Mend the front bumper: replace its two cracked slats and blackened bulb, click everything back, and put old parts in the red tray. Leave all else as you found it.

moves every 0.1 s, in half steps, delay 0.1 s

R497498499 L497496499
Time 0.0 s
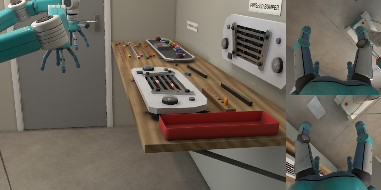C517 R419575599501600500464500593126t500427623i572500623m500572623r428500623e428532529 L414569691499600499536500407126t500573623i573500623m500427623r427500623e345526708

R497490499e503506501 L497490499
R497476499e506510506 L497476499e505502504
R497460499e505504509 L497458499e507496505
R497448499e503494510 L497448499e505484501
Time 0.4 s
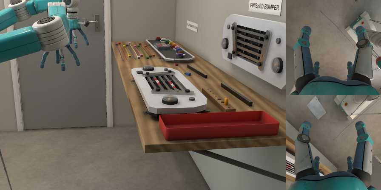C517 R418571599501600500464500593126t500427623i572500623m500572623r428500623e428533530 L414565691499600499536500407126t500573623i573500623m500427623r427500623e345526708

R497446499e499488510 L499444498e506476499
R499450498e499484510 L499450498e506476499
R500460500e500486507 L500460500e504478500
R500474500e500498507 L498476501e503488501
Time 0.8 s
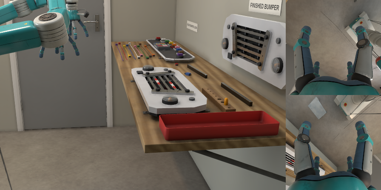C517 R418561599501600500464500593126t500427623i572500623m500572623r428500623e428530531 L414555691499600499536500407126t500573623i573500623m500427623r427500623e347522708

Re501510506 Le501502502
L499500498
hold
R497496499
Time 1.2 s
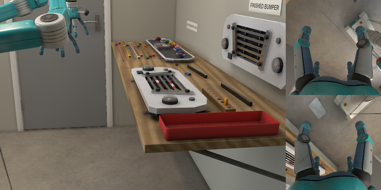C517 R419560599500600500464500593126t500427623i572500623m500572623r428500623e428531532 L414554691499600499536500407126t500573623i573500623m500427623r427500623e347521708

hold
R498498492500502500500t500507500i493500500m500493500r507500500 L497496499500496500500t500492500i492500500m500508500r508500500
R499502478500510500500t500512500i488500500m500488500r512500500e503488473 L500498500500490500500t500488500i488500500m500512500r512500500
R497506460500518500500t500511500i489500500m500489500r511500500e502472448 L503500498500482500500t500489500i489500500m500511500r511500500e496488498
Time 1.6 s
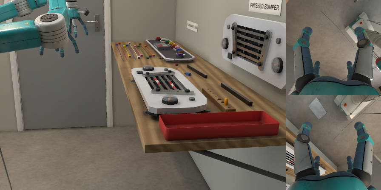C517 R418560598500600500466500594123t500432624i568500624m500568624r432500624e428531532 L414554691499600499538500408122t500568624i568500624m500432624r432500624e347521708

R496510442500526500500t500509499i490500499m500490499r510500499e502466427 L504502495500472500500t500491499i489500499m500511499r511500499
R497512428500532500500t500506500i490500500m500490500r510500500e497464416 L504500495500466500500t500494500i489500500m500511500r511500500
R496514421500536500500t500505500i489500500m500489500r511500500e494476411 L505504497500464500500t500495500i489500500m500511500r511500500
R497516419500536500500t500505500i488500500m500488500r512500500e492492410 L506504499502462499500t500495500i488500500m500512500r512500500
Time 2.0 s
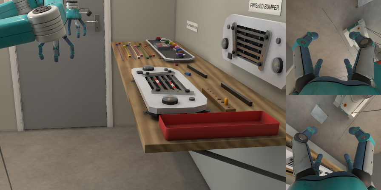C517 R418563585501600500486500599097t500444623i554500623m500554623r446500623e429524518 L416555690499600499557500418096t500556623i554500623m500446623r446500623e348519707

R497518419500536500500t500506500i489500500m500489500r511500500 L506504499502462499500t500494500i488500500m500512500r512500500
R497514419500536500500t500508500i489500500m500489500r511500500 L507502496499462498500t500492500i488500500m500512500r512500500
R496514421500536500500t500509500i488500500m500488500r512500500 L507502496499462498500t500491500i488500500m500512500r512500500
R496514421500536500500t500509500i488500500m500488500r512500500 L505504497500462500500t500491500i488500500m500512500r512500500
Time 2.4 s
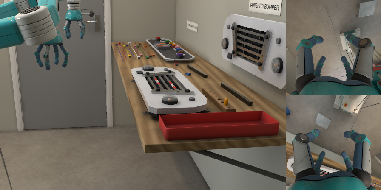C517 R418567568501600500513500599076t500452623i541500623m500541623r459500623e426524499 L417556690500600499578500437074t500548623i540500623m500460623r460500623e349519706

R498516420498536501500t500509500i487500500m500487500r513500500 L505504497500462500500t500491500i488500500m500512500r512500500
R497516419498536501500t500512500i487500500m500487500r513500500 L505504497500464500500t500488500i489500500m500511500r511500500
R497516419500536500500t500512500i489500500m500489500r511500500 L506504499500464500500t500488500i494500500m500506500r506500500
R497514423500534500500t500513500i494500500m500494500r506500500 L506502499500462500500t500488500i496500500m500504500r504500500
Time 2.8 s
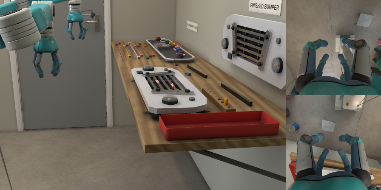C517 R417571551501600500539500592048t500465623i526500624m500526624r474500624e419524481 L419558690499600499592500461048t500535623i526500623m500474623r474500623e350520705

R497512428500532500500t500512499i496500499m500496499r504500499 L505502497500462500500t500496499i493500498m500507498r507500498
R497510439500528500500t500510496i484500493m500484493r516500493 L507504496500462500500t500484494i475500488m500525488r525500488
R498508457500520500500t500502500i499500500m500499500r501500500 L507504496500462500500t500497499i496500499m500504499r504500499
R498504476500512500500t500507498i490500496m500490496r510500496 L506504499502464499500t500485494i484500491m500516491r516500491e504494495
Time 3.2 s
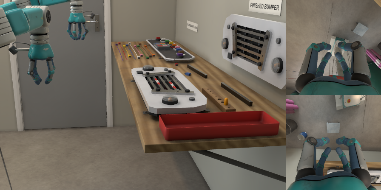C517 R417574537501600500559499581023t500479621i515500621m500515621r485500621e408523466 L421559689499600499599501489019t500521620i512500618m500488618r488500618e351520704

R498500489t500519491i477500485m500477485r523500485 L506504499502464499500t500504503i513500505m500487505r487500505
Rt500500501i502500501m500502501r498500501 L505502497500462500500
Ri513500506m500513506r487500506 L507504496500462500500
L508504498500462500500
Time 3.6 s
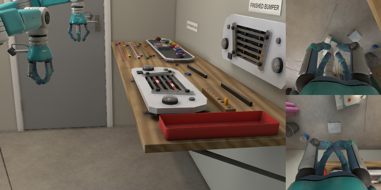C517 R417575534501600500561499579011t500486620i509500619m500510619r491500619e405523463 L422561689499600499599501517028t500522623i519500622m500481622r481500622e353519703

L506504499500464500500
L505504497500464500500
L505504497500462500500
L505504497500462500500
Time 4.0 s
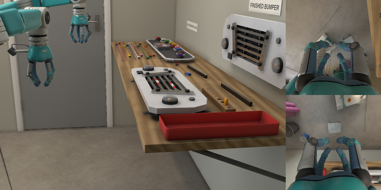C517 R417575534501600500561499579027t500480623i520500623m500520623r480500623e405523463 L424562688499600499590501543033t500524623i523500623m500477623r477500623e354520702

L505504497500462500500
L507502496500462500500
L508502498500464500500
L508504498499464498500
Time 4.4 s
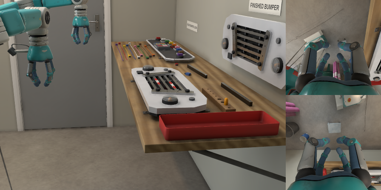C517 R417575534501600500561499579028t500479623i520500623m500520623r480500623e405523463 L426564688499600499574501567033t500524623i523500623m500477623r477500623e355520701

L505504497500462500500
L505504497500462500500
L505504497502462499500
L505504497500462500500
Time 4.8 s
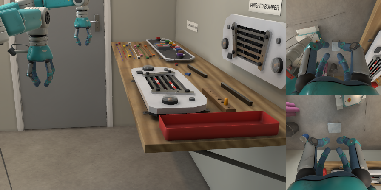C517 R417575534501600500561499579028t500479623i520500623m500520623r480500623e405523463 L428565687499600499553501585033t500524623i523500623m500477623r477500623e357520700

L505504497500464500500
L508504498500464500500
L508504498500462500500
L505502497500462500500
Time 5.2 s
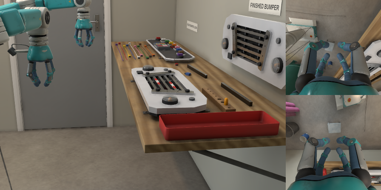C517 R417575534501600500561499579028t500479623i520500623m500520623r480500623e405523463 L429567687499600499528501596033t500524623i523500623m500477623r477500623e358521698

L505504497500462500500
L505504497500462500500
L506504499500464500500
L506504499502464499500
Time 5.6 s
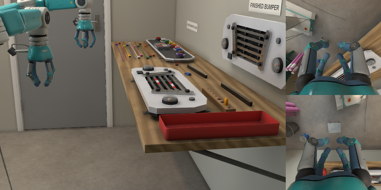C517 R417575534501600500561499579028t500479623i520500623m500520623r480500623e405523463 L431568686499600499499501600033t500524623i523500623m500477623r477500623e360521697

L507504496502462499500
L507502496500462500500
L505502497500462500500
L506504499500462500500
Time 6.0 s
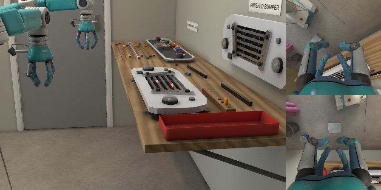C517 R417575534501600500561499579028t500479623i520500623m500520623r480500623e405523463 L433569686499600499472500596033t500524623i523500623m500477623r477500623e361522695

L506504499500462500500
L505504497500464500500
L507504496500464500500
L508504498500462500500
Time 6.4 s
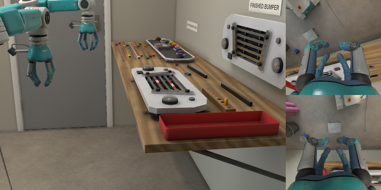C517 R417575534501600500561499579028t500479623i520500623m500520623r480500623e405523463 L434571686499600499446500584033t500524623i523500623m500477623r477500623e363522694

L505504497500462500500
L505504497500464500500
L505504497500464500500
L505504497500462500500
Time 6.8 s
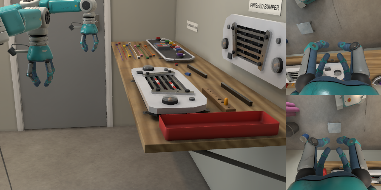C517 R417575535501600500561499579028t500479623i520500623m500520623r480500623e405523463 L436572685499600499425500566033t500524623i523500623m500477623r477500623e364523692

L506504499500462500500
L506504499500464500500
L507502496502466499500
L505502497502470499500
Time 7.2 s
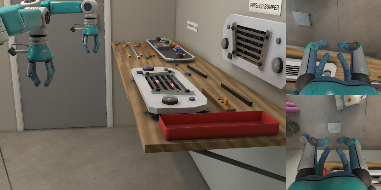C517 R417575535501600500561499579028t500479623i520500623m500520623r480500623e405523463 L438574685499600500408499540033t500524623i523500623m500477623r477500623e366524689

L503500498500478500500
L499500498500488500500
L499498498
hold
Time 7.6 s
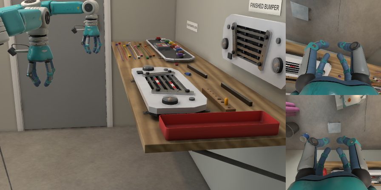C517 R417575534501600500561499579028t500479623i520500623m500520623r480500623e405523463 L438575684499600500405499530033t500524623i523500623m500477623r477500623e367524689

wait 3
R497496499 L497494499
hold
L497494499
R497496499 L497496499
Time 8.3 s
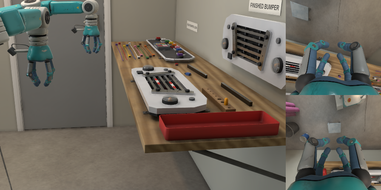C517 R417574534501600500561499579028t500479623i520500623m500520623r480500623e405523463 L438574684499600500405499530033t500524623i523500623m500477623r477500623e367524689

hold
hold
R499498498 B501500502
B506500510
B514500524
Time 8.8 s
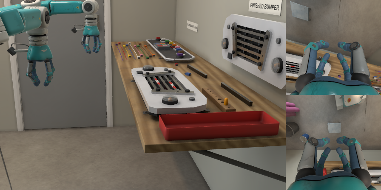C517 R417574534501600500561499579028t500479623i520500623m500520623r480500623e405523463 L438574684499600500405499530033t500524623i523500623m500477623r477500623e367524689

R502498503 L499500503 B522501538
B528502550
L500500504 B534504557
L499498503 B539506560
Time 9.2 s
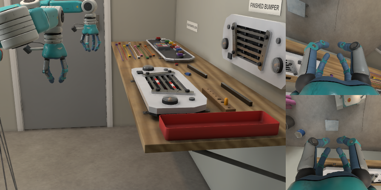C517 R429574548501600500553499585028t500479623i520500623m500520623r480500623e425523476 L434574699499600500402499520033t500524623i523500623m500477623r477500623e363524697

L499498503499498498500 B544508560
B546509559
B547511557
B546513553
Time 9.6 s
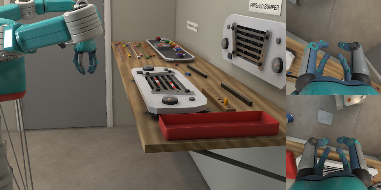C517 R451574582501600500531499595028t500479623i520500623m500520623r480500623e463523511 L420574731500600499400500496033t500524623i523500623m500477623r477500623e351524711

B545515548
B542517543
R498498501 B538518536
B532520526
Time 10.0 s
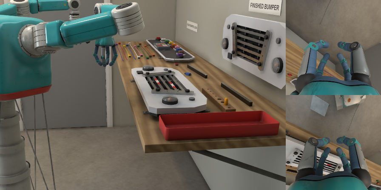C517 R465574617501600500511499599028t500479623i520500623m500520623r480500623e492523550 L404574756500600499403500475033t500524623i523500623m500477623r477500623e340524722

L501496497 B526521515
L500496496500502500500 B518522503
R499496494 B509524490
R498496492 L499494494 B505524478
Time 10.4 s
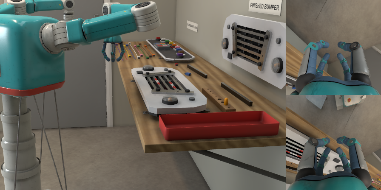C517 R470574639501600500499500600028t500479623i520500623m500520623r480500623e505523576 L393574770500600499407500464033t500524623i523500623m500477623r477500623e333524728

B507524476
B513523470
L501504506 B520522453
R502498499 L504500500 B526521435
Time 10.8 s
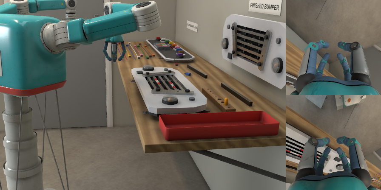C517 R472574639501600501501499600028t500479623i520500623m500521623r480500623e506523576 L398574772500600499406500466033t500524623i523500623m500477623r477500623e338524732

B531518423
R501498497 L502496496 B536515415
L504500502 B541512407
R502500499 B546510399
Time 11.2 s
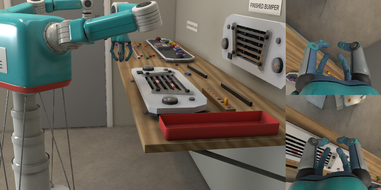C517 R481574636501600501514499599028t500479623i520500623m500521623r480500623e506523569 L425574777500600499402500479033t500524623i523500623m500477623r477500623e360524746

B549506395
L502498499 B551502394
R502498499 B554498392
B555494397
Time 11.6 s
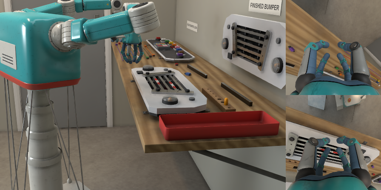C517 R493574627501600500536499593028t500479623i520500623m500521623r480500623e502523555 L471574777500600499400500502033t500524623i523500623m500477623r477500623e400524760

B555492406
B554489420
B552486436
B549485452
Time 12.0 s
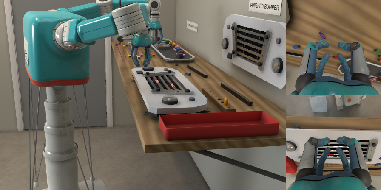C517 R503574606501600500565499576028t500479623i520500623m500521623r480500623e486523535 L532574755500600499406500535033t500524623i523500623m500477623r477500623e466524762

R501498502 L499498503 B543483461
L497498502 B537482467
B531480476
B525479485
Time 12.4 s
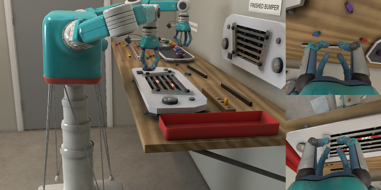C517 R510574597501600500576499564028t500479623i520500623m500521623r480500623e483523530 L563574739499600499413500550033t500524623i523500623m500477623r477500623e493524759

L496496500 B518477494
L494494501 B511476503
R496496500 B504475514
L495494503
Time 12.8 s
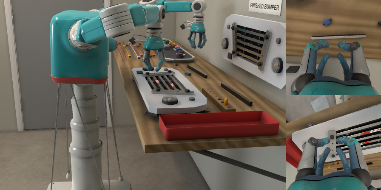C517 R514574592501600500582500558028t500479623i520500623m500521623r480500623e481523528 L578574729499600500418500557033t500524623i523500623m500477623r477500623e510524755

hold
hold
hold
hold
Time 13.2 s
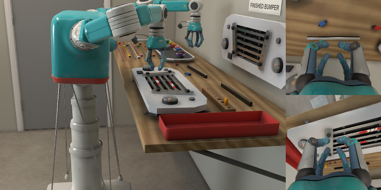C517 R516574595501600500579499561028t500479623i520500623m500521623r480500623e486523529 L575574735499600499415500553033t500524623i523500623m500477623r477500623e506524758

hold
hold
hold
hold
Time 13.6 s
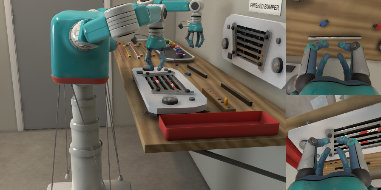C517 R515574594501600500580499560028t500479623i520500623m500521623r480500623e485523529 L575574734499600499416500554033t500524623i523500623m500477623r477500623e507524757

R501514495 B500500500
R503532489
R504548484
R508556482
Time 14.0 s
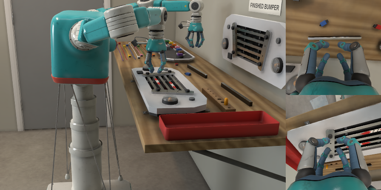C517 R516578593501600500580500560028t500479623i520500623m500521623r480500623e484524528 L575574734499600499416500554033t500524623i523500623m500477623r477500623e507524757

R506548483
R505532488
R501514495
hold
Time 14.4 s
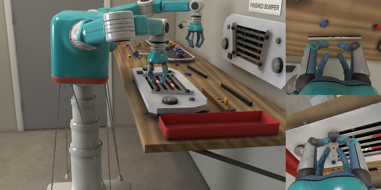C517 R518589590501600500580500560028t500479623i520500623m500521623r480500623e483527527 L575574734499600499416500554033t500524623i523500623m500477623r477500623e507524757

R497498499
hold
hold
hold
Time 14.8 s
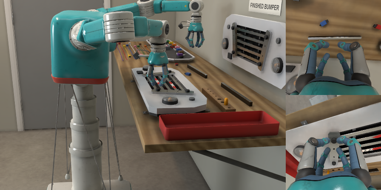C517 R517589590501600500580500560028t500479623i520500623m500521623r480500623e483527527 L575574734499600499416500554033t500524623i523500623m500477623r477500623e507524757

hold
R499510503
R499520503
R499522503
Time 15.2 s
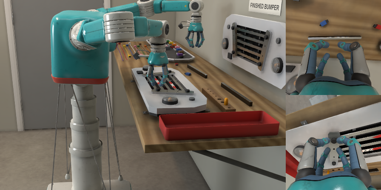C517 R518590590501600500580499560028t500479623i520500623m500521623r480500623e483528527 L575574734499600499416500554033t500524623i523500623m500477623r477500623e507524757

R500516500i499500500m500499500r501500500
R498512501t500506498i489500496m500489496r511500496
R498510501t500502500i498500500m500498500r502500500
R498510501t500509496i487500494m500487494r513500494
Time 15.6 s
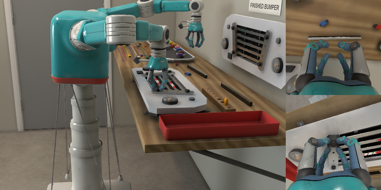C517 R518594590501600500580500560024t500481622i518500623m500518623r482500623e484530527 L575574734499600499416500554033t500524623i523500623m500477623r477500623e507524757

R497508499t500498501i504500501m500504501r496500501
R497504499i505500502r495500502
Rt500495503i506500503m500506503r494500503
Rt500510495i483500491m500482491r517500491
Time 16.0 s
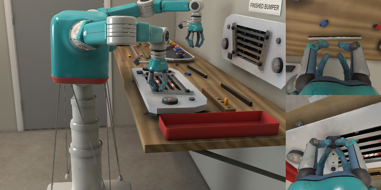C517 R518595590501600500580499560017t500485621i515500621m500515621r484500621e485531527 L575574734500600499416500554033t500524623i523500623m500477623r477500623e507524757

Rt500525483i465500471m500464471r535500471
Rt500532471i458500452m500458452r542500452
R497502499t500530473i460500454m500460454r541500454
Ri460500455m500460455r541500455
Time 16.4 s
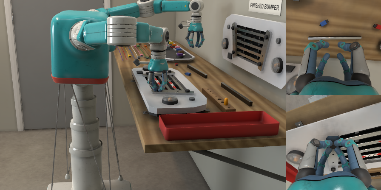C517 R518596590501600500580499560011t500488620i511500620m500512620r487500620e485531527 L575574734499600499416500554033t500524623i523500623m500477623r477500623e507524757

Ri461500456
hold
hold
R497498499
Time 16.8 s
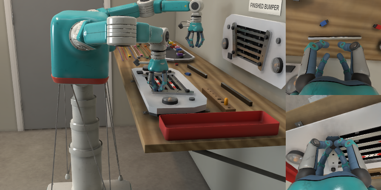C517 R518596590501600500580499560011t500488619i511500620m500512620r487500620e485531527 L575574734499600499416500554033t500524623i523500623m500477623r477500623e507524757

R497492499
R497488499
R497484499
R497480499t500528476i461500455
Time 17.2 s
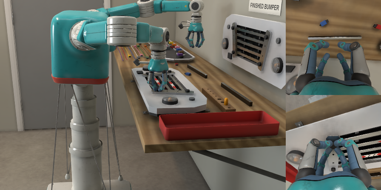C517 R518595590501600500580499560007t500491618i511500620m500511620r489500620e484530527 L576574734499600499416500554033t500524623i523500623m500477623r477500623e507524757

R497484499
R497488499
hold
hold
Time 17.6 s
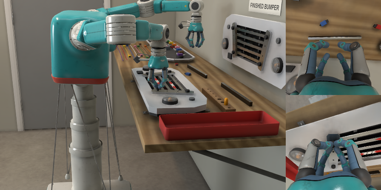C517 R518593590501600500580499560006t500491618i510500620m500511620r489500620e484529527 L575574734499600499416500554033t500524623i523500623m500477623r477500623e507524757

hold
R498500501
R498504501i462500456m500462456r539500455
Rt500519486i468500470m500468470r533500470
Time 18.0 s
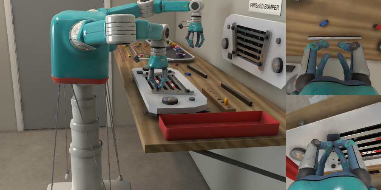C517 R518592590501600500580499560006t500491618i510500620m500511620r489500620e484529527 L575574734499600499416500554033t500524623i523500623m500477623r477500623e507524757

R497502499t500504498i488500492m500488492r513500492
R497506499t500491505i507500502m500507502r494500502
R497510499t500489505i510500503m500510503r491500503
Rt500488505i512500504m500512504r489500503
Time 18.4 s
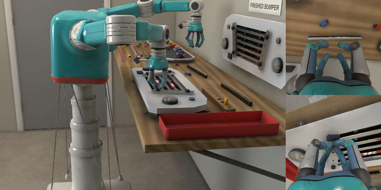C517 R518594590501600500580499560006t500491618i511500620m500510620r489500620e484530527 L575574734499600499416500554033t500524623i523500623m500477623r477500623e507524757

Rt500493503i507500503r491500503
Rt500499501i502500501m500502501r497500501
Rr501500500
Ri499500500
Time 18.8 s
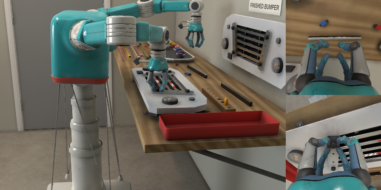C517 R518595590501600500580500560028t500479624i521500624m500521623r478500624e484530527 L575574734499600499416500554033t500524623i523500623m500477623r477500623e507524757

Rm500499500
Rt500500499
hold
hold
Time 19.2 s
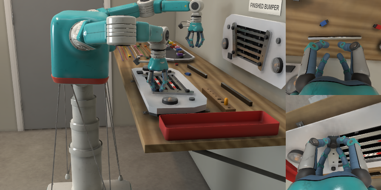C517 R518595590501600500580500560027t500480623i520500623m500520623r480500623e484530527 L575574734499600499416500554033t500524623i523500623m500477623r477500623e507524757

R500500500
Rt500503501i495500500m500495500r505500500
Rt500504501
Rt500505500i494500500m500494500r505500500
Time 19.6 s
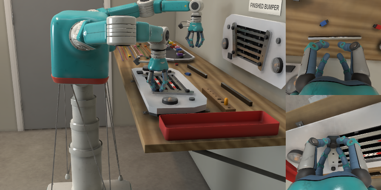C517 R518595590501600500580499560025t500481623i519500623m500519623r481500623e485530527 L575574734499600499416500554033t500524623i523500623m500477623r477500623e507524757

Rt500506500i494500500m500494500r506500500
Rt500506500i494500500m500494500r506500500
R497500499t500502499i497500499m500497499r503500499
Rt500504496i492500495m500492495r508500495
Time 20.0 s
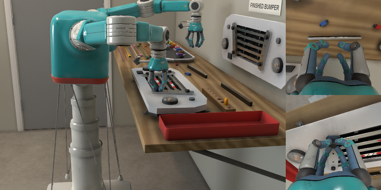C517 R518595590501600500580499560015t500486624i514500624m500514624r486500624e485530527 L575574734499600499416500554033t500524623i523500623m500477623r477500623e507524757

Rt500508494i487500492m500487492r513500492
Rt500509495i486500492m500486492r514500492
R497490499i487500493m500487493r513500493
R497482499
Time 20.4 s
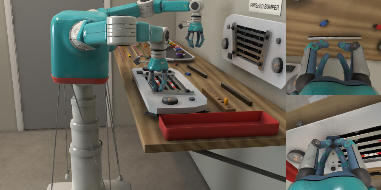C517 R518595590501600500580499560013t500486622i513500623m500513623r487500623e485531527 L575574734499600499416500554033t500524623i523500623m500477623r477500623e507524757

R497476499
R498472501
R501460502
R509452504
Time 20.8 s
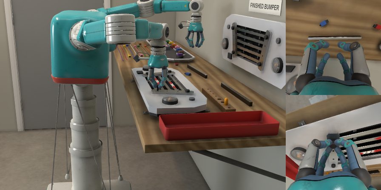C517 R518591590501600500580499560013t500487622i513500623m500513623r487500623e484529527 L575574734499600499416500554033t500524623i523500623m500477623r477500623e507524757

R529462513
R552480525
R574492536e567516540
R587496542e573514550
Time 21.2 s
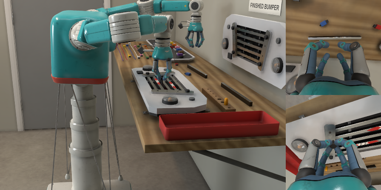C517 R524584593501600500580499560013t500487622i513500623m500513623r487500623e489528530 L575574734500600499416500554033t500524623i523500623m500477623r477500623e507524757

R593496545
R594496547
R593496545
R593498545
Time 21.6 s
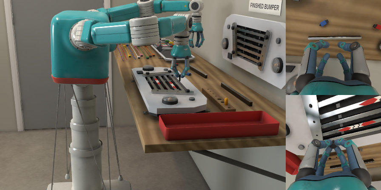C517 R544583602500600500580500560013t500487622i513500623m500513623r487500623e505532542 L575574734500600499416500554033t500524623i523500623m500477623r477500623e507524757

R593496545
R593498545
R590500543
R579508537
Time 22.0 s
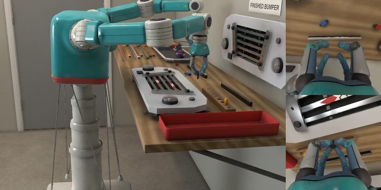C517 R564583612500600500580500560013t500487622i513500623m500513623r487500623e517535558 L575574734500600499416500554033t500524623i523500623m500477623r477500623e507524757

R555528526
R531548514
R512548505
R503536501e502512503
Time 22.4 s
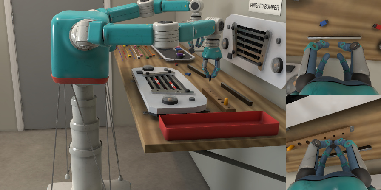C517 R577590618500600500580500560013t500487622i513500623m500513623r487500623e523539571 L575574734499600499416500554033t500524623i523500623m500477623r477500623e507524757

R497518499
hold
hold
R500496500
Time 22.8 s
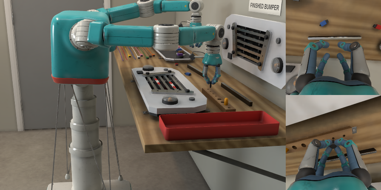C517 R578595618501600500580500560013t500487622i513500623m500513623r487500623e523541571 L575574734499600499416500554033t500524623i523500623m500477623r477500623e507524757

hold
hold
hold
R498508501
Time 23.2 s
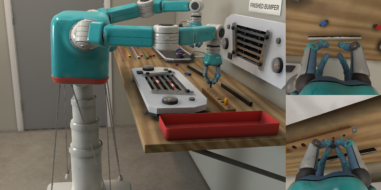C517 R578595618501600500580500560013t500487622i513500623m500513623r487500623e523541571 L575574734499600499416500554033t500524623i523500623m500477623r477500623e507524757

R498520501
R498522501
R500514500
R498510501
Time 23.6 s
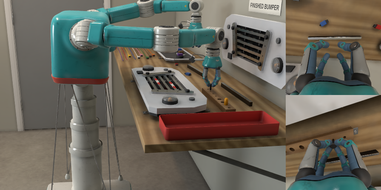C517 R578599619501600500580500560013t500487622i513500623m500513623r487500623e523543572 L575574734499600499416500554033t500524623i523500623m500477623r477500623e507524757

R497510499
R497506499
hold
hold
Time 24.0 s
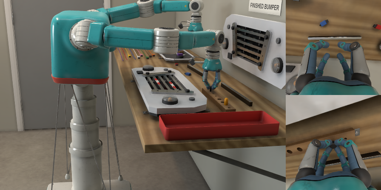C517 R578601619501600500580500560013t500487622i513500623m500513623r487500623e523544571 L575574734499600499416500554033t500524623i523500623m500477623r477500623e507524757

R498502501
R500506500
R499508498
R499508498t500506497i490499495m500490495r510499495
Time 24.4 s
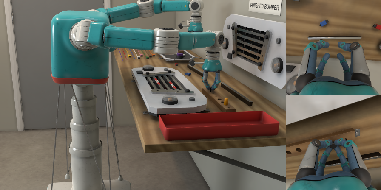C517 R578602619501600500580500560013t500487622i513500623m500513623r487500623e523545572 L575574734499600499416500554033t500524623i523500623m500477623r477500623e507524757

Rt500502499i497500498m500497498r503500498
Rt500499500i501500500m500501500r499500500
R498496501t500498500i502500500m500502500r498500500
Rt500497500i503500500m500503500r497500500
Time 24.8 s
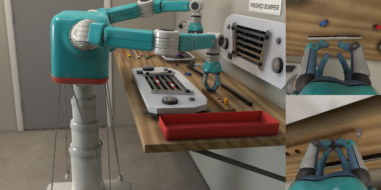C517 R578603618501600500580500560015t500486623i514500623m500514623r485500623e523546572 L575574734499600499416500554033t500524623i523500623m500477623r477500623e507524757

Rt500496500i504500500m500504500r496500500
Rt500496500i505500500m500505500r495500500
hold
Rt500498500i503500500m500503500
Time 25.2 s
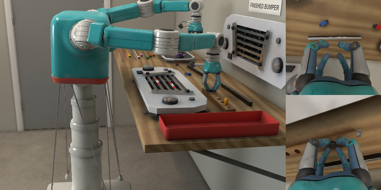C517 R578603619501600500580500560023t500481623i518500623m500518623r482500623e523546572 L575574734499600499416500554033t500524623i523500623m500477623r477500623e507524757

hold
R497494499
R497476499
R497456499
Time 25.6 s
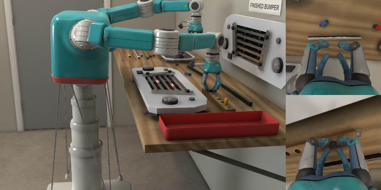C517 R578603619501600500580500560028t500479623i521500623m500521623r479500623e523545572 L575574734499600499416500554033t500524623i523500623m500477623r477500623e507524757

R494438497
R487432489
R472444472
R455468454
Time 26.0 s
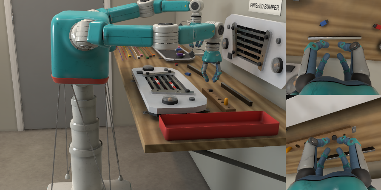C517 R576590617501600500580499560028t500479623i521500623m500521623r479500623e522540570 L575574734499600499416500554033t500524623i523500623m500477623r477500623e507524757

R442486436
R433496428e452486413
R428498424
R426498425
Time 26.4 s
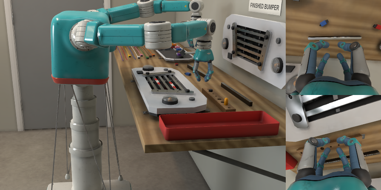C517 R564588603501600500580499560028t500479623i521500623m500521623r479500623e515537554 L575574734499600499416500554033t500524623i523500623m500477623r477500623e507524757

R431498429
R440498436
R454498453
R470498469
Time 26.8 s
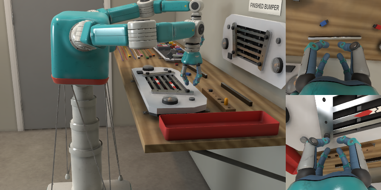C517 R550588589501600500580499560028t500479623i521500623m500521623r479500623e501534538 L575574734499600499416500554033t500524623i523500623m500477623r477500623e507524757

R485498486
hold
hold
hold
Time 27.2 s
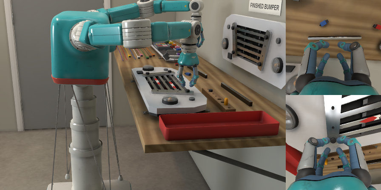C517 R547589586501600500580500560028t500479623i521500623m500521623r479500623e497533534 L575574734499600499416500554033t500524623i523500623m500477623r477500623e507524757

hold
hold
hold
R499510498
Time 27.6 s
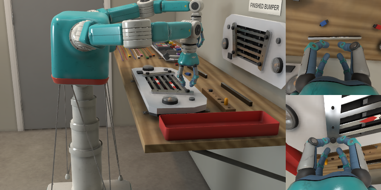C517 R547589586501600500580500560028t500479623i521500623m500521623r479500623e497533534 L575574734499600499416500554033t500524623i523500623m500477623r477500623e507524757

R499522498
R499522498
R500514500t500502500i498500500m500498500r502500500
R498512501t500508497i488500495m500487495r512500495
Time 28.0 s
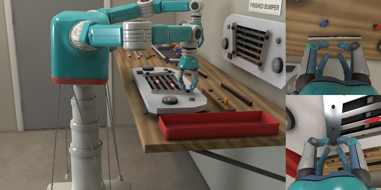C517 R548593586501600500580500560028t500479623i521500623m500521623r479500623e497535534 L575574734499600499416500554033t500524623i523500623m500477623r477500623e507524757

R497510499t500501500i498500500m500498500r502500500
R497510499t500510495i485500492m500485492r515500492
R499508498t500497502i504500502m500505502r496500502
R497506499i506500503m500506503r495500503
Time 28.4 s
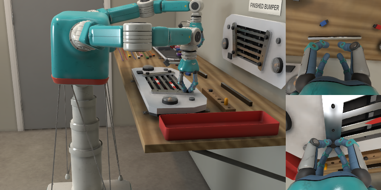C517 R548595586501600500580499560014t500486621i513500620m500513620r487500620e497536534 L575574734499600499416500554033t500524623i523500623m500477623r477500623e507524757

Rt500495503m500508504r493500504
Ri500500502m500500502r500500502
Rt500497501i498500501m500497501r503500501
Ri497500501m500496501r504500501
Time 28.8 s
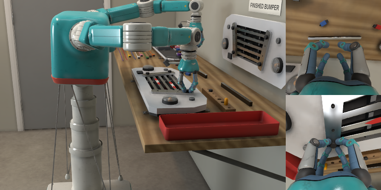C517 R548595586501600500580499560020t500483623i516500623m500516623r484500623e497536534 L575574734500600499416500554033t500524623i523500623m500477623r477500623e507524757

Ri495500500m500495500r505500500
Ri499500500m500495500r499500500
Rt500507497i489500494m500488494r512500494
Rt500523486i469500476m500469475r532500475
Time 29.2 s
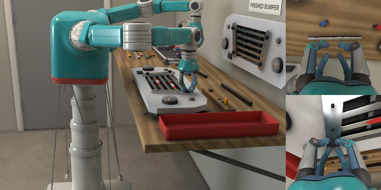C517 R548595586502600500580499560018t500481623i514500623m500513624r486500623e497536534 L575574734499600499416500554033t500524623i523500623m500477623r477500623e507524757

Rt500533474i458500455m500459454r543500454
Rt500532471i457500448m500458447r544500447
Ri457500449m500458449r543500449
Rt500531472
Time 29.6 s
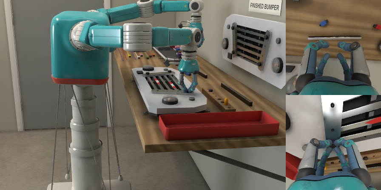C517 R548595586501600500580499560010t500487620i512500621m500510621r488500621e497536534 L575574734499600499416500554033t500524623i523500623m500477623r477500623e507524757

Rt500529475m500458448
Rt500526479r543500448
R495504496t500528476i459500451m500460451r542500450
R495500496
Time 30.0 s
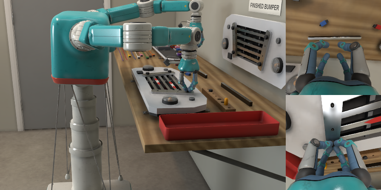C517 R548594586501600500580499560006t500489618i511500621m500509621r489500621e497536534 L575574734499600499416500554033t500524623i523500623m500477623r477500623e507524757

R495494496
R495488496
R495484496
R494480497
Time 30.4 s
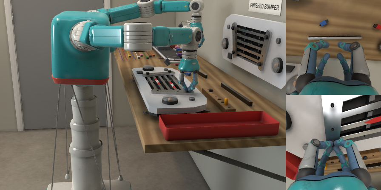C517 R548594586501600500580500561006t500489619i511500621m500509621r489500621e497536534 L576574734499600499416500554033t500524623i523500623m500477623r477500623e507524757

hold
R496492498
Rt500515487i462500453m500464454
Rt500509495i464500455m500463455r536500453
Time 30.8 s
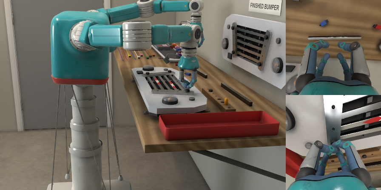C517 R548592586501600500580500560000t500509603i505500619m500505618r496500619e497535534 L575574734499600499416500554033t500524623i523500623m500477623r477500623e507524757

Rt500477523i503500505m500503505r498500504
Rt500479522
Rt500486519i501500503m500501503r500500503
Ri496500500m500493499r504500500
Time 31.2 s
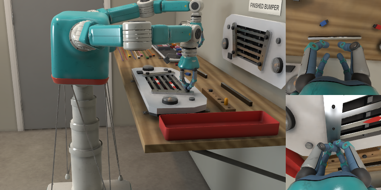C517 R548592586501600500580500560000t500503615i508500624m500511624r492500624e497535534 L575574734499600499416500554033t500524623i523500623m500477623r477500623e507524757

Rt500495507i494500499r506500499
Rt500495505i495500498m500494498r506500498
R497502499i495500498m500494497r507500497
R496508500r506500497
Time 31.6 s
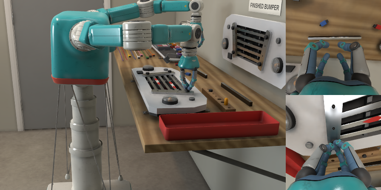C517 R548592586501600500580500560000t500504619i509500625m500511626r491500626e497535534 L575574734499600499416500554033t500524623i523500623m500477623r477500623e507524757

Rt500492504i498500499m500497498r503500498
R497508499t500485504i505500499m500503498r496500498
Rt500479505i510500499m500507498r491500498
Rt500478505i511500499m500508498r490500498
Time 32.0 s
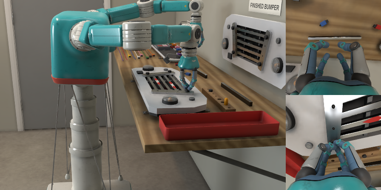C517 R548592586501600500580499560000t500499619i510500624m500512624r489500625e497535534 L575574734499600499416500554033t500524623i523500623m500477623r477500623e507524757

Rt500488502i512500500
hold
Rt500498500i503500500
hold
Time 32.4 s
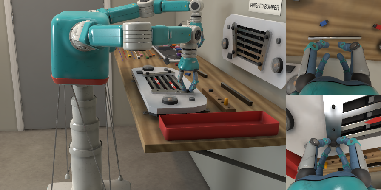C517 R548593586501600500580500560024t500482623i521500623m500519623r481500623e497535534 L575574734499600499416500554033t500524623i523500623m500477623r477500623e507524757

R498502501i499500500
R498510501
hold
R497502499
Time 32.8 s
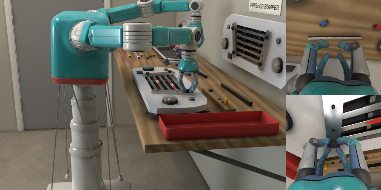C517 R548595586501600499580500560025t500481623i520500623m500519623r480500623e497536534 L575574734499600499416500554033t500524623i523500623m500477623r477500623e507524757

hold
hold
Rt500499500
Rm500501500
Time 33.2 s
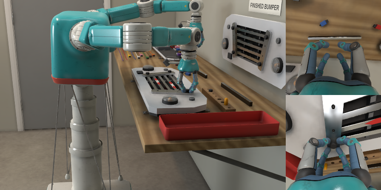C517 R547595586501600500580500560025t500481623i520500623m500519623r480500623e497536534 L575574734499600499416500554033t500524623i523500623m500477623r477500623e507524757

hold
hold
hold
R500502500t500503500i497500500m500496500r504500500
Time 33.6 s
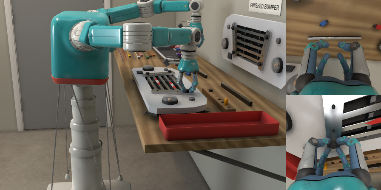C517 R547595586501600499580500560026t500480623i520500623m500520623r480500623e497536534 L575574734499600499416500554033t500524623i523500623m500477623r477500623e507524757

Rt500504500i496500500
Rt500504500m500496500r504500500
Rt500498500i496500500m500496500r504500500
Ri496500500m500496500r504500500
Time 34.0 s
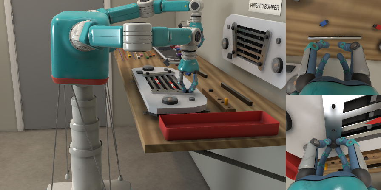C517 R548595586501600499580500560019t500484623i517500623m500516623r484500623e497536534 L575574734499600499416500554033t500524623i523500623m500477623r477500623e507524757

Ri496500500m500496500r504500500
Ri501500500m500495500r499500500
R497502499t500503499i497500498m500497498r504500498
Rt500506498i492500496m500492496r509500496
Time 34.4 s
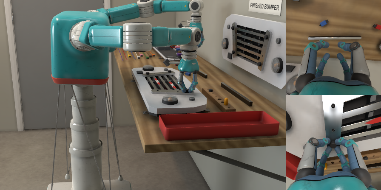C517 R548595586501600500580499560019t500481623i515500623m500513623r486500623e497536534 L575574734499600499416500554033t500524623i523500623m500477623r477500623e507524757

Rt500509496i487500493m500488493r513500493
hold
Ri488500494r512500494
hold
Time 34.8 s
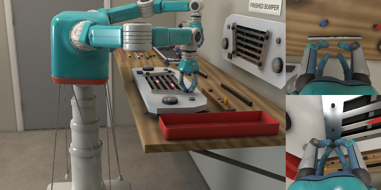C517 R548595586501600500580499560013t500485621i514500622m500512622r487500622e497536534 L575574734499600499416500554033t500524623i523500623m500477623r477500623e507524757

R495490499
R495482499
R496474498t500504498
R498468501
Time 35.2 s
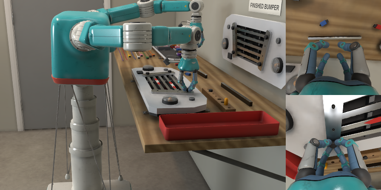C517 R548593586501600500580500560013t500485621i514500622m500512622r487500622e497536534 L575574734499600499416500554033t500524623i523500623m500477623r477500623e507524757

R504456502t500505498
R513450506
R535462517
R561482529
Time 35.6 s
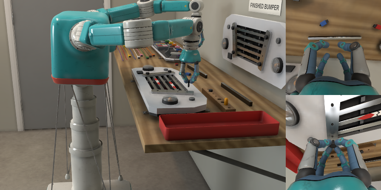C517 R550585587501600500580500560014t500485622i514500622m500512622r487500622e498533535 L575574734499600499416500554033t500524623i523500623m500477623r477500623e507524757

R583494540
R595496544
R595500544
R586506540e554504582
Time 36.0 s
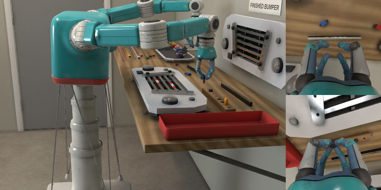C517 R568583595500600500580500560014t500485622i514500622m500512622r487500622e510536548 L575574734499600499416500554033t500524623i523500623m500477623r477500623e507524757

R561528529
R535548517
R515552505
R504538500
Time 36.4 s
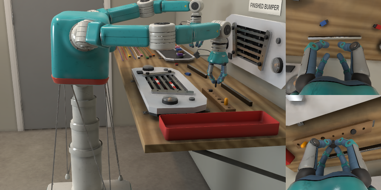C517 R580591601500600500580500560014t500485622i514500622m500512622r487500622e519539561 L575574734499600499416500554033t500524623i523500623m500477623r477500623e507524757

R497520499
hold
hold
hold
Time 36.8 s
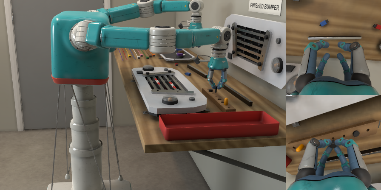C517 R580595601501600500580500560014t500485622i514500622m500512622r487500622e519542562 L575574734499600499416500554033t500524623i523500623m500477623r477500623e507524757

hold
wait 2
R498506501
R498516501
R498518501
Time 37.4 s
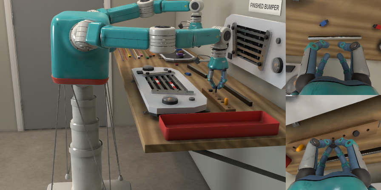C517 R580596601501600500580500560014t500485622i514500622m500512622r487500622e519542562 L575574734499600499416500554033t500524623i523500623m500477623r477500623e507524757

R498512501
R497510499
R499510498
hold
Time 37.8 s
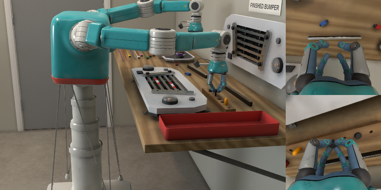C517 R580600601501600500580500560013t500485622i514500622m500511622r487500622e519544562 L575574734499600499416500554033t500524623i523500623m500477623r477500623e507524757

hold
hold
R497496499
R497486499
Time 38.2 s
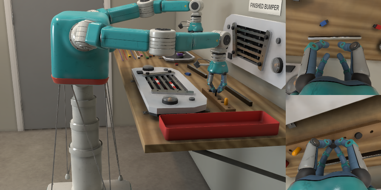C517 R580600601501600500580499560013t500485621i513500622m500511622r487500622e519544562 L575574734499600499416500554033t500524623i523500623m500477623r477500623e507524757

R499480498
R497476499i488501494m500490495r512501493
R497484499
hold
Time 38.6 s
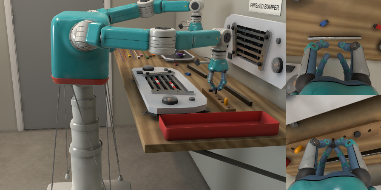C517 R580596601501600500580500560013t500485622i514500622m500511622r487500622e519542562 L575574734499600499416500554033t500524623i523500623m500477623r477500623e507524757

hold
hold
hold
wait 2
R498504501
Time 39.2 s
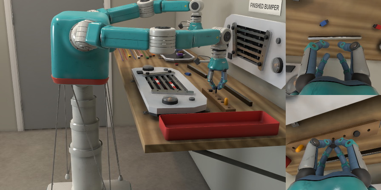C517 R580596601501600500580500560013t500485622i514500622m500511622r487500622e519542562 L575574734499600499416500554033t500524623i523500623m500477623r477500623e507524757

R497512502
R496514500
R497510499
R500508500i488501494r512501494
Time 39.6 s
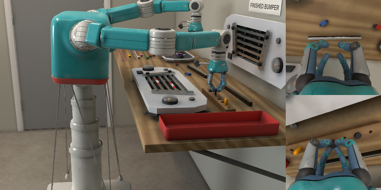C517 R580599601500600500580500560013t500485622i514500622m500511622r487500622e519544562 L575574734499600499416500554033t500524623i523500623m500477623r477500623e507524757

R498508501
R497506499i488501494r512501494
Ri488501494r512501494
Ri488501494r512501494
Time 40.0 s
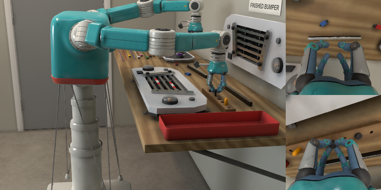C517 R580600601501600500580499560013t500485621i514500622m500511622r487500622e519544562 L575574734500600499416500554033t500524623i523500623m500477623r477500623e507524757

Ri488501494r512501494
R497506499i488501494r512501494
Ri488501494r512501494
R497504499i488501494r512501494
R497496499i489501494r512501494
R499488498i489501494r512501494
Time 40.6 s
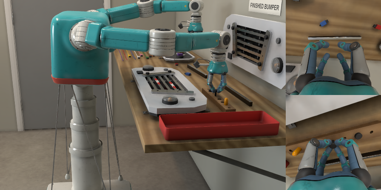C517 R580600601501600500580499560013t500485621i513500622m500511622r487500622e519544562 L575574734499600499416500554033t500524623i523500623m500477623r477500623e507524757

R499480498i488501495r512501494
R497476499i488501494m500491495r512501493
R497484499i488501494r512501493
Ri488502494r512501494
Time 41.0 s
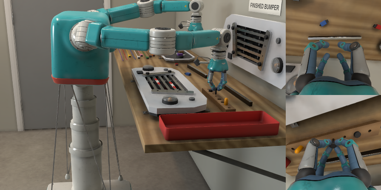C517 R580597601501600500580500560014t500485622i514500622m500512622r487500622e519543561 L575574734499600499416500554033t500524623i523500623m500477623r477500623e507524757

Ri488502494r512502494
Ri488502494r512502494
Ri488502494r512502494
Ri488502494r512502494
Ri488502494r512502494
Ri488502494r512502494
Ri488502494r512502494
Ri488502494r512502494
Ri488502494r512502494
R498504501i488502494r512502494
R499510503i488502494r512502494
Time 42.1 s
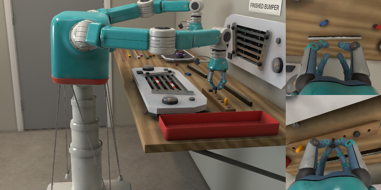C517 R580596601501600500580500560014t500485622i514500622m500512622r487500622e519543561 L575574734499600499416500554033t500524623i523500623m500477623r477500623e507524757

R498512501i488502494r512502494
R498510501i488502494r512502494
R498510501i488502494r512502494
R498508501i488502494m499491496r512502494
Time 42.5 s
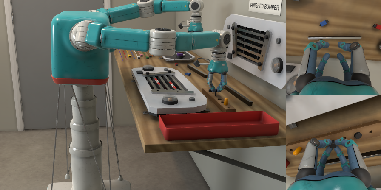C517 R580599601501600500580500560014t500485622i514500622m500512622r487500622e519544562 L575574734499600499416500554033t500524623i523500623m500477623r477500623e507524757

R497506499i488502494r512502494
Ri488502494r512502494
Ri488502494r512502494
R497506499i488502494m499491495r512502493
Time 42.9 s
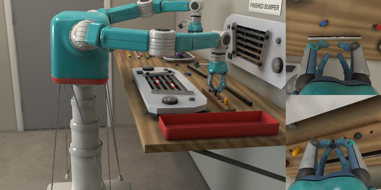C517 R580600601501600500580499560013t500485621i513500622m500512622r487500622e519545562 L575574734500600499416500554033t500524623i523500623m500477623r477500623e507524757

Ri488502494m499491495r512502493
Ri488502494r512502494
Ri488502494r512502494
R497500499i488502494m499491496r512502494
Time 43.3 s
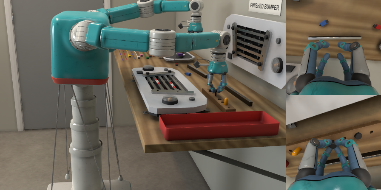C517 R580600601501600500580499560013t500485621i513500622m500512622r487500622e519545562 L575574734499600499416500554033t500524623i523500623m500477623r477500623e507524757

R497494499i488502494m499491496r512502494
R499492498i488502494m499491496r512502494
R502488499i488502494m499491495r512502494
Ri488502494m499491495r512502494
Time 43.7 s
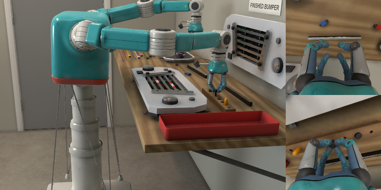C517 R580599601501600500580500560014t500485622i513500622m500512622r487500622e519544562 L575574734499600499416500554033t500524623i523500623m500477623r477500623e507524757

Ri488502494m499491495r512502494
Ri488502494m499491495r512502494
Ri488502494m499491496r512502494
Ri488502494m499491496r512502494
Ri488502494m499491496r512502494
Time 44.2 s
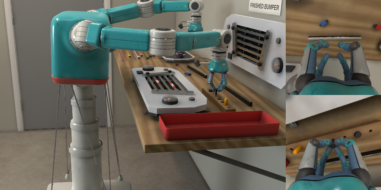C517 R581598601501600500580500560014t500485622i513500622m500512622r487500622e519544562 L575574734499600499416500554033t500524623i523500623m500477623r477500623e507524757

Ri488502494m499491495r512502494
Ri488502494m499490495r512502494
R497498499i488502494m499490495r512502494
R496502500i488502494m499491495r512502494
R496506500i488502494m499491495r512502494
R497510499i488502494m499491495r512502494
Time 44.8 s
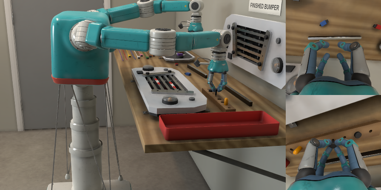C517 R580599601501600500580500560014t500485622i513500622m500512622r487500622e519544562 L575574734499600499416500554033t500524623i523500623m500477623r477500623e507524757

R497510499i488502494m499491495r512502494
R497510499i488502494m499491495r512502494
Ri488502494m499491495r512502493
Ri488502495m499491496r512502494
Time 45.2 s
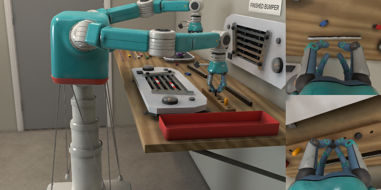C517 R580600601501600500580499560013t500485621i513500622m500512622r487500622e519545562 L575574734500600499416500554033t500524623i523500623m500477623r477500623e507524757

Ri488502495m499491496r512502495
Ri488502495m499491496r511502495
Ri488502494m499490496r512502494
R497508499i488502494m499490496r512502494
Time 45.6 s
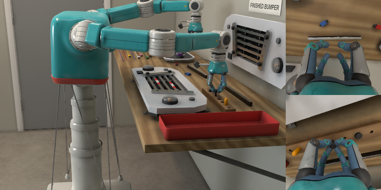C517 R580600601501600500580499560013t500485621i513500622m500512622r487500622e519545562 L575574734499600499416500554033t500524623i523500623m500477623r477500623e507524757

R497500499i488502494m499490495r512502494
R497492499i488502494m499490495r512503494e500490500
R499492498i488503494m499490495r512503494
R502494499i488503494m499490495r513502494
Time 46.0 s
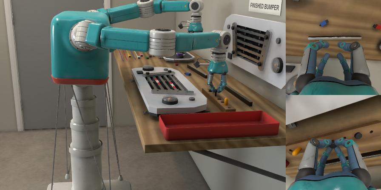C517 R580599601501600500580500560013t500485622i513500622m500512622r487500622e519544562 L575574734499600499416500554033t500524623i523500623m500477623r477500623e507524757

R500500500i488503494m499490495r513503494
R500504500i488503494m499490495r513503494
R497508499i488503494m499490495r513503493
R497508499i488503494m499490495r513503493
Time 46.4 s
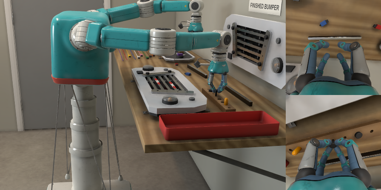C517 R581600601501600500580500560014t500485622i513500622m500512622r487500623e519544562 L575574734499600499416500554033t500524623i523500623m500477623r477500623e507524757

Ri488503494m499490495r513503493
Ri488503494m499490495r513503493
Ri488503494m499490495r513503493
Ri488503494m499490495r513503493
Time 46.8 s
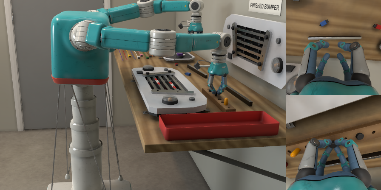C517 R581601601501600500580500560014t500485622i514500622m500512622r487500622e519545562 L575574734499600499416500554033t500524623i523500623m500477623r477500623e507524757

Ri488503494m499490495r513503493
Ri488503494m499490495r513503493
R498498501i488503494m499490495r513503493
R498502501i488503494m499490495r513503493
R497506499i488503494m499490495r513503493
R499508498i488503494m499490495r513503493
R499508498t500504498i491502495m499492496r510502495
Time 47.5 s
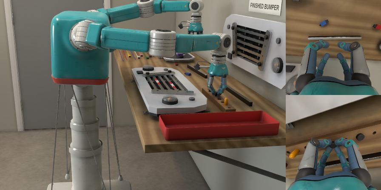C517 R581602601501600500580500560014t500485622i514500622m500512622r487500622e519545562 L575574734499600499416500554033t500524623i523500623m500477623r477500623e507524757

R498504501t500501500i497501499m500497499r503501499
Rt500499500i501500500m500501500r499500500
Rt500498500i502500500m500502500r498500500
Rt500497500i503500500m500503500r497500500
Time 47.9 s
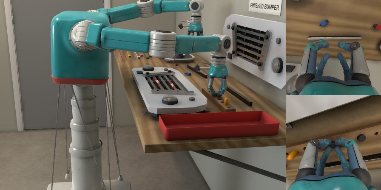C517 R581604601501600500580500560016t500484622i515500623m500513623r486500623e519546562 L575574734499600499416500554033t500524623i523500623m500477623r477500623e507524757

Rt500497500
Rt500499500i503500500m500504500r496500500
Ri503500500m500505500r496500500
R497494499t500499501m500505500r496500500
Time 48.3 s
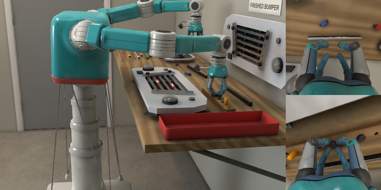C517 R581604601501600500580500560022t500481622i518500623m500516623r483500623e519546562 L575574734499600499416500554033t500524623i523500623m500477623r477500623e507524757

R497476499i502500500
R497454499
R492434498
R479428496t500495500i505500500m500505500r495500500
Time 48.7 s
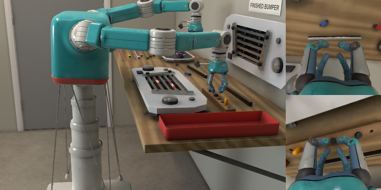C517 R580595601501600500580500560027t500480623i520500623m500520623r480500623e519542561 L575574734499600499416500554033t500524623i523500623m500477623r477500623e507524757

R453448486t500487500i513500500m500513500r487500500
R426474480t500483500i518500500m500517500r483500500
R406492474t500487500r486500500e450484425 Le500502500
R396498472i508500500m500508500
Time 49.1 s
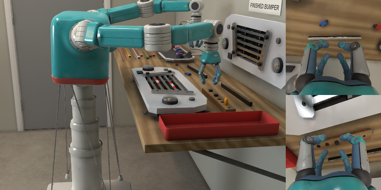C517 R569589598501600499580499560054t500466623i533500623m500533623r467500623e514539553 L575574734499600499416500554033t500524623i523500623m500477623r477500623e507524757

R391500471501500502500
R391500471
R398500471
R407500475
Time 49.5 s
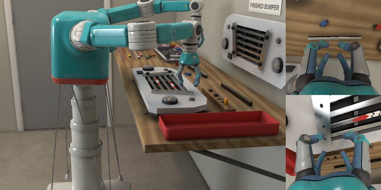C517 R546589591501600500580499560063t500461623i538500623m500538623r461500623e501535538 L575574734499600499416500554033t500524623i523500623m500477623r477500623e507524757

R428498484
R452498489
R475498493
hold
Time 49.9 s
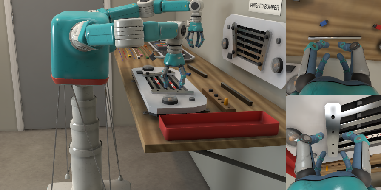C517 R533590588501600500580499560063t500461623i538500623m500538623r461500623e490532530 L575574734499600499416500554033t500524623i523500623m500477623r477500623e507524757

hold
hold
hold
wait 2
R498514501
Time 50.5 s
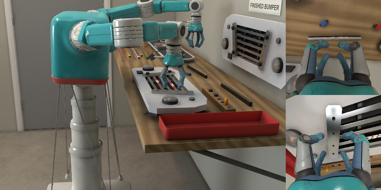C517 R533590588501600500580500560063t500461623i538500623m500538623r461500623e490532530 L575574734499600499416500554033t500524623i523500623m500477623r477500623e507524757

R498528501500502500500
R498528501
R498520501
R498516501
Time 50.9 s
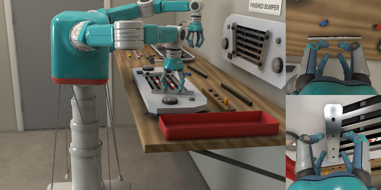C517 R533594588500600500580500560063t500461623i538500623m500538623r461500623e490534530 L575574734499600499416500554033t500524623i523500623m500477623r477500623e507524757

R498512501500500500500
hold
hold
Rt500504500i496500500m500496500r504500500
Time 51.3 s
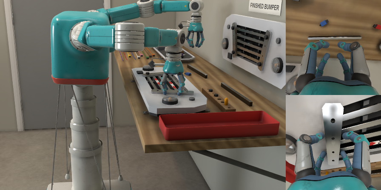C517 R533597588500600500580500559063t500462623i538500623m500538623r461500623e491535530 L575574734499600499416500554033t500524623i523500623m500477623r477500623e507524757

Rt500505500r505500500
Rt500505500i496500500m500495500
Rt500505500i496500500m500495500r504500500
Rt500501500i496500500m500495500r504500500
Rt500499500i496500500m500499500r504500500
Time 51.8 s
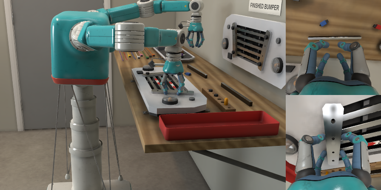C517 R533597588500600500580500560054t500466623i534500623m500533623r465500623e491535530 L575574734499600499416500554033t500524623i523500623m500477623r477500623e507524757

Rt500502500i499500500m500499500r501500500
Rt500508498i492500498m500491498r508500498
Rt500514496i484500495m500483495r516500496
Rt500516495i480500493m500479493r520500494
Rm500481493
R499492498t500514495
R499486498
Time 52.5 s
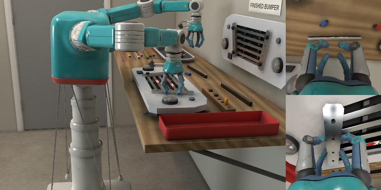C517 R533597588500600500580500560048t500469623i531500622m500530623r468500622e491535530 L575574734499600499416500554033t500524623i523500623m500477623r477500623e507524757

R499480498
R500478496
R508484482e491484496
R516492468
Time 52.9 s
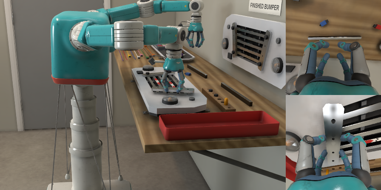C517 R533594587500600500580500560048t500469623i531500622m500530623r468500622e490534530 L575574734499600499416500554033t500524623i523500623m500477623r477500623e507524757

R521496460500498500500
R520500458
R513504471
R505510485
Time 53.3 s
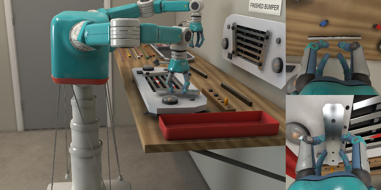C517 R538594579500600500580500560048t500469623i531500622m500530623r468500622e487532528 L575574734499600499416500554033t500524623i523500623m500477623r477500623e507524757

R501514497
R500512500
R498506501
R497500499
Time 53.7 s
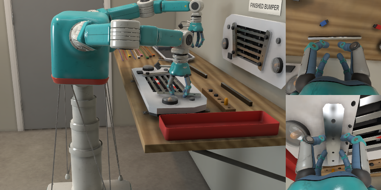C517 R538597578500600500580500560048t500469623i531500622m500530623r468500622e487533528 L575574734499600499416500554033t500524623i523500623m500477623r477500623e507524757

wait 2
Rt500510497i486500496m500486495r514500496
Rt500503499i495500499m500495499r505500499
Rt500499500i501500500m500501500r499500500
Rt500498500i502500500m500502500r498500500
Rt500497500i503500500m500503500r497500500
Rt500496500i504500500m500504500r496500500
Rt500495500i505500500m500507500r495500500
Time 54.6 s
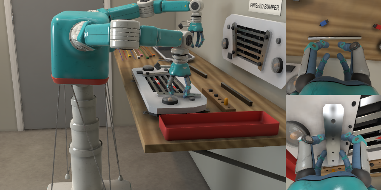C517 R538597578500600500580500560055t500465623i534500623m500533623r465500623e487533528 L575574734499600499416500554033t500524623i523500623m500477623r477500623e507524757

Rt500497500
Rr498500500
Rm500501500
R498496501 L499498498
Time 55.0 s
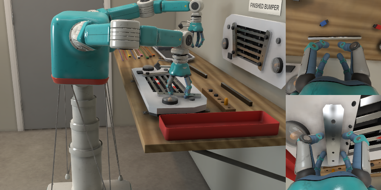C517 R538597578500600500580500560064t500461623i538500623m500539623r461500623e487533528 L575574734499600499416500554033t500524623i523500623m500477623r477500623e507524757

R498480501 L506510490
R499462503 L516524479
R494454513500498500500 L525540467
R487456529500496500500t500504500i496500500m500496500r504500500 L531552459
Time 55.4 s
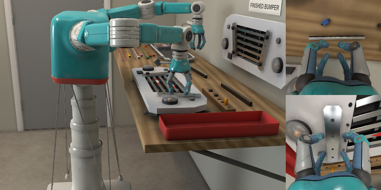C517 R538592579500600500580500560064t500461623i538500623m500539623r461500623e487532528 L578578731499600499416500554033t500524623i523500623m500477623r477500623e508526754

R477470553500492500500t500512500i488500500m500488500r511500500 L527562463
R471486574500488500500t500512500r511500500 L518562476
R467496586500486500500t500512500i488500500m500488500r511500500 L507550489
R465496592500486500500t500505500i490500500m500489500r511500500 L502534496
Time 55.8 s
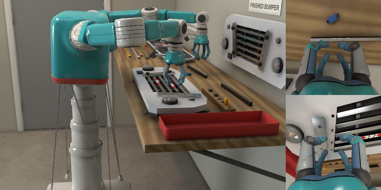C517 R533588591500600500575500566043t500473623i528500623m500529623r471500623e491532531 L583591724499600499416500554033t500524623i523500623m500477623r477500623e512535740

R464498593500484500500t500505500i495500500m500495500r504500500e559512546 L497516499
R464498593501484502500t500504500i496500500m500495500r504500500e560506555
R464498590501486502500t500502499i497500499m500497499r502500499e558508556 L498496501
R464498586500488500500t500506497i490500496m500490496r510500496
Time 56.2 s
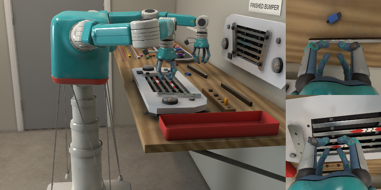C517 R526588611500600500568500574029t500479623i521500623m500521623r477500623e504534541 L583595724500600500416500554033t500524623i523500623m500477623r477500623e512538739

R472496572502488499500t500501500i498500500m500498500r501500500
R476502554500490500500t500505499i493500498m500493498r506500498
R486508531t500509496i489500494m500489494r511500495
R495516515t500498502i504500502m500504502r498500502
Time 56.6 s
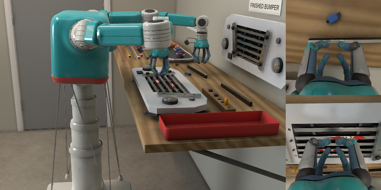C517 R521588625500600500562500579017t500484622i514500621m500514621r483500621e514536553 L583595724500600499416500554033t500524623i523500623m500477623r477500623e512538739

R498512504t500494502
Ri509500504m500509504
Rt500498501
hold
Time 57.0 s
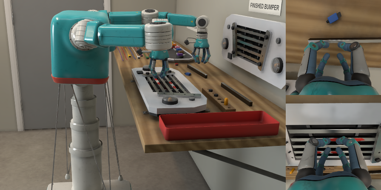C517 R521590626500600500562500579026t500480623i519500623m500519623r481500623e515538555 L583595724500600499416500554033t500524623i523500623m500477623r477500623e512538739

hold
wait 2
R498512501 L498516501500498500500
R499526503 L497536502500496500500
R501528502 L495546503
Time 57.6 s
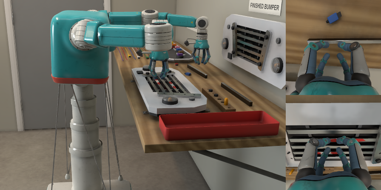C517 R521593626500600500562500579026t500481623i520500623m500520623r480500623e515538555 L583597724500600499415500553033t500524623i523500623m500477623r477500623e512538739

R500520500 L498538504500498500500
R498514501 L498530504
R497514499 L498520501
R497512499 L498516501
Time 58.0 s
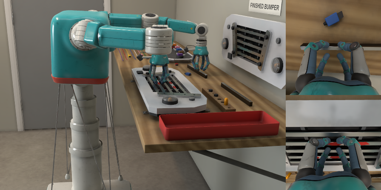C517 R521597627500600500562500579026t500481623i520500623m500520623r480500623e515542555 L583606725499600499415500552033t500524623i523500623m500477623r477500623e512543739

R498510501 L498514501
R498506501 L497508499
hold
hold
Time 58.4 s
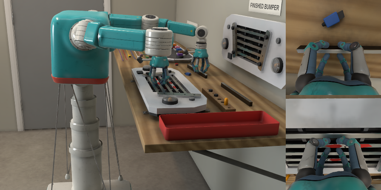C517 R521600627500600500562500579026t500481623i519500623m500519623r480500623e515543555 L583609725499600499415500552033t500524623i523500623m500477623r477500623e512545738

Rt500505500i497500501m500496500r504500500 Lt500496500i497500500m500503500r503500500
Ri496500501r505500500 Lt500495500i496500500m500504500r504500500
Rt500506500i496500500m500495500r505500500 Lt500495500i496500500m500504500r504500500
Rt500501500i494500500m500497500r501500500 Lt500495500i496500500m500504500r504500500
Rt500504498i494500498m500495498r506500498 Lt500495500i496500500m500504500r504500500
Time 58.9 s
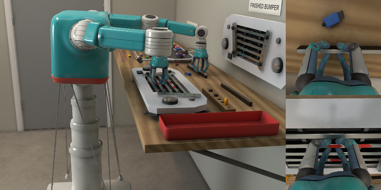C517 R521600627500600500562500579019t500485624i516500624m500517623r483500624e515543555 L583609725499600499415500552026t500519623i520500623m500480623r480500623e512545738

Rt500509495i488500493m500488493r513500493 Lt500495500i496500500m500504500r504500500
Rt500514492i482500488m500481489r520500488 Lt500495500i495500500m500505500r505500500
Ri481500488m500481489r520500488 Lt500500499i495500500m500501500r499500500
Ri482500490r519500490 Lt500497498i497500498m500504498r504500498
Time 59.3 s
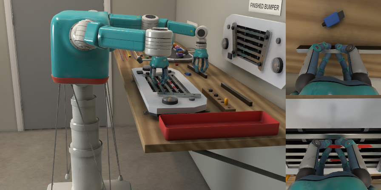C517 R521600627500600500562500579015t500486623i514500623m500515622r485500623e515543555 L583608725499600499415500552018t500515624i516500623m500483624r483500624e512545738

Lt500491495i490500494m500511494r512500494
Ri483500490 Lt500486493i484500490m500518490r519500490
Lt500486493i482500490m500519489r520500489
Li483500491
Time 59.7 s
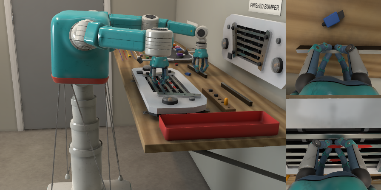C517 R521600627500600500562500579015t500487622i514500622m500515622r485500623e515543555 L583609725499600499415500552014t500513623i514500622m500485622r485500622e512545738

R498492501496498500500 L497484499m500518490
R498486501490498499500 L498472501
R498484504489500497500 L498466501
R497486502487500498500 L498464501
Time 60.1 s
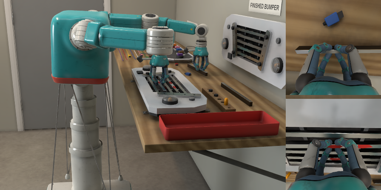C517 R521598627501600495561503579015t500487622i514500622m500515622r485500623e516543557 L583605725499600499415500552014t500513623i514500622m500485622r485500622e512544739

R497486499487500498500 L497452499
R499486498490500499500 L498438501
R499488494493500500500 L496426500
R500492488 L492422498
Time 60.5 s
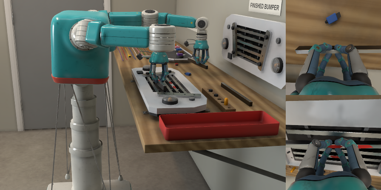C517 R521596626502599487561510578015t500487622i513500622m500515622r485500623e519540561 L583593725499600499415500552014t500513623i514500622m500485622r485500622e512536741

R499492487e497498495 L484440496e494456529
R498492489e495492491 L475468493502502499500e488450535
R499490494 L470484492e484432523
R499486494502500499500 L467488498e484424512
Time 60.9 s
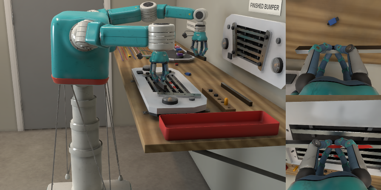C517 R521595624501599486561510578015t500487622i513500622m500515622r485500623e518539560 L579585724500600500415500553014t500513623i513500622m500485622r485500622e511529745

R499476494504500500500 L466490501498498501500e480432509
R498470497507500500500 L470496501e484452505
R500470496513500502500 L482498501e491474501
R499476494517500502500 L493498500e496492500
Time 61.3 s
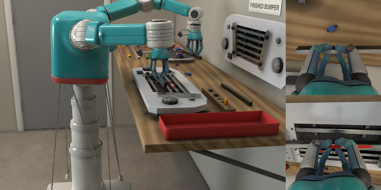C517 R521590623501600490561507579015t500487622i513500622m500515622r485500623e516536557 L573584724500600499415500552014t500513623i513500622m500485622r485500622e507515748

R499480494514500501500
R499484498510500501500
hold
hold
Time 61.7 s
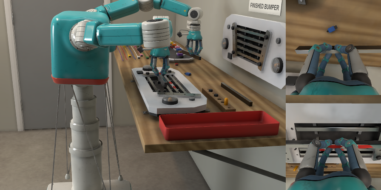C517 R521587623500600500561500579015t500487622i513500622m500515622r485500623e513535552 L573584724499600499415500552014t500513623i513500622m500485622r485500622e506514747

R497496499
Ri483500491m499482491r519500489 Li484500491m499518490
Rm499482491 Lm499518490
Rm499483490 Lm499518490
Rm499483490 Lm499518490
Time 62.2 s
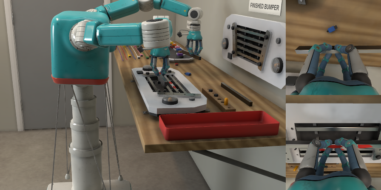C517 R521587623500600500561500579014t500487622i514500623m500514622r485500623e513535551 L573584724499600499415500552014t500513623i514500622m500485622r485500622e506514747

Lm499518490
R499494498 L497492499m498518490
R500482496500502500500 L496482498m498518490
R504476484500508500500m499483490 L494476494500504500500m498518490
R514484464500516500500m499483490 L491480489502510499500m498518490
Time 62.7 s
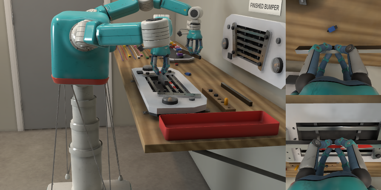C517 R522585622500600500562500578014t500487622i514500623m500514622r485500623e512534551 L573582723499600499415500553014t500513623i514500622m500485622r485500622e506513747

R522492443500524500500m499483490 L488488484502518499500m498518490
R529496426500532500500m499483490 L484494477502526499500m498518490
R532498416500536500500m499483490 L481496472502530499500m498518490
R536498410500538500500m499483490 L478496466503534501500m498518490
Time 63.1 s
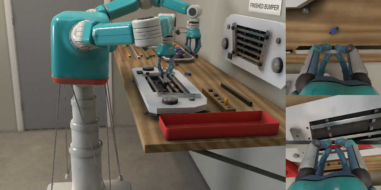C517 R527584609500600500576500564014t500487622i514500623m500514622r485500623e505533542 L570581719500600500424500565014t500513623i514500622m500485622r485500622e505511747

R536496410499538498500m499483490 L476496463503536501500m498518490
R536496410499538498500m499483490 L476496463502538499500m498518490
R535498413499538498500m499483490 L477496465502538499500m498518490
R537498412500538500500m499483490 L477496465503538498500m498518490
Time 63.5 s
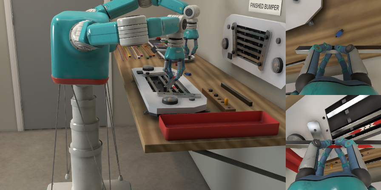C517 R535584590500600500591500540014t500487622i514500623m500514622r485500623e493531532 L566581712500600502444499583014t500513623i514500622m500485622r485500622e505508746

R536498410500538500500m498483490 L476496463503538498500m498518490
R536496410499538498500m498483490 L477496465502536499500m498518491
R537496412499538498500m498483490 L477498465502536499500m498518491
R537496412500538500500m498483490 L476498463502538499500m498518491
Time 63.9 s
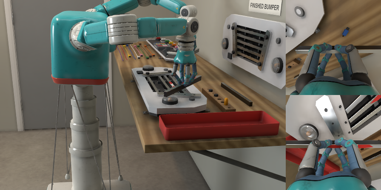C517 R543584570500600500599500513014t500487622i514500623m500514622r485500623e485529528 L561581704502600503469498595014t500513623i514500622m500485622r485500622e504506744

R534498411500538500500m498483490 L477496465502538499500m498518490
R534498411500538500500m498483490e495494499 L475496466502536499500m498518490
R535496413499538498500m498483490 L475496466502536496500m498518490
R537496412497538499500m498483490 L477496465502538496500m498518490
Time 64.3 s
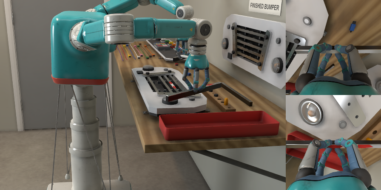C517 R551584551500600501599500484014t500487622i514500623m500514622r485500623e483529526 L557581697504600504496497600014t500513623i514500622m500485622r485500622e504505742

R536498410498538501500m498483490 L476496463501538497500t499487493m497518490
R536498410500538500500m498483490 L476496463502536499500t499487493m497518490
R535496413499538498500m498483490 L477496465502536499500t499487493m497518490
R533496414499538498500m498483490 L477496465501538497500t499487493m497518490
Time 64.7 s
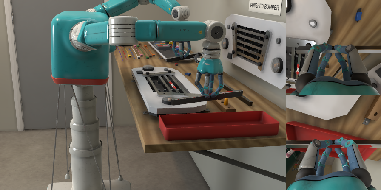C517 R559584532500600501590500457014t500487622i514500623m500514622r485500623e486531528 L552580689507600503524495597014t500513623i514500622m500485622r485500622e504504740

R531498422499534498500m498483490 L475496466501538497500t499487493m497518490
R525502439497526499500m498483490 L475496466501536497500t499487493m497518490
R516510460498518501500m498483490 L477496465501536497500t499487493m497518490
R507520480m498483490 L476496463501536497500t499487493i485501492m497518490
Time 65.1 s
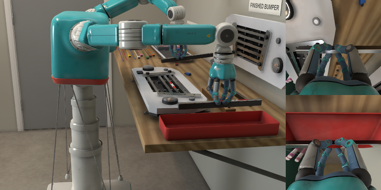C517 R565585517500600500578500438014t500487622i514500623m500514622r485500623e494534532 L548580681509600502550494587014t500513623i514500622m500485622r485500622e503504737

R500522493m498483490 L475496466501536497500t499487493m497518490
R498512497499500498500i483499491m498483490 L475496466501538497500t499487493m497518490
Ri483499491m498483490 L477496465498538497500t499487493m497518490
R498496501i483499491m498483490 L477498465498538497500t499487493m497518490
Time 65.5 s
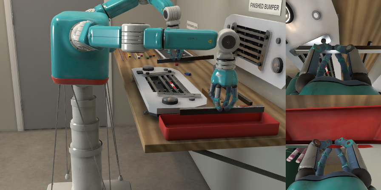C517 R566589515500600500577500436014t500487622i514500623m500514622r485500623e496537533 L543580673511599499572493569014t500513623i514500622m500485622r485500622e504504735

Ri483499491m498483490 L475498466499536498500t499487493m497518490
Ri483499491m498483490 L475496466501536497500t499487493m497518490r519501489
Ri483499491m498483490 L477496465500538496500t499487493m497518490
Ri483499491m498483490 L477496465498538497500t499487493i485501492m497518490
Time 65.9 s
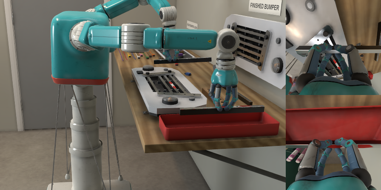C517 R566589515500600500577500436014t500487622i514500623m500514622r485500623e496536533 L538580665512599495589491544014t500513623i514500622m500485622r485500622e504505731

Ri483499491m498483490 L475496466499536498500t499487493i485501492m497518490
Ri483499491m498482490 L477496465499536498500t499487493i485501492m497518490
Ri483499491m498482490 L477498465498538497500t499487493i485501492m497518490r520501489
Ri483499491m498483490 L477496465498538497500t499487493i485501492m497518490r520501489
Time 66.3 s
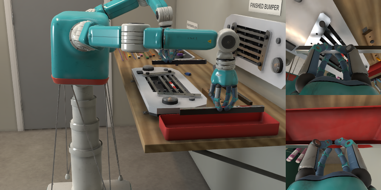C517 R566589515500600500577500436014t500487622i514500623m500514622r485500623e496536533 L534580658512599491597490521014t500513623i514500622m500485622r485500622e505506729

Ri483499491m498483490 L475496466499536498500t499487493i485501492m497518490r520501489
Ri483499491m498482490 L477496465499536498500t499487493i485501492m497518490r520501489
Ri483499491m498482490 L477498465496536498500t499487493i485501492m497518490
Ri483499491m498482490 L477498465496538498500t499487493i485501492m497518490r520501488
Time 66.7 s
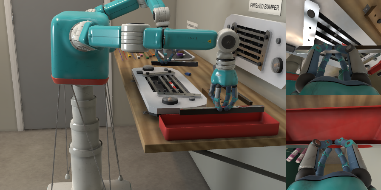C517 R566589515500600500577500436014t500487622i514500623m500514622r485500623e496536533 L529580650510599487599489494014t500513623i514500622m500485622r485500623e505508725

Ri483499491m498483490 L477496465497538499500t499487493i485501492m497518490r520501488
Ri483499491m498482490r519499488 L477496465499536498500t499487493i485501492m497518490r520501488
Ri483499491m498482490r520499488 L478496466499536498500t499487493i485501492m497518490r520501488
Ri483499491m498482490r519499489 L478496466496536498500t499487493i485501492m497518490r520501488
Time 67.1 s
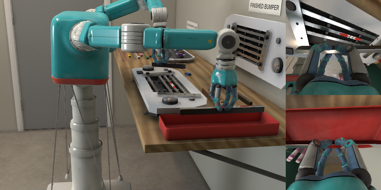C517 R566589515500600500577500436014t500487622i514500623m500514622r486500622e496536533 L524580642507598482594488467014t500513623i514500622m500485622r485500623e506511721

Ri483499491m498483490r519499489 L480498470497534499500t499487493i485501492m497518490r520501488
Ri483499491m498483490r519499489 L483500475499528498500t499487493i485501492m497518490r520501488
Ri483499491m498482490r519499489 L486504480499522498500t499487493i485501492m497518490r520501488
Ri483499491m498482490r519499489 L488512484497516499500t499487493i485501492m497518490r520501488
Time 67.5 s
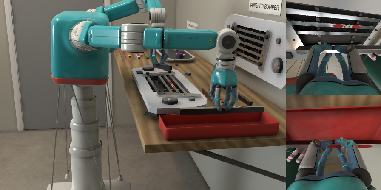C517 R566589515500600500577500436014t500487622i514500623m500514622r486500623e496536533 L520581636503598480582486445014t500513623i514500622m500485622r485500623e506514717

Ri483499491m498482490r519499489 L491522489497510499500t499487493i485501492m497518490r520501488
Ri483499491m498482490r519499489 L494530494t499487493i485501492m497518490r520501488
Ri483499491m498482490r519499489 L496526498500502500500t499487493i485501492m497518490r520501488
Ri483499491m498482490r519499489 L497514499t499487493i485501492m497518490r520501488
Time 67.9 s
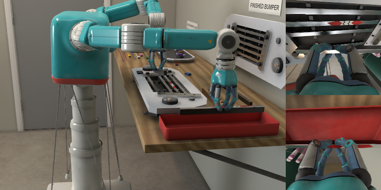C517 R566589515500600500577500436014t500487622i514500623m500514622r486500623e496536533 L519586634502598479579485441014t500513623i514500622m500485622r485500623e507517715

Ri483499491m498482490r519499489 Lt499487493i485501492m497518490r520501488
Ri483499491m498482490r519499489 Lt499487493i486501493m497518490r520501488
Ri483499491m498482490r519499489 Lt499487493i486501493m497518490r520501488
Ri483499491m498482490r519499489 Lt499487493i485501493m497518490r520501488
Rt499512494i483499491m498482490r519499489 Lt499487493i485501492m497518490r520501488
Ri483499491m498482490r519499489 Lt499487493i485501492m497518490r520501488
Ri483499491m498482490r519499489 Lt499487493i485501492m497518490r520501488
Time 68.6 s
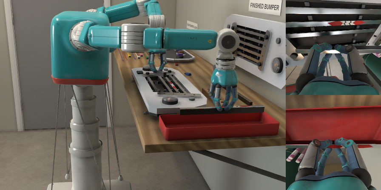C517 R566589515500600500577500436015t500487623i514500623m500514622r486500623e496536533 L519587634502598479579486441014t500513623i514500622m500485622r485500623e507518715

Ri483499491m498482490r519499489 Lt499487493i485501492m497518490r520501488
Ri483499491m498482490r519499489 Lt499487493i485501492m496518490r520501488
Ri483499491m498482490r519499489 Lt499487493i485501492m496518490r520501488
Ri483499491m498482490r519499489 Lt499487493i485501492m496518490r520501488e504510502
Ri483499491m497482490r519499489 Lt499487493i485501492m496518490r520501488e509528504
R497504502500498500500i483499491m497482490r519499489 L498502501t499487493i485501492m496518490r520501488e509530504
R496524505500494500500i483499491m497483490r519499489 L500512507503498501500t499487493i485501492m496518490r520501488e506524503
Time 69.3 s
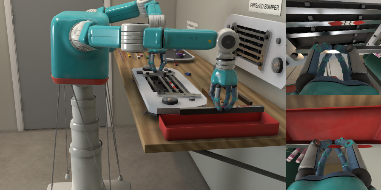C517 R566589515500600500577500436015t500487623i514500623m500514622r486500623e496536533 L519587634502598479579486441014t500513623i514500622m500485622r485500623e508521716

R493542504500494500500i483499491m497483490r519499489 L498520508t499487493i485501492m496518490r520501488
R495554503i483499491m497482490r519499489 L500522507503498501500t499487493i485501492m496518490r520501488
R498552501i483498491m497482490r519499489 L499522505t499487493i485501492m496518490r520501488
R498540501i483498491m497483490r519499489 L498518504t499487493i486501492m496518490r520501488
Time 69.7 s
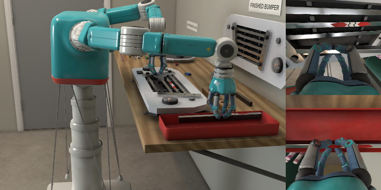C517 R565599516500600500579500439015t500487623i514500623m500514622r486500623e495541532 L520592636502598481580487442014t500513623i514500622m500485622r485500623e509526716

R498526501i483498491m497483490r519498489 L497516502t499487493i486501492m496518490r520501488
R497518499i483498491m497483490r519498489 L498512501t499487493i486501492m496518490r520501488
R499514498i483498491m497483490r519498489 L497510499t499487493i486501492m496518490r520501488
Ri483498491m497483490r519498489 L499510498t499487493i486501492m496518490r520501488
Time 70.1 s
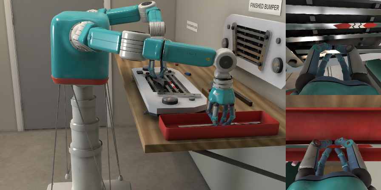C517 R565605516500600500579500439015t500487623i514500623m500514622r486500623e495544533 L519596636502598481580488442014t500513623i514500622m500485622r485500623e510527716

R498498501i483498491m497483490r519498489 L498508501t499487493i486501493m496518490r520501488
Ri483498491m497483490r519498489 L497504506502498499500t499487493i486501493m496518490r520501488
Ri483498491m497483490r519498489 L497500511t499487493i486501493m496518490r520501488
Ri483498491m497483490r519498489 L498500513t499487493i486501492m496518490r521501487
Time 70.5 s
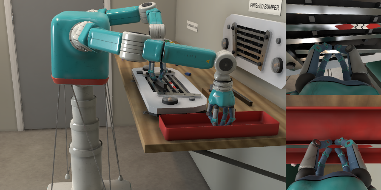C517 R565606516500600500579500439015t500487623i514500623m500514622r486500623e495544533 L519598637502598482581488442014t500513623i514500622m500485622r485500623e510528716

Ri483498491m497483490r519498489 L496500514503500501500t499487493i486501493m496518490r520501488
Ri483498491m497483490r519498489 L497500511t499487493i486501493m496518490r520501488
Ri483498491m497483490r519498489 L498500508504500500500t499487493i486501493m496518490r520501488
Ri483498491m497483490r519498489 L498502504505500501500t499487493i486501493m496518490r520501488
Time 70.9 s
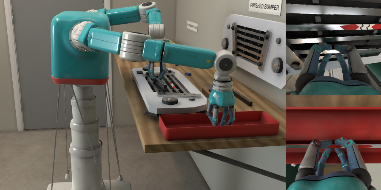C517 R565606516500600500579500439015t500487623i514500623m500514622r486500623e495544533 L519599639502599484581489442014t500513623i514500622m500485622r485500622e510528718

Ri483498491m497483490r519498489 L497504502508500502500t499487493i486501493m496517490r521501488
Ri483498491m497483490r519498489 L497506499510502501500t499487493i486501493m496517490r520501488
Ri483498491m497483490r519498489 L496506498513502502500t499486493i486501493m496517491r520501488
Ri483498491m497483490r519498489 L498504497513500502500t499487493i486501493m496517491r520501488
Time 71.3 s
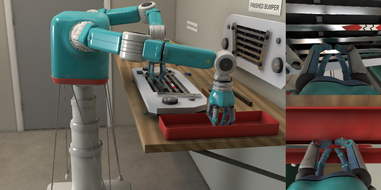C517 R565606516500600500579500439015t500487623i514500623m500514622r486500623e495544533 L519600639501599489580493441014t500513623i514500622m500486622r485500622e509528715

Ri483498491m497483490r519498489 L498502497510500501500t499487493i486502493m496517491r520501488
Ri483498491m497483490r519498489 L497500499t499487492i486502492m496517490r519501488
Ri483498491m497483490r519498489 L497498499502500499500t499487492i486502492m496517490r519501488
Ri483498491m497483490r519498489 Lt499487493i486502493m496517491r519502489
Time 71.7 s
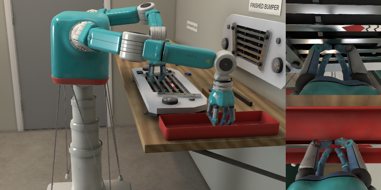C517 R565606516500600500579500439015t500487623i514500623m500514622r486500623e495544533 L519601639499600496580498440014t500513623i514500622m500486622r485500622e508529710

Ri483498491m497483490r519498489 Lt499487493i486502493m496517491r519502489
Ri483498491m497483490r519498489 Lt499487493i486502493m496517491r519502489
Rt500507497i489499495m498489495r512499494 Lt499492496i491501496m498511495r512501494
Rt500501499i498500499m500498499r502500499 Lt500499499i498500499m500502499r502500499
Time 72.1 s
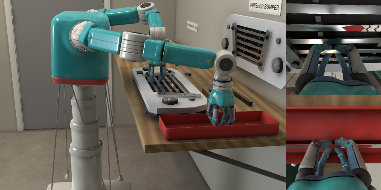C517 R565606516500600500579500439015t500486623i514500623m500514622r486500623e495544533 L519601639500600496580498440014t500513623i514500622m500486622r485500622e508529710

Rt500499500i501500500m500501500r499500500 Lt500501500i501500500m500499500r499500500
Rt500498500i502500500m500502500r498500500 Lt500502500i502500500m500498500r498500500
Rt500497500i503500500m500503500r497500500 Lt500503500i503500500m500497500r497500500
Rt500495500i506500500m500505500r495500500 Li503500500m500496500
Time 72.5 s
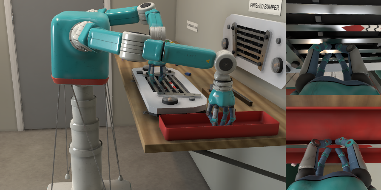C517 R565606516500600500579500439020t500484623i516500623m500517623r483500623e495544533 L519601639500600496580498440018t500516623i516500623m500484622r483500623e508529710

Rt500494500i506500500m500506500r495500500 Lt500502500
Rt500496500i504500500m500503500r497500500 Li503500500r498500500
Lm500496501
Li503500500m500495501r498500500
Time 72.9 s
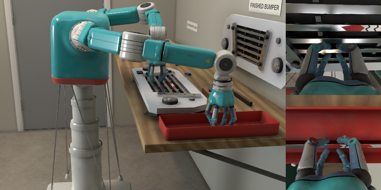C517 R565606516500600500579500439030t500478623i522500623m500522623r478500623e495544533 L519601639500600496580498440021t500518623i518500622m500483622r482500622e508529710

R498490501 L498492501
R498470501e502482499 L498472501m500494502r498500500
R498446501e499472498 L499448503m500495501r501500500
R498426501e498468501 L499428505500500500500t500501499i500500501m500501500r501500500
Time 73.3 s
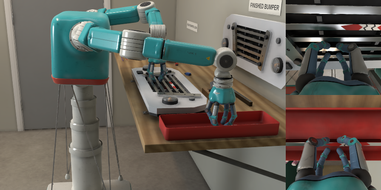C517 R565602516500600500579500439031t500478623i522500623m500522623r478500623e495542533 L519597639500600496580498440026t500518623i520500622m500479623r480500622e508527710

R495424512e489466497 L494426517500502500500t500501500m500502500
R489438532 L491444540500508500500t500501500r500500501
R482460557t500501500i498500500m500499500r501500500 L489468569502514499500t500508500i507500500m500494500r492500500
R477478580t500505498i492500497m500493497r508500497 L485486590502518499500t500516500i516500500m500485500r484500500
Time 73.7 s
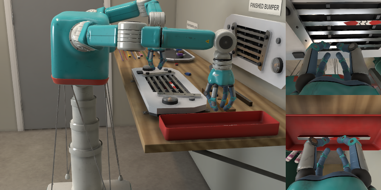C517 R563588523500600500579500439030t500478623i522500623m500522623r478500623e491534531 L518584648500600497577498436029t500521623i521500623m500479623r479500623e508518720

R473494597t500501500i498500500m500499500r501500500 L483496602503520501500t500522500i523500500m500478500r477500500
R470498603t500505498i492500497m500493497r508500497 L483498607503520501500i518500500
R470496603503500501500t500499500i500500501m500501500r499500500 L483498607503520501500t500509500m500489500
R469496601t500499501i503500501m500502501r498500501 L482498605502520499500
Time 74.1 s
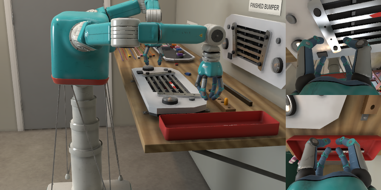C517 R559587541500600499579499439021t500482622i516500622m500517621r484500621e488532528 L515584667500600498568499427068t500542623i541500623m500460623r459500623e509517736

R470498603m500503502r496500502 L483498602502520499500
R471498602e511494507 L483498598503518501500
R471496602 L485498585503516501500
R470496600 L490498562503510501500
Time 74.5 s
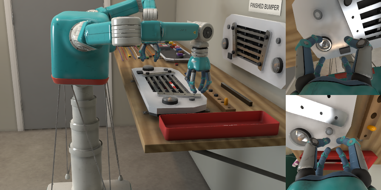C517 R553587563500600500579500439026t500480623i519500623m500520623r481500623e488531529 L511584689500600499557499418073t500543623i544500623m500457623r457500623e504516758

R469498601 L493498536502506499500
R470498600 L497498515500504500500
R471496602
R470496603
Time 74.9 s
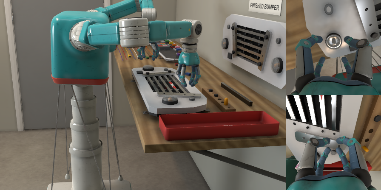C517 R546587588500600500579500439026t500480623i520500623m500520623r481500623e497533535 L510584696499600499553499415073t500543623i544500623m500456623r457500623e501517767

R469498601e548502544
R470498600e552504550 Le500494496
R471496602e554508557
R470496600
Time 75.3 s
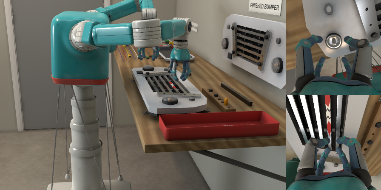C517 R541587607500600500579500439026t500480623i520500623m500520623r481500623e505534542 L510584696499600499553500415073t500543623i544500623m500456623r457500623e501516767

R471500593
R478498578
R483502554
R489512529
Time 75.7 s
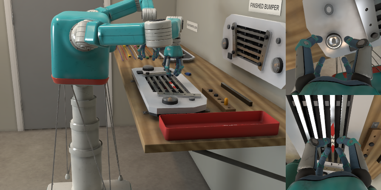C517 R536588626501600500579500439026t500480623i520500623m500520623r481500623e515535555 L510584696499600499553500415073t500543623i544500623m500456623r457500623e501516766

R495518512
hold
R497502499
hold
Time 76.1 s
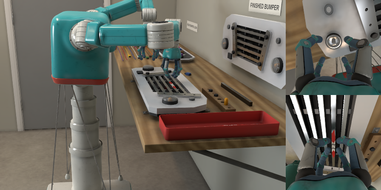C517 R535591628500600500579500439026t500480623i520500623m500520623r481500623e517537558 L510584696499600499553500415073t500543623i544500623m500456623r457500623e501516766

hold
hold
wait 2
R500512500
R503524501
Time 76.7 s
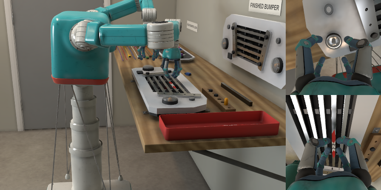C517 R535592628501600500579500439026t500480623i520500623m500520623r481500623e517538558 L510584696499600499553500415073t500543623i544500623m500456623r457500623e501516766

R501526502498502501500
R500518500
R498514501500500500500
R498512501
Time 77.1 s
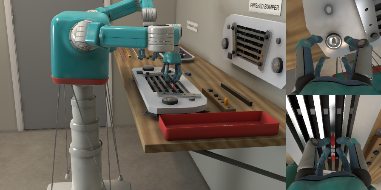C517 R535596628500600500578500438026t500480623i520500623m500520623r481500623e518540559 L510584696499600499553500415073t500543623i544500623m500456623r457500623e501516766

R498512501
R497512499
hold
hold
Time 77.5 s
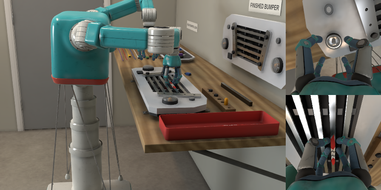C517 R535599629500600500579500438026t500480623i519500623m500519623r481500623e518542559 L510584696499600499553500415073t500543623i544500623m500456623r457500623e501516766

hold
R500498500t500505500i496500500m500496500r505500500
hold
Rt500505500i496500500m500496500r505500500
Rt500500499i496500500m500496500r501500500
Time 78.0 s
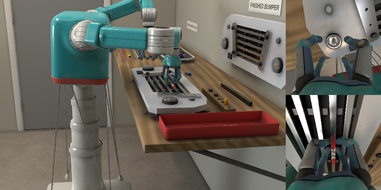C517 R535599629500600500579500438020t500483624i517500623m500517623r483500623e518542559 L510584696499600499553500415073t500543623i544500623m500456623r457500623e501516766

Rt500504498i496500498m500496498r505500498
Rt500509495i489500494m500489494r513500493
Rt500511495i487500493m500487493r515500492
hold
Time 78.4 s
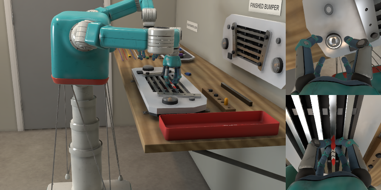C517 R535600629500600500579500438016t500485623i514500622m500515622r485500623e518542559 L510584696499600499553500415073t500543623i544500623m500456623r457500623e501516766

R498494501497500499500i489500494
R498490501492500498500
R499484503487500498500
R499482503487500498500
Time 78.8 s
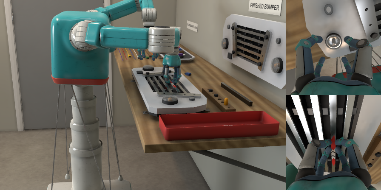C517 R535598629501600495579496438016t500485622i514500622m500514622r486500622e519541561 L510584696499600499553500415073t500543623i544500623m500456623r457500623e501516766

R498484501487500498500
R498486497489500497500
R499488491493500500500
R500492484496500500500i488500494m500487493
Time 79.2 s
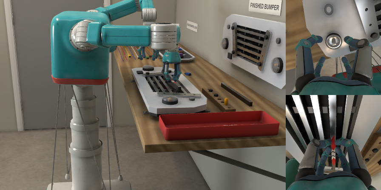C517 R535596628502599487579491439016t500485622i514500622m500514622r486500622e520539564 L510584696499600499553500415073t500543623i544500623m500456623r457500623e501516766

R500488484500500500500t500511495i486500493m500486492r515500492
R500478488504500500500t500512494i484500492m500484491r517500491
R500468493507500500500i484500491m500483491r518500490
R499466494512500500500i483500491
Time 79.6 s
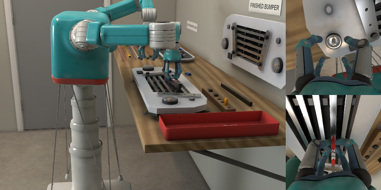C517 R536592625502599489579492439015t500486623i514500622m500514622r486500622e518537561 L510584696499600499553500415073t500543623i544500623m500456623r457500623e501516766

R497470495514500501500
R497476495514500501500
R498482497510500501500
R499490498505500501500
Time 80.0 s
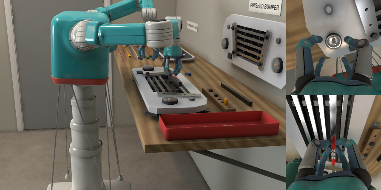C517 R536587625501600498579498438015t500486623i514500622m500514622r486500622e516536557 L510584696499600499553500415073t500543623i544500623m500456623r457500623e501516766

hold
hold
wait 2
R500486496500498500500
R501476490500496500500e494484494
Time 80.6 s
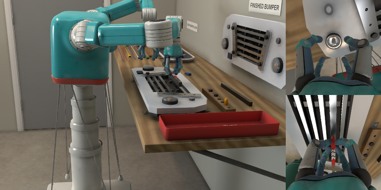C517 R536587624500600500579500438015t500486623i514500622m500514622r486500622e515536555 L510584696499600499553500415073t500543623i544500623m500456623r457500623e501516766

R506478474500488500500e485484479
R511490455500480500500e477490469
R518496436500472500500
R523498424500464500500
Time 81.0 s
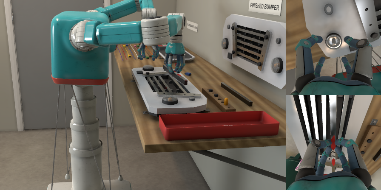C517 R538584617500600500585500448015t500486623i514500622m500514622r486500622e512533551 L510584696499600499553500415073t500543623i544500623m500456623r457500623e501516766

R522496418500462500500
R521498416499462498500
R523496417499462498500
R524496419500462500500
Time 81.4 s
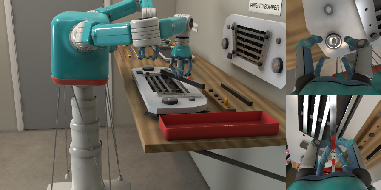C517 R543584600501600500596499473015t500486623i514500622m500514622r486500622e504533541 L510584696499600499553499415073t500543623i544500623m500456623r457500623e501516766

R523498417500462500500
R523498417500460500500
R523496417500460500500
R522496418499462498500e469490479
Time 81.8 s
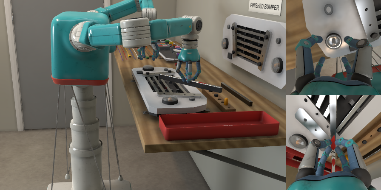C517 R548584582500600500600500501015t500486623i514500622m500514622r486500622e496532534 L510584696499600499553500415073t500543623i544500623m500456623r457500623e501516766

R522498418499462498500
R523498417500460500500
R523498417500460500500
R524496419499462498500
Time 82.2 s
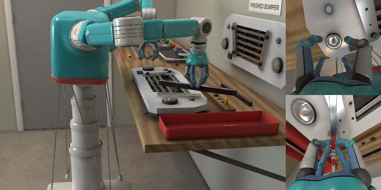C517 R553584564500600500596500529015t500486623i514500622m500514622r486500622e490531530 L510584696499600499553500415073t500543623i544500623m500456623r457500623e501516766

R522496418499462498500
R522496418500462500500
R523496417500462500500
R524498419499460498500
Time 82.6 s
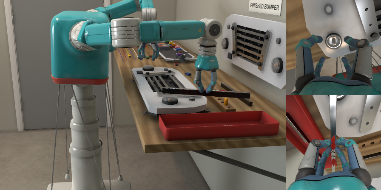C517 R558584546500600500584500554015t500486623i514500622m500514622r486500622e488532529 L510584696499600499553500415073t500543623i544500623m500456623r457500623e501516766

R522498422499462498500
R520498426499466498500
R515502443500472500500
R510510462498480501500
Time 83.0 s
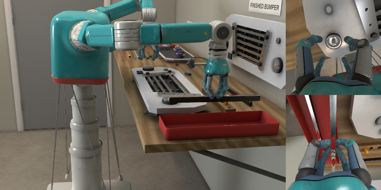C517 R563584530500600500567500574015t500486623i514500622m500514622r486500622e490534530 L510584696499600499553500415073t500543623i544500623m500456623r457500623e501516766

R504520479497490499500
R500528493499496498500e500502500
R499518498
hold
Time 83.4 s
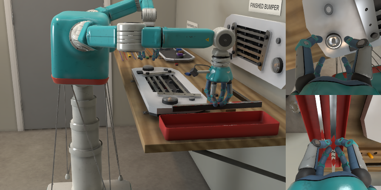C517 R564590526500600500561500579015t500486623i514500622m500514622r486500622e492536531 L510584696499600499553500415073t500543623i544500623m500456623r457500623e501516766

hold
hold
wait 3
R492518498
R486538496
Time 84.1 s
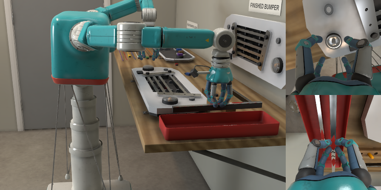C517 R564590526500600500562500579015t500486623i514500622m500514622r486500622e492535531 L510584696499600499553500415073t500543623i544500623m500456623r457500623e501516766

R488552495
R495556499i483499490m499483491r517499491
R498546501
R498532501
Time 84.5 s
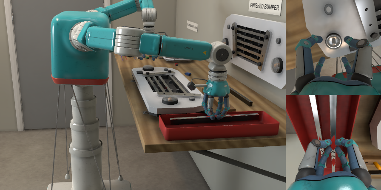C517 R563602525500600500561500579015t500486623i514500622m500514622r486500622e491539530 L510584696499600499553500415073t500543623i544500623m500456623r457500623e501516766

R497520499
R497516499
hold
R498504501
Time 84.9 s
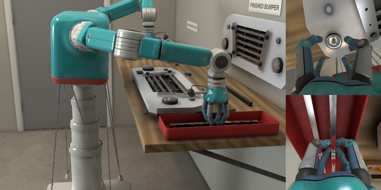C517 R563606525501600500562500579015t500486623i514500622m500514622r486500622e491542530 L510584696499600499553499415073t500543623i544500623m500456623r457500623e501516766

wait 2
Rt500506497i491499496m500491496r509499496
Rt500501500i499500500m500499500r501500500
Rt500499500i501500500m500501500r499500500
Rt500497500i502500500m500502500r497500500
Rt500496500i503500500m500503500r496500500
Rt500496500i504500500m500504500
Rr497500500
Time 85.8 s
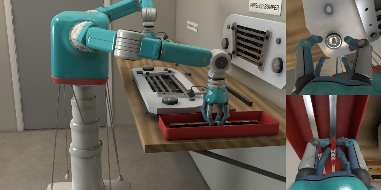C517 R563607525500600500561500579021t500482623i517500622m500517623r482500623e491542530 L510584696499600499553500415073t500543623i544500623m500456623r457500623e501516766

hold
Rt500499500i502500500m500502500r498500500
Rt500499500
R499486498
R499464498i501500501
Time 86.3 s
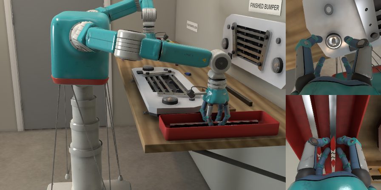C517 R563607525500600500561500579028t500479623i520500622m500521623r479500623e491542530 L510584696499600499553500415073t500543623i544500623m500456623r457500623e501516766

R500438500m500501501
R499418503
R501418513
R502434531500502500500
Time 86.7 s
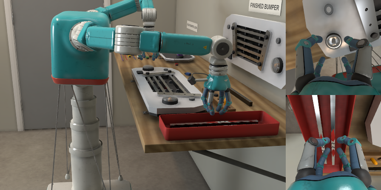C517 R563591526500600500561500579030t500479623i521500623m500522623r479500623e491536530 L510584696499600499553500415073t500543623i544500623m500456623r457500623e501516766

R507458556t500497500i502500500m500502500r497500500
R511482584501502502500
R514494603501502502500t500498500r498500500e524498518
R514498608500504500500
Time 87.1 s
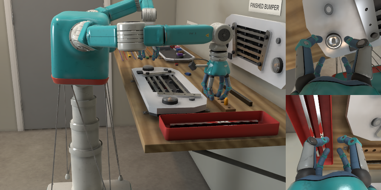C517 R565586540500600500563500578034t500476623i523500623m500523623r477500623e493535531 L510584696499600499553500415073t500543623i544500623m500456623r457500623e501516766

R514496608
R516498607500504500500
R516498607
R514498608500502500500
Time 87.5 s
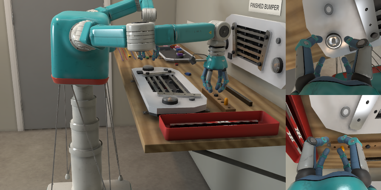C517 R569587563500600500565500576034t500476623i523500623m500524623r476500623e500536537 L510584696499600499553500415073t500543623i544500623m500456623r457500623e501516766

R514496608502502499500e544504544
R514496608502504499500e546500552
R515496605500504500500
R513498599
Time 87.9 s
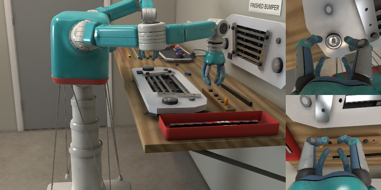C517 R572586586500600500566500575034t500476623i523500623m500524623r476500623e509537547 L510584696499600499553500415073t500543623i544500623m500456623r457500623e501516766

R510508585500502500500
R507524560
R504534535
R500536512
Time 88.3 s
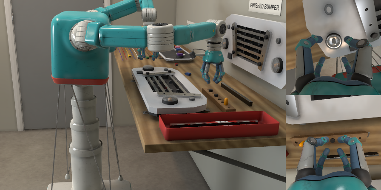C517 R575590602500600500567500574034t500476623i523500623m500524623r476500623e517539558 L510584696499600499553500415073t500543623i544500623m500456623r457500623e501516766

R498528501
R497512499
hold
hold
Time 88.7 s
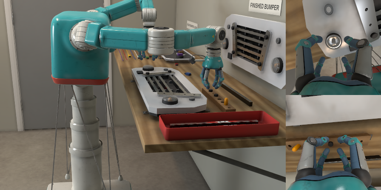C517 R575595603500600500567500574034t500476623i523500623m500524623r476500623e518543559 L510584696499600499553500415073t500543623i544500623m500456623r457500623e501516766

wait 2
B501500501
B507500511
B516500527
R502500503 B523501540
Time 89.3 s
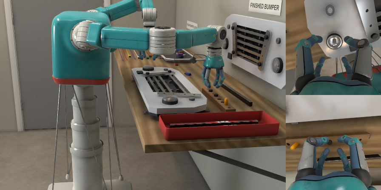C517 R578595605501600500566500575034t500476623i523500623m500524623r476500623e520542559 L511584697500600499554499416073t500543623i544500623m500456623r457500623e501516767

L502500503 B524502541
B517503527
hold
R493494492 L493494495
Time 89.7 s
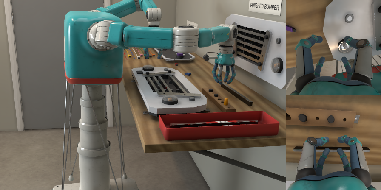C517 R592596622500600499558501582034t500476623i523500623m500524623r476500623e540543571 L517584706499600499563500422073t500543623i544500623m500456623r457500623e498516775

hold
hold
hold
hold
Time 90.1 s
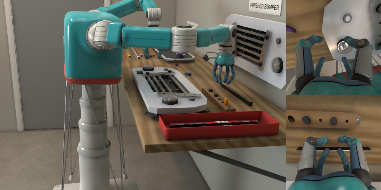C517 R592595620500600500559500581034t500476623i523500623m500524623r476500623e539543570 L517584705499600499562500422073t500543623i544500623m500456623r457500623e499516774

hold
hold
hold
hold
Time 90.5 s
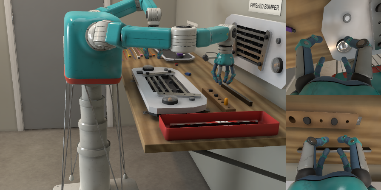C517 R591595620500600500559500581034t500476623i523500623m500524623r476500623e539543570 L517584705500600499562500422073t500543623i544500623m500456623r457500623e499516774

B500500500
hold
hold
hold
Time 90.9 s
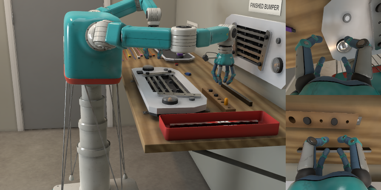C517 R591595620500600500559500581034t500476623i523500623m500524623r476500623e539543570 L516584705500600499562500422073t500543623i544500623m500456623r457500623e499516774

hold
R516496504
R537496508
R558498512
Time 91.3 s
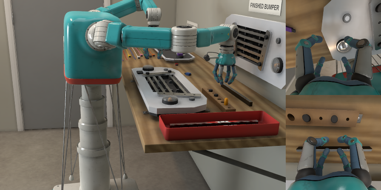C517 R595595621500600500559500581034t500476623i523500623m500524623r476500623e540543574 L517584705500600499562500422073t500543623i544500623m500456623r457500623e499516774

R565502513
R553514511
R531528505
R514532501
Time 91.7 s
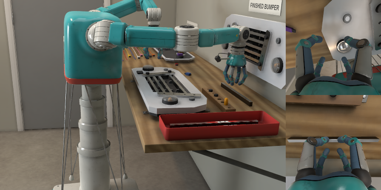C517 R606598623499600500559500581034t500476623i523500623m500524623r476500623e543544585 L517584705500600499562500422073t500543623i544500623m500456623r457500623e499516774

R504532500
R500526500
R497520499
R497516499
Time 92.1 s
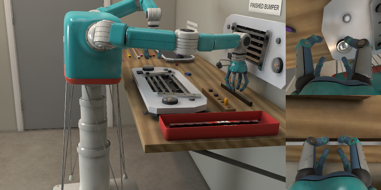C517 R607604623500600500559500581034t500476623i523500623m500524623r476500623e544548588 L517584705500600499562500422073t500543623i544500623m500456623r457500623e499516774

R497514499
hold
R500500500
Rt500504500i495500500m500495500r504500500
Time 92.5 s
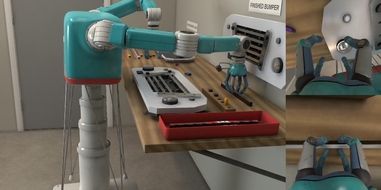C517 R607607623500600500559500581034t500476623i523500623m500524623r476500623e543549588 L517584705499600499562500422073t500543623i544500623m500456623r457500623e499516774

Rt500505500m500494500r505500500
Rt500505500i494500500m500494500
Rt500505500i494500500m500494500r505500500
Rt500505500i494500500m500494500r505500500
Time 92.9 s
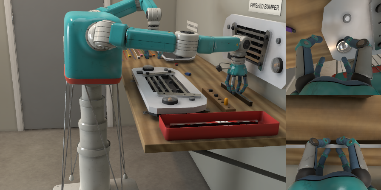C517 R607607623500600500559500581024t500481623i518500624m500518624r481500623e544549589 L517584705499600499562500422073t500543623i544500623m500456623r457500623e499516774

Rt500505500i494500499m500494499r505500500
Rt500500499i499500499m500499499r505500500
Rt500505498i491500496m500491496r507500497
R497498499t500510494i484500491m500483491r514500492
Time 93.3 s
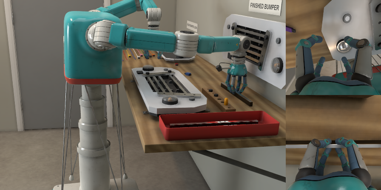C517 R607607623500600500559500581019t500484623i516500624m500516624r484500624e544549589 L517584705499600499562500422073t500543623i544500623m500456623r457500623e499516774

Rt500514492i478500487m500478487r519500488
R497494499t500513493i479500488m500479488r518500489
R499484498t500512494i480500489r517500490
R499474498m500480489
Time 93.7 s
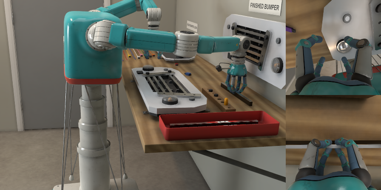C517 R607606623500600500559500581015t500486622i514500623m500514623r486500622e544549588 L517584705499600499562500422073t500543623i544500623m500456623r457500623e499516774

R498468501
R498464501
R498454501
R497442499
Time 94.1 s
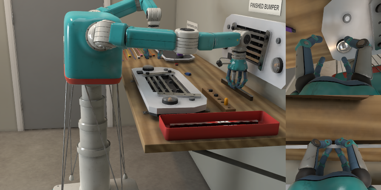C517 R607601623500600500559500581015t500486622i514500623m500514623r486500622e544547588 L517584705499600499562500422073t500543623i544500623m500456623r457500623e499516774

R490430499e498464489
R480426498e497458479
R459442494
R437464491
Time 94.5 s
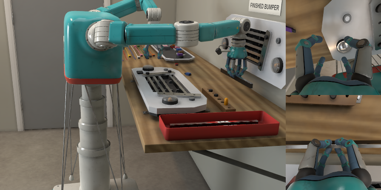C517 R604587623500600500559500581015t500486622i514500623m500514623r486500622e543539585 L517584705499600499562500422073t500543623i544500623m500456623r457500623e499516774

R424482489
R424494489
R440496493
R460496495
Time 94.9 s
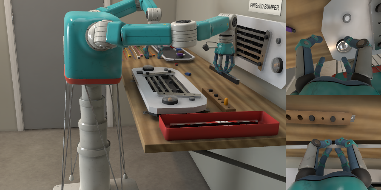C517 R589584621501600500559500581015t500486622i514500623m500514623r486500622e539538571 L517584705499600499562500422073t500543623i544500623m500456623r457500623e499516774

R480496498
R493498500
hold
hold
hold
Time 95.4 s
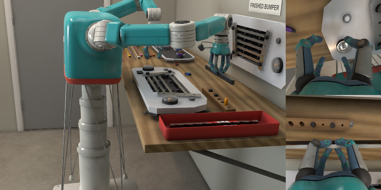C517 R586584620500600500559500581015t500486622i514500623m500514623r486500622e538538567 L517584705499600499562500422073t500543623i544500623m500456623r457500623e499516774

R494484501
R487474505500498500500
R470478515497498499500m501480489
R450490525495496499500m501480489
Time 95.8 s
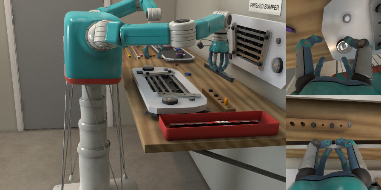C517 R584581621500600500558500581015t500486622i514500623m500514623r486500622e538537567 L517584705499600499562500422073t500543623i544500623m500456623r457500623e499516774

R430494531492496498500m501480489e501492497
R416496539490496499500m501480489e498490501
R410496543490494499500m501480489e503492510
R408498544490494499500m502480489e508496518
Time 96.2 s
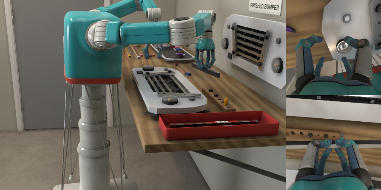C517 R569581629502600493556504583015t500486622i514500623m500514623r486500622e537535567 L517584705499600499562500422073t500543623i544500623m500456623r457500623e499516774

R412498540490494499500m502480489e510494524 Le500500500
R418498538493494500500m502480489e511494531
R435506528493496500500m502480489
R456512521m502480489
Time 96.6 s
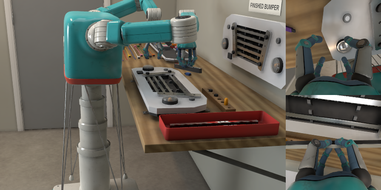C517 R551581637504599487552509585015t500486622i514500623m500514623r486500622e539534572 L517584705499600499562500422073t500543623i544500623m500456623r457500623e499516774

R477520511m502480489
R489526504m502480489
R497516499m502480489
Rm502480489
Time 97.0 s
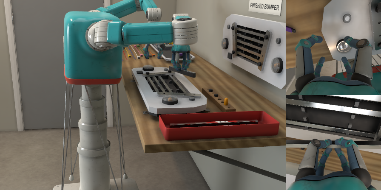C517 R547586639504599486552510585015t500486622i514500623m500514623r486500622e541536575 L517584705500600499562500422073t500543623i544500623m500456623r457500623e499516774

Rm502481489
Rm502481488
Rm502481488 B499500499
Rm502481489 B495500489
Rm502481489 B488500473
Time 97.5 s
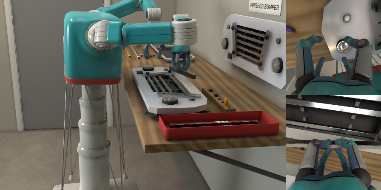C517 R547587639504599486552510585015t500486622i514500623m500514623r486500622e540536574 L517584705499600499562500422073t500543623i544500623m500456623r457500623e499516774

R494496497m502481489 B482500460
Rm502481489 B481499459
Rm502481489 B487497468
R504500502498500501500m502481489
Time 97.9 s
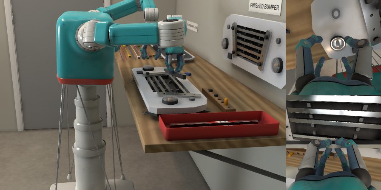C517 R536586628503599486560510580015t500486622i514500623m500514623r486500622e523537564 L512584697500600499554499416073t500543623i544500623m500456623r457500623e503516767

R505500501m502481489
Rm503481489
Rm503481489
Rm503481489
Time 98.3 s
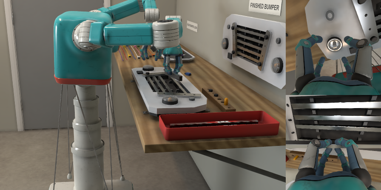C517 R536587626501599485562511578015t500486622i514500623m500514623r486500622e521537563 L513584696499600499552500415073t500543623i544500623m500456623r457500623e504516766

Rm503481489
Rm503481489
Rm503481489
Rm503481489
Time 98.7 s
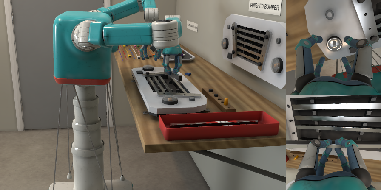C517 R536587626502599485562511578015t500486622i514500623m500514623r486500622e521536563 L513584696499600499552500415073t500543623i544500623m500456623r457500623e504516766

Rt501512493m503481489
Rt501512493m503481489 B500500500
Rm503481489
Rt501512494m503481489
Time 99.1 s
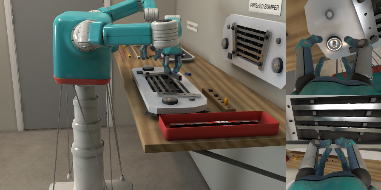C517 R535587626502599485562511578015t500486622i514500623m500514623r486500622e521536563 L513584696499600499552500415073t500543623i544500623m500456623r457500623e504516766

Rt501512494m503481489
Rm503481489
R497500499t501512493m503481489
R496512498499500498500t501512493m503481489
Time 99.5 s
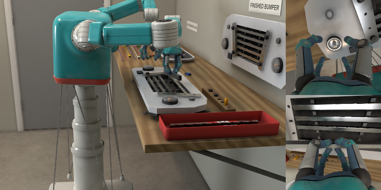C517 R535587626502599485562511578015t500486622i514500623m500514623r486500622e521536563 L513584696499600499552500415073t500543623i544500623m500456623r457500623e504516766

R497520495496500498500t501512493m503481489
R498520497m503481489
R499516498m503481489
R497514499m503481489
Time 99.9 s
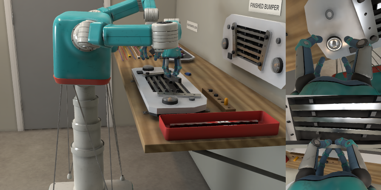C517 R535591626503599483562512578015t500486622i514500623m500514623r486500622e521538563 L513584696499600499552500415073t500543623i544500623m500456623r457500623e504516766

R497514499m503481489
R498512501m503481489
R498508501m503481489
R499506503m503481489
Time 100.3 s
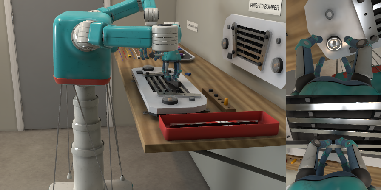C517 R535594626503599483562511578015t500486622i514500623m500514623r486500622e521541563 L513584696499600499552500415073t500543623i544500623m500456623r457500623e504516766

R499504505m503481489
R497502511502500499500m503481489r517499490
R498500513m503481489r517499490
R497500511503498501500m503481489r517499490
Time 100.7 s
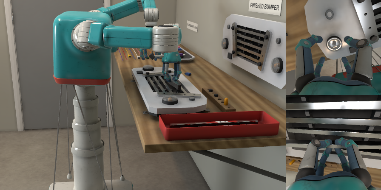C517 R535596627503599484562511578015t500486622i514500623m500514623r486500622e522541564 L513584696499600499552500415073t500543623i544500623m500456623r457500623e504516766

R496502509t501512493m503481489r517499490
R495504507503500501500t501512493m504481489r517499490
R499504505504500500500t501512493m504481489r517499490
R498504504507500500500t501512493i481499489m504481489r517499490
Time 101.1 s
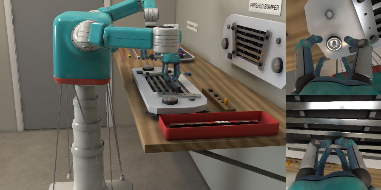C517 R535597629502599486561510578015t500486622i514500623m500514623r486500622e522542565 L513584696499600499552500415073t500543623i544500623m500456623r457500623e504516766

R497504502507500500500t501512494i481499489m504481490r517499490
R497506499508502502500t501512494i481499489m504481490r517499490
R497506499510502501500t501512493i481499489m504481489r517499490
R499506498510500501500t501512493i481499489m504481489r517499490
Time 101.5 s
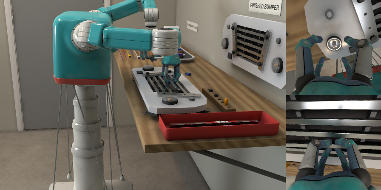C517 R535599629501600491562506579015t500486622i514500623m500514623r486500622e521544563 L513584696499600499552500415073t500543623i544500623m500456623r457500623e504516766

R499506498509500499500t501512493i481499489m504481489r517499490
Rt501512493i481499489m504481489r517499490
R497498499t501512493i481499489m504481489r517499490
R497498499500500500500t501512493i481499489m504481489r517499490
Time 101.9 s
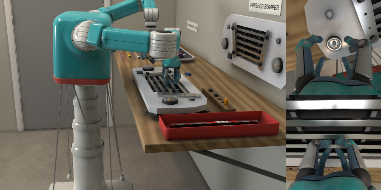C517 R535600629501600497562501579014t500486622i514500623m500514623r486500622e519546559 L513584696499600499552500415073t500543623i544500623m500456623r457500623e504516766

Rt501512493i481499489m504481489r517499490
Rt501508496i487500494m503487494r511500494
Rt500502499i497500499m501497499r503500499
Rt500499500i501500500m500501500r499500500
Rt500498500i502500500m500502500r498500500
Rt500497500i503500500m500503500r497500500
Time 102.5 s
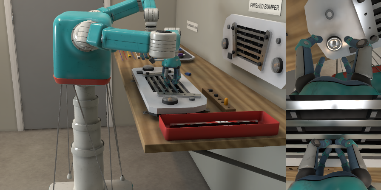C517 R535600629501600497562501579017t500485623i515500623m500515624r485500623e519546559 L513584696499600499552500415073t500543623i544500623m500456623r457500623e504516766

Ri503500500
Rt500498500i504500500m500503500
Rt500500499m500503500r498500500
R498492501i504500501
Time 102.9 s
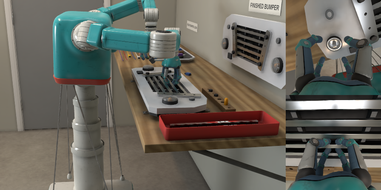C517 R535600628501600497562501578021t500482623i516500622m500516623r482500623e519546559 L513584696499600499552500415073t500543623i544500623m500456623r457500623e504516766

R498474501i505500501m500503500r498500500
R498454497500500500500m500503500r499500500
R499444482500502500500t500499501
R501450462500506500500t500492501i506500500m500507500r494500500
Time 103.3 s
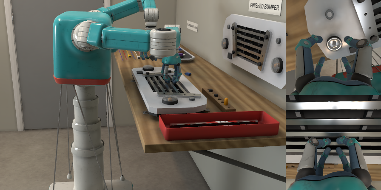C517 R535595628501600497562501578024t500482622i520500623m500519623r481500623e519543559 L513584696499600499552500415073t500543623i544500623m500456623r457500623e504516766

R503468433501510502500t500484501i514500500m500515500r485500500
R504488412503512501500t500482500i517500500m500517500r482500500
R506498399502514499500t500487500
R506500395500516500500r492500500
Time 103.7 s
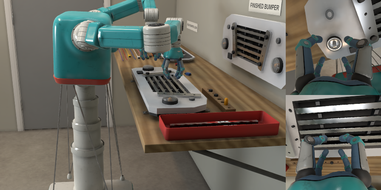C517 R536589616501600498567501574050t500468623i531500623m500531623r469500623e512539548 L513584696499600499552500415073t500543623i544500623m500456623r457500623e504516766

R506500395501516502500e425476430
R507500397503516501500
R506500402502514499500
R504500415500512500500
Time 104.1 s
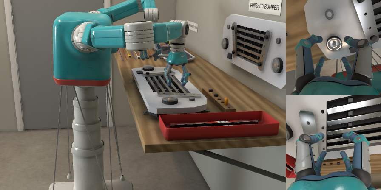C517 R537589593500600500575500566063t500461623i538500623m500538623r462500623e497535533 L513584696499600499552500415073t500543623i544500623m500456623r457500623e504517767

R502500436500510500500
R503498461
R502498483
hold
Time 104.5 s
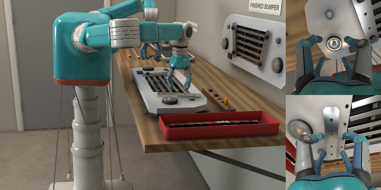C517 R538590579500600500579500561064t500461623i539500623m500538623r461500623e487532528 L513584696499600499552499415073t500543623i544500623m500456623r457500623e504517767

hold
hold
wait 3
R497512499500502500500e502496499 Le502492499
R499526498500504500500e505502501
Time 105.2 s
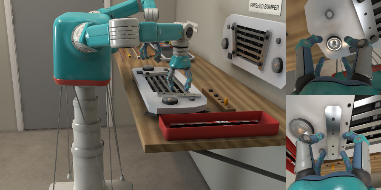C517 R538590578500600500579500561064t500461623i539500623m500538623r461500623e487532527 L513584696499600499552500415073t500543623i544500623m500456623r457500623e504517767

R499528498e502504499
R497522499500502500500
R498512501
R498510501
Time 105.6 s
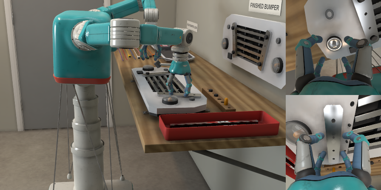C517 R538595578500600500581500559064t500461623i539500623m500538623r461500623e487533527 L513584696499600499552500415073t500543623i544500623m500456623r457500623e504516766

R500506500
hold
hold
Rt500504500i496500500m500496500r504500500
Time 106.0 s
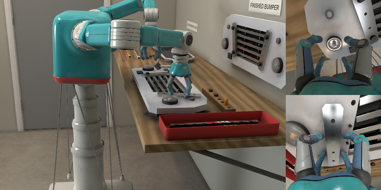C517 R538597578500600500581500559064t500461623i539500623m500538623r462500623e488533527 L513584696499600499552500415073t500543623i544500623m500456623r457500623e504516766

Ri495500500
Rt500504500i495500500m500495500
Rt500504500i495500500m500495500r504500500
Rt500504500i495500500m500495500r504500500
Rt500499500i495500500m500501500r504500500
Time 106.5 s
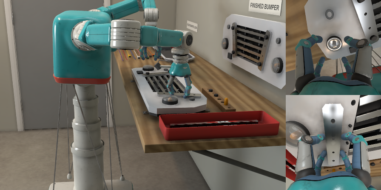C517 R538597578500600500581500559055t500466623i534500623m500534623r465500623e488533527 L513584696499600499552500415073t500543623i544500623m500456623r457500623e504515766

Rt500502499i496500499m500497499
Rt500508498i489500497m500488497r510500498
Rt500514496i482500493m500481494r518500494
Rt500514495i480500492m500480493r520500493
Rt500513496
R498492501i482500494m500482494
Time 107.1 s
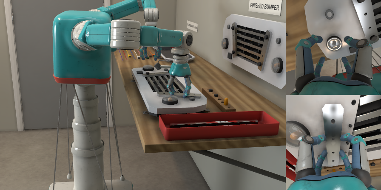C517 R538597578500600500581500559049t500468622i531500622m500531622r468500622e488533527 L513584696499600499552500415073t500543623i544500623m500456623r457500623e504516766

R498486501
R497482499
R498482501
R495484507
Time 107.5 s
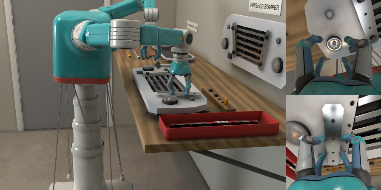C517 R538595578500600500581500559049t500468622i530500622m500531622r468500622e487533527 L513584696499600499552500415073t500543623i544500623m500456623r457500623e504515766

R489486518
R480492533500498500500
R474496543
R475498537500498500500
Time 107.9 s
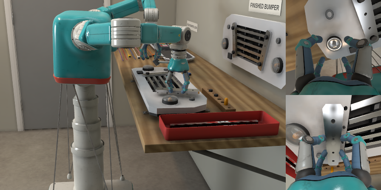C517 R536593582500600500580500559049t500468622i530500622m500531622r468500622e488532528 L513584696499600499552500415073t500543623i544500623m500456623r457500623e504515766

R483498526
R490498515
hold
hold
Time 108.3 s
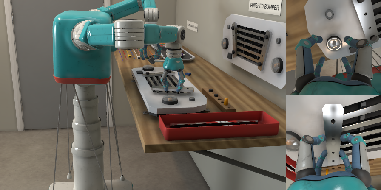C517 R533593588500600500580500560049t500468622i530500622m500531622r468500622e491533529 L513584696499600499552500415073t500543623i544500623m500456623r457500623e504515766

hold
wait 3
R499502498500498500500
R500504500
hold
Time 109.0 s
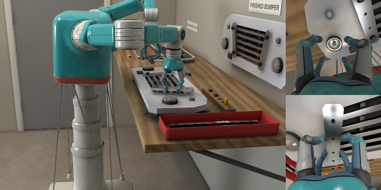C517 R533594588500600500579500561049t500468622i530500622m500531622r468500622e491534529 L513584696499600499552500415073t500543623i544500623m500456623r457500623e504515766

R498500501
R497502499
R497504499
R498506501
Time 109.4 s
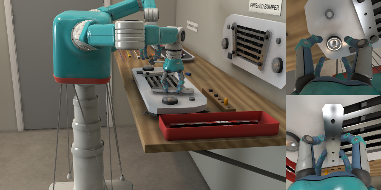C517 R533595588500600500579500561049t500468622i530500622m500531622r468500622e491534529 L513584696499600499552500415073t500543623i544500623m500456623r457500623e504515766

R498508501
R497508499
R499506498
R500502500
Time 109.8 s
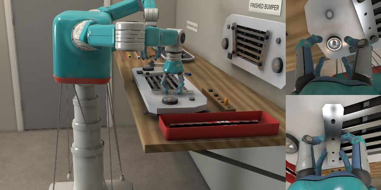C517 R533597588500600500579500561049t500468622i531500622m500531622r468500622e491535529 L513584696499600499552500415073t500543623i544500623m500456623r457500623e504515766

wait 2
Rt500507499i491499498m500491498r509499498
Rt500499500i499500500m500499500r500500501
Rt500499500i501500500m500501500r499500500
R499502498t500498500i502500500m500502500r498500500
Rt500497500i503500500m500503500r496500500
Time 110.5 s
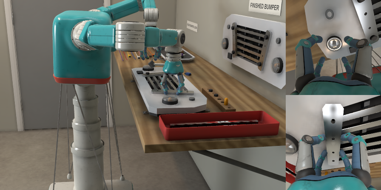C517 R533597588500600500579500561053t500466623i533500623m500533623r467500622e491535529 L513584696499600499552500415073t500543623i544500623m500456623r457500623e504516766

Rt500496500i504500500m500504500r496500500
Rt500496500r495500501
Rt500496500r495500501
R497500499r495500501
Rt500498500r494500501
R499490498
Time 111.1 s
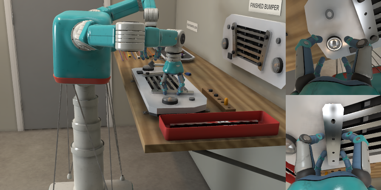C517 R533597588500600500579500561061t500462622i537500623m500536623r465500622e491535529 L513584696499600499552499415073t500543623i544500623m500456623r457500623e504516766

R499472498t500501500r494500501
R508456502i501500500m500501500r498500500
R523454508r501500500
R547466514t500507500i492500500m500492500r508500500
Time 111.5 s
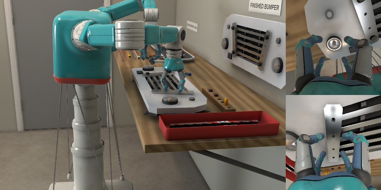C517 R533593588500600500579500561062t500462622i537500623m500537623r460500623e491533530 L513584696499600499552500415073t500543623i544500623m500456623r457500623e504516766

R571482519t500511500i488500500m500489500r511500500
R587494523t500511500i488500500m500489500r511500500
R594498526t500511500i489500500m500489500r511500500
R595498528t500504500i495500500m500496500r510500500
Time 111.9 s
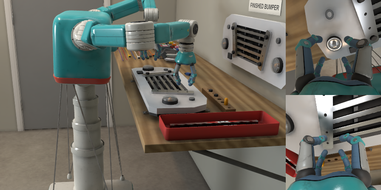C517 R547588592500600500579500561043t500472623i528500623m500528623r469500623e501536537 L513584696499600499552500415073t500543623i544500623m500456623r457500623e504515766

R597498527t500504500i496500500m500495500r504500500e558506564
R593498525t500501501i499500500m500499500r502500500
R587498523t500503499i494500498m500494498r504500498
R571508519t500501500i499500500m500499500r502500500
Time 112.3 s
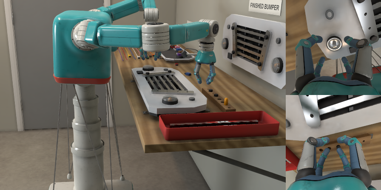C517 R568588598499600500579501561031t500478623i522500623m500522623r477500623e514538550 L513584696499600499552499415073t500543623i544500623m500456623r457500623e504515766

R549524513499502498500t500504499i494500498m500494498r506500498
R526536506t500508497i488500495m500488495r512500495
R510536501t500501500i498500500m500498500r502500500
R500524500t500497501i506500502m500505502r496500502
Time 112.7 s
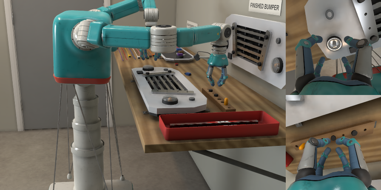C517 R580593601499600500580501560020t500483622i515500621m500516621r484500621e520541561 L513584696499600499552500415073t500543623i544500623m500456623r457500623e504515766

R497510499t500495502i508500503
Rm500505502r496500502
hold
hold
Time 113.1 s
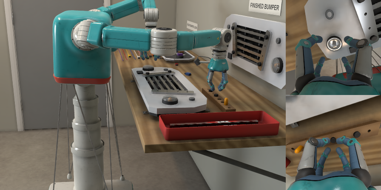C517 R580597601500600500580500560028t500479623i520500623m500521623r479500623e520543561 L513584696499600499552500415073t500543623i544500623m500456623r457500623e504515766

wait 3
R497510499
R497524499
R498526501
R500518500m500499500r501500500
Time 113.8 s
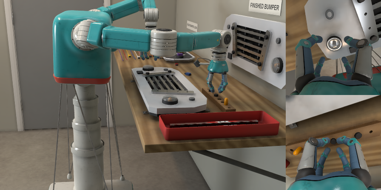C517 R580600601500600500580500560028t500479623i520500623m500521623r479500623e520545561 L513584696499600499552500415073t500543623i544500623m500456623r457500623e504515766

R498512501t500504499i494500498m500494498r506500498
R497510499t500502500i499500500m500498500r502500500
Rt500504498i494500497m500493497r507500497
Rt500499501i501500501m500501501r499500501
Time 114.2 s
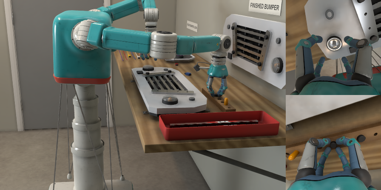C517 R580604601500600500580500560023t500482622i518500622m500517622r483500622e520547561 L513584696499600499552500415073t500543623i544500623m500456623r457500623e504515766

Rt500499501m500502501r498500501
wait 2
R498498501
R498500501t500504500i496500500m500497500r503500500
Rt500505500m500496500r504500500
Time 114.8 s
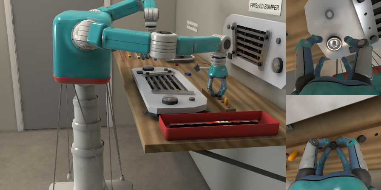C517 R580604601500600500580500560023t500481623i518500623m500518623r482500623e520547561 L513584696499600499552500415073t500543623i544500623m500456623r457500623e504515766

Rt500505500i495500500m500495500
Rt500505500i495500500m500495500r504500500
Rt500500499i495500500m500499500r501500500
Rt500502498i497500498m500497498r503500498
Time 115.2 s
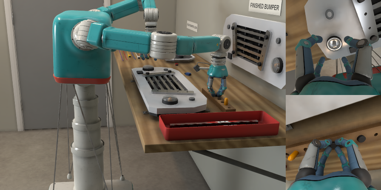C517 R580604601500600500580500560015t500486624i514500623m500515623r485500623e520547561 L513584696499600499552500415073t500543623i544500623m500456623r457500623e504515766

Rt500506497i492500496m500492496r508500496
Rt500509496i488500493m500487493r513500493
R499498498t500509496i488500493m500487493r513500493
R499490498
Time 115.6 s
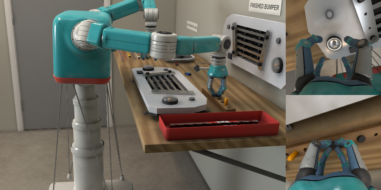C517 R580604601500600500580500560013t500487623i513500623m500514623r486500623e520547561 L513584696499600499552500415073t500543623i544500623m500456623r457500623e504515766

R499482498r512500494
R498474501m500488494
R498468501
R498450501
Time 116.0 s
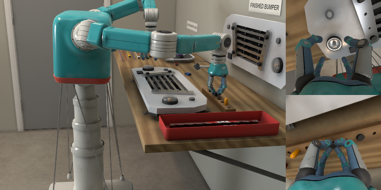C517 R580601601500600500580500560013t500487623i513500622m500513622r486500622e520546561 L513584696499600499552500415073t500543623i544500623m500456623r457500623e504515766

R495432499
R482426492e489460481
R465434483
R437458472
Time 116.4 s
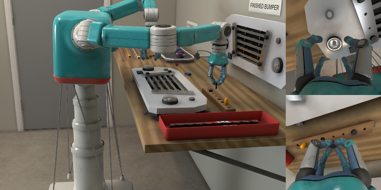C517 R579589600500600500580500560013t500487623i513500622m500513622r486500622e519539559 L513584696499600499552500415073t500543623i544500623m500456623r457500623e504516766

R415480461
R402492455
R402496455
R415498461
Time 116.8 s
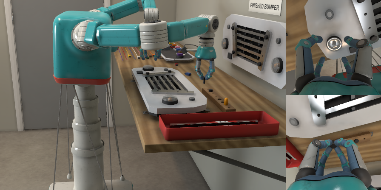C517 R563584593500600500580500560013t500487623i513500622m500513622r486500622e509536545 L513584696499600499552500415073t500543623i544500623m500456623r457500623e504516766

R432500470
R458508483
R479516491
R494512497
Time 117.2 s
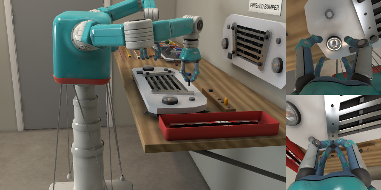C517 R548585586500600500580500560013t500487623i513500622m500513622r486500622e497534534 L513584696499600499552500415073t500543623i544500623m500456623r457500623e504516766

R497504499
hold
hold
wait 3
R498504501
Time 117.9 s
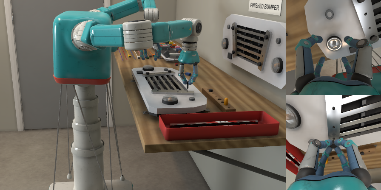C517 R547587586500600500580500560013t500487623i513500622m500513622r486500622e497534534 L513584696499600499552500415073t500543623i544500623m500456623r457500623e504516766

R498512504
R498516504
R498512501
R497510499e500500500
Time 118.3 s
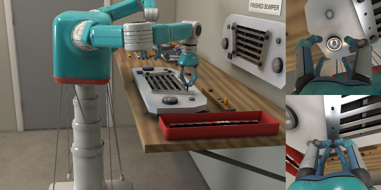C517 R547589586500600500580500560013t500487623i513500622m500513622r486500622e498535534 L513584696499600499552500415073t500543623i544500623m500456623r457500623e504516766

R497508499e500498500
R498504501e500500500
hold
hold
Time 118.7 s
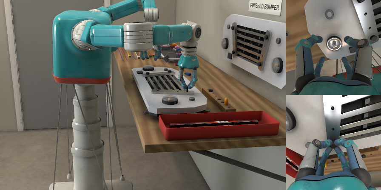C517 R547591586500600500580500560013t500487623i513500622m500513622r486500622e498536534 L513584696499600499552500415073t500543623i544500623m500456623r457500623e504516766

R499496498
hold
hold
R497502499t500512493i483500490m499482490r518500490
R497506499t500524484i468500475m499468475r532500475
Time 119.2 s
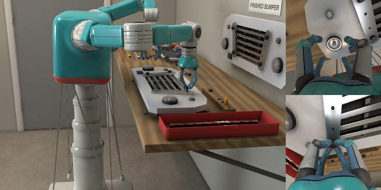C517 R547591586500600500580500560013t500487623i513500622m500513622r486500622e498536534 L513584696499600499552500415073t500543623i544500623m500456623r457500623e504516766

R498508501t500533470i458500454m500458453r542500454
R498508501t500528478i463500465m500462465r538500465
R500504500t500510494i485500491m500484491r515500491
Rt500495502i503500501m500503501r498500501
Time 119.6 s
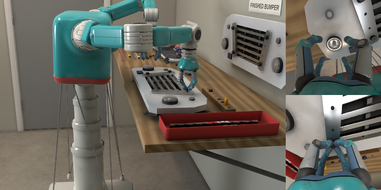C517 R547593586500600500580500560006t500491620i510500621m500510621r489500621e498537534 L513584696499600499552500415073t500543623i544500623m500456623r457500623e504516766

Rt500494502i505500501m500505501r496500501
Rt500492502i507500501m500507501r494500501
Rt500493501i507500501m500507501r494500500
Rt500494501i507500501m500506501r493500501
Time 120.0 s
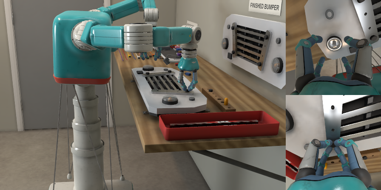C517 R547594586500600500580500560015t500486622i513500622m500514622r486500622e498537534 L513584696499600499552500415073t500543623i544500623m500456623r457500623e504516766

Rt500496501m500505501
Rt500497501i504500501r497500501
hold
Rt500499500
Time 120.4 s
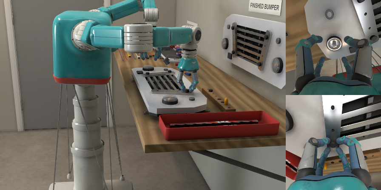C517 R547594586500600500580500560028t500479623i521500623m500520623r479500623e498537534 L513584696499600499552500415073t500543623i544500623m500456623r457500623e504516766

R497492499
R499488498
R500486500
R500486500
hold
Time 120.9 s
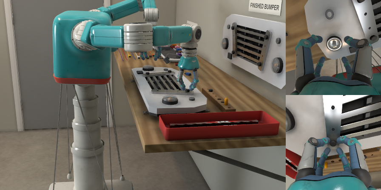C517 R547592586500600500580500560028t500479623i521500623m500521623r479500623e498536534 L513584696499600499552500415073t500543623i544500623m500456623r457500623e504516766

hold
Rt500504500i496500500m500496500r504500500
Rt500505500i495500500r505500500
Rt500505500i495500500m500495500r505500500
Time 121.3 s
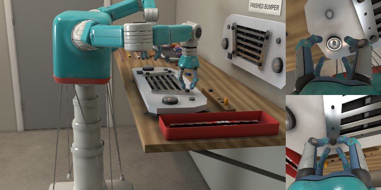C517 R548591586500600500580500560027t500480623i520500623m500520623r480500623e498536534 L513584696499600499552500415073t500543623i544500623m500456623r457500623e504516766

Rt500505500i495500500m500495500r505500500
Rt500505500i495500500m500495500r505500500
Rt500505500i495500500m500495500r505500500
Rt500505500i494500500m500495500r505500500
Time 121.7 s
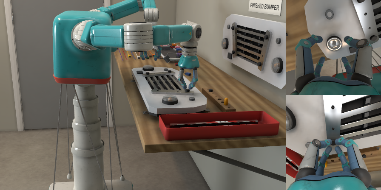C517 R548591586500600500580500560015t500487623i514500623m500514623r486500623e498536534 L513584696499600499552500415073t500543623i544500623m500456623r457500623e504516766

Rt500505500i494500500m500495500r505500500
Rt500505500i494500500m500495500r506500500
Rt500505500i494500500m500494500r506500500
Rt500505499i494500499m500494499r506500499
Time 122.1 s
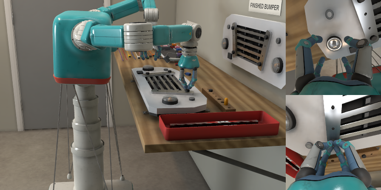C517 R548591586500600500580500560004t500492624i509500624m500509624r491500624e498536534 L513584696499600499552500415073t500543623i544500623m500456623r457500623e504516766

R497502499t500504498i493500497m500494497r506500497
R497506499t500507497i490500495m500492496r509500495
R498508501m500492496
R498512501
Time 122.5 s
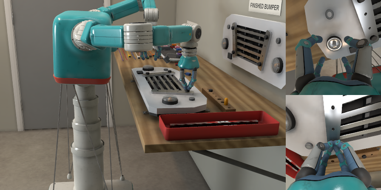C517 R547592586500600500580500560000t500493624i507500625m500507624r493500624e498536534 L513584696499600499552500415073t500543623i544500623m500456623r457500623e504516766

R499516498
R499520498t500508495i487500493m500489494r512500494
R499526498
R499530498
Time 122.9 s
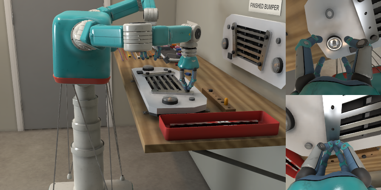C517 R547592586501600500580500560000t500494624i507500625m500507624r493500624e498536534 L513584696500600499552499415073t500543623i544500623m500456623r457500623e504516766

hold
hold
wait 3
R499518498
R499508498
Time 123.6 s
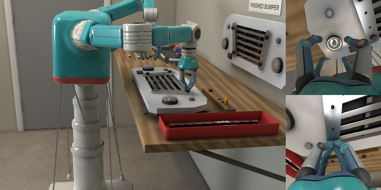C517 R547592586501600500580499560000t500494624i507500625m500507624r493500624e498536534 L512584696500600499552499415073t500543623i544500623m500456623r457500623e504516766

R497496499
R498486501
R506476506t500508496
R512474514i487500493m500489494
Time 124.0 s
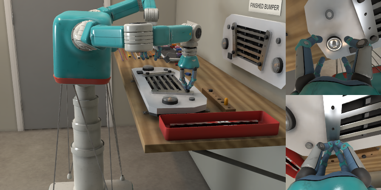C517 R548591586500600500580500560000t500494624i507500625m500507624r493500624e498536534 L513584696499600499552500415073t500543623i544500623m500456623r457500623e504516766

R527484531t500503497i493500495m500495496r506500495
R542492548t500493499i505500498m500506499r495500498
R555498563t500487499i513500498m500513499r487500499
R564498571t500487500i513500499m500513500r487500500
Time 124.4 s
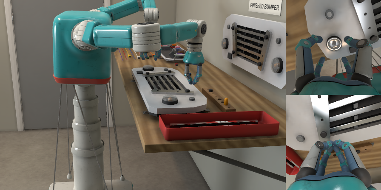C517 R555588594500600500580500560006t500490623i509500623m500509623r491500623e504537539 L513584696499600499552500415073t500543623i544500623m500456623r457500623e504516766

R568498574e562508579
R567498575i505500501e554504582
R563498570e549504585
R557500562e539504579
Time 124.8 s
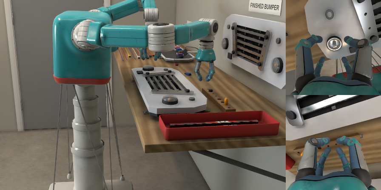C517 R570588610499600500580501560028t500479623i520500623m500520623r480500623e518539556 L513584696499600499552500415073t500543623i544500623m500456623r457500623e504516766

R542514548
R524530530
R510536513
R502530503
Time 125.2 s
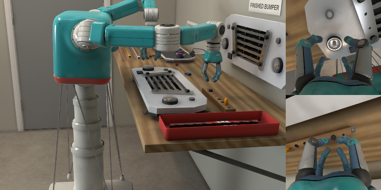C517 R578593619499600500580501560028t500479623i521500623m500521623r479500623e524541570 L513584696499600499552500415073t500543623i544500623m500456623r457500623e504516766

R500516500
hold
R497498499
hold
hold
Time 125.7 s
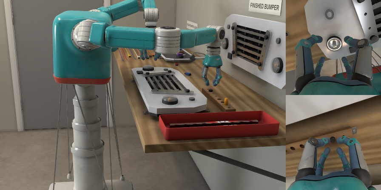C517 R578596619500600500580500560028t500479623i521500623m500521623r479500623e524544571 L513584696499600499552500415073t500543623i544500623m500456623r457500623e504516766

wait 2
R497512499
R498526497
R498528497
R499520498i499500500r501500500
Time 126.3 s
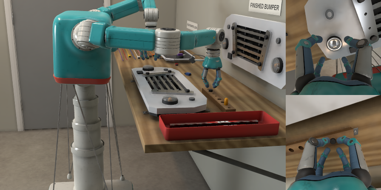C517 R578600619500600500580500560028t500479623i521500623m500521623r479500623e524545570 L513584696499600499552500415073t500543623i544500623m500456623r457500623e504516766

R497514499t500508497i489500496m500489496r511500496
R497510499t500502500i498500500m500498500r502500500
R498506501t500510496i486500494m500486494r514500494
R498500501t500498502i504500502m500503502r497500502
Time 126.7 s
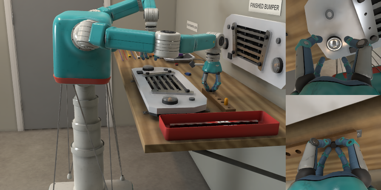C517 R578604618500600500580500560019t500483622i515500622m500516621r485500622e524547570 L513584696499600499552500415073t500543623i544500623m500456623r457500623e504516766

Rt500497502m500504502
Rt500495502i506500502m500506502r494500502
Rt500496501m500503501
Rr496500501
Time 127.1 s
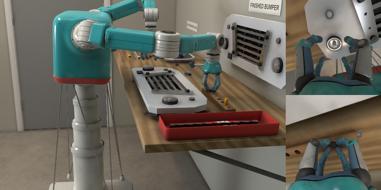C517 R578604618500600500580500560023t500482623i518500623m500518623r482500623e524547570 L513584696499600499552500415073t500543623i544500623m500456623r457500623e504516766

Rt500497500
Ri502500500
Rt500499500
Rt500501500i501500500
Rt500504500i496500500m500496500r503500501
Rt500505500i495500500m500495500r504500500
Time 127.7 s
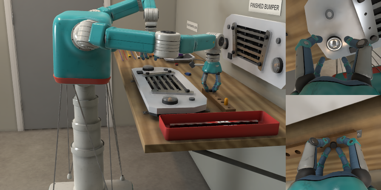C517 R578604618500600500580500560025t500480623i520500623m500519623r481500623e524547570 L513584696499600499552500415073t500543623i544500623m500456623r457500623e504516766

Rt500505500i495500500m500495500r505500500
R498502501t500505500i495500500m500495500r506500500
Rt500505500i495500500m500499500r505500500
Rt500500499i499500500
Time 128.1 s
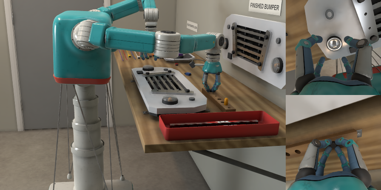C517 R578604618500600500580500560015t500486624i515500624m500514624r486500624e524547570 L513584696499600499552500415073t500543623i544500623m500456623r457500623e504516766

Rt500503498i494500497m500494497r506500497
Rt500507496i489500494m500488494r510500494
R496500500t500510495i486500492m500485492r513500492
R497492499r513500493
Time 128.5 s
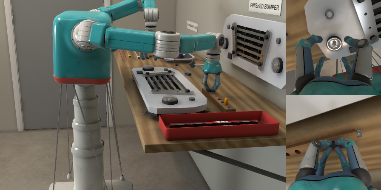C517 R578604618500600500580500560013t500487623i514500623m500513623r487500623e524547570 L513584696499600499552500415073t500543623i544500623m500456623r457500623e504516766

R497484499t500508496
R498476501m500487493
R498470501
R497454499
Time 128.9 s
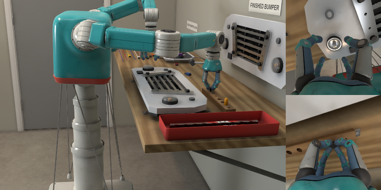C517 R578601618500600500580500560013t500487623i513500623m500513623r487500623e524546570 L513584696499600499552500415073t500543623i544500623m500456623r457500623e504516766

R496438498
R487428494
R472432488e490460476
R446452476
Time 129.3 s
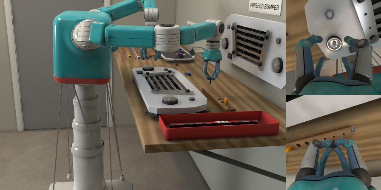C517 R576588618500600500580500560013t500487623i513500623m500513623r487500623e524541569 L513584696499600499552500415073t500543623i544500623m500456623r457500623e504516766

R424474465
R410490457
R406494453
R402498455
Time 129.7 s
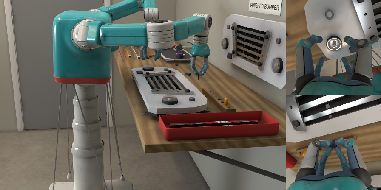C517 R560584610500600500580500560013t500487623i513500623m500513623r487500623e517537555 L513584696499600499552500415073t500543623i544500623m500456623r457500623e504515766

R402498455
R402498455
R402496455
R402496455
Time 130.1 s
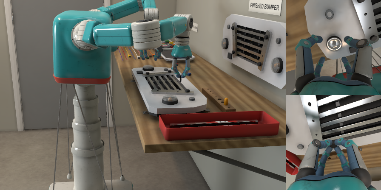C517 R539584600501600500580500560013t500487623i513500623m500513623r487500623e504535540 L513584696499600499552500415073t500543623i544500623m500456623r457500623e504515766

R408496456
R421498463
R437500472
R462508483
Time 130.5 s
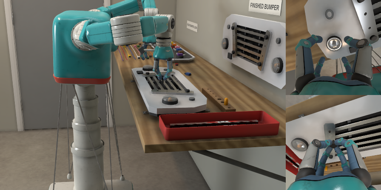C517 R521584592501600500580500560013t500487623i513500623m500513623r487500623e489530529 L513584696499600499552500415073t500543623i544500623m500456623r457500623e504515766

R482514492
R494512497
hold
hold
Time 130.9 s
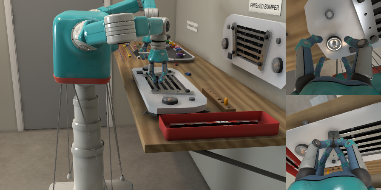C517 R517586590500600500580500560013t500487623i513500623m500513623r487500623e484529526 L513584696499600499552500415073t500543623i544500623m500456623r457500623e504515766

hold
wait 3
R500506500e501496502
R501516502
R501516502
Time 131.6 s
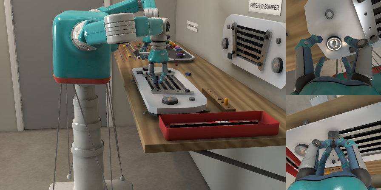C517 R518587590500600500580500560013t500487623i513500623m500513623r487500623e484528526 L513584696499600499552500415073t500543623i544500623m500456623r457500623e504516766

R498514501
R497512499
R497510499
hold
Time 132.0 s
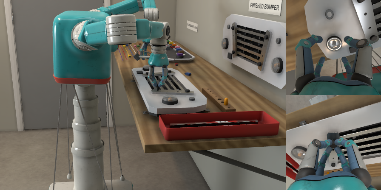C517 R518591590500600500580500560013t500487623i513500623m500513623r487500623e485530527 L513584696499600499552500415073t500543623i544500623m500456623r457500623e504516766

hold
hold
R500504500t500518489i474500483m500474483r525500483
R500508500t500529477i461500463m500461463r539500463
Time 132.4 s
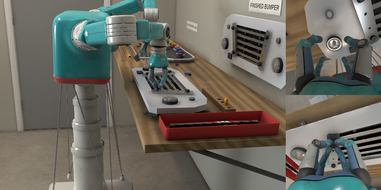C517 R518592590500600500580500560013t500487623i513500623m500513623r487500623e485530527 L513584696499600499552500415073t500543623i544500623m500456623r457500623e504516766

R500510500t500535467i456500448m500456448r543500448
R500508500t500528478i462500464m500462464r538500464
Rt500506497i486500492m500487492r514500492
Rt500495503i503500501m500503501r498500501
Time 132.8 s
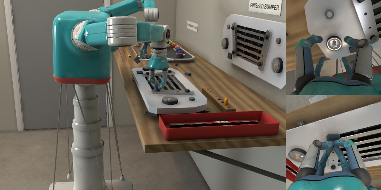C517 R518593590500600500580500560004t500492620i510500622m500510621r490500622e485531527 L513584696499600499552499415073t500543623i544500623m500456623r457500623e504516766

Rt500493503i505500501m500505501r496500501
Rt500491503i506500501m500507501r494500501
Rt500492502i507500501m500507501r493500501
Rt500490501i507500500m500507500r492500500
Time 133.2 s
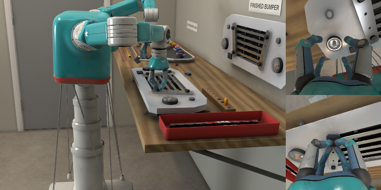C517 R518594590500600500580500560016t500485622i515500622m500514622r486500623e485531527 L513584696499600499552500415073t500543623i544500623m500456623r457500623e504516766

Rt500494500i505500500m500505500r494500500
Ri503500501m500504501
Rt500500501i502500501
hold
R497492499
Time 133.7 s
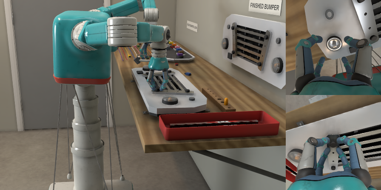C517 R518594590500600500580500560029t500479623i521500623m500521623r479500623e485531527 L513584696499600499552500415073t500543623i544500623m500456623r457500623e504516766

R497488499
R498486501
R500488500
R500492500
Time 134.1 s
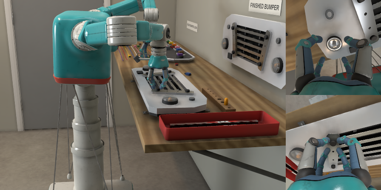C517 R518592590500600500580500560029t500479624i521500623m500521623r479500623e485530527 L513584696499600499552500415073t500543623i544500623m500456623r457500623e504516766

hold
hold
Rt500505500i496500500m500495500r503500501
Rt500506500i495500500r504500501
Rt500506500i495500500m500494500r505500501
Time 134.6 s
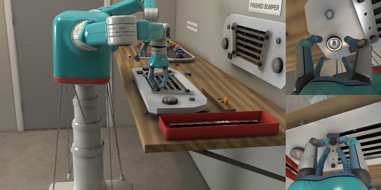C517 R518592590500600500580500560024t500482624i520500623m500519623r480500623e485530527 L513584696499600499552500415073t500543623i544500623m500456623r457500623e504516766

Rt500506500i494500500m500494500r506500500
Rt500506500i494500500m500494500r507500500
Rt500506499i494500499m500494499r507500499
Rt500506499i494500499m500494499r507500499
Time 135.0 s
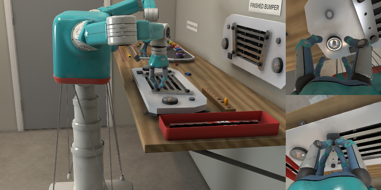C517 R518592590500600500580500560010t500489624i513500624m500512624r487500624e485530527 L513584696499600499552500415073t500543623i544500623m500456623r457500623e504516766

Rt500506500i495500500m500494500r506500500
Ri495500500m500495500r506500500
Rt500504500i495500500m500495500r506500500
Rt500503499i495500499m500496499r505500498
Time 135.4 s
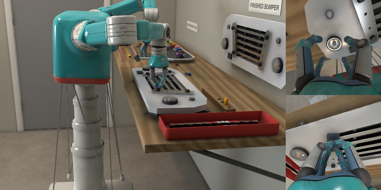C517 R518592590500600500580500560001t500494624i509500624m500508624r491500625e485530527 L513584696499600499552500415073t500543623i544500623m500456623r457500623e504516766

R497502499t500507497i492500496m500492496r509500495
R497506499m500492496r510500495
R500510500i492500496m500492496
R498514501t500509495i489500494m500489494r513500493
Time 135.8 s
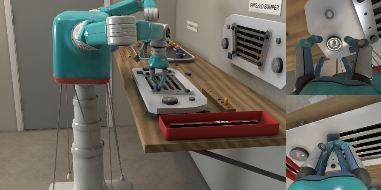C517 R518592590500600500580500560000t500495625i508500624m500507624r492500625e485530527 L513584696499600499552499415073t500543623i544500623m500456623r457500623e504516766

R498518501
R498524501
R497528499
R498530501
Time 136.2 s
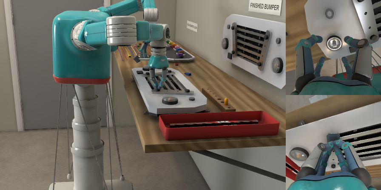C517 R518592590501600499580500560000t500495624i508500624m500506624r492500624e485531527 L512584696500600499552499415073t500543623i544500623m500456623r457500623e504516766

hold
hold
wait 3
R498520501 L497512499
R498510501 L492524498500498500500
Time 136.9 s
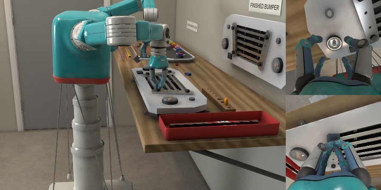C517 R518592590501600499580499560000t500495624i508500624m500506624r492500624e485531527 L512584696500600499552499415073t500543623i544500623m500456623r457500623e504516766

R498500501 L488526500
R498488501 L488522500
R499474505500502500500
R497464511500506500500 L496502500
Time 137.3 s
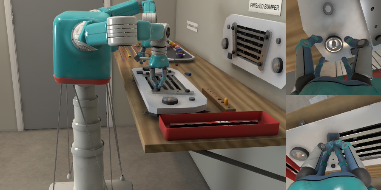C517 R518591590500600499580500560000t500495624i508500624m500506624r492500624e485530527 L510590696499600499553500415073t500543623i544500623m500456623r457500623e505518766

R496462525500516500500t500503497i494500496m500495496r507500495
R495464540500524500500t500494499i503500499m500504499r497500498
R496460549500528500500t500488499i509500499m500511499r491500499
R494456554500532500500i509500500m500511500r491500500
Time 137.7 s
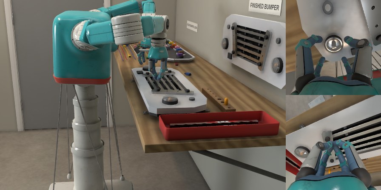C517 R518584597500600500587500549003t500492623i510500623m500508623r491500623e489529529 L510590696500600499553499415073t500543623i544500623m500456623r457500623e505519766

R494456557500534500500t500493500r493500500
R494456557500534500500
R493460552500532500500
R494464545500528500500
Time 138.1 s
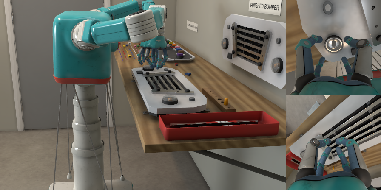C517 R517574609500600500596500526022t500483623i517500623m500518623r483500623e500528537 L510590696500600499553499415073t500543623i544500623m500456623r457500623e505519766

R496472533500520500500
R497482523500514500500
R497490511
hold
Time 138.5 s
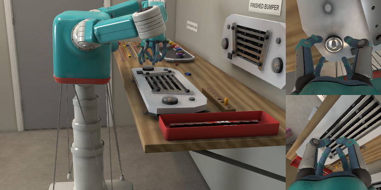C517 R516570615500600499599500513022t500482623i518500623m500518623r483500623e507525544 L510590696500600499553499415073t500543623i544500623m500456623r457500623e505519766

hold
hold
L499512498
L498524497
L496526498
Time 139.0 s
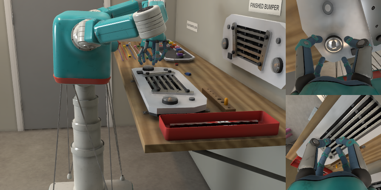C517 R516569615500600500599500513022t500482623i518500623m500518623r483500623e507525545 L510592695499600499553499415073t500543623i544500623m500456623r457500623e506520766

L497522499
L497518499
L497514499
hold
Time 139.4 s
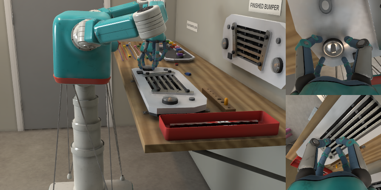C517 R516569615500600500599500513022t500482623i518500623m500518623r483500623e507525545 L510596695500600499553499415073t500543623i544500623m500456623r457500623e507523765

hold
hold
Lt500495500i495500500m500505500r505500500
L500498500
Lt500495500i495500500m500505500r505500500
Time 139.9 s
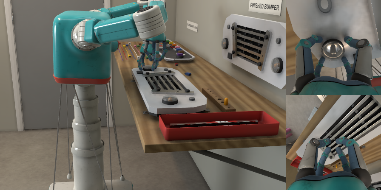C517 R516570615500600500599500513022t500482623i518500623m500518623r483500623e507525545 L510597695500600499553499415071t500542623i543500623m500457623r457500623e507523765

Lt500495500i495500500m500505500r505500500
Lt500495500i495500500m500505500r505500500
Lt500495500i495500500m500505500r505500500
Lt500495500i495500500m500505500r505500500
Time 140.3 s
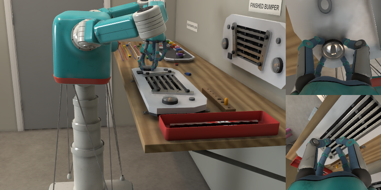C517 R516570615500600500599500513022t500482623i518500623m500518623r483500623e507525545 L510598695500600499553499415059t500535623i537500623m500463623r463500623e507523765

Lt500499500i495500500m500500499r500500501
Lt500483494i477500492m500524492r523500492
Lt500468484i458500476m500544475r543500475
Lt500459472i449500458m500553458r552500457
Lt500460473
L497494499r551500459
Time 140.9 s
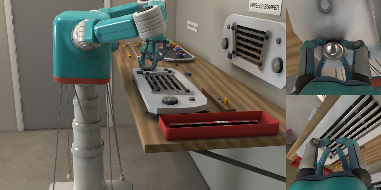C517 R516570615500600500599500513022t500482623i518500623m500518623r483500623e507525545 L510598695499600499553500415051t500531622i532500622m500466622r467500622e507523765

L498488501t500461474i450500460
L498484501
L498482501
L497486499
L497484499
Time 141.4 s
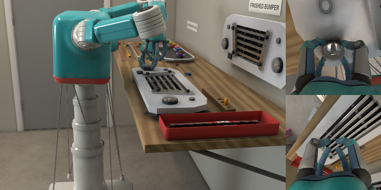C517 R516569615500600500599500513022t500482623i518500623m500518623r483500623e507525545 L510596695500600499553499415051t500531622i532500622m500466622r467500622e506522765

L498480501
L498474501
L497476499
hold
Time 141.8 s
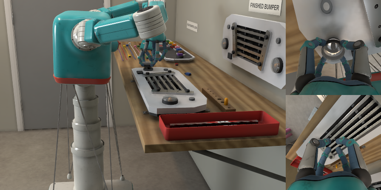C517 R516570615500600500599500513022t500482623i518500623m500518623r483500623e507525545 L510592695500600499553499415051t500531622i532500622m500466622r467500622e506520766

hold
hold
hold
L517498497
L538498494
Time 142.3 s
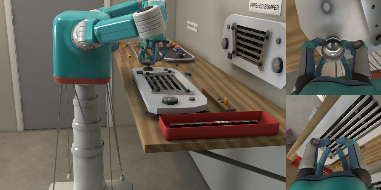C517 R516570615500600500599500513022t500482623i518500623m500518623r483500623e507525545 L510591695500600499553499415051t500531622i532500622m500466622r467500622e505519766

L562498492
L579500489e512508477
L589500485
L590498484
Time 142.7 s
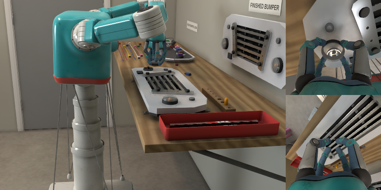C517 R516570615500600500599500513022t500482623i518500623m500518623r483500623e507525545 L522591694499600499553500415051t500531622i532500622m500466622r467500622e507521763

L585500488
L573500490
L549508492
L527516494
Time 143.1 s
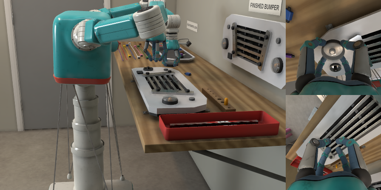C517 R516570615500600500599500513022t500482623i518500623m500518623r483500623e507525545 L542592691499600499553500415051t500531622i532500622m500466622r467500622e511525755

L512520497
L502520499
L498518501
L497512499
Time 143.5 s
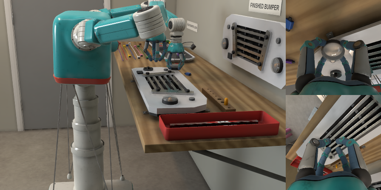C517 R516570615500600500599500513022t500482623i518500623m500518623r483500623e507525545 L545596690499600499553499415051t500531622i532500622m500466622r467500622e512528753

hold
L497500499
hold
L498498501
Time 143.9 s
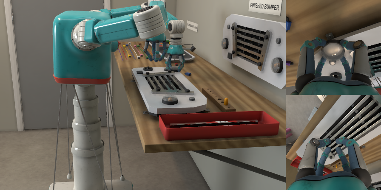C517 R516570615500600500599500513022t500482623i518500623m500518623r483500623e507525545 L545598690500600499553499415053t500532622i533500623m500466623r466500623e512529753

Lt500469483i457499473m500544473r543499473
Lt500488496i483500495m500518495r518500495
Lt500501500i500500501m500500501r500500501
Lt500502500i502500500m500498500r498500500
Lt500502500i502500500m500497500r498500500
Lt500503500i503500500m500497500r497500500
Lt500508500i508500500m500493500r493500500
Li507500500m500493500
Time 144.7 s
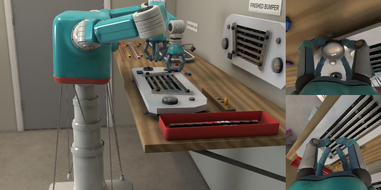C517 R516570615500600500599500513022t500482623i518500623m500518623r483500623e507525545 L545598690500600499553499415060t500536623i536500623m500463623r463500623e512529753

Lm500492500
Lm500494500
R499498503 L497494499
R497502518 L497478499
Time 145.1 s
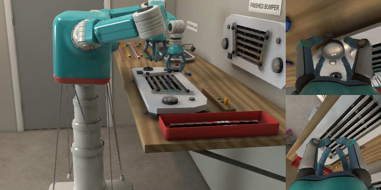C517 R516570615500600500599500513022t500482623i518500623m500518623r483500623e507525545 L545598690500600499553499415073t500542623i542500623m500455623r458500623e512529753

R494506538 L499460503500498500500m500501500
R492512562e544500556 L496458516500496500500m500503500
R493516580 L490466531502492499500
R491518593 L482480557502484499500
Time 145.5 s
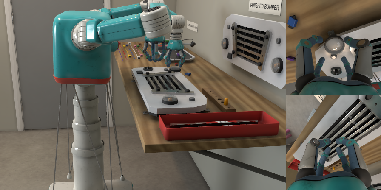C517 R515572625500600499599500513022t500482623i518500623m500518623r483500623e513525552 L544591692500600499555499416073t500542623i542500623m500455623r458500623e511526755

R492520597 L476490579503478498500
R490520598 L471494593502474496500m500501500
R490520598 L468494597502474496500
R490520598 L470496592503474498500e452484572
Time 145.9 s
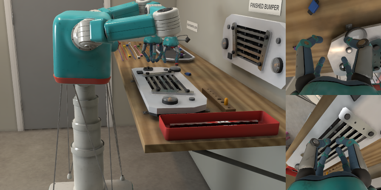C517 R514577646500600499599500513022t500482623i518500623m500518623r483500623e524527572 L539590709502600501568500427072t500542623i542500623m500457623r458500623e505522769

R490520598 L473496581502478499500e454484559
R492520597 L480494560502484499500
R491520596 L486496540502488499500
R491520596 L493498520
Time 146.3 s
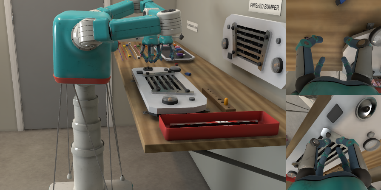C517 R513582667500600499599500513022t500482623i518500623m500518623r483500623e528530595 L534589725503600503578500437072t500542623i542500623m500457623r458500623e495519782

R492518595
R492518590
R492516578
R493510560
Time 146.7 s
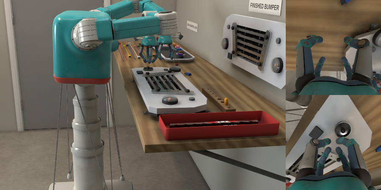C517 R511587689500600499599500513022t500482623i518500623m500518623r483500623e525533619 L534589726503600503579500439072t500542623i542500623m500457623r458500623e494519784

R495506540
R497502518
hold
hold
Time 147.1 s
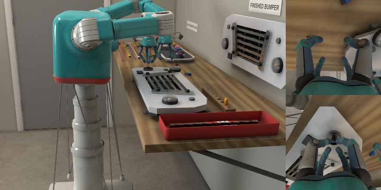C517 R511588695500600500599500513022t500482623i518500623m500518623r483500623e523534624 L534589726503600503579500439072t500542623i542500623m500457623r458500623e494519784

hold
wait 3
Lt500504501i504500501m500497501r496500501
Lt500521501i521500501m500480501r479500501
Lt500543492i543500492m500457492r457500492
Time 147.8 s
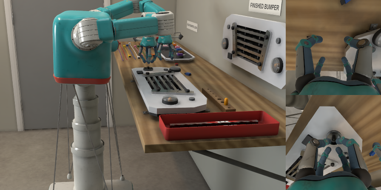C517 R511588694500600500599500513022t500482623i518500623m500518623r483500623e523534624 L534589726503600503579500439077t500545623i545500624m500455624r455500624e494519784

Lt500550481i551500480m500449480r447500479
Lt500539477i542500475m500458475r458500475
Lt500521483
Lt500509491
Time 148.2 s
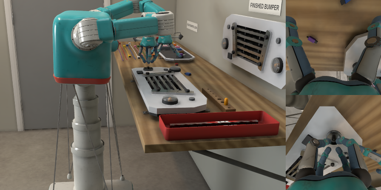C517 R511588694500600500599500513022t500482623i518500623m500518623r483500623e523534624 L534589726503600503579500439126t500600605i599500605m500401605r400500605e494519784

hold
hold
R498510501500502500500 L491512492
R499522503 L483528482
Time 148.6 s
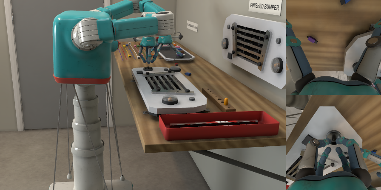C517 R511589695500600500599500512022t500482623i518500623m500518623r483500623e523534624 L533590726503600503579500439126t500604600i604500600m500396600r396500600e494520784

R499528503 L479536475
R498526501 L480536477
R497520499 L486530485
R498512501t500503500i497500500m500497500r502500500 L492522493
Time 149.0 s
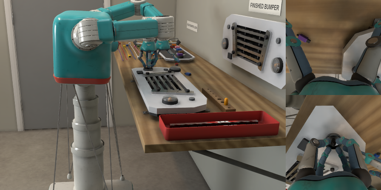C517 R511594695500600500599500512022t500482623i518500623m500518623r483500623e523537624 L530597722502600503579500439126t500604600i604500600m500396600r396500600e496523782

R498508501t500509496i486500493m500487494r513500494 L496518498
R497504499t500502500i498500500m500497500r502500500 L497518499
R497504499t500509496i486500493m500486493r513500494 L500518500
R497504499t500513493i480500488m500481488r519500488 L498518501r499500499
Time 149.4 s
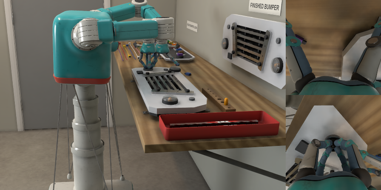C517 R511596695500600500599500512013t500487622i512500622m500513622r487500622e523538624 L529601721502600503579500439126t500604600i604500600m500396600r395500599e498525781

Rt500511494i482500490m500483490r517500490 L497516502
Rt500512493i481500488m500481488r519500488
Rt500522483i468500471m500468472r532500472
Rt500531471i460500452m500460453r540500454 L501508506
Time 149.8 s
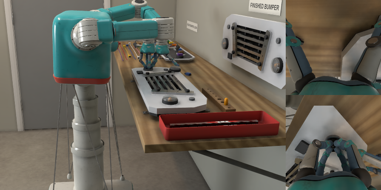C517 R511596695500600500599500512008t500490621i510500621m500511621r489500621e523539624 L529603720501600500579499439126t500605600i604500600m500396600r395500598e498527782

R499500498r540500453
R499496498i461500454m500460453
R499494498t500528473
R499490498
R499488498
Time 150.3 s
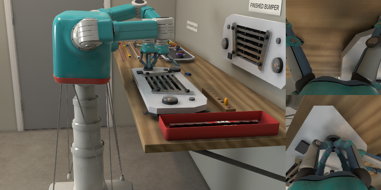C517 R511596695500600500599500512006t500491619i509500620m500511620r489500620e523539624 L529603720501600500579499439126t500605600i604500600m500396600r395500598e498527782

R497486499
R497480499
R496474498e501482497
R498468497t500526476r540500453e501476497 Lr501500501e504498495
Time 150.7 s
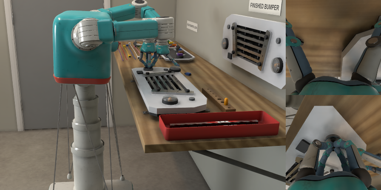C517 R511594695500600500599500512005t500492619i509500620m500511620r489500620e523538625 L529603720501600500579499439126t500605600i604500600m500396600r395500598e497527782

R500476500
hold
hold
R500498500
Rt500526477i461501453m500460452r540501452
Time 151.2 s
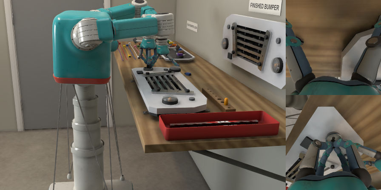C517 R511590695500600500599500512005t500492619i509500620m500511620r489500620e523534624 L529603720501600500579499439126t500605600i604500600m500396600r395500598e498526782

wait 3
Lr501500502
hold
R501498502
Ri461501453r540501451
Rt500526478i461501453r540501451
Ri461501453r540501451
Ri461501453m499460451r540501451
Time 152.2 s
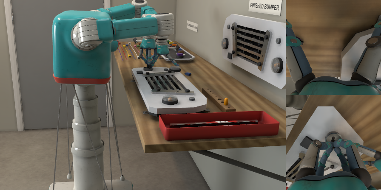C517 R511590695500600500599500512005t500492619i509500620m500511620r489500620e523534624 L529603720501600500579499439126t500605600i604500600m500396600r395500599e498526782

R501496502t500524480i463502457m499461456r539502456 L502504508
R500478500t500520485i466502466m499465465r535502465 L502492508
R500460496500502500500t500515491i471503475m499469474r531503474 L502480508
R506458478500504500500t500512493i474503479m499473478r528503478 L501470506
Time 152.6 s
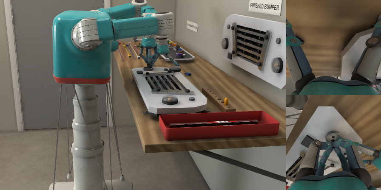C517 R511587695500600500599500512005t500492619i509500620m500511620r489500620e523534624 L529602720501600501579500439126t500605600i604500600m500396600r396500600e498526781

R514468457500506500500t500510494i477503482m499475481r525503481 L499466503r499500498
R522482430500508500500t500509495i479503485m498477484r523503483 L499462498
R528492412500512500500t500508495i481503486m498479485r522503484 L499462498
R532498403500514500500t500508496i482504487m498480486r521503485 L501464495
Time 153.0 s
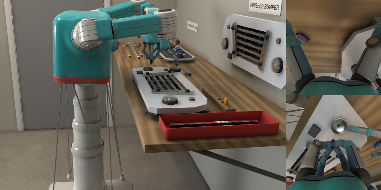C517 R515582684500600500600500507007t500491620i509500620m500511620r489500621e526530615 L529595721503600503579500439126t500605599i604500600m500396600r397500602e496522782

R531498399500514500500t500507496i482504488m498480486r520503486 L504466491
R533498398498512501500i483504489m498480487r521503486 L506472483500504500500
R533498398498512501500t500507496i483504489m498481487r520503486 L509478476498510501500t500498503i496500504m500504504r500500501
R533498398500512500500i483504489m498481487r520503486e485494395 L513486474498512501500t500488510i488500511m500512511r508500507
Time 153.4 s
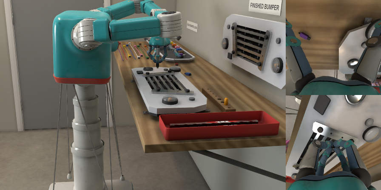C517 R522582662500600500600500497007t500490621i509500621m500510620r489500621e528531593 L531589718503600503578500437126t500605600i604500601m500396601r398500603e497520780

R531498399500514500500t500506497i483504489m498481488r520503487 L512494472500510500500i490500509m500510509r510500508
R531496399500514500500i484504489m498481488r520503487 L512496470500510500500t500489508i495500503m500505503r512500509
R534496399500514500500i484504490m498481488r520503487 L511496468498510501500t500492506i501500498m500499498r512500508e520500470
R534498399498512501500i484504490m498482488r520503487 L512496470498510501500t500493505i503500496m500497496r511500507e518498471
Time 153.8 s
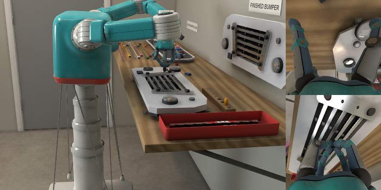C517 R530582637500600501599500485007t500490621i509500621m500510621r489500621e521531565 L534588711502600502572500430126t500590612i590500614m500410614r411500613e501520774

R531498399498512501500i484504490m498482488r520503487 L512498470498510501500t500493505i514500486m500486486r510500506
R531498399499514498500i484504490m498482488r520503487 L512498470498508501500t500487509r512500508
R534498399499514498500i484504490m498482488r520503487 L512498470500508500500r511500506
R534496399500512500500i484504490m498482488r520503487 L512496470500510500500t500489506r512500504
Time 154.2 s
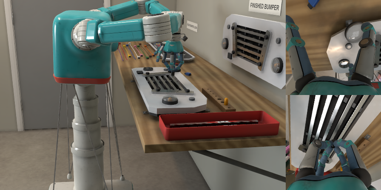C517 R536582618500600500597500477007t500490621i509500621m500510620r489500621e514530552 L537588706501600501568500426126t500579620i599500605m500401605r422500621e504520769

R533496398500512500500i484504490m498482488r520503487 L512496470498510501500t500490502r513500501
R533498398500514500500i484504489m498482488r520503486 L512496470498510501500t500492501r513500500
R534498399499514498500i484504489m498482488r520503486 L513498471498510501500t500497500r512500500
R534498399499514498500i484504489m498482488r520503486 L513498471500510500500t500502500r512500500
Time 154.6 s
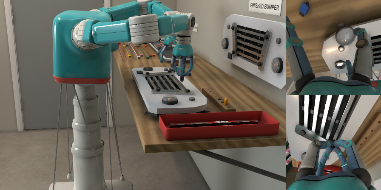C517 R544582596500600501595500468007t500490621i509500621m500510620r489500621e502530539 L540588699500600500562500421126t500567623i602500603m500398603r439500623e507521763

R533498398500512500500i484504490m498482488r520503486 L512498470500510500500t500502500r512500500
R531496399500512500500i484504490m498482488r520503486 L512496470498510501500r512500500
R531496399497514499500t499506497i484504490m498482488r520503486 L512498470498508501500t500499500r505500500
R534498399497514499500t499506497i484504490m498482488r520503486e476492486 L509504476498506501500r505500500
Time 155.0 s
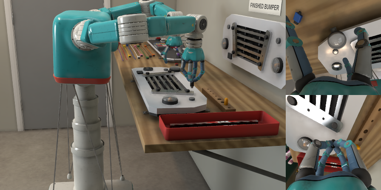C517 R551582574500600501591500459007t500490621i509500621m500510620r489500621e493529532 L543588693499600499556500417126t500569623i602500603m500398603r453500623e510523757

R534498399500512500500t499506497i484504490m498482489r520503487 L506508483500506500500t500499500
R533496398500512500500i484504490m498482489r520503487
R531498399499514498500i484504490m497482489r520503487 L499500498
R531498399499514498500t499507496i485504490m497482488r520503486 Lt500501500
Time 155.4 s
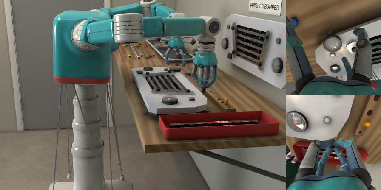C517 R559582552500600500587501450007t500489621i509500621m500510621r489500621e490529530 L545589690499600499553500415126t500568623i602500603m500398603r456500623e511524753

R532498400500512500500t499507496i485503490m497483488r520503486 Lt500507498i499500501m500501501r507500499
R533498402500512500500t499507496i485503490m497483488r520503486 Lt500508498i501500500m500499500r501500500
R530498408497512499500t499507496i485503490m497483489r519503487 Lt500498500i492500507m500508507r499500500
R524504426497510499500t499507496i485503490m497483489r519503487 Lt500493501i491500507m500510507
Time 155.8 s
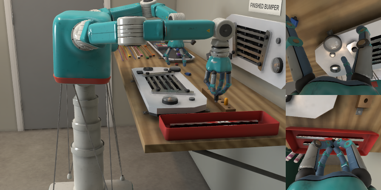C517 R566582530500600501581501442007t500489621i509500621m500509620r489500620e493531531 L545589690499600499553500415126t500575622i601500604m500399604r459500623e511524753

R517514446499508498500t499507496i485503490m497484489r519503487 Li489500508m500512508
R508524470t499508496i485503491m497484490r519503487 Lt500498500i489500507m500512508
R501528490t499508496i485503491m497484490r519503487 Lt500501500i489500507m500512508
R499518498t499508496i485503491m497484490r519503487 Lt500510497i490500506m500512508
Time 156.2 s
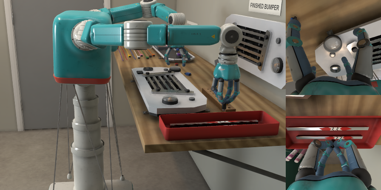C517 R569587521500600500579500438007t500489621i509500621m500509620r489500620e498535534 L545589690499600499553500415126t500568623i586500615m500416616r457500623e511524753

R498506501t499508496i485503491m497484490r519503487 Lt500512496i488500507m500511507
R498498501t499508496i485503491m497484490r519503487 Li489500506m500511505
Ri485503491m497484490r519503487 Li490500504m500512503
Rt499508495i485503490m497484490r519503487 Li491500502m500511501
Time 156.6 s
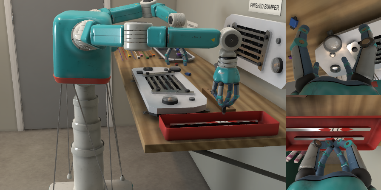C517 R569588521500600500579500438007t500489622i509500621m500509620r489500620e498536534 L545589690499600499553500415126t500579619i574500622m500427622r457500623e511524753

Rt499508495i485503490m497484490r519503487 Li487500501m500513500
Rt499508495i485503491m497484490r519503487 Li487500500m500512500
Rt499508496i485503491m497484490r519503487 Li488500500m500512500
Rt499508496i485503491m497484490r519503487 Li488500500m500512500
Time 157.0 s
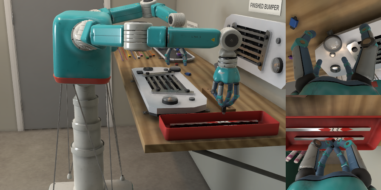C517 R569588521500600500579500438007t500489621i509500621m500509620r489500620e498536534 L545589690499600499553500415123t500579619i559500623m500443623r457500623e511524753

Rt499508496i485503491m497485490r519503487 Li487500500m500512500
Rt499508495i485503490m497485490r519502487 Li489500500m500505500
Rt499509495i485503490m497485490r519502487 Li495500500m500504500
R497496499t499509495i485503490m497485490r519502487 Lt500488505i495500500m500506500r505500500
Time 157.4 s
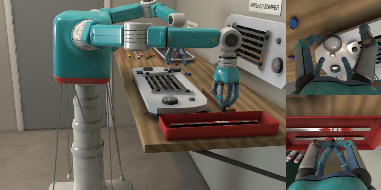C517 R569588521500600500579500438007t500489621i509500621m500509620r489500620e498535534 L545589690499600499553500415112t500579619i546500623m500454623r457500623e511524753

Rt499508495i485502491m497485490r519502487 Lt500475506i486500498m500516498r515500498
Rt499508495i485502491m497485490r519502487 Lt500481503i499500500m500501500r499500500
Rt499509495i485502491m497485490r519502487 Lt500482499m500496500
Rt499509495i485502490m497485490r519502487 Lt500486499
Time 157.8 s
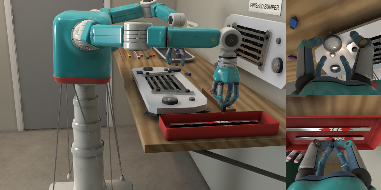C517 R569588521500600500579500438007t500489621i509500621m500509620r489500620e497535534 L545589690499600499553500415082t500555624i541500623m500460623r460500623e511524753

Rt499509495i485502490m497485490r519502487 Lt500497500i499500500m500501500r499500500
Rt499509495i485502490m496485490r519502487 Lt500494500i487500498m500512498r512500498
R498506501t499509495i485502491m496485490r519502487 L498504501i501500500m500498500r499500500
R498524501t499509495i486502491m496485491r519502487 L498518501
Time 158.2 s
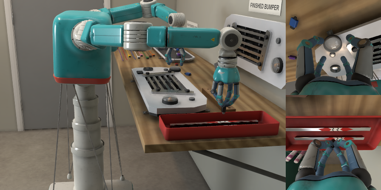C517 R569588521500600500579500438007t500489621i509500620m500509620r489500620e497535534 L545589690499600499553500415070t500547624i536500622m500464622r463500622e511524753

R499540503t499509495i486502491m496485491r519502487e501510502 L497526502t500498500m500493501r493500501
R502548503t499509495i486502491m496485491r519502487 L497524502
R502542503t499509495i486502491m496485491r519502487 L498518501t500499500
R498532501t499509495i486502491m496485491r519502487 L498514501
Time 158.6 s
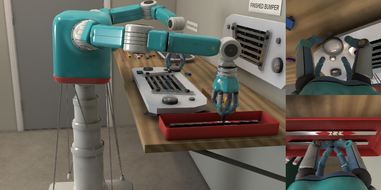C517 R569598521500600500579500438007t500489621i509500620m500509620r489500620e498539534 L544595690499600499553500415074t500544623i543500623m500457623r457500623e512527753

R497520499t499509495i486502491m496485491r519502487 L498508501
R498514501t499509495i486502491m496485491r519502487 L497502499
R500510500t499509495i486502491m496485491r519502487
R499504498t499509495i486502491m496485491r519502487
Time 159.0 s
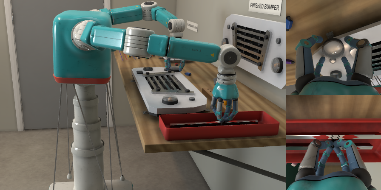C517 R569602522500600500579500438007t500489621i509500620m500509620r489500620e498540534 L544597690499600499553500415073t500544623i543500623m500457623r457500623e512528753

Rt499509495i486502491m496485491r519502487
Rt499507496i489501493m498489493r515501490 L498498501t500496500i496500500m500504500r504500500
Rt500502499i496500498m499496498r505500497 Lt500495500i495500500m500505500r505500500
Rt500499500i501500500m500501500r499500500 Lt500495500i495500500m500505500r505500500
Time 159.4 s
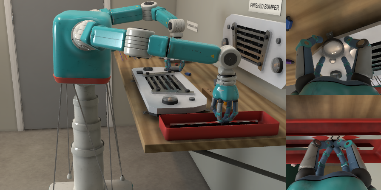C517 R569603521500600500579500438007t500489621i509500621m500510621r489500620e499541534 L544597690499600499553500415070t500542623i542500623m500458623r458500623e512528753

Rt500498500i502500500m500502500r498500500 Lt500495500i495500500m500505500r505500500
Rt500497500i503500500m500503500r497500500 Lt500495500i495500500m500505500r505500500
Rt500497500i503500500m500503500r497500500 Lt500495500i495500500m500505500r505500500
R498498501 Lt500494500i495500500m500505500r505500500
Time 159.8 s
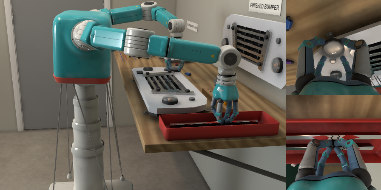C517 R569603521500600500579500438013t500486621i512500621m500512621r486500621e499541534 L544597690499600499553500415058t500536623i536500623m500464623r464500623e512528753

Rt500497501i504500501m500504501r498500501 Lt500499500i499500500m500501500r501500500
Rt500496501i505500501m500505501r497500501 Lt500493498i491500498m500510498r510500498
Ri505500502m500505502r496500502 Lt500487495i482500494m500519494r519500494
R497494499t500497501 L497494499t500482494i475500491m500525491r525500491
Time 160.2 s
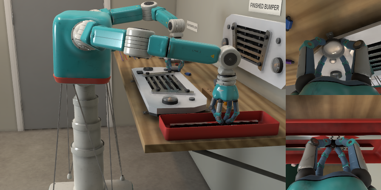C517 R569603521500600500579500438022t500482622i517500622m500517622r483500622e498541534 L544597690499600499553500415054t500534623i534500623m500466623r466500623e512528753

R497478499i503500501 L497482499
R498458501 L498470501i477500492r523500491
R501450506500498500500m500501500r499500500 L501464509
R504452514500496500500 L500468521
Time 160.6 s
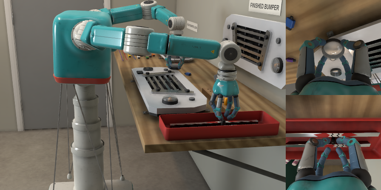C517 R569598522500600500579500438026t500480623i520500623m500519623r481500623e498539534 L544593690499600499553500415053t500533623i533500623m500466623r467500623e512527754

R507468528500488500500 L502480536
R510482545500478500500 L502490547
R516492563500472500500 L502496547
R520496574500468500500 L502496538
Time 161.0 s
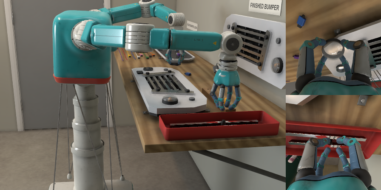C517 R572592531500600500587500450027t500480623i520500623m500520623r480500623e500537535 L545590700499600499553500415053t500533623i533500623m500466623r467500623e509524761

R520496579500464500500 L500498521
R520496579500464500500e524498521 L500498507
R520496579500464500500e528498525
R520496579500464500500e528500528
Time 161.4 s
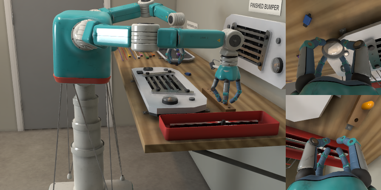C517 R576592546500600500596500472027t500480623i520500623m500520623r480500623e504537539 L546590703499600499553500415053t500533623i533500623m500466623r467500623e508524764

R520496579500466500500
R520494579502466499500
R519494572502468499500
R517494564500470500500
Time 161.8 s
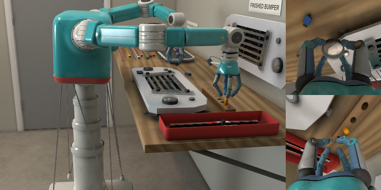C517 R581592563500600500600500498027t500480623i520500623m500520623r480500623e510537545 L546590703499600499553500415053t500533623i533500623m500466623r467500623e508525763

R512496549500478500500
R507498533500486500500
R502496515
R499496505500498500500
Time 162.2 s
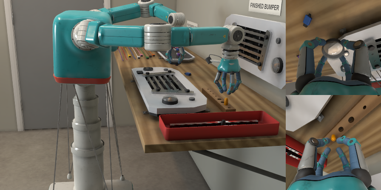C517 R584591572500600500599500512027t500480623i520500623m500520623r480500623e514538551 L546590703499600499553500415053t500533623i533500623m500466623r467500623e508525763

hold
hold
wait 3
R498516497
R499532494
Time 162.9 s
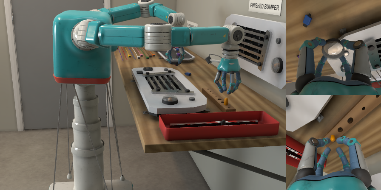C517 R584592572500600500599500512027t500480623i520500623m500520623r480500623e515538552 L546590703499600499553500415053t500533623i533500623m500466623r467500623e508525763

R498532497
R497522499
R498516501
R497514499
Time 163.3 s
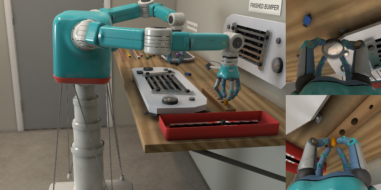C517 R584598571500600500599500512027t500480623i520500623m500520623r480500623e515541551 L546590703499600499553500415053t500533623i533500623m500466623r467500623e508525763

R499508498
hold
R498498501
Rt500504500i496500500m500496500r503500500
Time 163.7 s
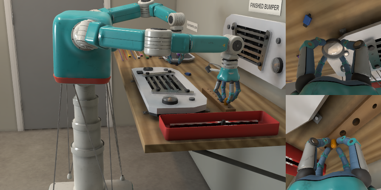C517 R584600571500600500599500512027t500480623i520500623m500520623r480500623e515543551 L546590702499600499553500415053t500533623i533500623m500466623r467500623e508525763

Rt500505500i495500500r504500500
Rt500505500m500495500r504500500
Rt500505500i495500500m500495500r504500500
Rt500505500i495500500m500495500r504500500 Lt500484495i477499492m501524491r523499492
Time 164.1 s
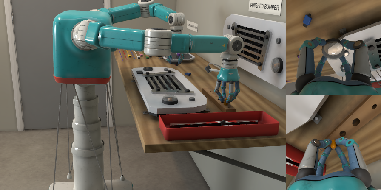C517 R584600571500600500599500512017t500485623i516500623m500516623r484500623e515543551 L546590703499600499553500415053t500533623i533500623m500466623r467500623e508525763

Rt500505500i495500500m500495500r505500500
Rt500500499i495500500m500499500r505500500 Li477499492m501524491r523499492
Rt500499499i500500499r505500500 Li477499492m501524491r523499492
Rt500506497i492500496m500491496r506500497 Li477499492m501524491r523499492
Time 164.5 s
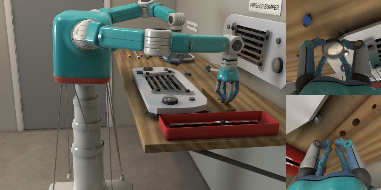C517 R584600571500600500599500512013t500487623i513500624m500514624r487500624e515543551 L546590703499600499553500415053t500533623i533500623m500466623r467500623e508525763

Rt500512495i485500491m500484491r514500491 Li477499492m501524491r523499492
R497496499i484500491 Li477499492m501524491r523499492
R497488499i485500492m500485492 Li477499492m501524491r523499492
R498480501r512500493 Li477499492m501524491r523499492
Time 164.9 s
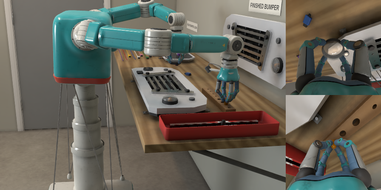C517 R584600571499600500599501512010t500489623i512500623m500513623r489500622e514542551 L546590702499600499553500415053t500533623i533500623m500466623r467500623e508525763

R500474500 Li477499492m501524491r523499492
R498470501 Li477499492m501524491r523499492
R497466499e500478500 Li477499492m501524491r523499492
R498466501 Li477499492m501524491r523499492
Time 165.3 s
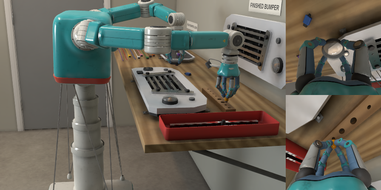C517 R584595571500600500599500512010t500489623i512500623m500513623r489500622e514541551 L546590702499600499553500415053t500533623i533500623m500466623r467500623e508525763

R500478500 Li477499492m501524491r523499492
Li477499492m501524491r523499492
R497498499 Li477499492m501524491r523499492
Li477498492m501524491r523498492
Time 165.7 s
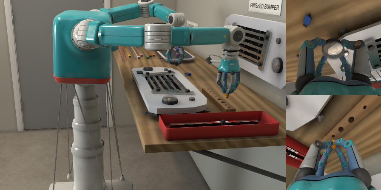C517 R584592571500600500599500512010t500489623i512500623m500513623r489500622e515538551 L546590702499600499553500415053t500533623i533500623m500466623r467500623e508524763

Ri485501492r511501494 Li477498492m501524491r523498492
Li477498492m501524491r523498492
R499494498 Li477498492m501524491r523498492
R498476501 Li477498492m501524491r523498492
R496456505 Li477498492m501524491r523498492
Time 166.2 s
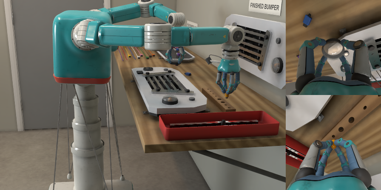C517 R584592571500600500599500512010t500489623i512500623m500513623r489500623e514538551 L546590702499600499553500415053t500533623i533500623m500466623r467500623e508524763

R484454521 Li477498492m501524491r523498492
R473464541 Li477498492m501524491r523498492
R459480565 Li477498492m501524491r523498492
R449490583t500510494i485501492r511501494 Li477498492m501524491r523498492
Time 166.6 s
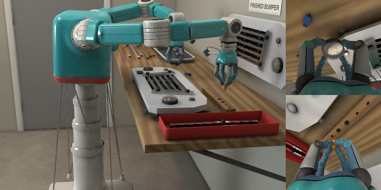C517 R581584576500600500599500512010t500489623i512500623m500513623r489500623e514534551 L546590702499600499553500415053t500533623i533500623m500466623r467500623e508524763

R443496593i485501492r511501494 Li477498492m501524491r523498492
R441498594i485501492r511501494e504494507 Li477498492m501524491r523498492
R441498594i485501492m500484491r511501494e507492512 Li477498492m501524491r523498492
R440496595i485501492r510501494 Li477498492m501524491r523498492
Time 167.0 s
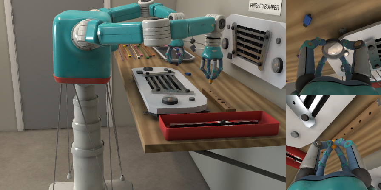C517 R570583595500600499599500512010t500490623i512500623m500513623r489500623e513533550 L546590702499600499553500415053t500533623i533500623m500466623r467500623e508524763

R441496597i485501492r510502494 Li477498492m501524491r523498492
R442496596i486502492r511502494 Li477498492m501524491r523498492
R441498594i486502493r511502495 Li477498492m501524491r523498492
R441498594t500511494i486502492r511502495 Li477498492m501524491r523498492
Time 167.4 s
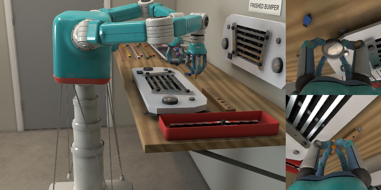C517 R558583615500600500599500512010t500490623i512500623m500513623r488500622e517533556 L546590702499600499553500415053t500533623i533500623m500466623r467500623e508525763

R441496594i486502492r511502494 Li477498492m501524491r523498492
R441496594i486502492r511502494e525494559 Li477498492m501524491r523498492
R441496594i486502492r511502494e525494567 Li477498492m501524491r523498492
R441496594i486502492r510502494e524496574 Li477498492m501524491r523498492e499492498
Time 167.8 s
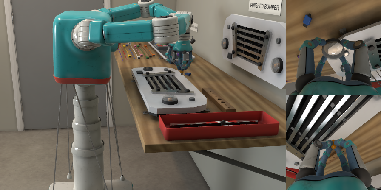C517 R544583638500600500599500512010t500490623i512500623m500513623r488500623e524532571 L546590702499600499553500415053t500533623i533500623m500466623r467500623e508525763

R441498594i486502492r510502495e521500580 Li477498492m501524491r523498492
R441498594i486502492m499484491r510502495e517500585 Li477498492m502524491r523498492
R441498594i486502492m499484491r510502495e512498588 Li477498492m502524491r523498492
R441498594i486502492m499484491r510502495e507498591 Li477498492m502524491r523498492
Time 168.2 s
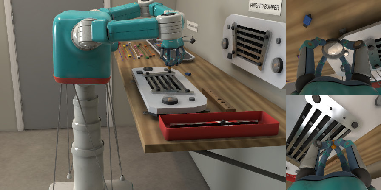C517 R533583656500600500599500512010t500490623i512500623m500513623r488500623e527532585 L546590702499600499553500415053t500533623i533500623m500466623r467500623e508524763

R441496594i486502492m499484491r510502495e501498597 Li477498492m502524491r523498492
R441496594i486502492m499484491r510502495e494496594 Li477498492m502524491r523498492
R443496593i486502492m499484491r510502495e487496598 Li477498492m502524491r523498492
R446498589i486502492m499483491r511502495e482494592 Li477498492m502524491r523498492
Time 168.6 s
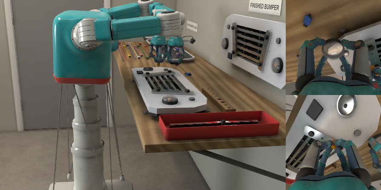C517 R521583677500600500599500512010t500490623i512500623m500513623r488500623e527531605 L546590702499600499553500415053t500533623i533500623m500466623r467500623e508524763

R454502575i485502492m499483491r511503495 Li477498492m502524491r523498492
R463506556t500512493i485503491m499483490r511503494 Li477498492m502524491r523498492
R479516531i485503492m499482490r512503494 Li477498492m502524491r523498492
R491524512i485503492m499482490r511503494 Li477498492m502524491r523498492
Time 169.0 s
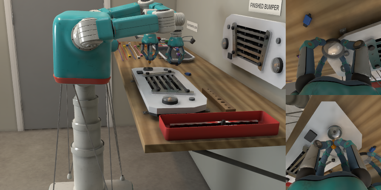C517 R512584693500600500599500512010t500490623i512500623m500513623r488500623e524531622 L546590703499600499553500415053t500533623i533500623m500466623r467500623e508524763

R497518502i485503492m499482490r511503494 Li477498492m502524491r523498492
Ri485503492m499482490r511503494 Li477498492m502524491r523498492
Ri485503491m499482489r511503494 Li477498492m502524491r523498492
Ri485503491m499482489r511503494 Li477498492m502524491r523498492
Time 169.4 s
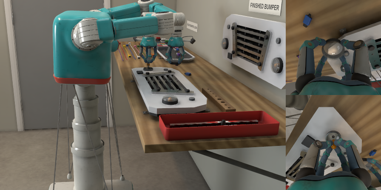C517 R511588695500600500599500512010t500490622i512500623m500513623r488500623e523533624 L546590702499600499553500415053t500533623i533500623m500466623r467500623e508524763

Ri485503491m499482489r511503494 Li477498492m502524491r523498492
Ri485503492m499482490r511503494 Li477498492m502524491r523498492
Ri485503492m499482490r511503494 Li477498492m502524491r523498492
Ri485503492m499482490r511503494 Li477498492m502524491r523498492
Ri485503492m499482490r511503495 Li477498492m502524491r523498492
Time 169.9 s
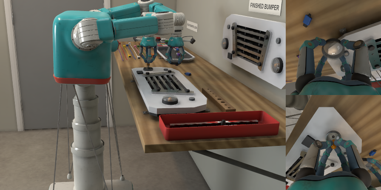C517 R511588695500600500599500512010t500490622i512500623m500513623r488500623e523533624 L546590703499600499553500415053t500533623i533500623m500466623r467500623e508524763

Ri485503491m499482489r511503494 Li477498492m502524491r523498492
R500500500i485503491m499482489r511503494 Li477498492m502524491r523498492
R500510500i485503492m499482489r511503494 Li477498492m502524491r523498492
R498520501i485503492m499482489r511503494 Li477498492m502524491r523498492
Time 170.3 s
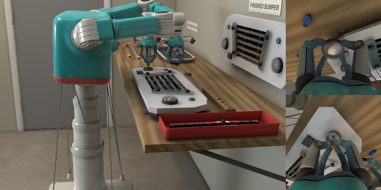C517 R511588695500600500599500512010t500490622i512500623m500513623r488500623e523533624 L546590703499600499553500415053t500533623i533500623m500466623r467500623e508524763

R497518499i485503492m499482489r511503494 Li477498492m502524491r523498492
R499514498i485503492m499482490r511503494 Li477498492m502524491r523498492
R499510498i485503492m498482490r511503494 Li477498492m502524491r523498492
R498508501i485503492m498482490r511503494 Li477498492m502524491r523498492
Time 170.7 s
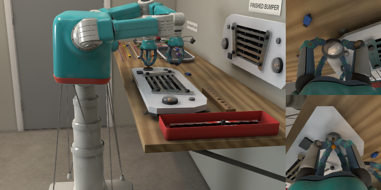C517 R511592695500600500599500512010t500490622i512500623m500512623r488500623e523535624 L546590703499600499553500415053t500533623i533500623m500466623r467500623e508524763

R498508501i485503492m498482489r511503494 Li477498492m502524491r523498492
R498508501i485503492m498482489r511503494 Li477498492m502524491r523498492
R497508499i485503492m498482489r511503494 Li477498492m502524491r523498492
R497506499i485503492m498482489r511503494 Li477498492m502524491r523498492
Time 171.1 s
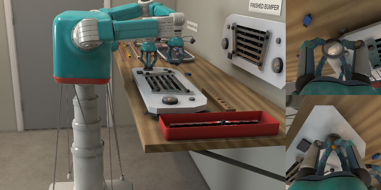C517 R511595695500600500599500512010t500490622i512500623m500512623r488500623e523537624 L546590702499600499553500415053t500533623i533500623m500466623r467500623e508524763

R497504499i485503492m498482489r511503494 Li477498492m502524491r523498492
Ri485503492m498482489r511503494 Li477498492m502524491r523498492
Ri485504492m498482489r511503494 Li477498492m502524491r523498492
Ri485504492m498482489r511503494 Li477497492m502524491r523497492
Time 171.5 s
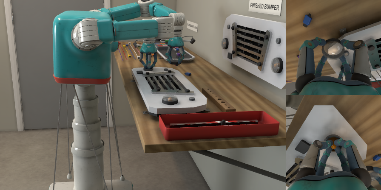C517 R511596695500600500599500512010t500490622i512500623m500512623r488500623e523538624 L546590703499600499553500415053t500533623i533500623m500466623r467500623e508524763

Rt499515490i481504488m498478486r515503491 Li477497492m502524491r523497492
R500502500t499524482i469503475m498467473r528503479 Li477497492m502524491r523497492
R500508500t499529476i463503466m499461464r534503471 Li477497492m502524491r523497492
R498510501i463503466m499461463r534503471 Li477497492m502524491r523497492
R497514499t499530472i460502460m499458456r537502465 Li477497492m502524491r523497492
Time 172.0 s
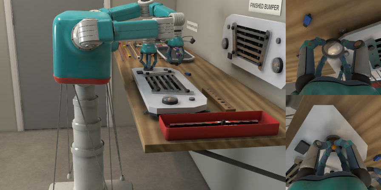C517 R511596695500600500599500512008t500491622i511500622m500512623r490500622e523538624 L546590702499600499553500415053t500533623i533500623m500466623r467500623e508524763

R500518500t499532469i458502454m499456450r539502460 Li477497492m502524491r523497492
R500520500t499534465i456502447m499455443r541502454 Li477497492m502524491r523497492
R501520502t500533468m500456446r541500449 Li477497492m502524491r523497492
Li477497492m502524491r523497492
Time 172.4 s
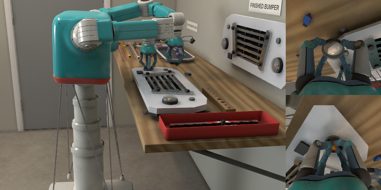C517 R511597695501600501599499512007t500492621i511500622m500512622r490500621e523539624 L545590702499600499553500415053t500533623i533500623m500466623r467500623e508524763

Rr541500450 Li477497492m502524491r523497492
R501518502 Li477497492m502524491r523497492
R501512502 Li477497492m502524491r523497492
R501506502 Li477497492m502524491r523497492
R501498502 Li477497492m502524491r523497492
R501492502 Li477497492m502524491r523497492
R501486502 Li477497492m502524491r523497492
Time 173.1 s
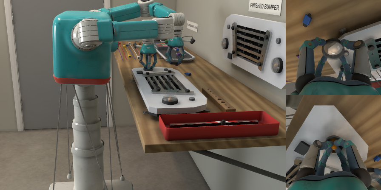C517 R511597695501600500599499512007t500492621i511500622m500512622r491500621e523538624 L545590702499600499553500415053t500533623i533500623m500466623r467500623e508524763

R500482500 Li477497492m502524491r523497492
Li477497492m502524491r523497492
Rt500532470i457500450m500456450r540500454 Li477497492m502524491r523497492
R500496500t500528477i460500461m500459461r536500464 Li477497492m502524491r523497492
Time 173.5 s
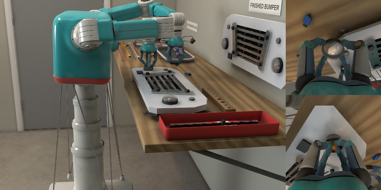C517 R511595695500600500599500512007t500492621i511500622m500512622r491500621e523537624 L546590702499600499553500415053t500533623i533500623m500466623r467500623e508524763

Rt500525480i463500466m500462466r534500469 Li477497492m502524491r523497492
Li477497492m503524491r523497492
Rm500461465 Li477497492m503524491r523497492
Li477497492m503524491r523497492
Li477497492m503524491r523497492
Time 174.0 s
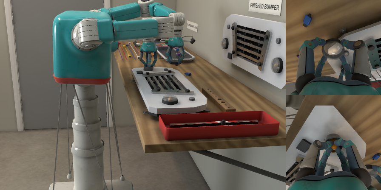C517 R511594695500600500599500512008t500491621i511500622m500512623r490500621e523537624 L546590703499600499553500415053t500533623i533500623m500466623r467500623e508524763

Li477497492m503524491r523497492
R498504501 Li477497492m503524491r523497492
R498508501t500520486i469500476m500468475r528500478 Li477497492m503524491r523497492
R498506501t500507496i488500494m500487494r511500494 Li477497492m503524491r523497492
Rt500499500i501500500m500501500r499500500 Li477497492m503524491r523497492
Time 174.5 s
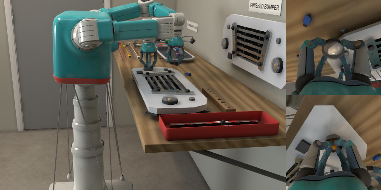C517 R511596695500600500599500512008t500491621i511500623m500513623r490500622e523538624 L546590702499600499553500415053t500533623i533500623m500466623r467500623e508524763

Rt500498500i502500500m500502500r499500500 Li477497492m503524491r523497492
Rt500498499i503500499m500503499r498500499 Li477497492m503524491r523497492
Rt500498499i503500499m500503499r498500499 Li477497492m503524491r523497492
Rt500498500 Li477497492m503524491r523497492
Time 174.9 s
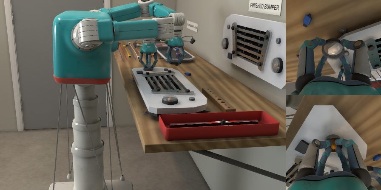C517 R511596695500600500599500512015t500488621i514500623m500515623r487500622e523538624 L546590702499600499553500415053t500533623i533500623m500466623r467500623e508524763

Rr498500500 Li477497492m503524491r523497492
R497494499t500495501i505500501m500504501r495500501 Li477497492m503524491r523497492
R497476499t500489501i510500501m500509501r489500501 Li477497492m503524491r523497492
R499456498t500489501r490500501 Li477497492m503524491r522497492
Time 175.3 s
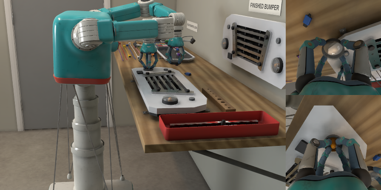C517 R511595695500600500599500512022t500483622i518500623m500519623r483500622e523538624 L546590703499600499553500415053t500533623i533500623m500466623r467500623e508524763

R500446496m500506500r492500501 Li477497492m503524491r522497492
R498446489t500496501i503500500 Li477497492m503524491r522497492
R500460468t500490501i510500500m500510500r489500501 Li477497492m503524491r523497492
R504476442t500489500i511500500m500511500r489500500e515480445 L495496499i477497492m503524491r522497492
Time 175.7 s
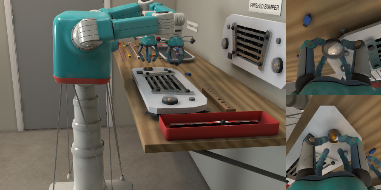C517 R511585693500600500599500512040t500473623i526500623m500526623r474500623e524533623 L546590703499600499553500415053t500533623i533500623m500466623r467500623e508524763

R505480416e519488422 L481496495i477497492m503524491r522497492
R505478400e517492407 L461496493i477497492m503524491r522497492
R505478393e511490396 L437498488i477497492m503524491r522497492
R505480393 L421500483i477497492m503524491r522497492
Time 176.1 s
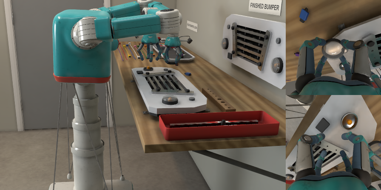C517 R512581675501600501599499512059t500463623i536500623m500536623r464500623e527530607 L540590701499600499553500415053t500533623i533500623m500466623r467500623e507522764

R506476395 L411496482i477497492m503524491r522497492
R506474395 L407494483i477497492m503524491r522497492
R505478393498500501500 L409496483i477497492m503524491r522497492
R507478392 L421498483i477497492m503524491r522497492
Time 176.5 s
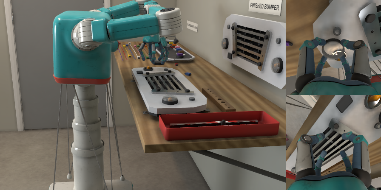C517 R514576649500600500599500512060t500463623i537500623m500537623r464500623e525528578 L519589697500600500553500415053t500533623i533500623m500466623r467500623e505520767

R507478392 L442498488i477497492m503524491r522497492
R506478395 L461498493i477497492m503524491r522497492
R505478400 L479498496i477497492m503524491r522497492
R505480409 Li477497492m503524491r522497492
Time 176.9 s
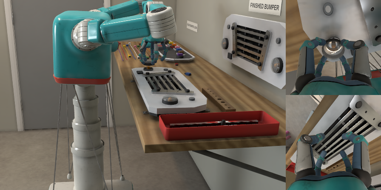C517 R515572629500600500599500512060t500463623i537500623m500537623r464500623e518527560 L510590695499600499553500415053t500533623i533500623m500466623r467500623e505519766

R505484432 Li477497492m503524491r522497492
R502490455 Li477497492m503524491r522497492
R500494479 Li477497492m503524491r522497492
R499496494 Li476497492m503524491r522497492
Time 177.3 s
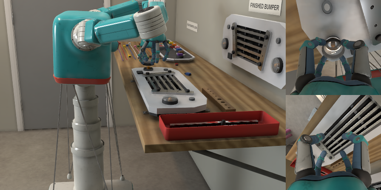C517 R516570616500600500599500512060t500463623i537500623m500537623r464500623e508525545 L510590695499600499553500415053t500533623i533500623m500466623r467500623e505519766

Lt500485495i476497492m503525491r522497492
Li476497492m503525491r522497492
Li477497492m503524491r522497492
Li477497492m503524491r522497492
L498498501i476497492m503524491r522497492
L498506501i476497492m503525491r522497492
L497516499i476497492m503525491r522497492
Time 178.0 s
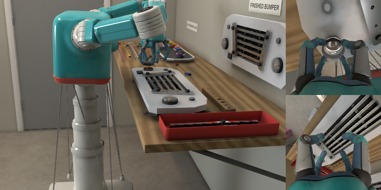C517 R516570615500600500599500512060t500463623i537500623m500537623r464500623e507525545 L510590695499600499553500415053t500533623i533500623m500466623r467500623e505519766

L497520499i476497492m503525491r522497492
L497516499i476497492m503524491r522497492
L498512501i476497492m503525491r522497492e502502499
L498510501i476497491m503525491r522497492
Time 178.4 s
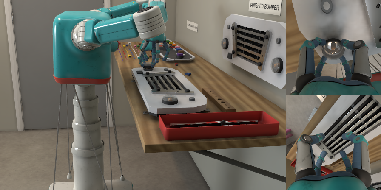C517 R516570615500600500599500512060t500463623i537500623m500537623r464500623e507525545 L510594695499600500553500415053t500533623i533500623m500466623r467500623e506521766

L499510498499500498500i476497491m503525491r522497492
L499510498i476497491m503525490r522497492
L498504501i476497491m503525490r522497492
L498500501i476497491m503525491r522497492
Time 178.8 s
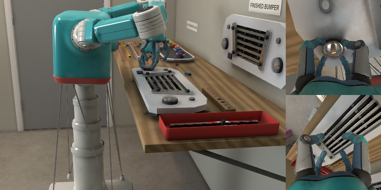C517 R516570615500600500599500512060t500463623i537500623m500537623r464500623e507525545 L510596695500600499553499415053t500533623i533500623m500466623r467500623e507522765

Li476497491m503524491r522497492
Li476497491m503524491r522497492
Lt500480493i471497488m503530487r528497488
L497504499t500467483i456498472m502545472r543498473
L497510499t500460475i449498459m502551458r551498460
L498514501i449498459m502551458r550498460
L498520501t500461475i449498460m502551459r550498461
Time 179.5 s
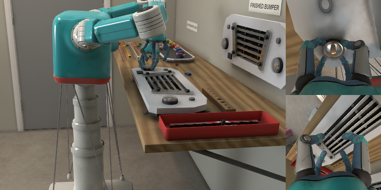C517 R516570615500600500599500512060t500463623i537500623m500537623r464500623e507525545 L510597695500600499553499415051t500532622i533500622m500467622r468500622e507523765

L498524501i449498460m502551459r550498461
L498526501t500461474m500551460r550500460
L498526501
hold
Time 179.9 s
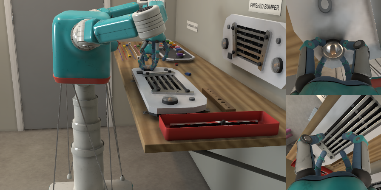C517 R516570615500600500599500512060t500463623i537500623m500537623r464500623e507525545 L510598695501600499553499415051t500532622i533500622m500467622r468500621e507523765

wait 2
L498520501
L498512501
L498506501
L498500501
L498496501
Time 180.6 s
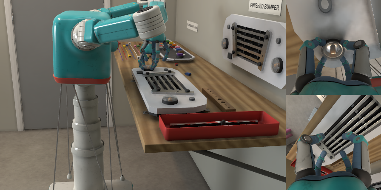C517 R516570615500600500599500512060t500463623i537500623m500537623r464500623e507525545 L510597695500600499553500415051t500532622i533500622m500467622r468500621e507523765

L498490501
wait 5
L498494501
L498496501t500468484i457500474m500543474r543500474
Lt500488496i483500495m500518495r517500495
Lt500501500i500500501m500500501r500500501
Lt500502500i502500500m500498500r499500500
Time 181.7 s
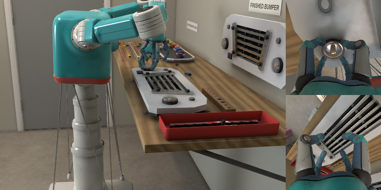C517 R516570615500600500599500512060t500463623i537500623m500537623r464500623e507525545 L510597695500600499553500415052t500533622i533500622m500467622r467500622e507523765

Lt500502500i502500500m500498500r498500500
Lt500503500i503500500m500497500r497500500
Lt500507500i507500500m500493500r493500500
Lt500506501r493500500
Lr495500500
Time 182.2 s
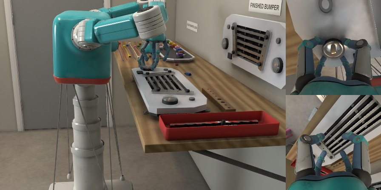C517 R516570615500600500599500512060t500463623i537500623m500537623r464500623e507525545 L510597695500600499553499415063t500538622i538500623m500462623r462500623e507523765

hold
L498494501t500504500i504500500m500496500r496500500
L498476501t500510500i510500500m500490500r490500500
L498454504t500509500
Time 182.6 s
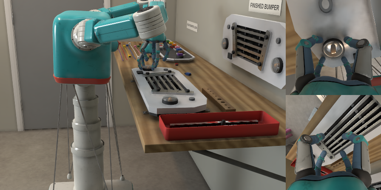C517 R516570615500600500599500512060t500463623i537500623m500537623r464500623e507525545 L510597696500600499553499415072t500543623i543500623m500457623r457500623e507523765

L491430517i506500500m500494500r494500500
L484414532
L479412544e453448546
L478420545
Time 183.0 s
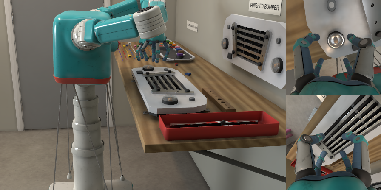C517 R516570615500600500599500512060t500463623i537500623m500537623r464500623e507525545 L508583699500600499553499415089t500552623i551500623m500449623r449500623e502515770

L482440536
L486460524
L494478513
hold
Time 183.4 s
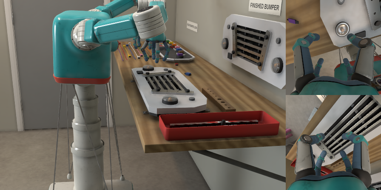C517 R516570615500600500599500512060t500463623i537500623m500537623r464500623e507525544 L505570707500600499553499415089t500552623i551500623m500449623r449500623e493508778

hold
hold
hold
hold
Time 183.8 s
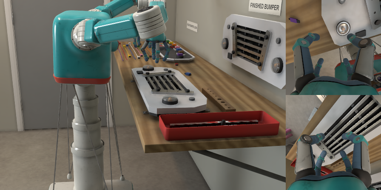C517 R516570615500600500599500512060t500463623i537500623m500537623r464500623e507525545 L505570707500600499553499415089t500552623i551500623m500449623r449500623e493508779

hold
hold
hold
hold
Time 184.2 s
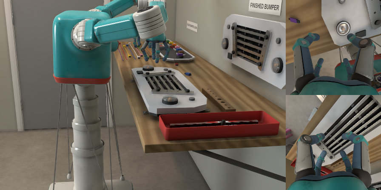C517 R516570615500600500599500512060t500463623i537500623m500537623r464500623e507525545 L505570707500600499553499415089t500552623i551500623m500449623r449500623e493508779

done
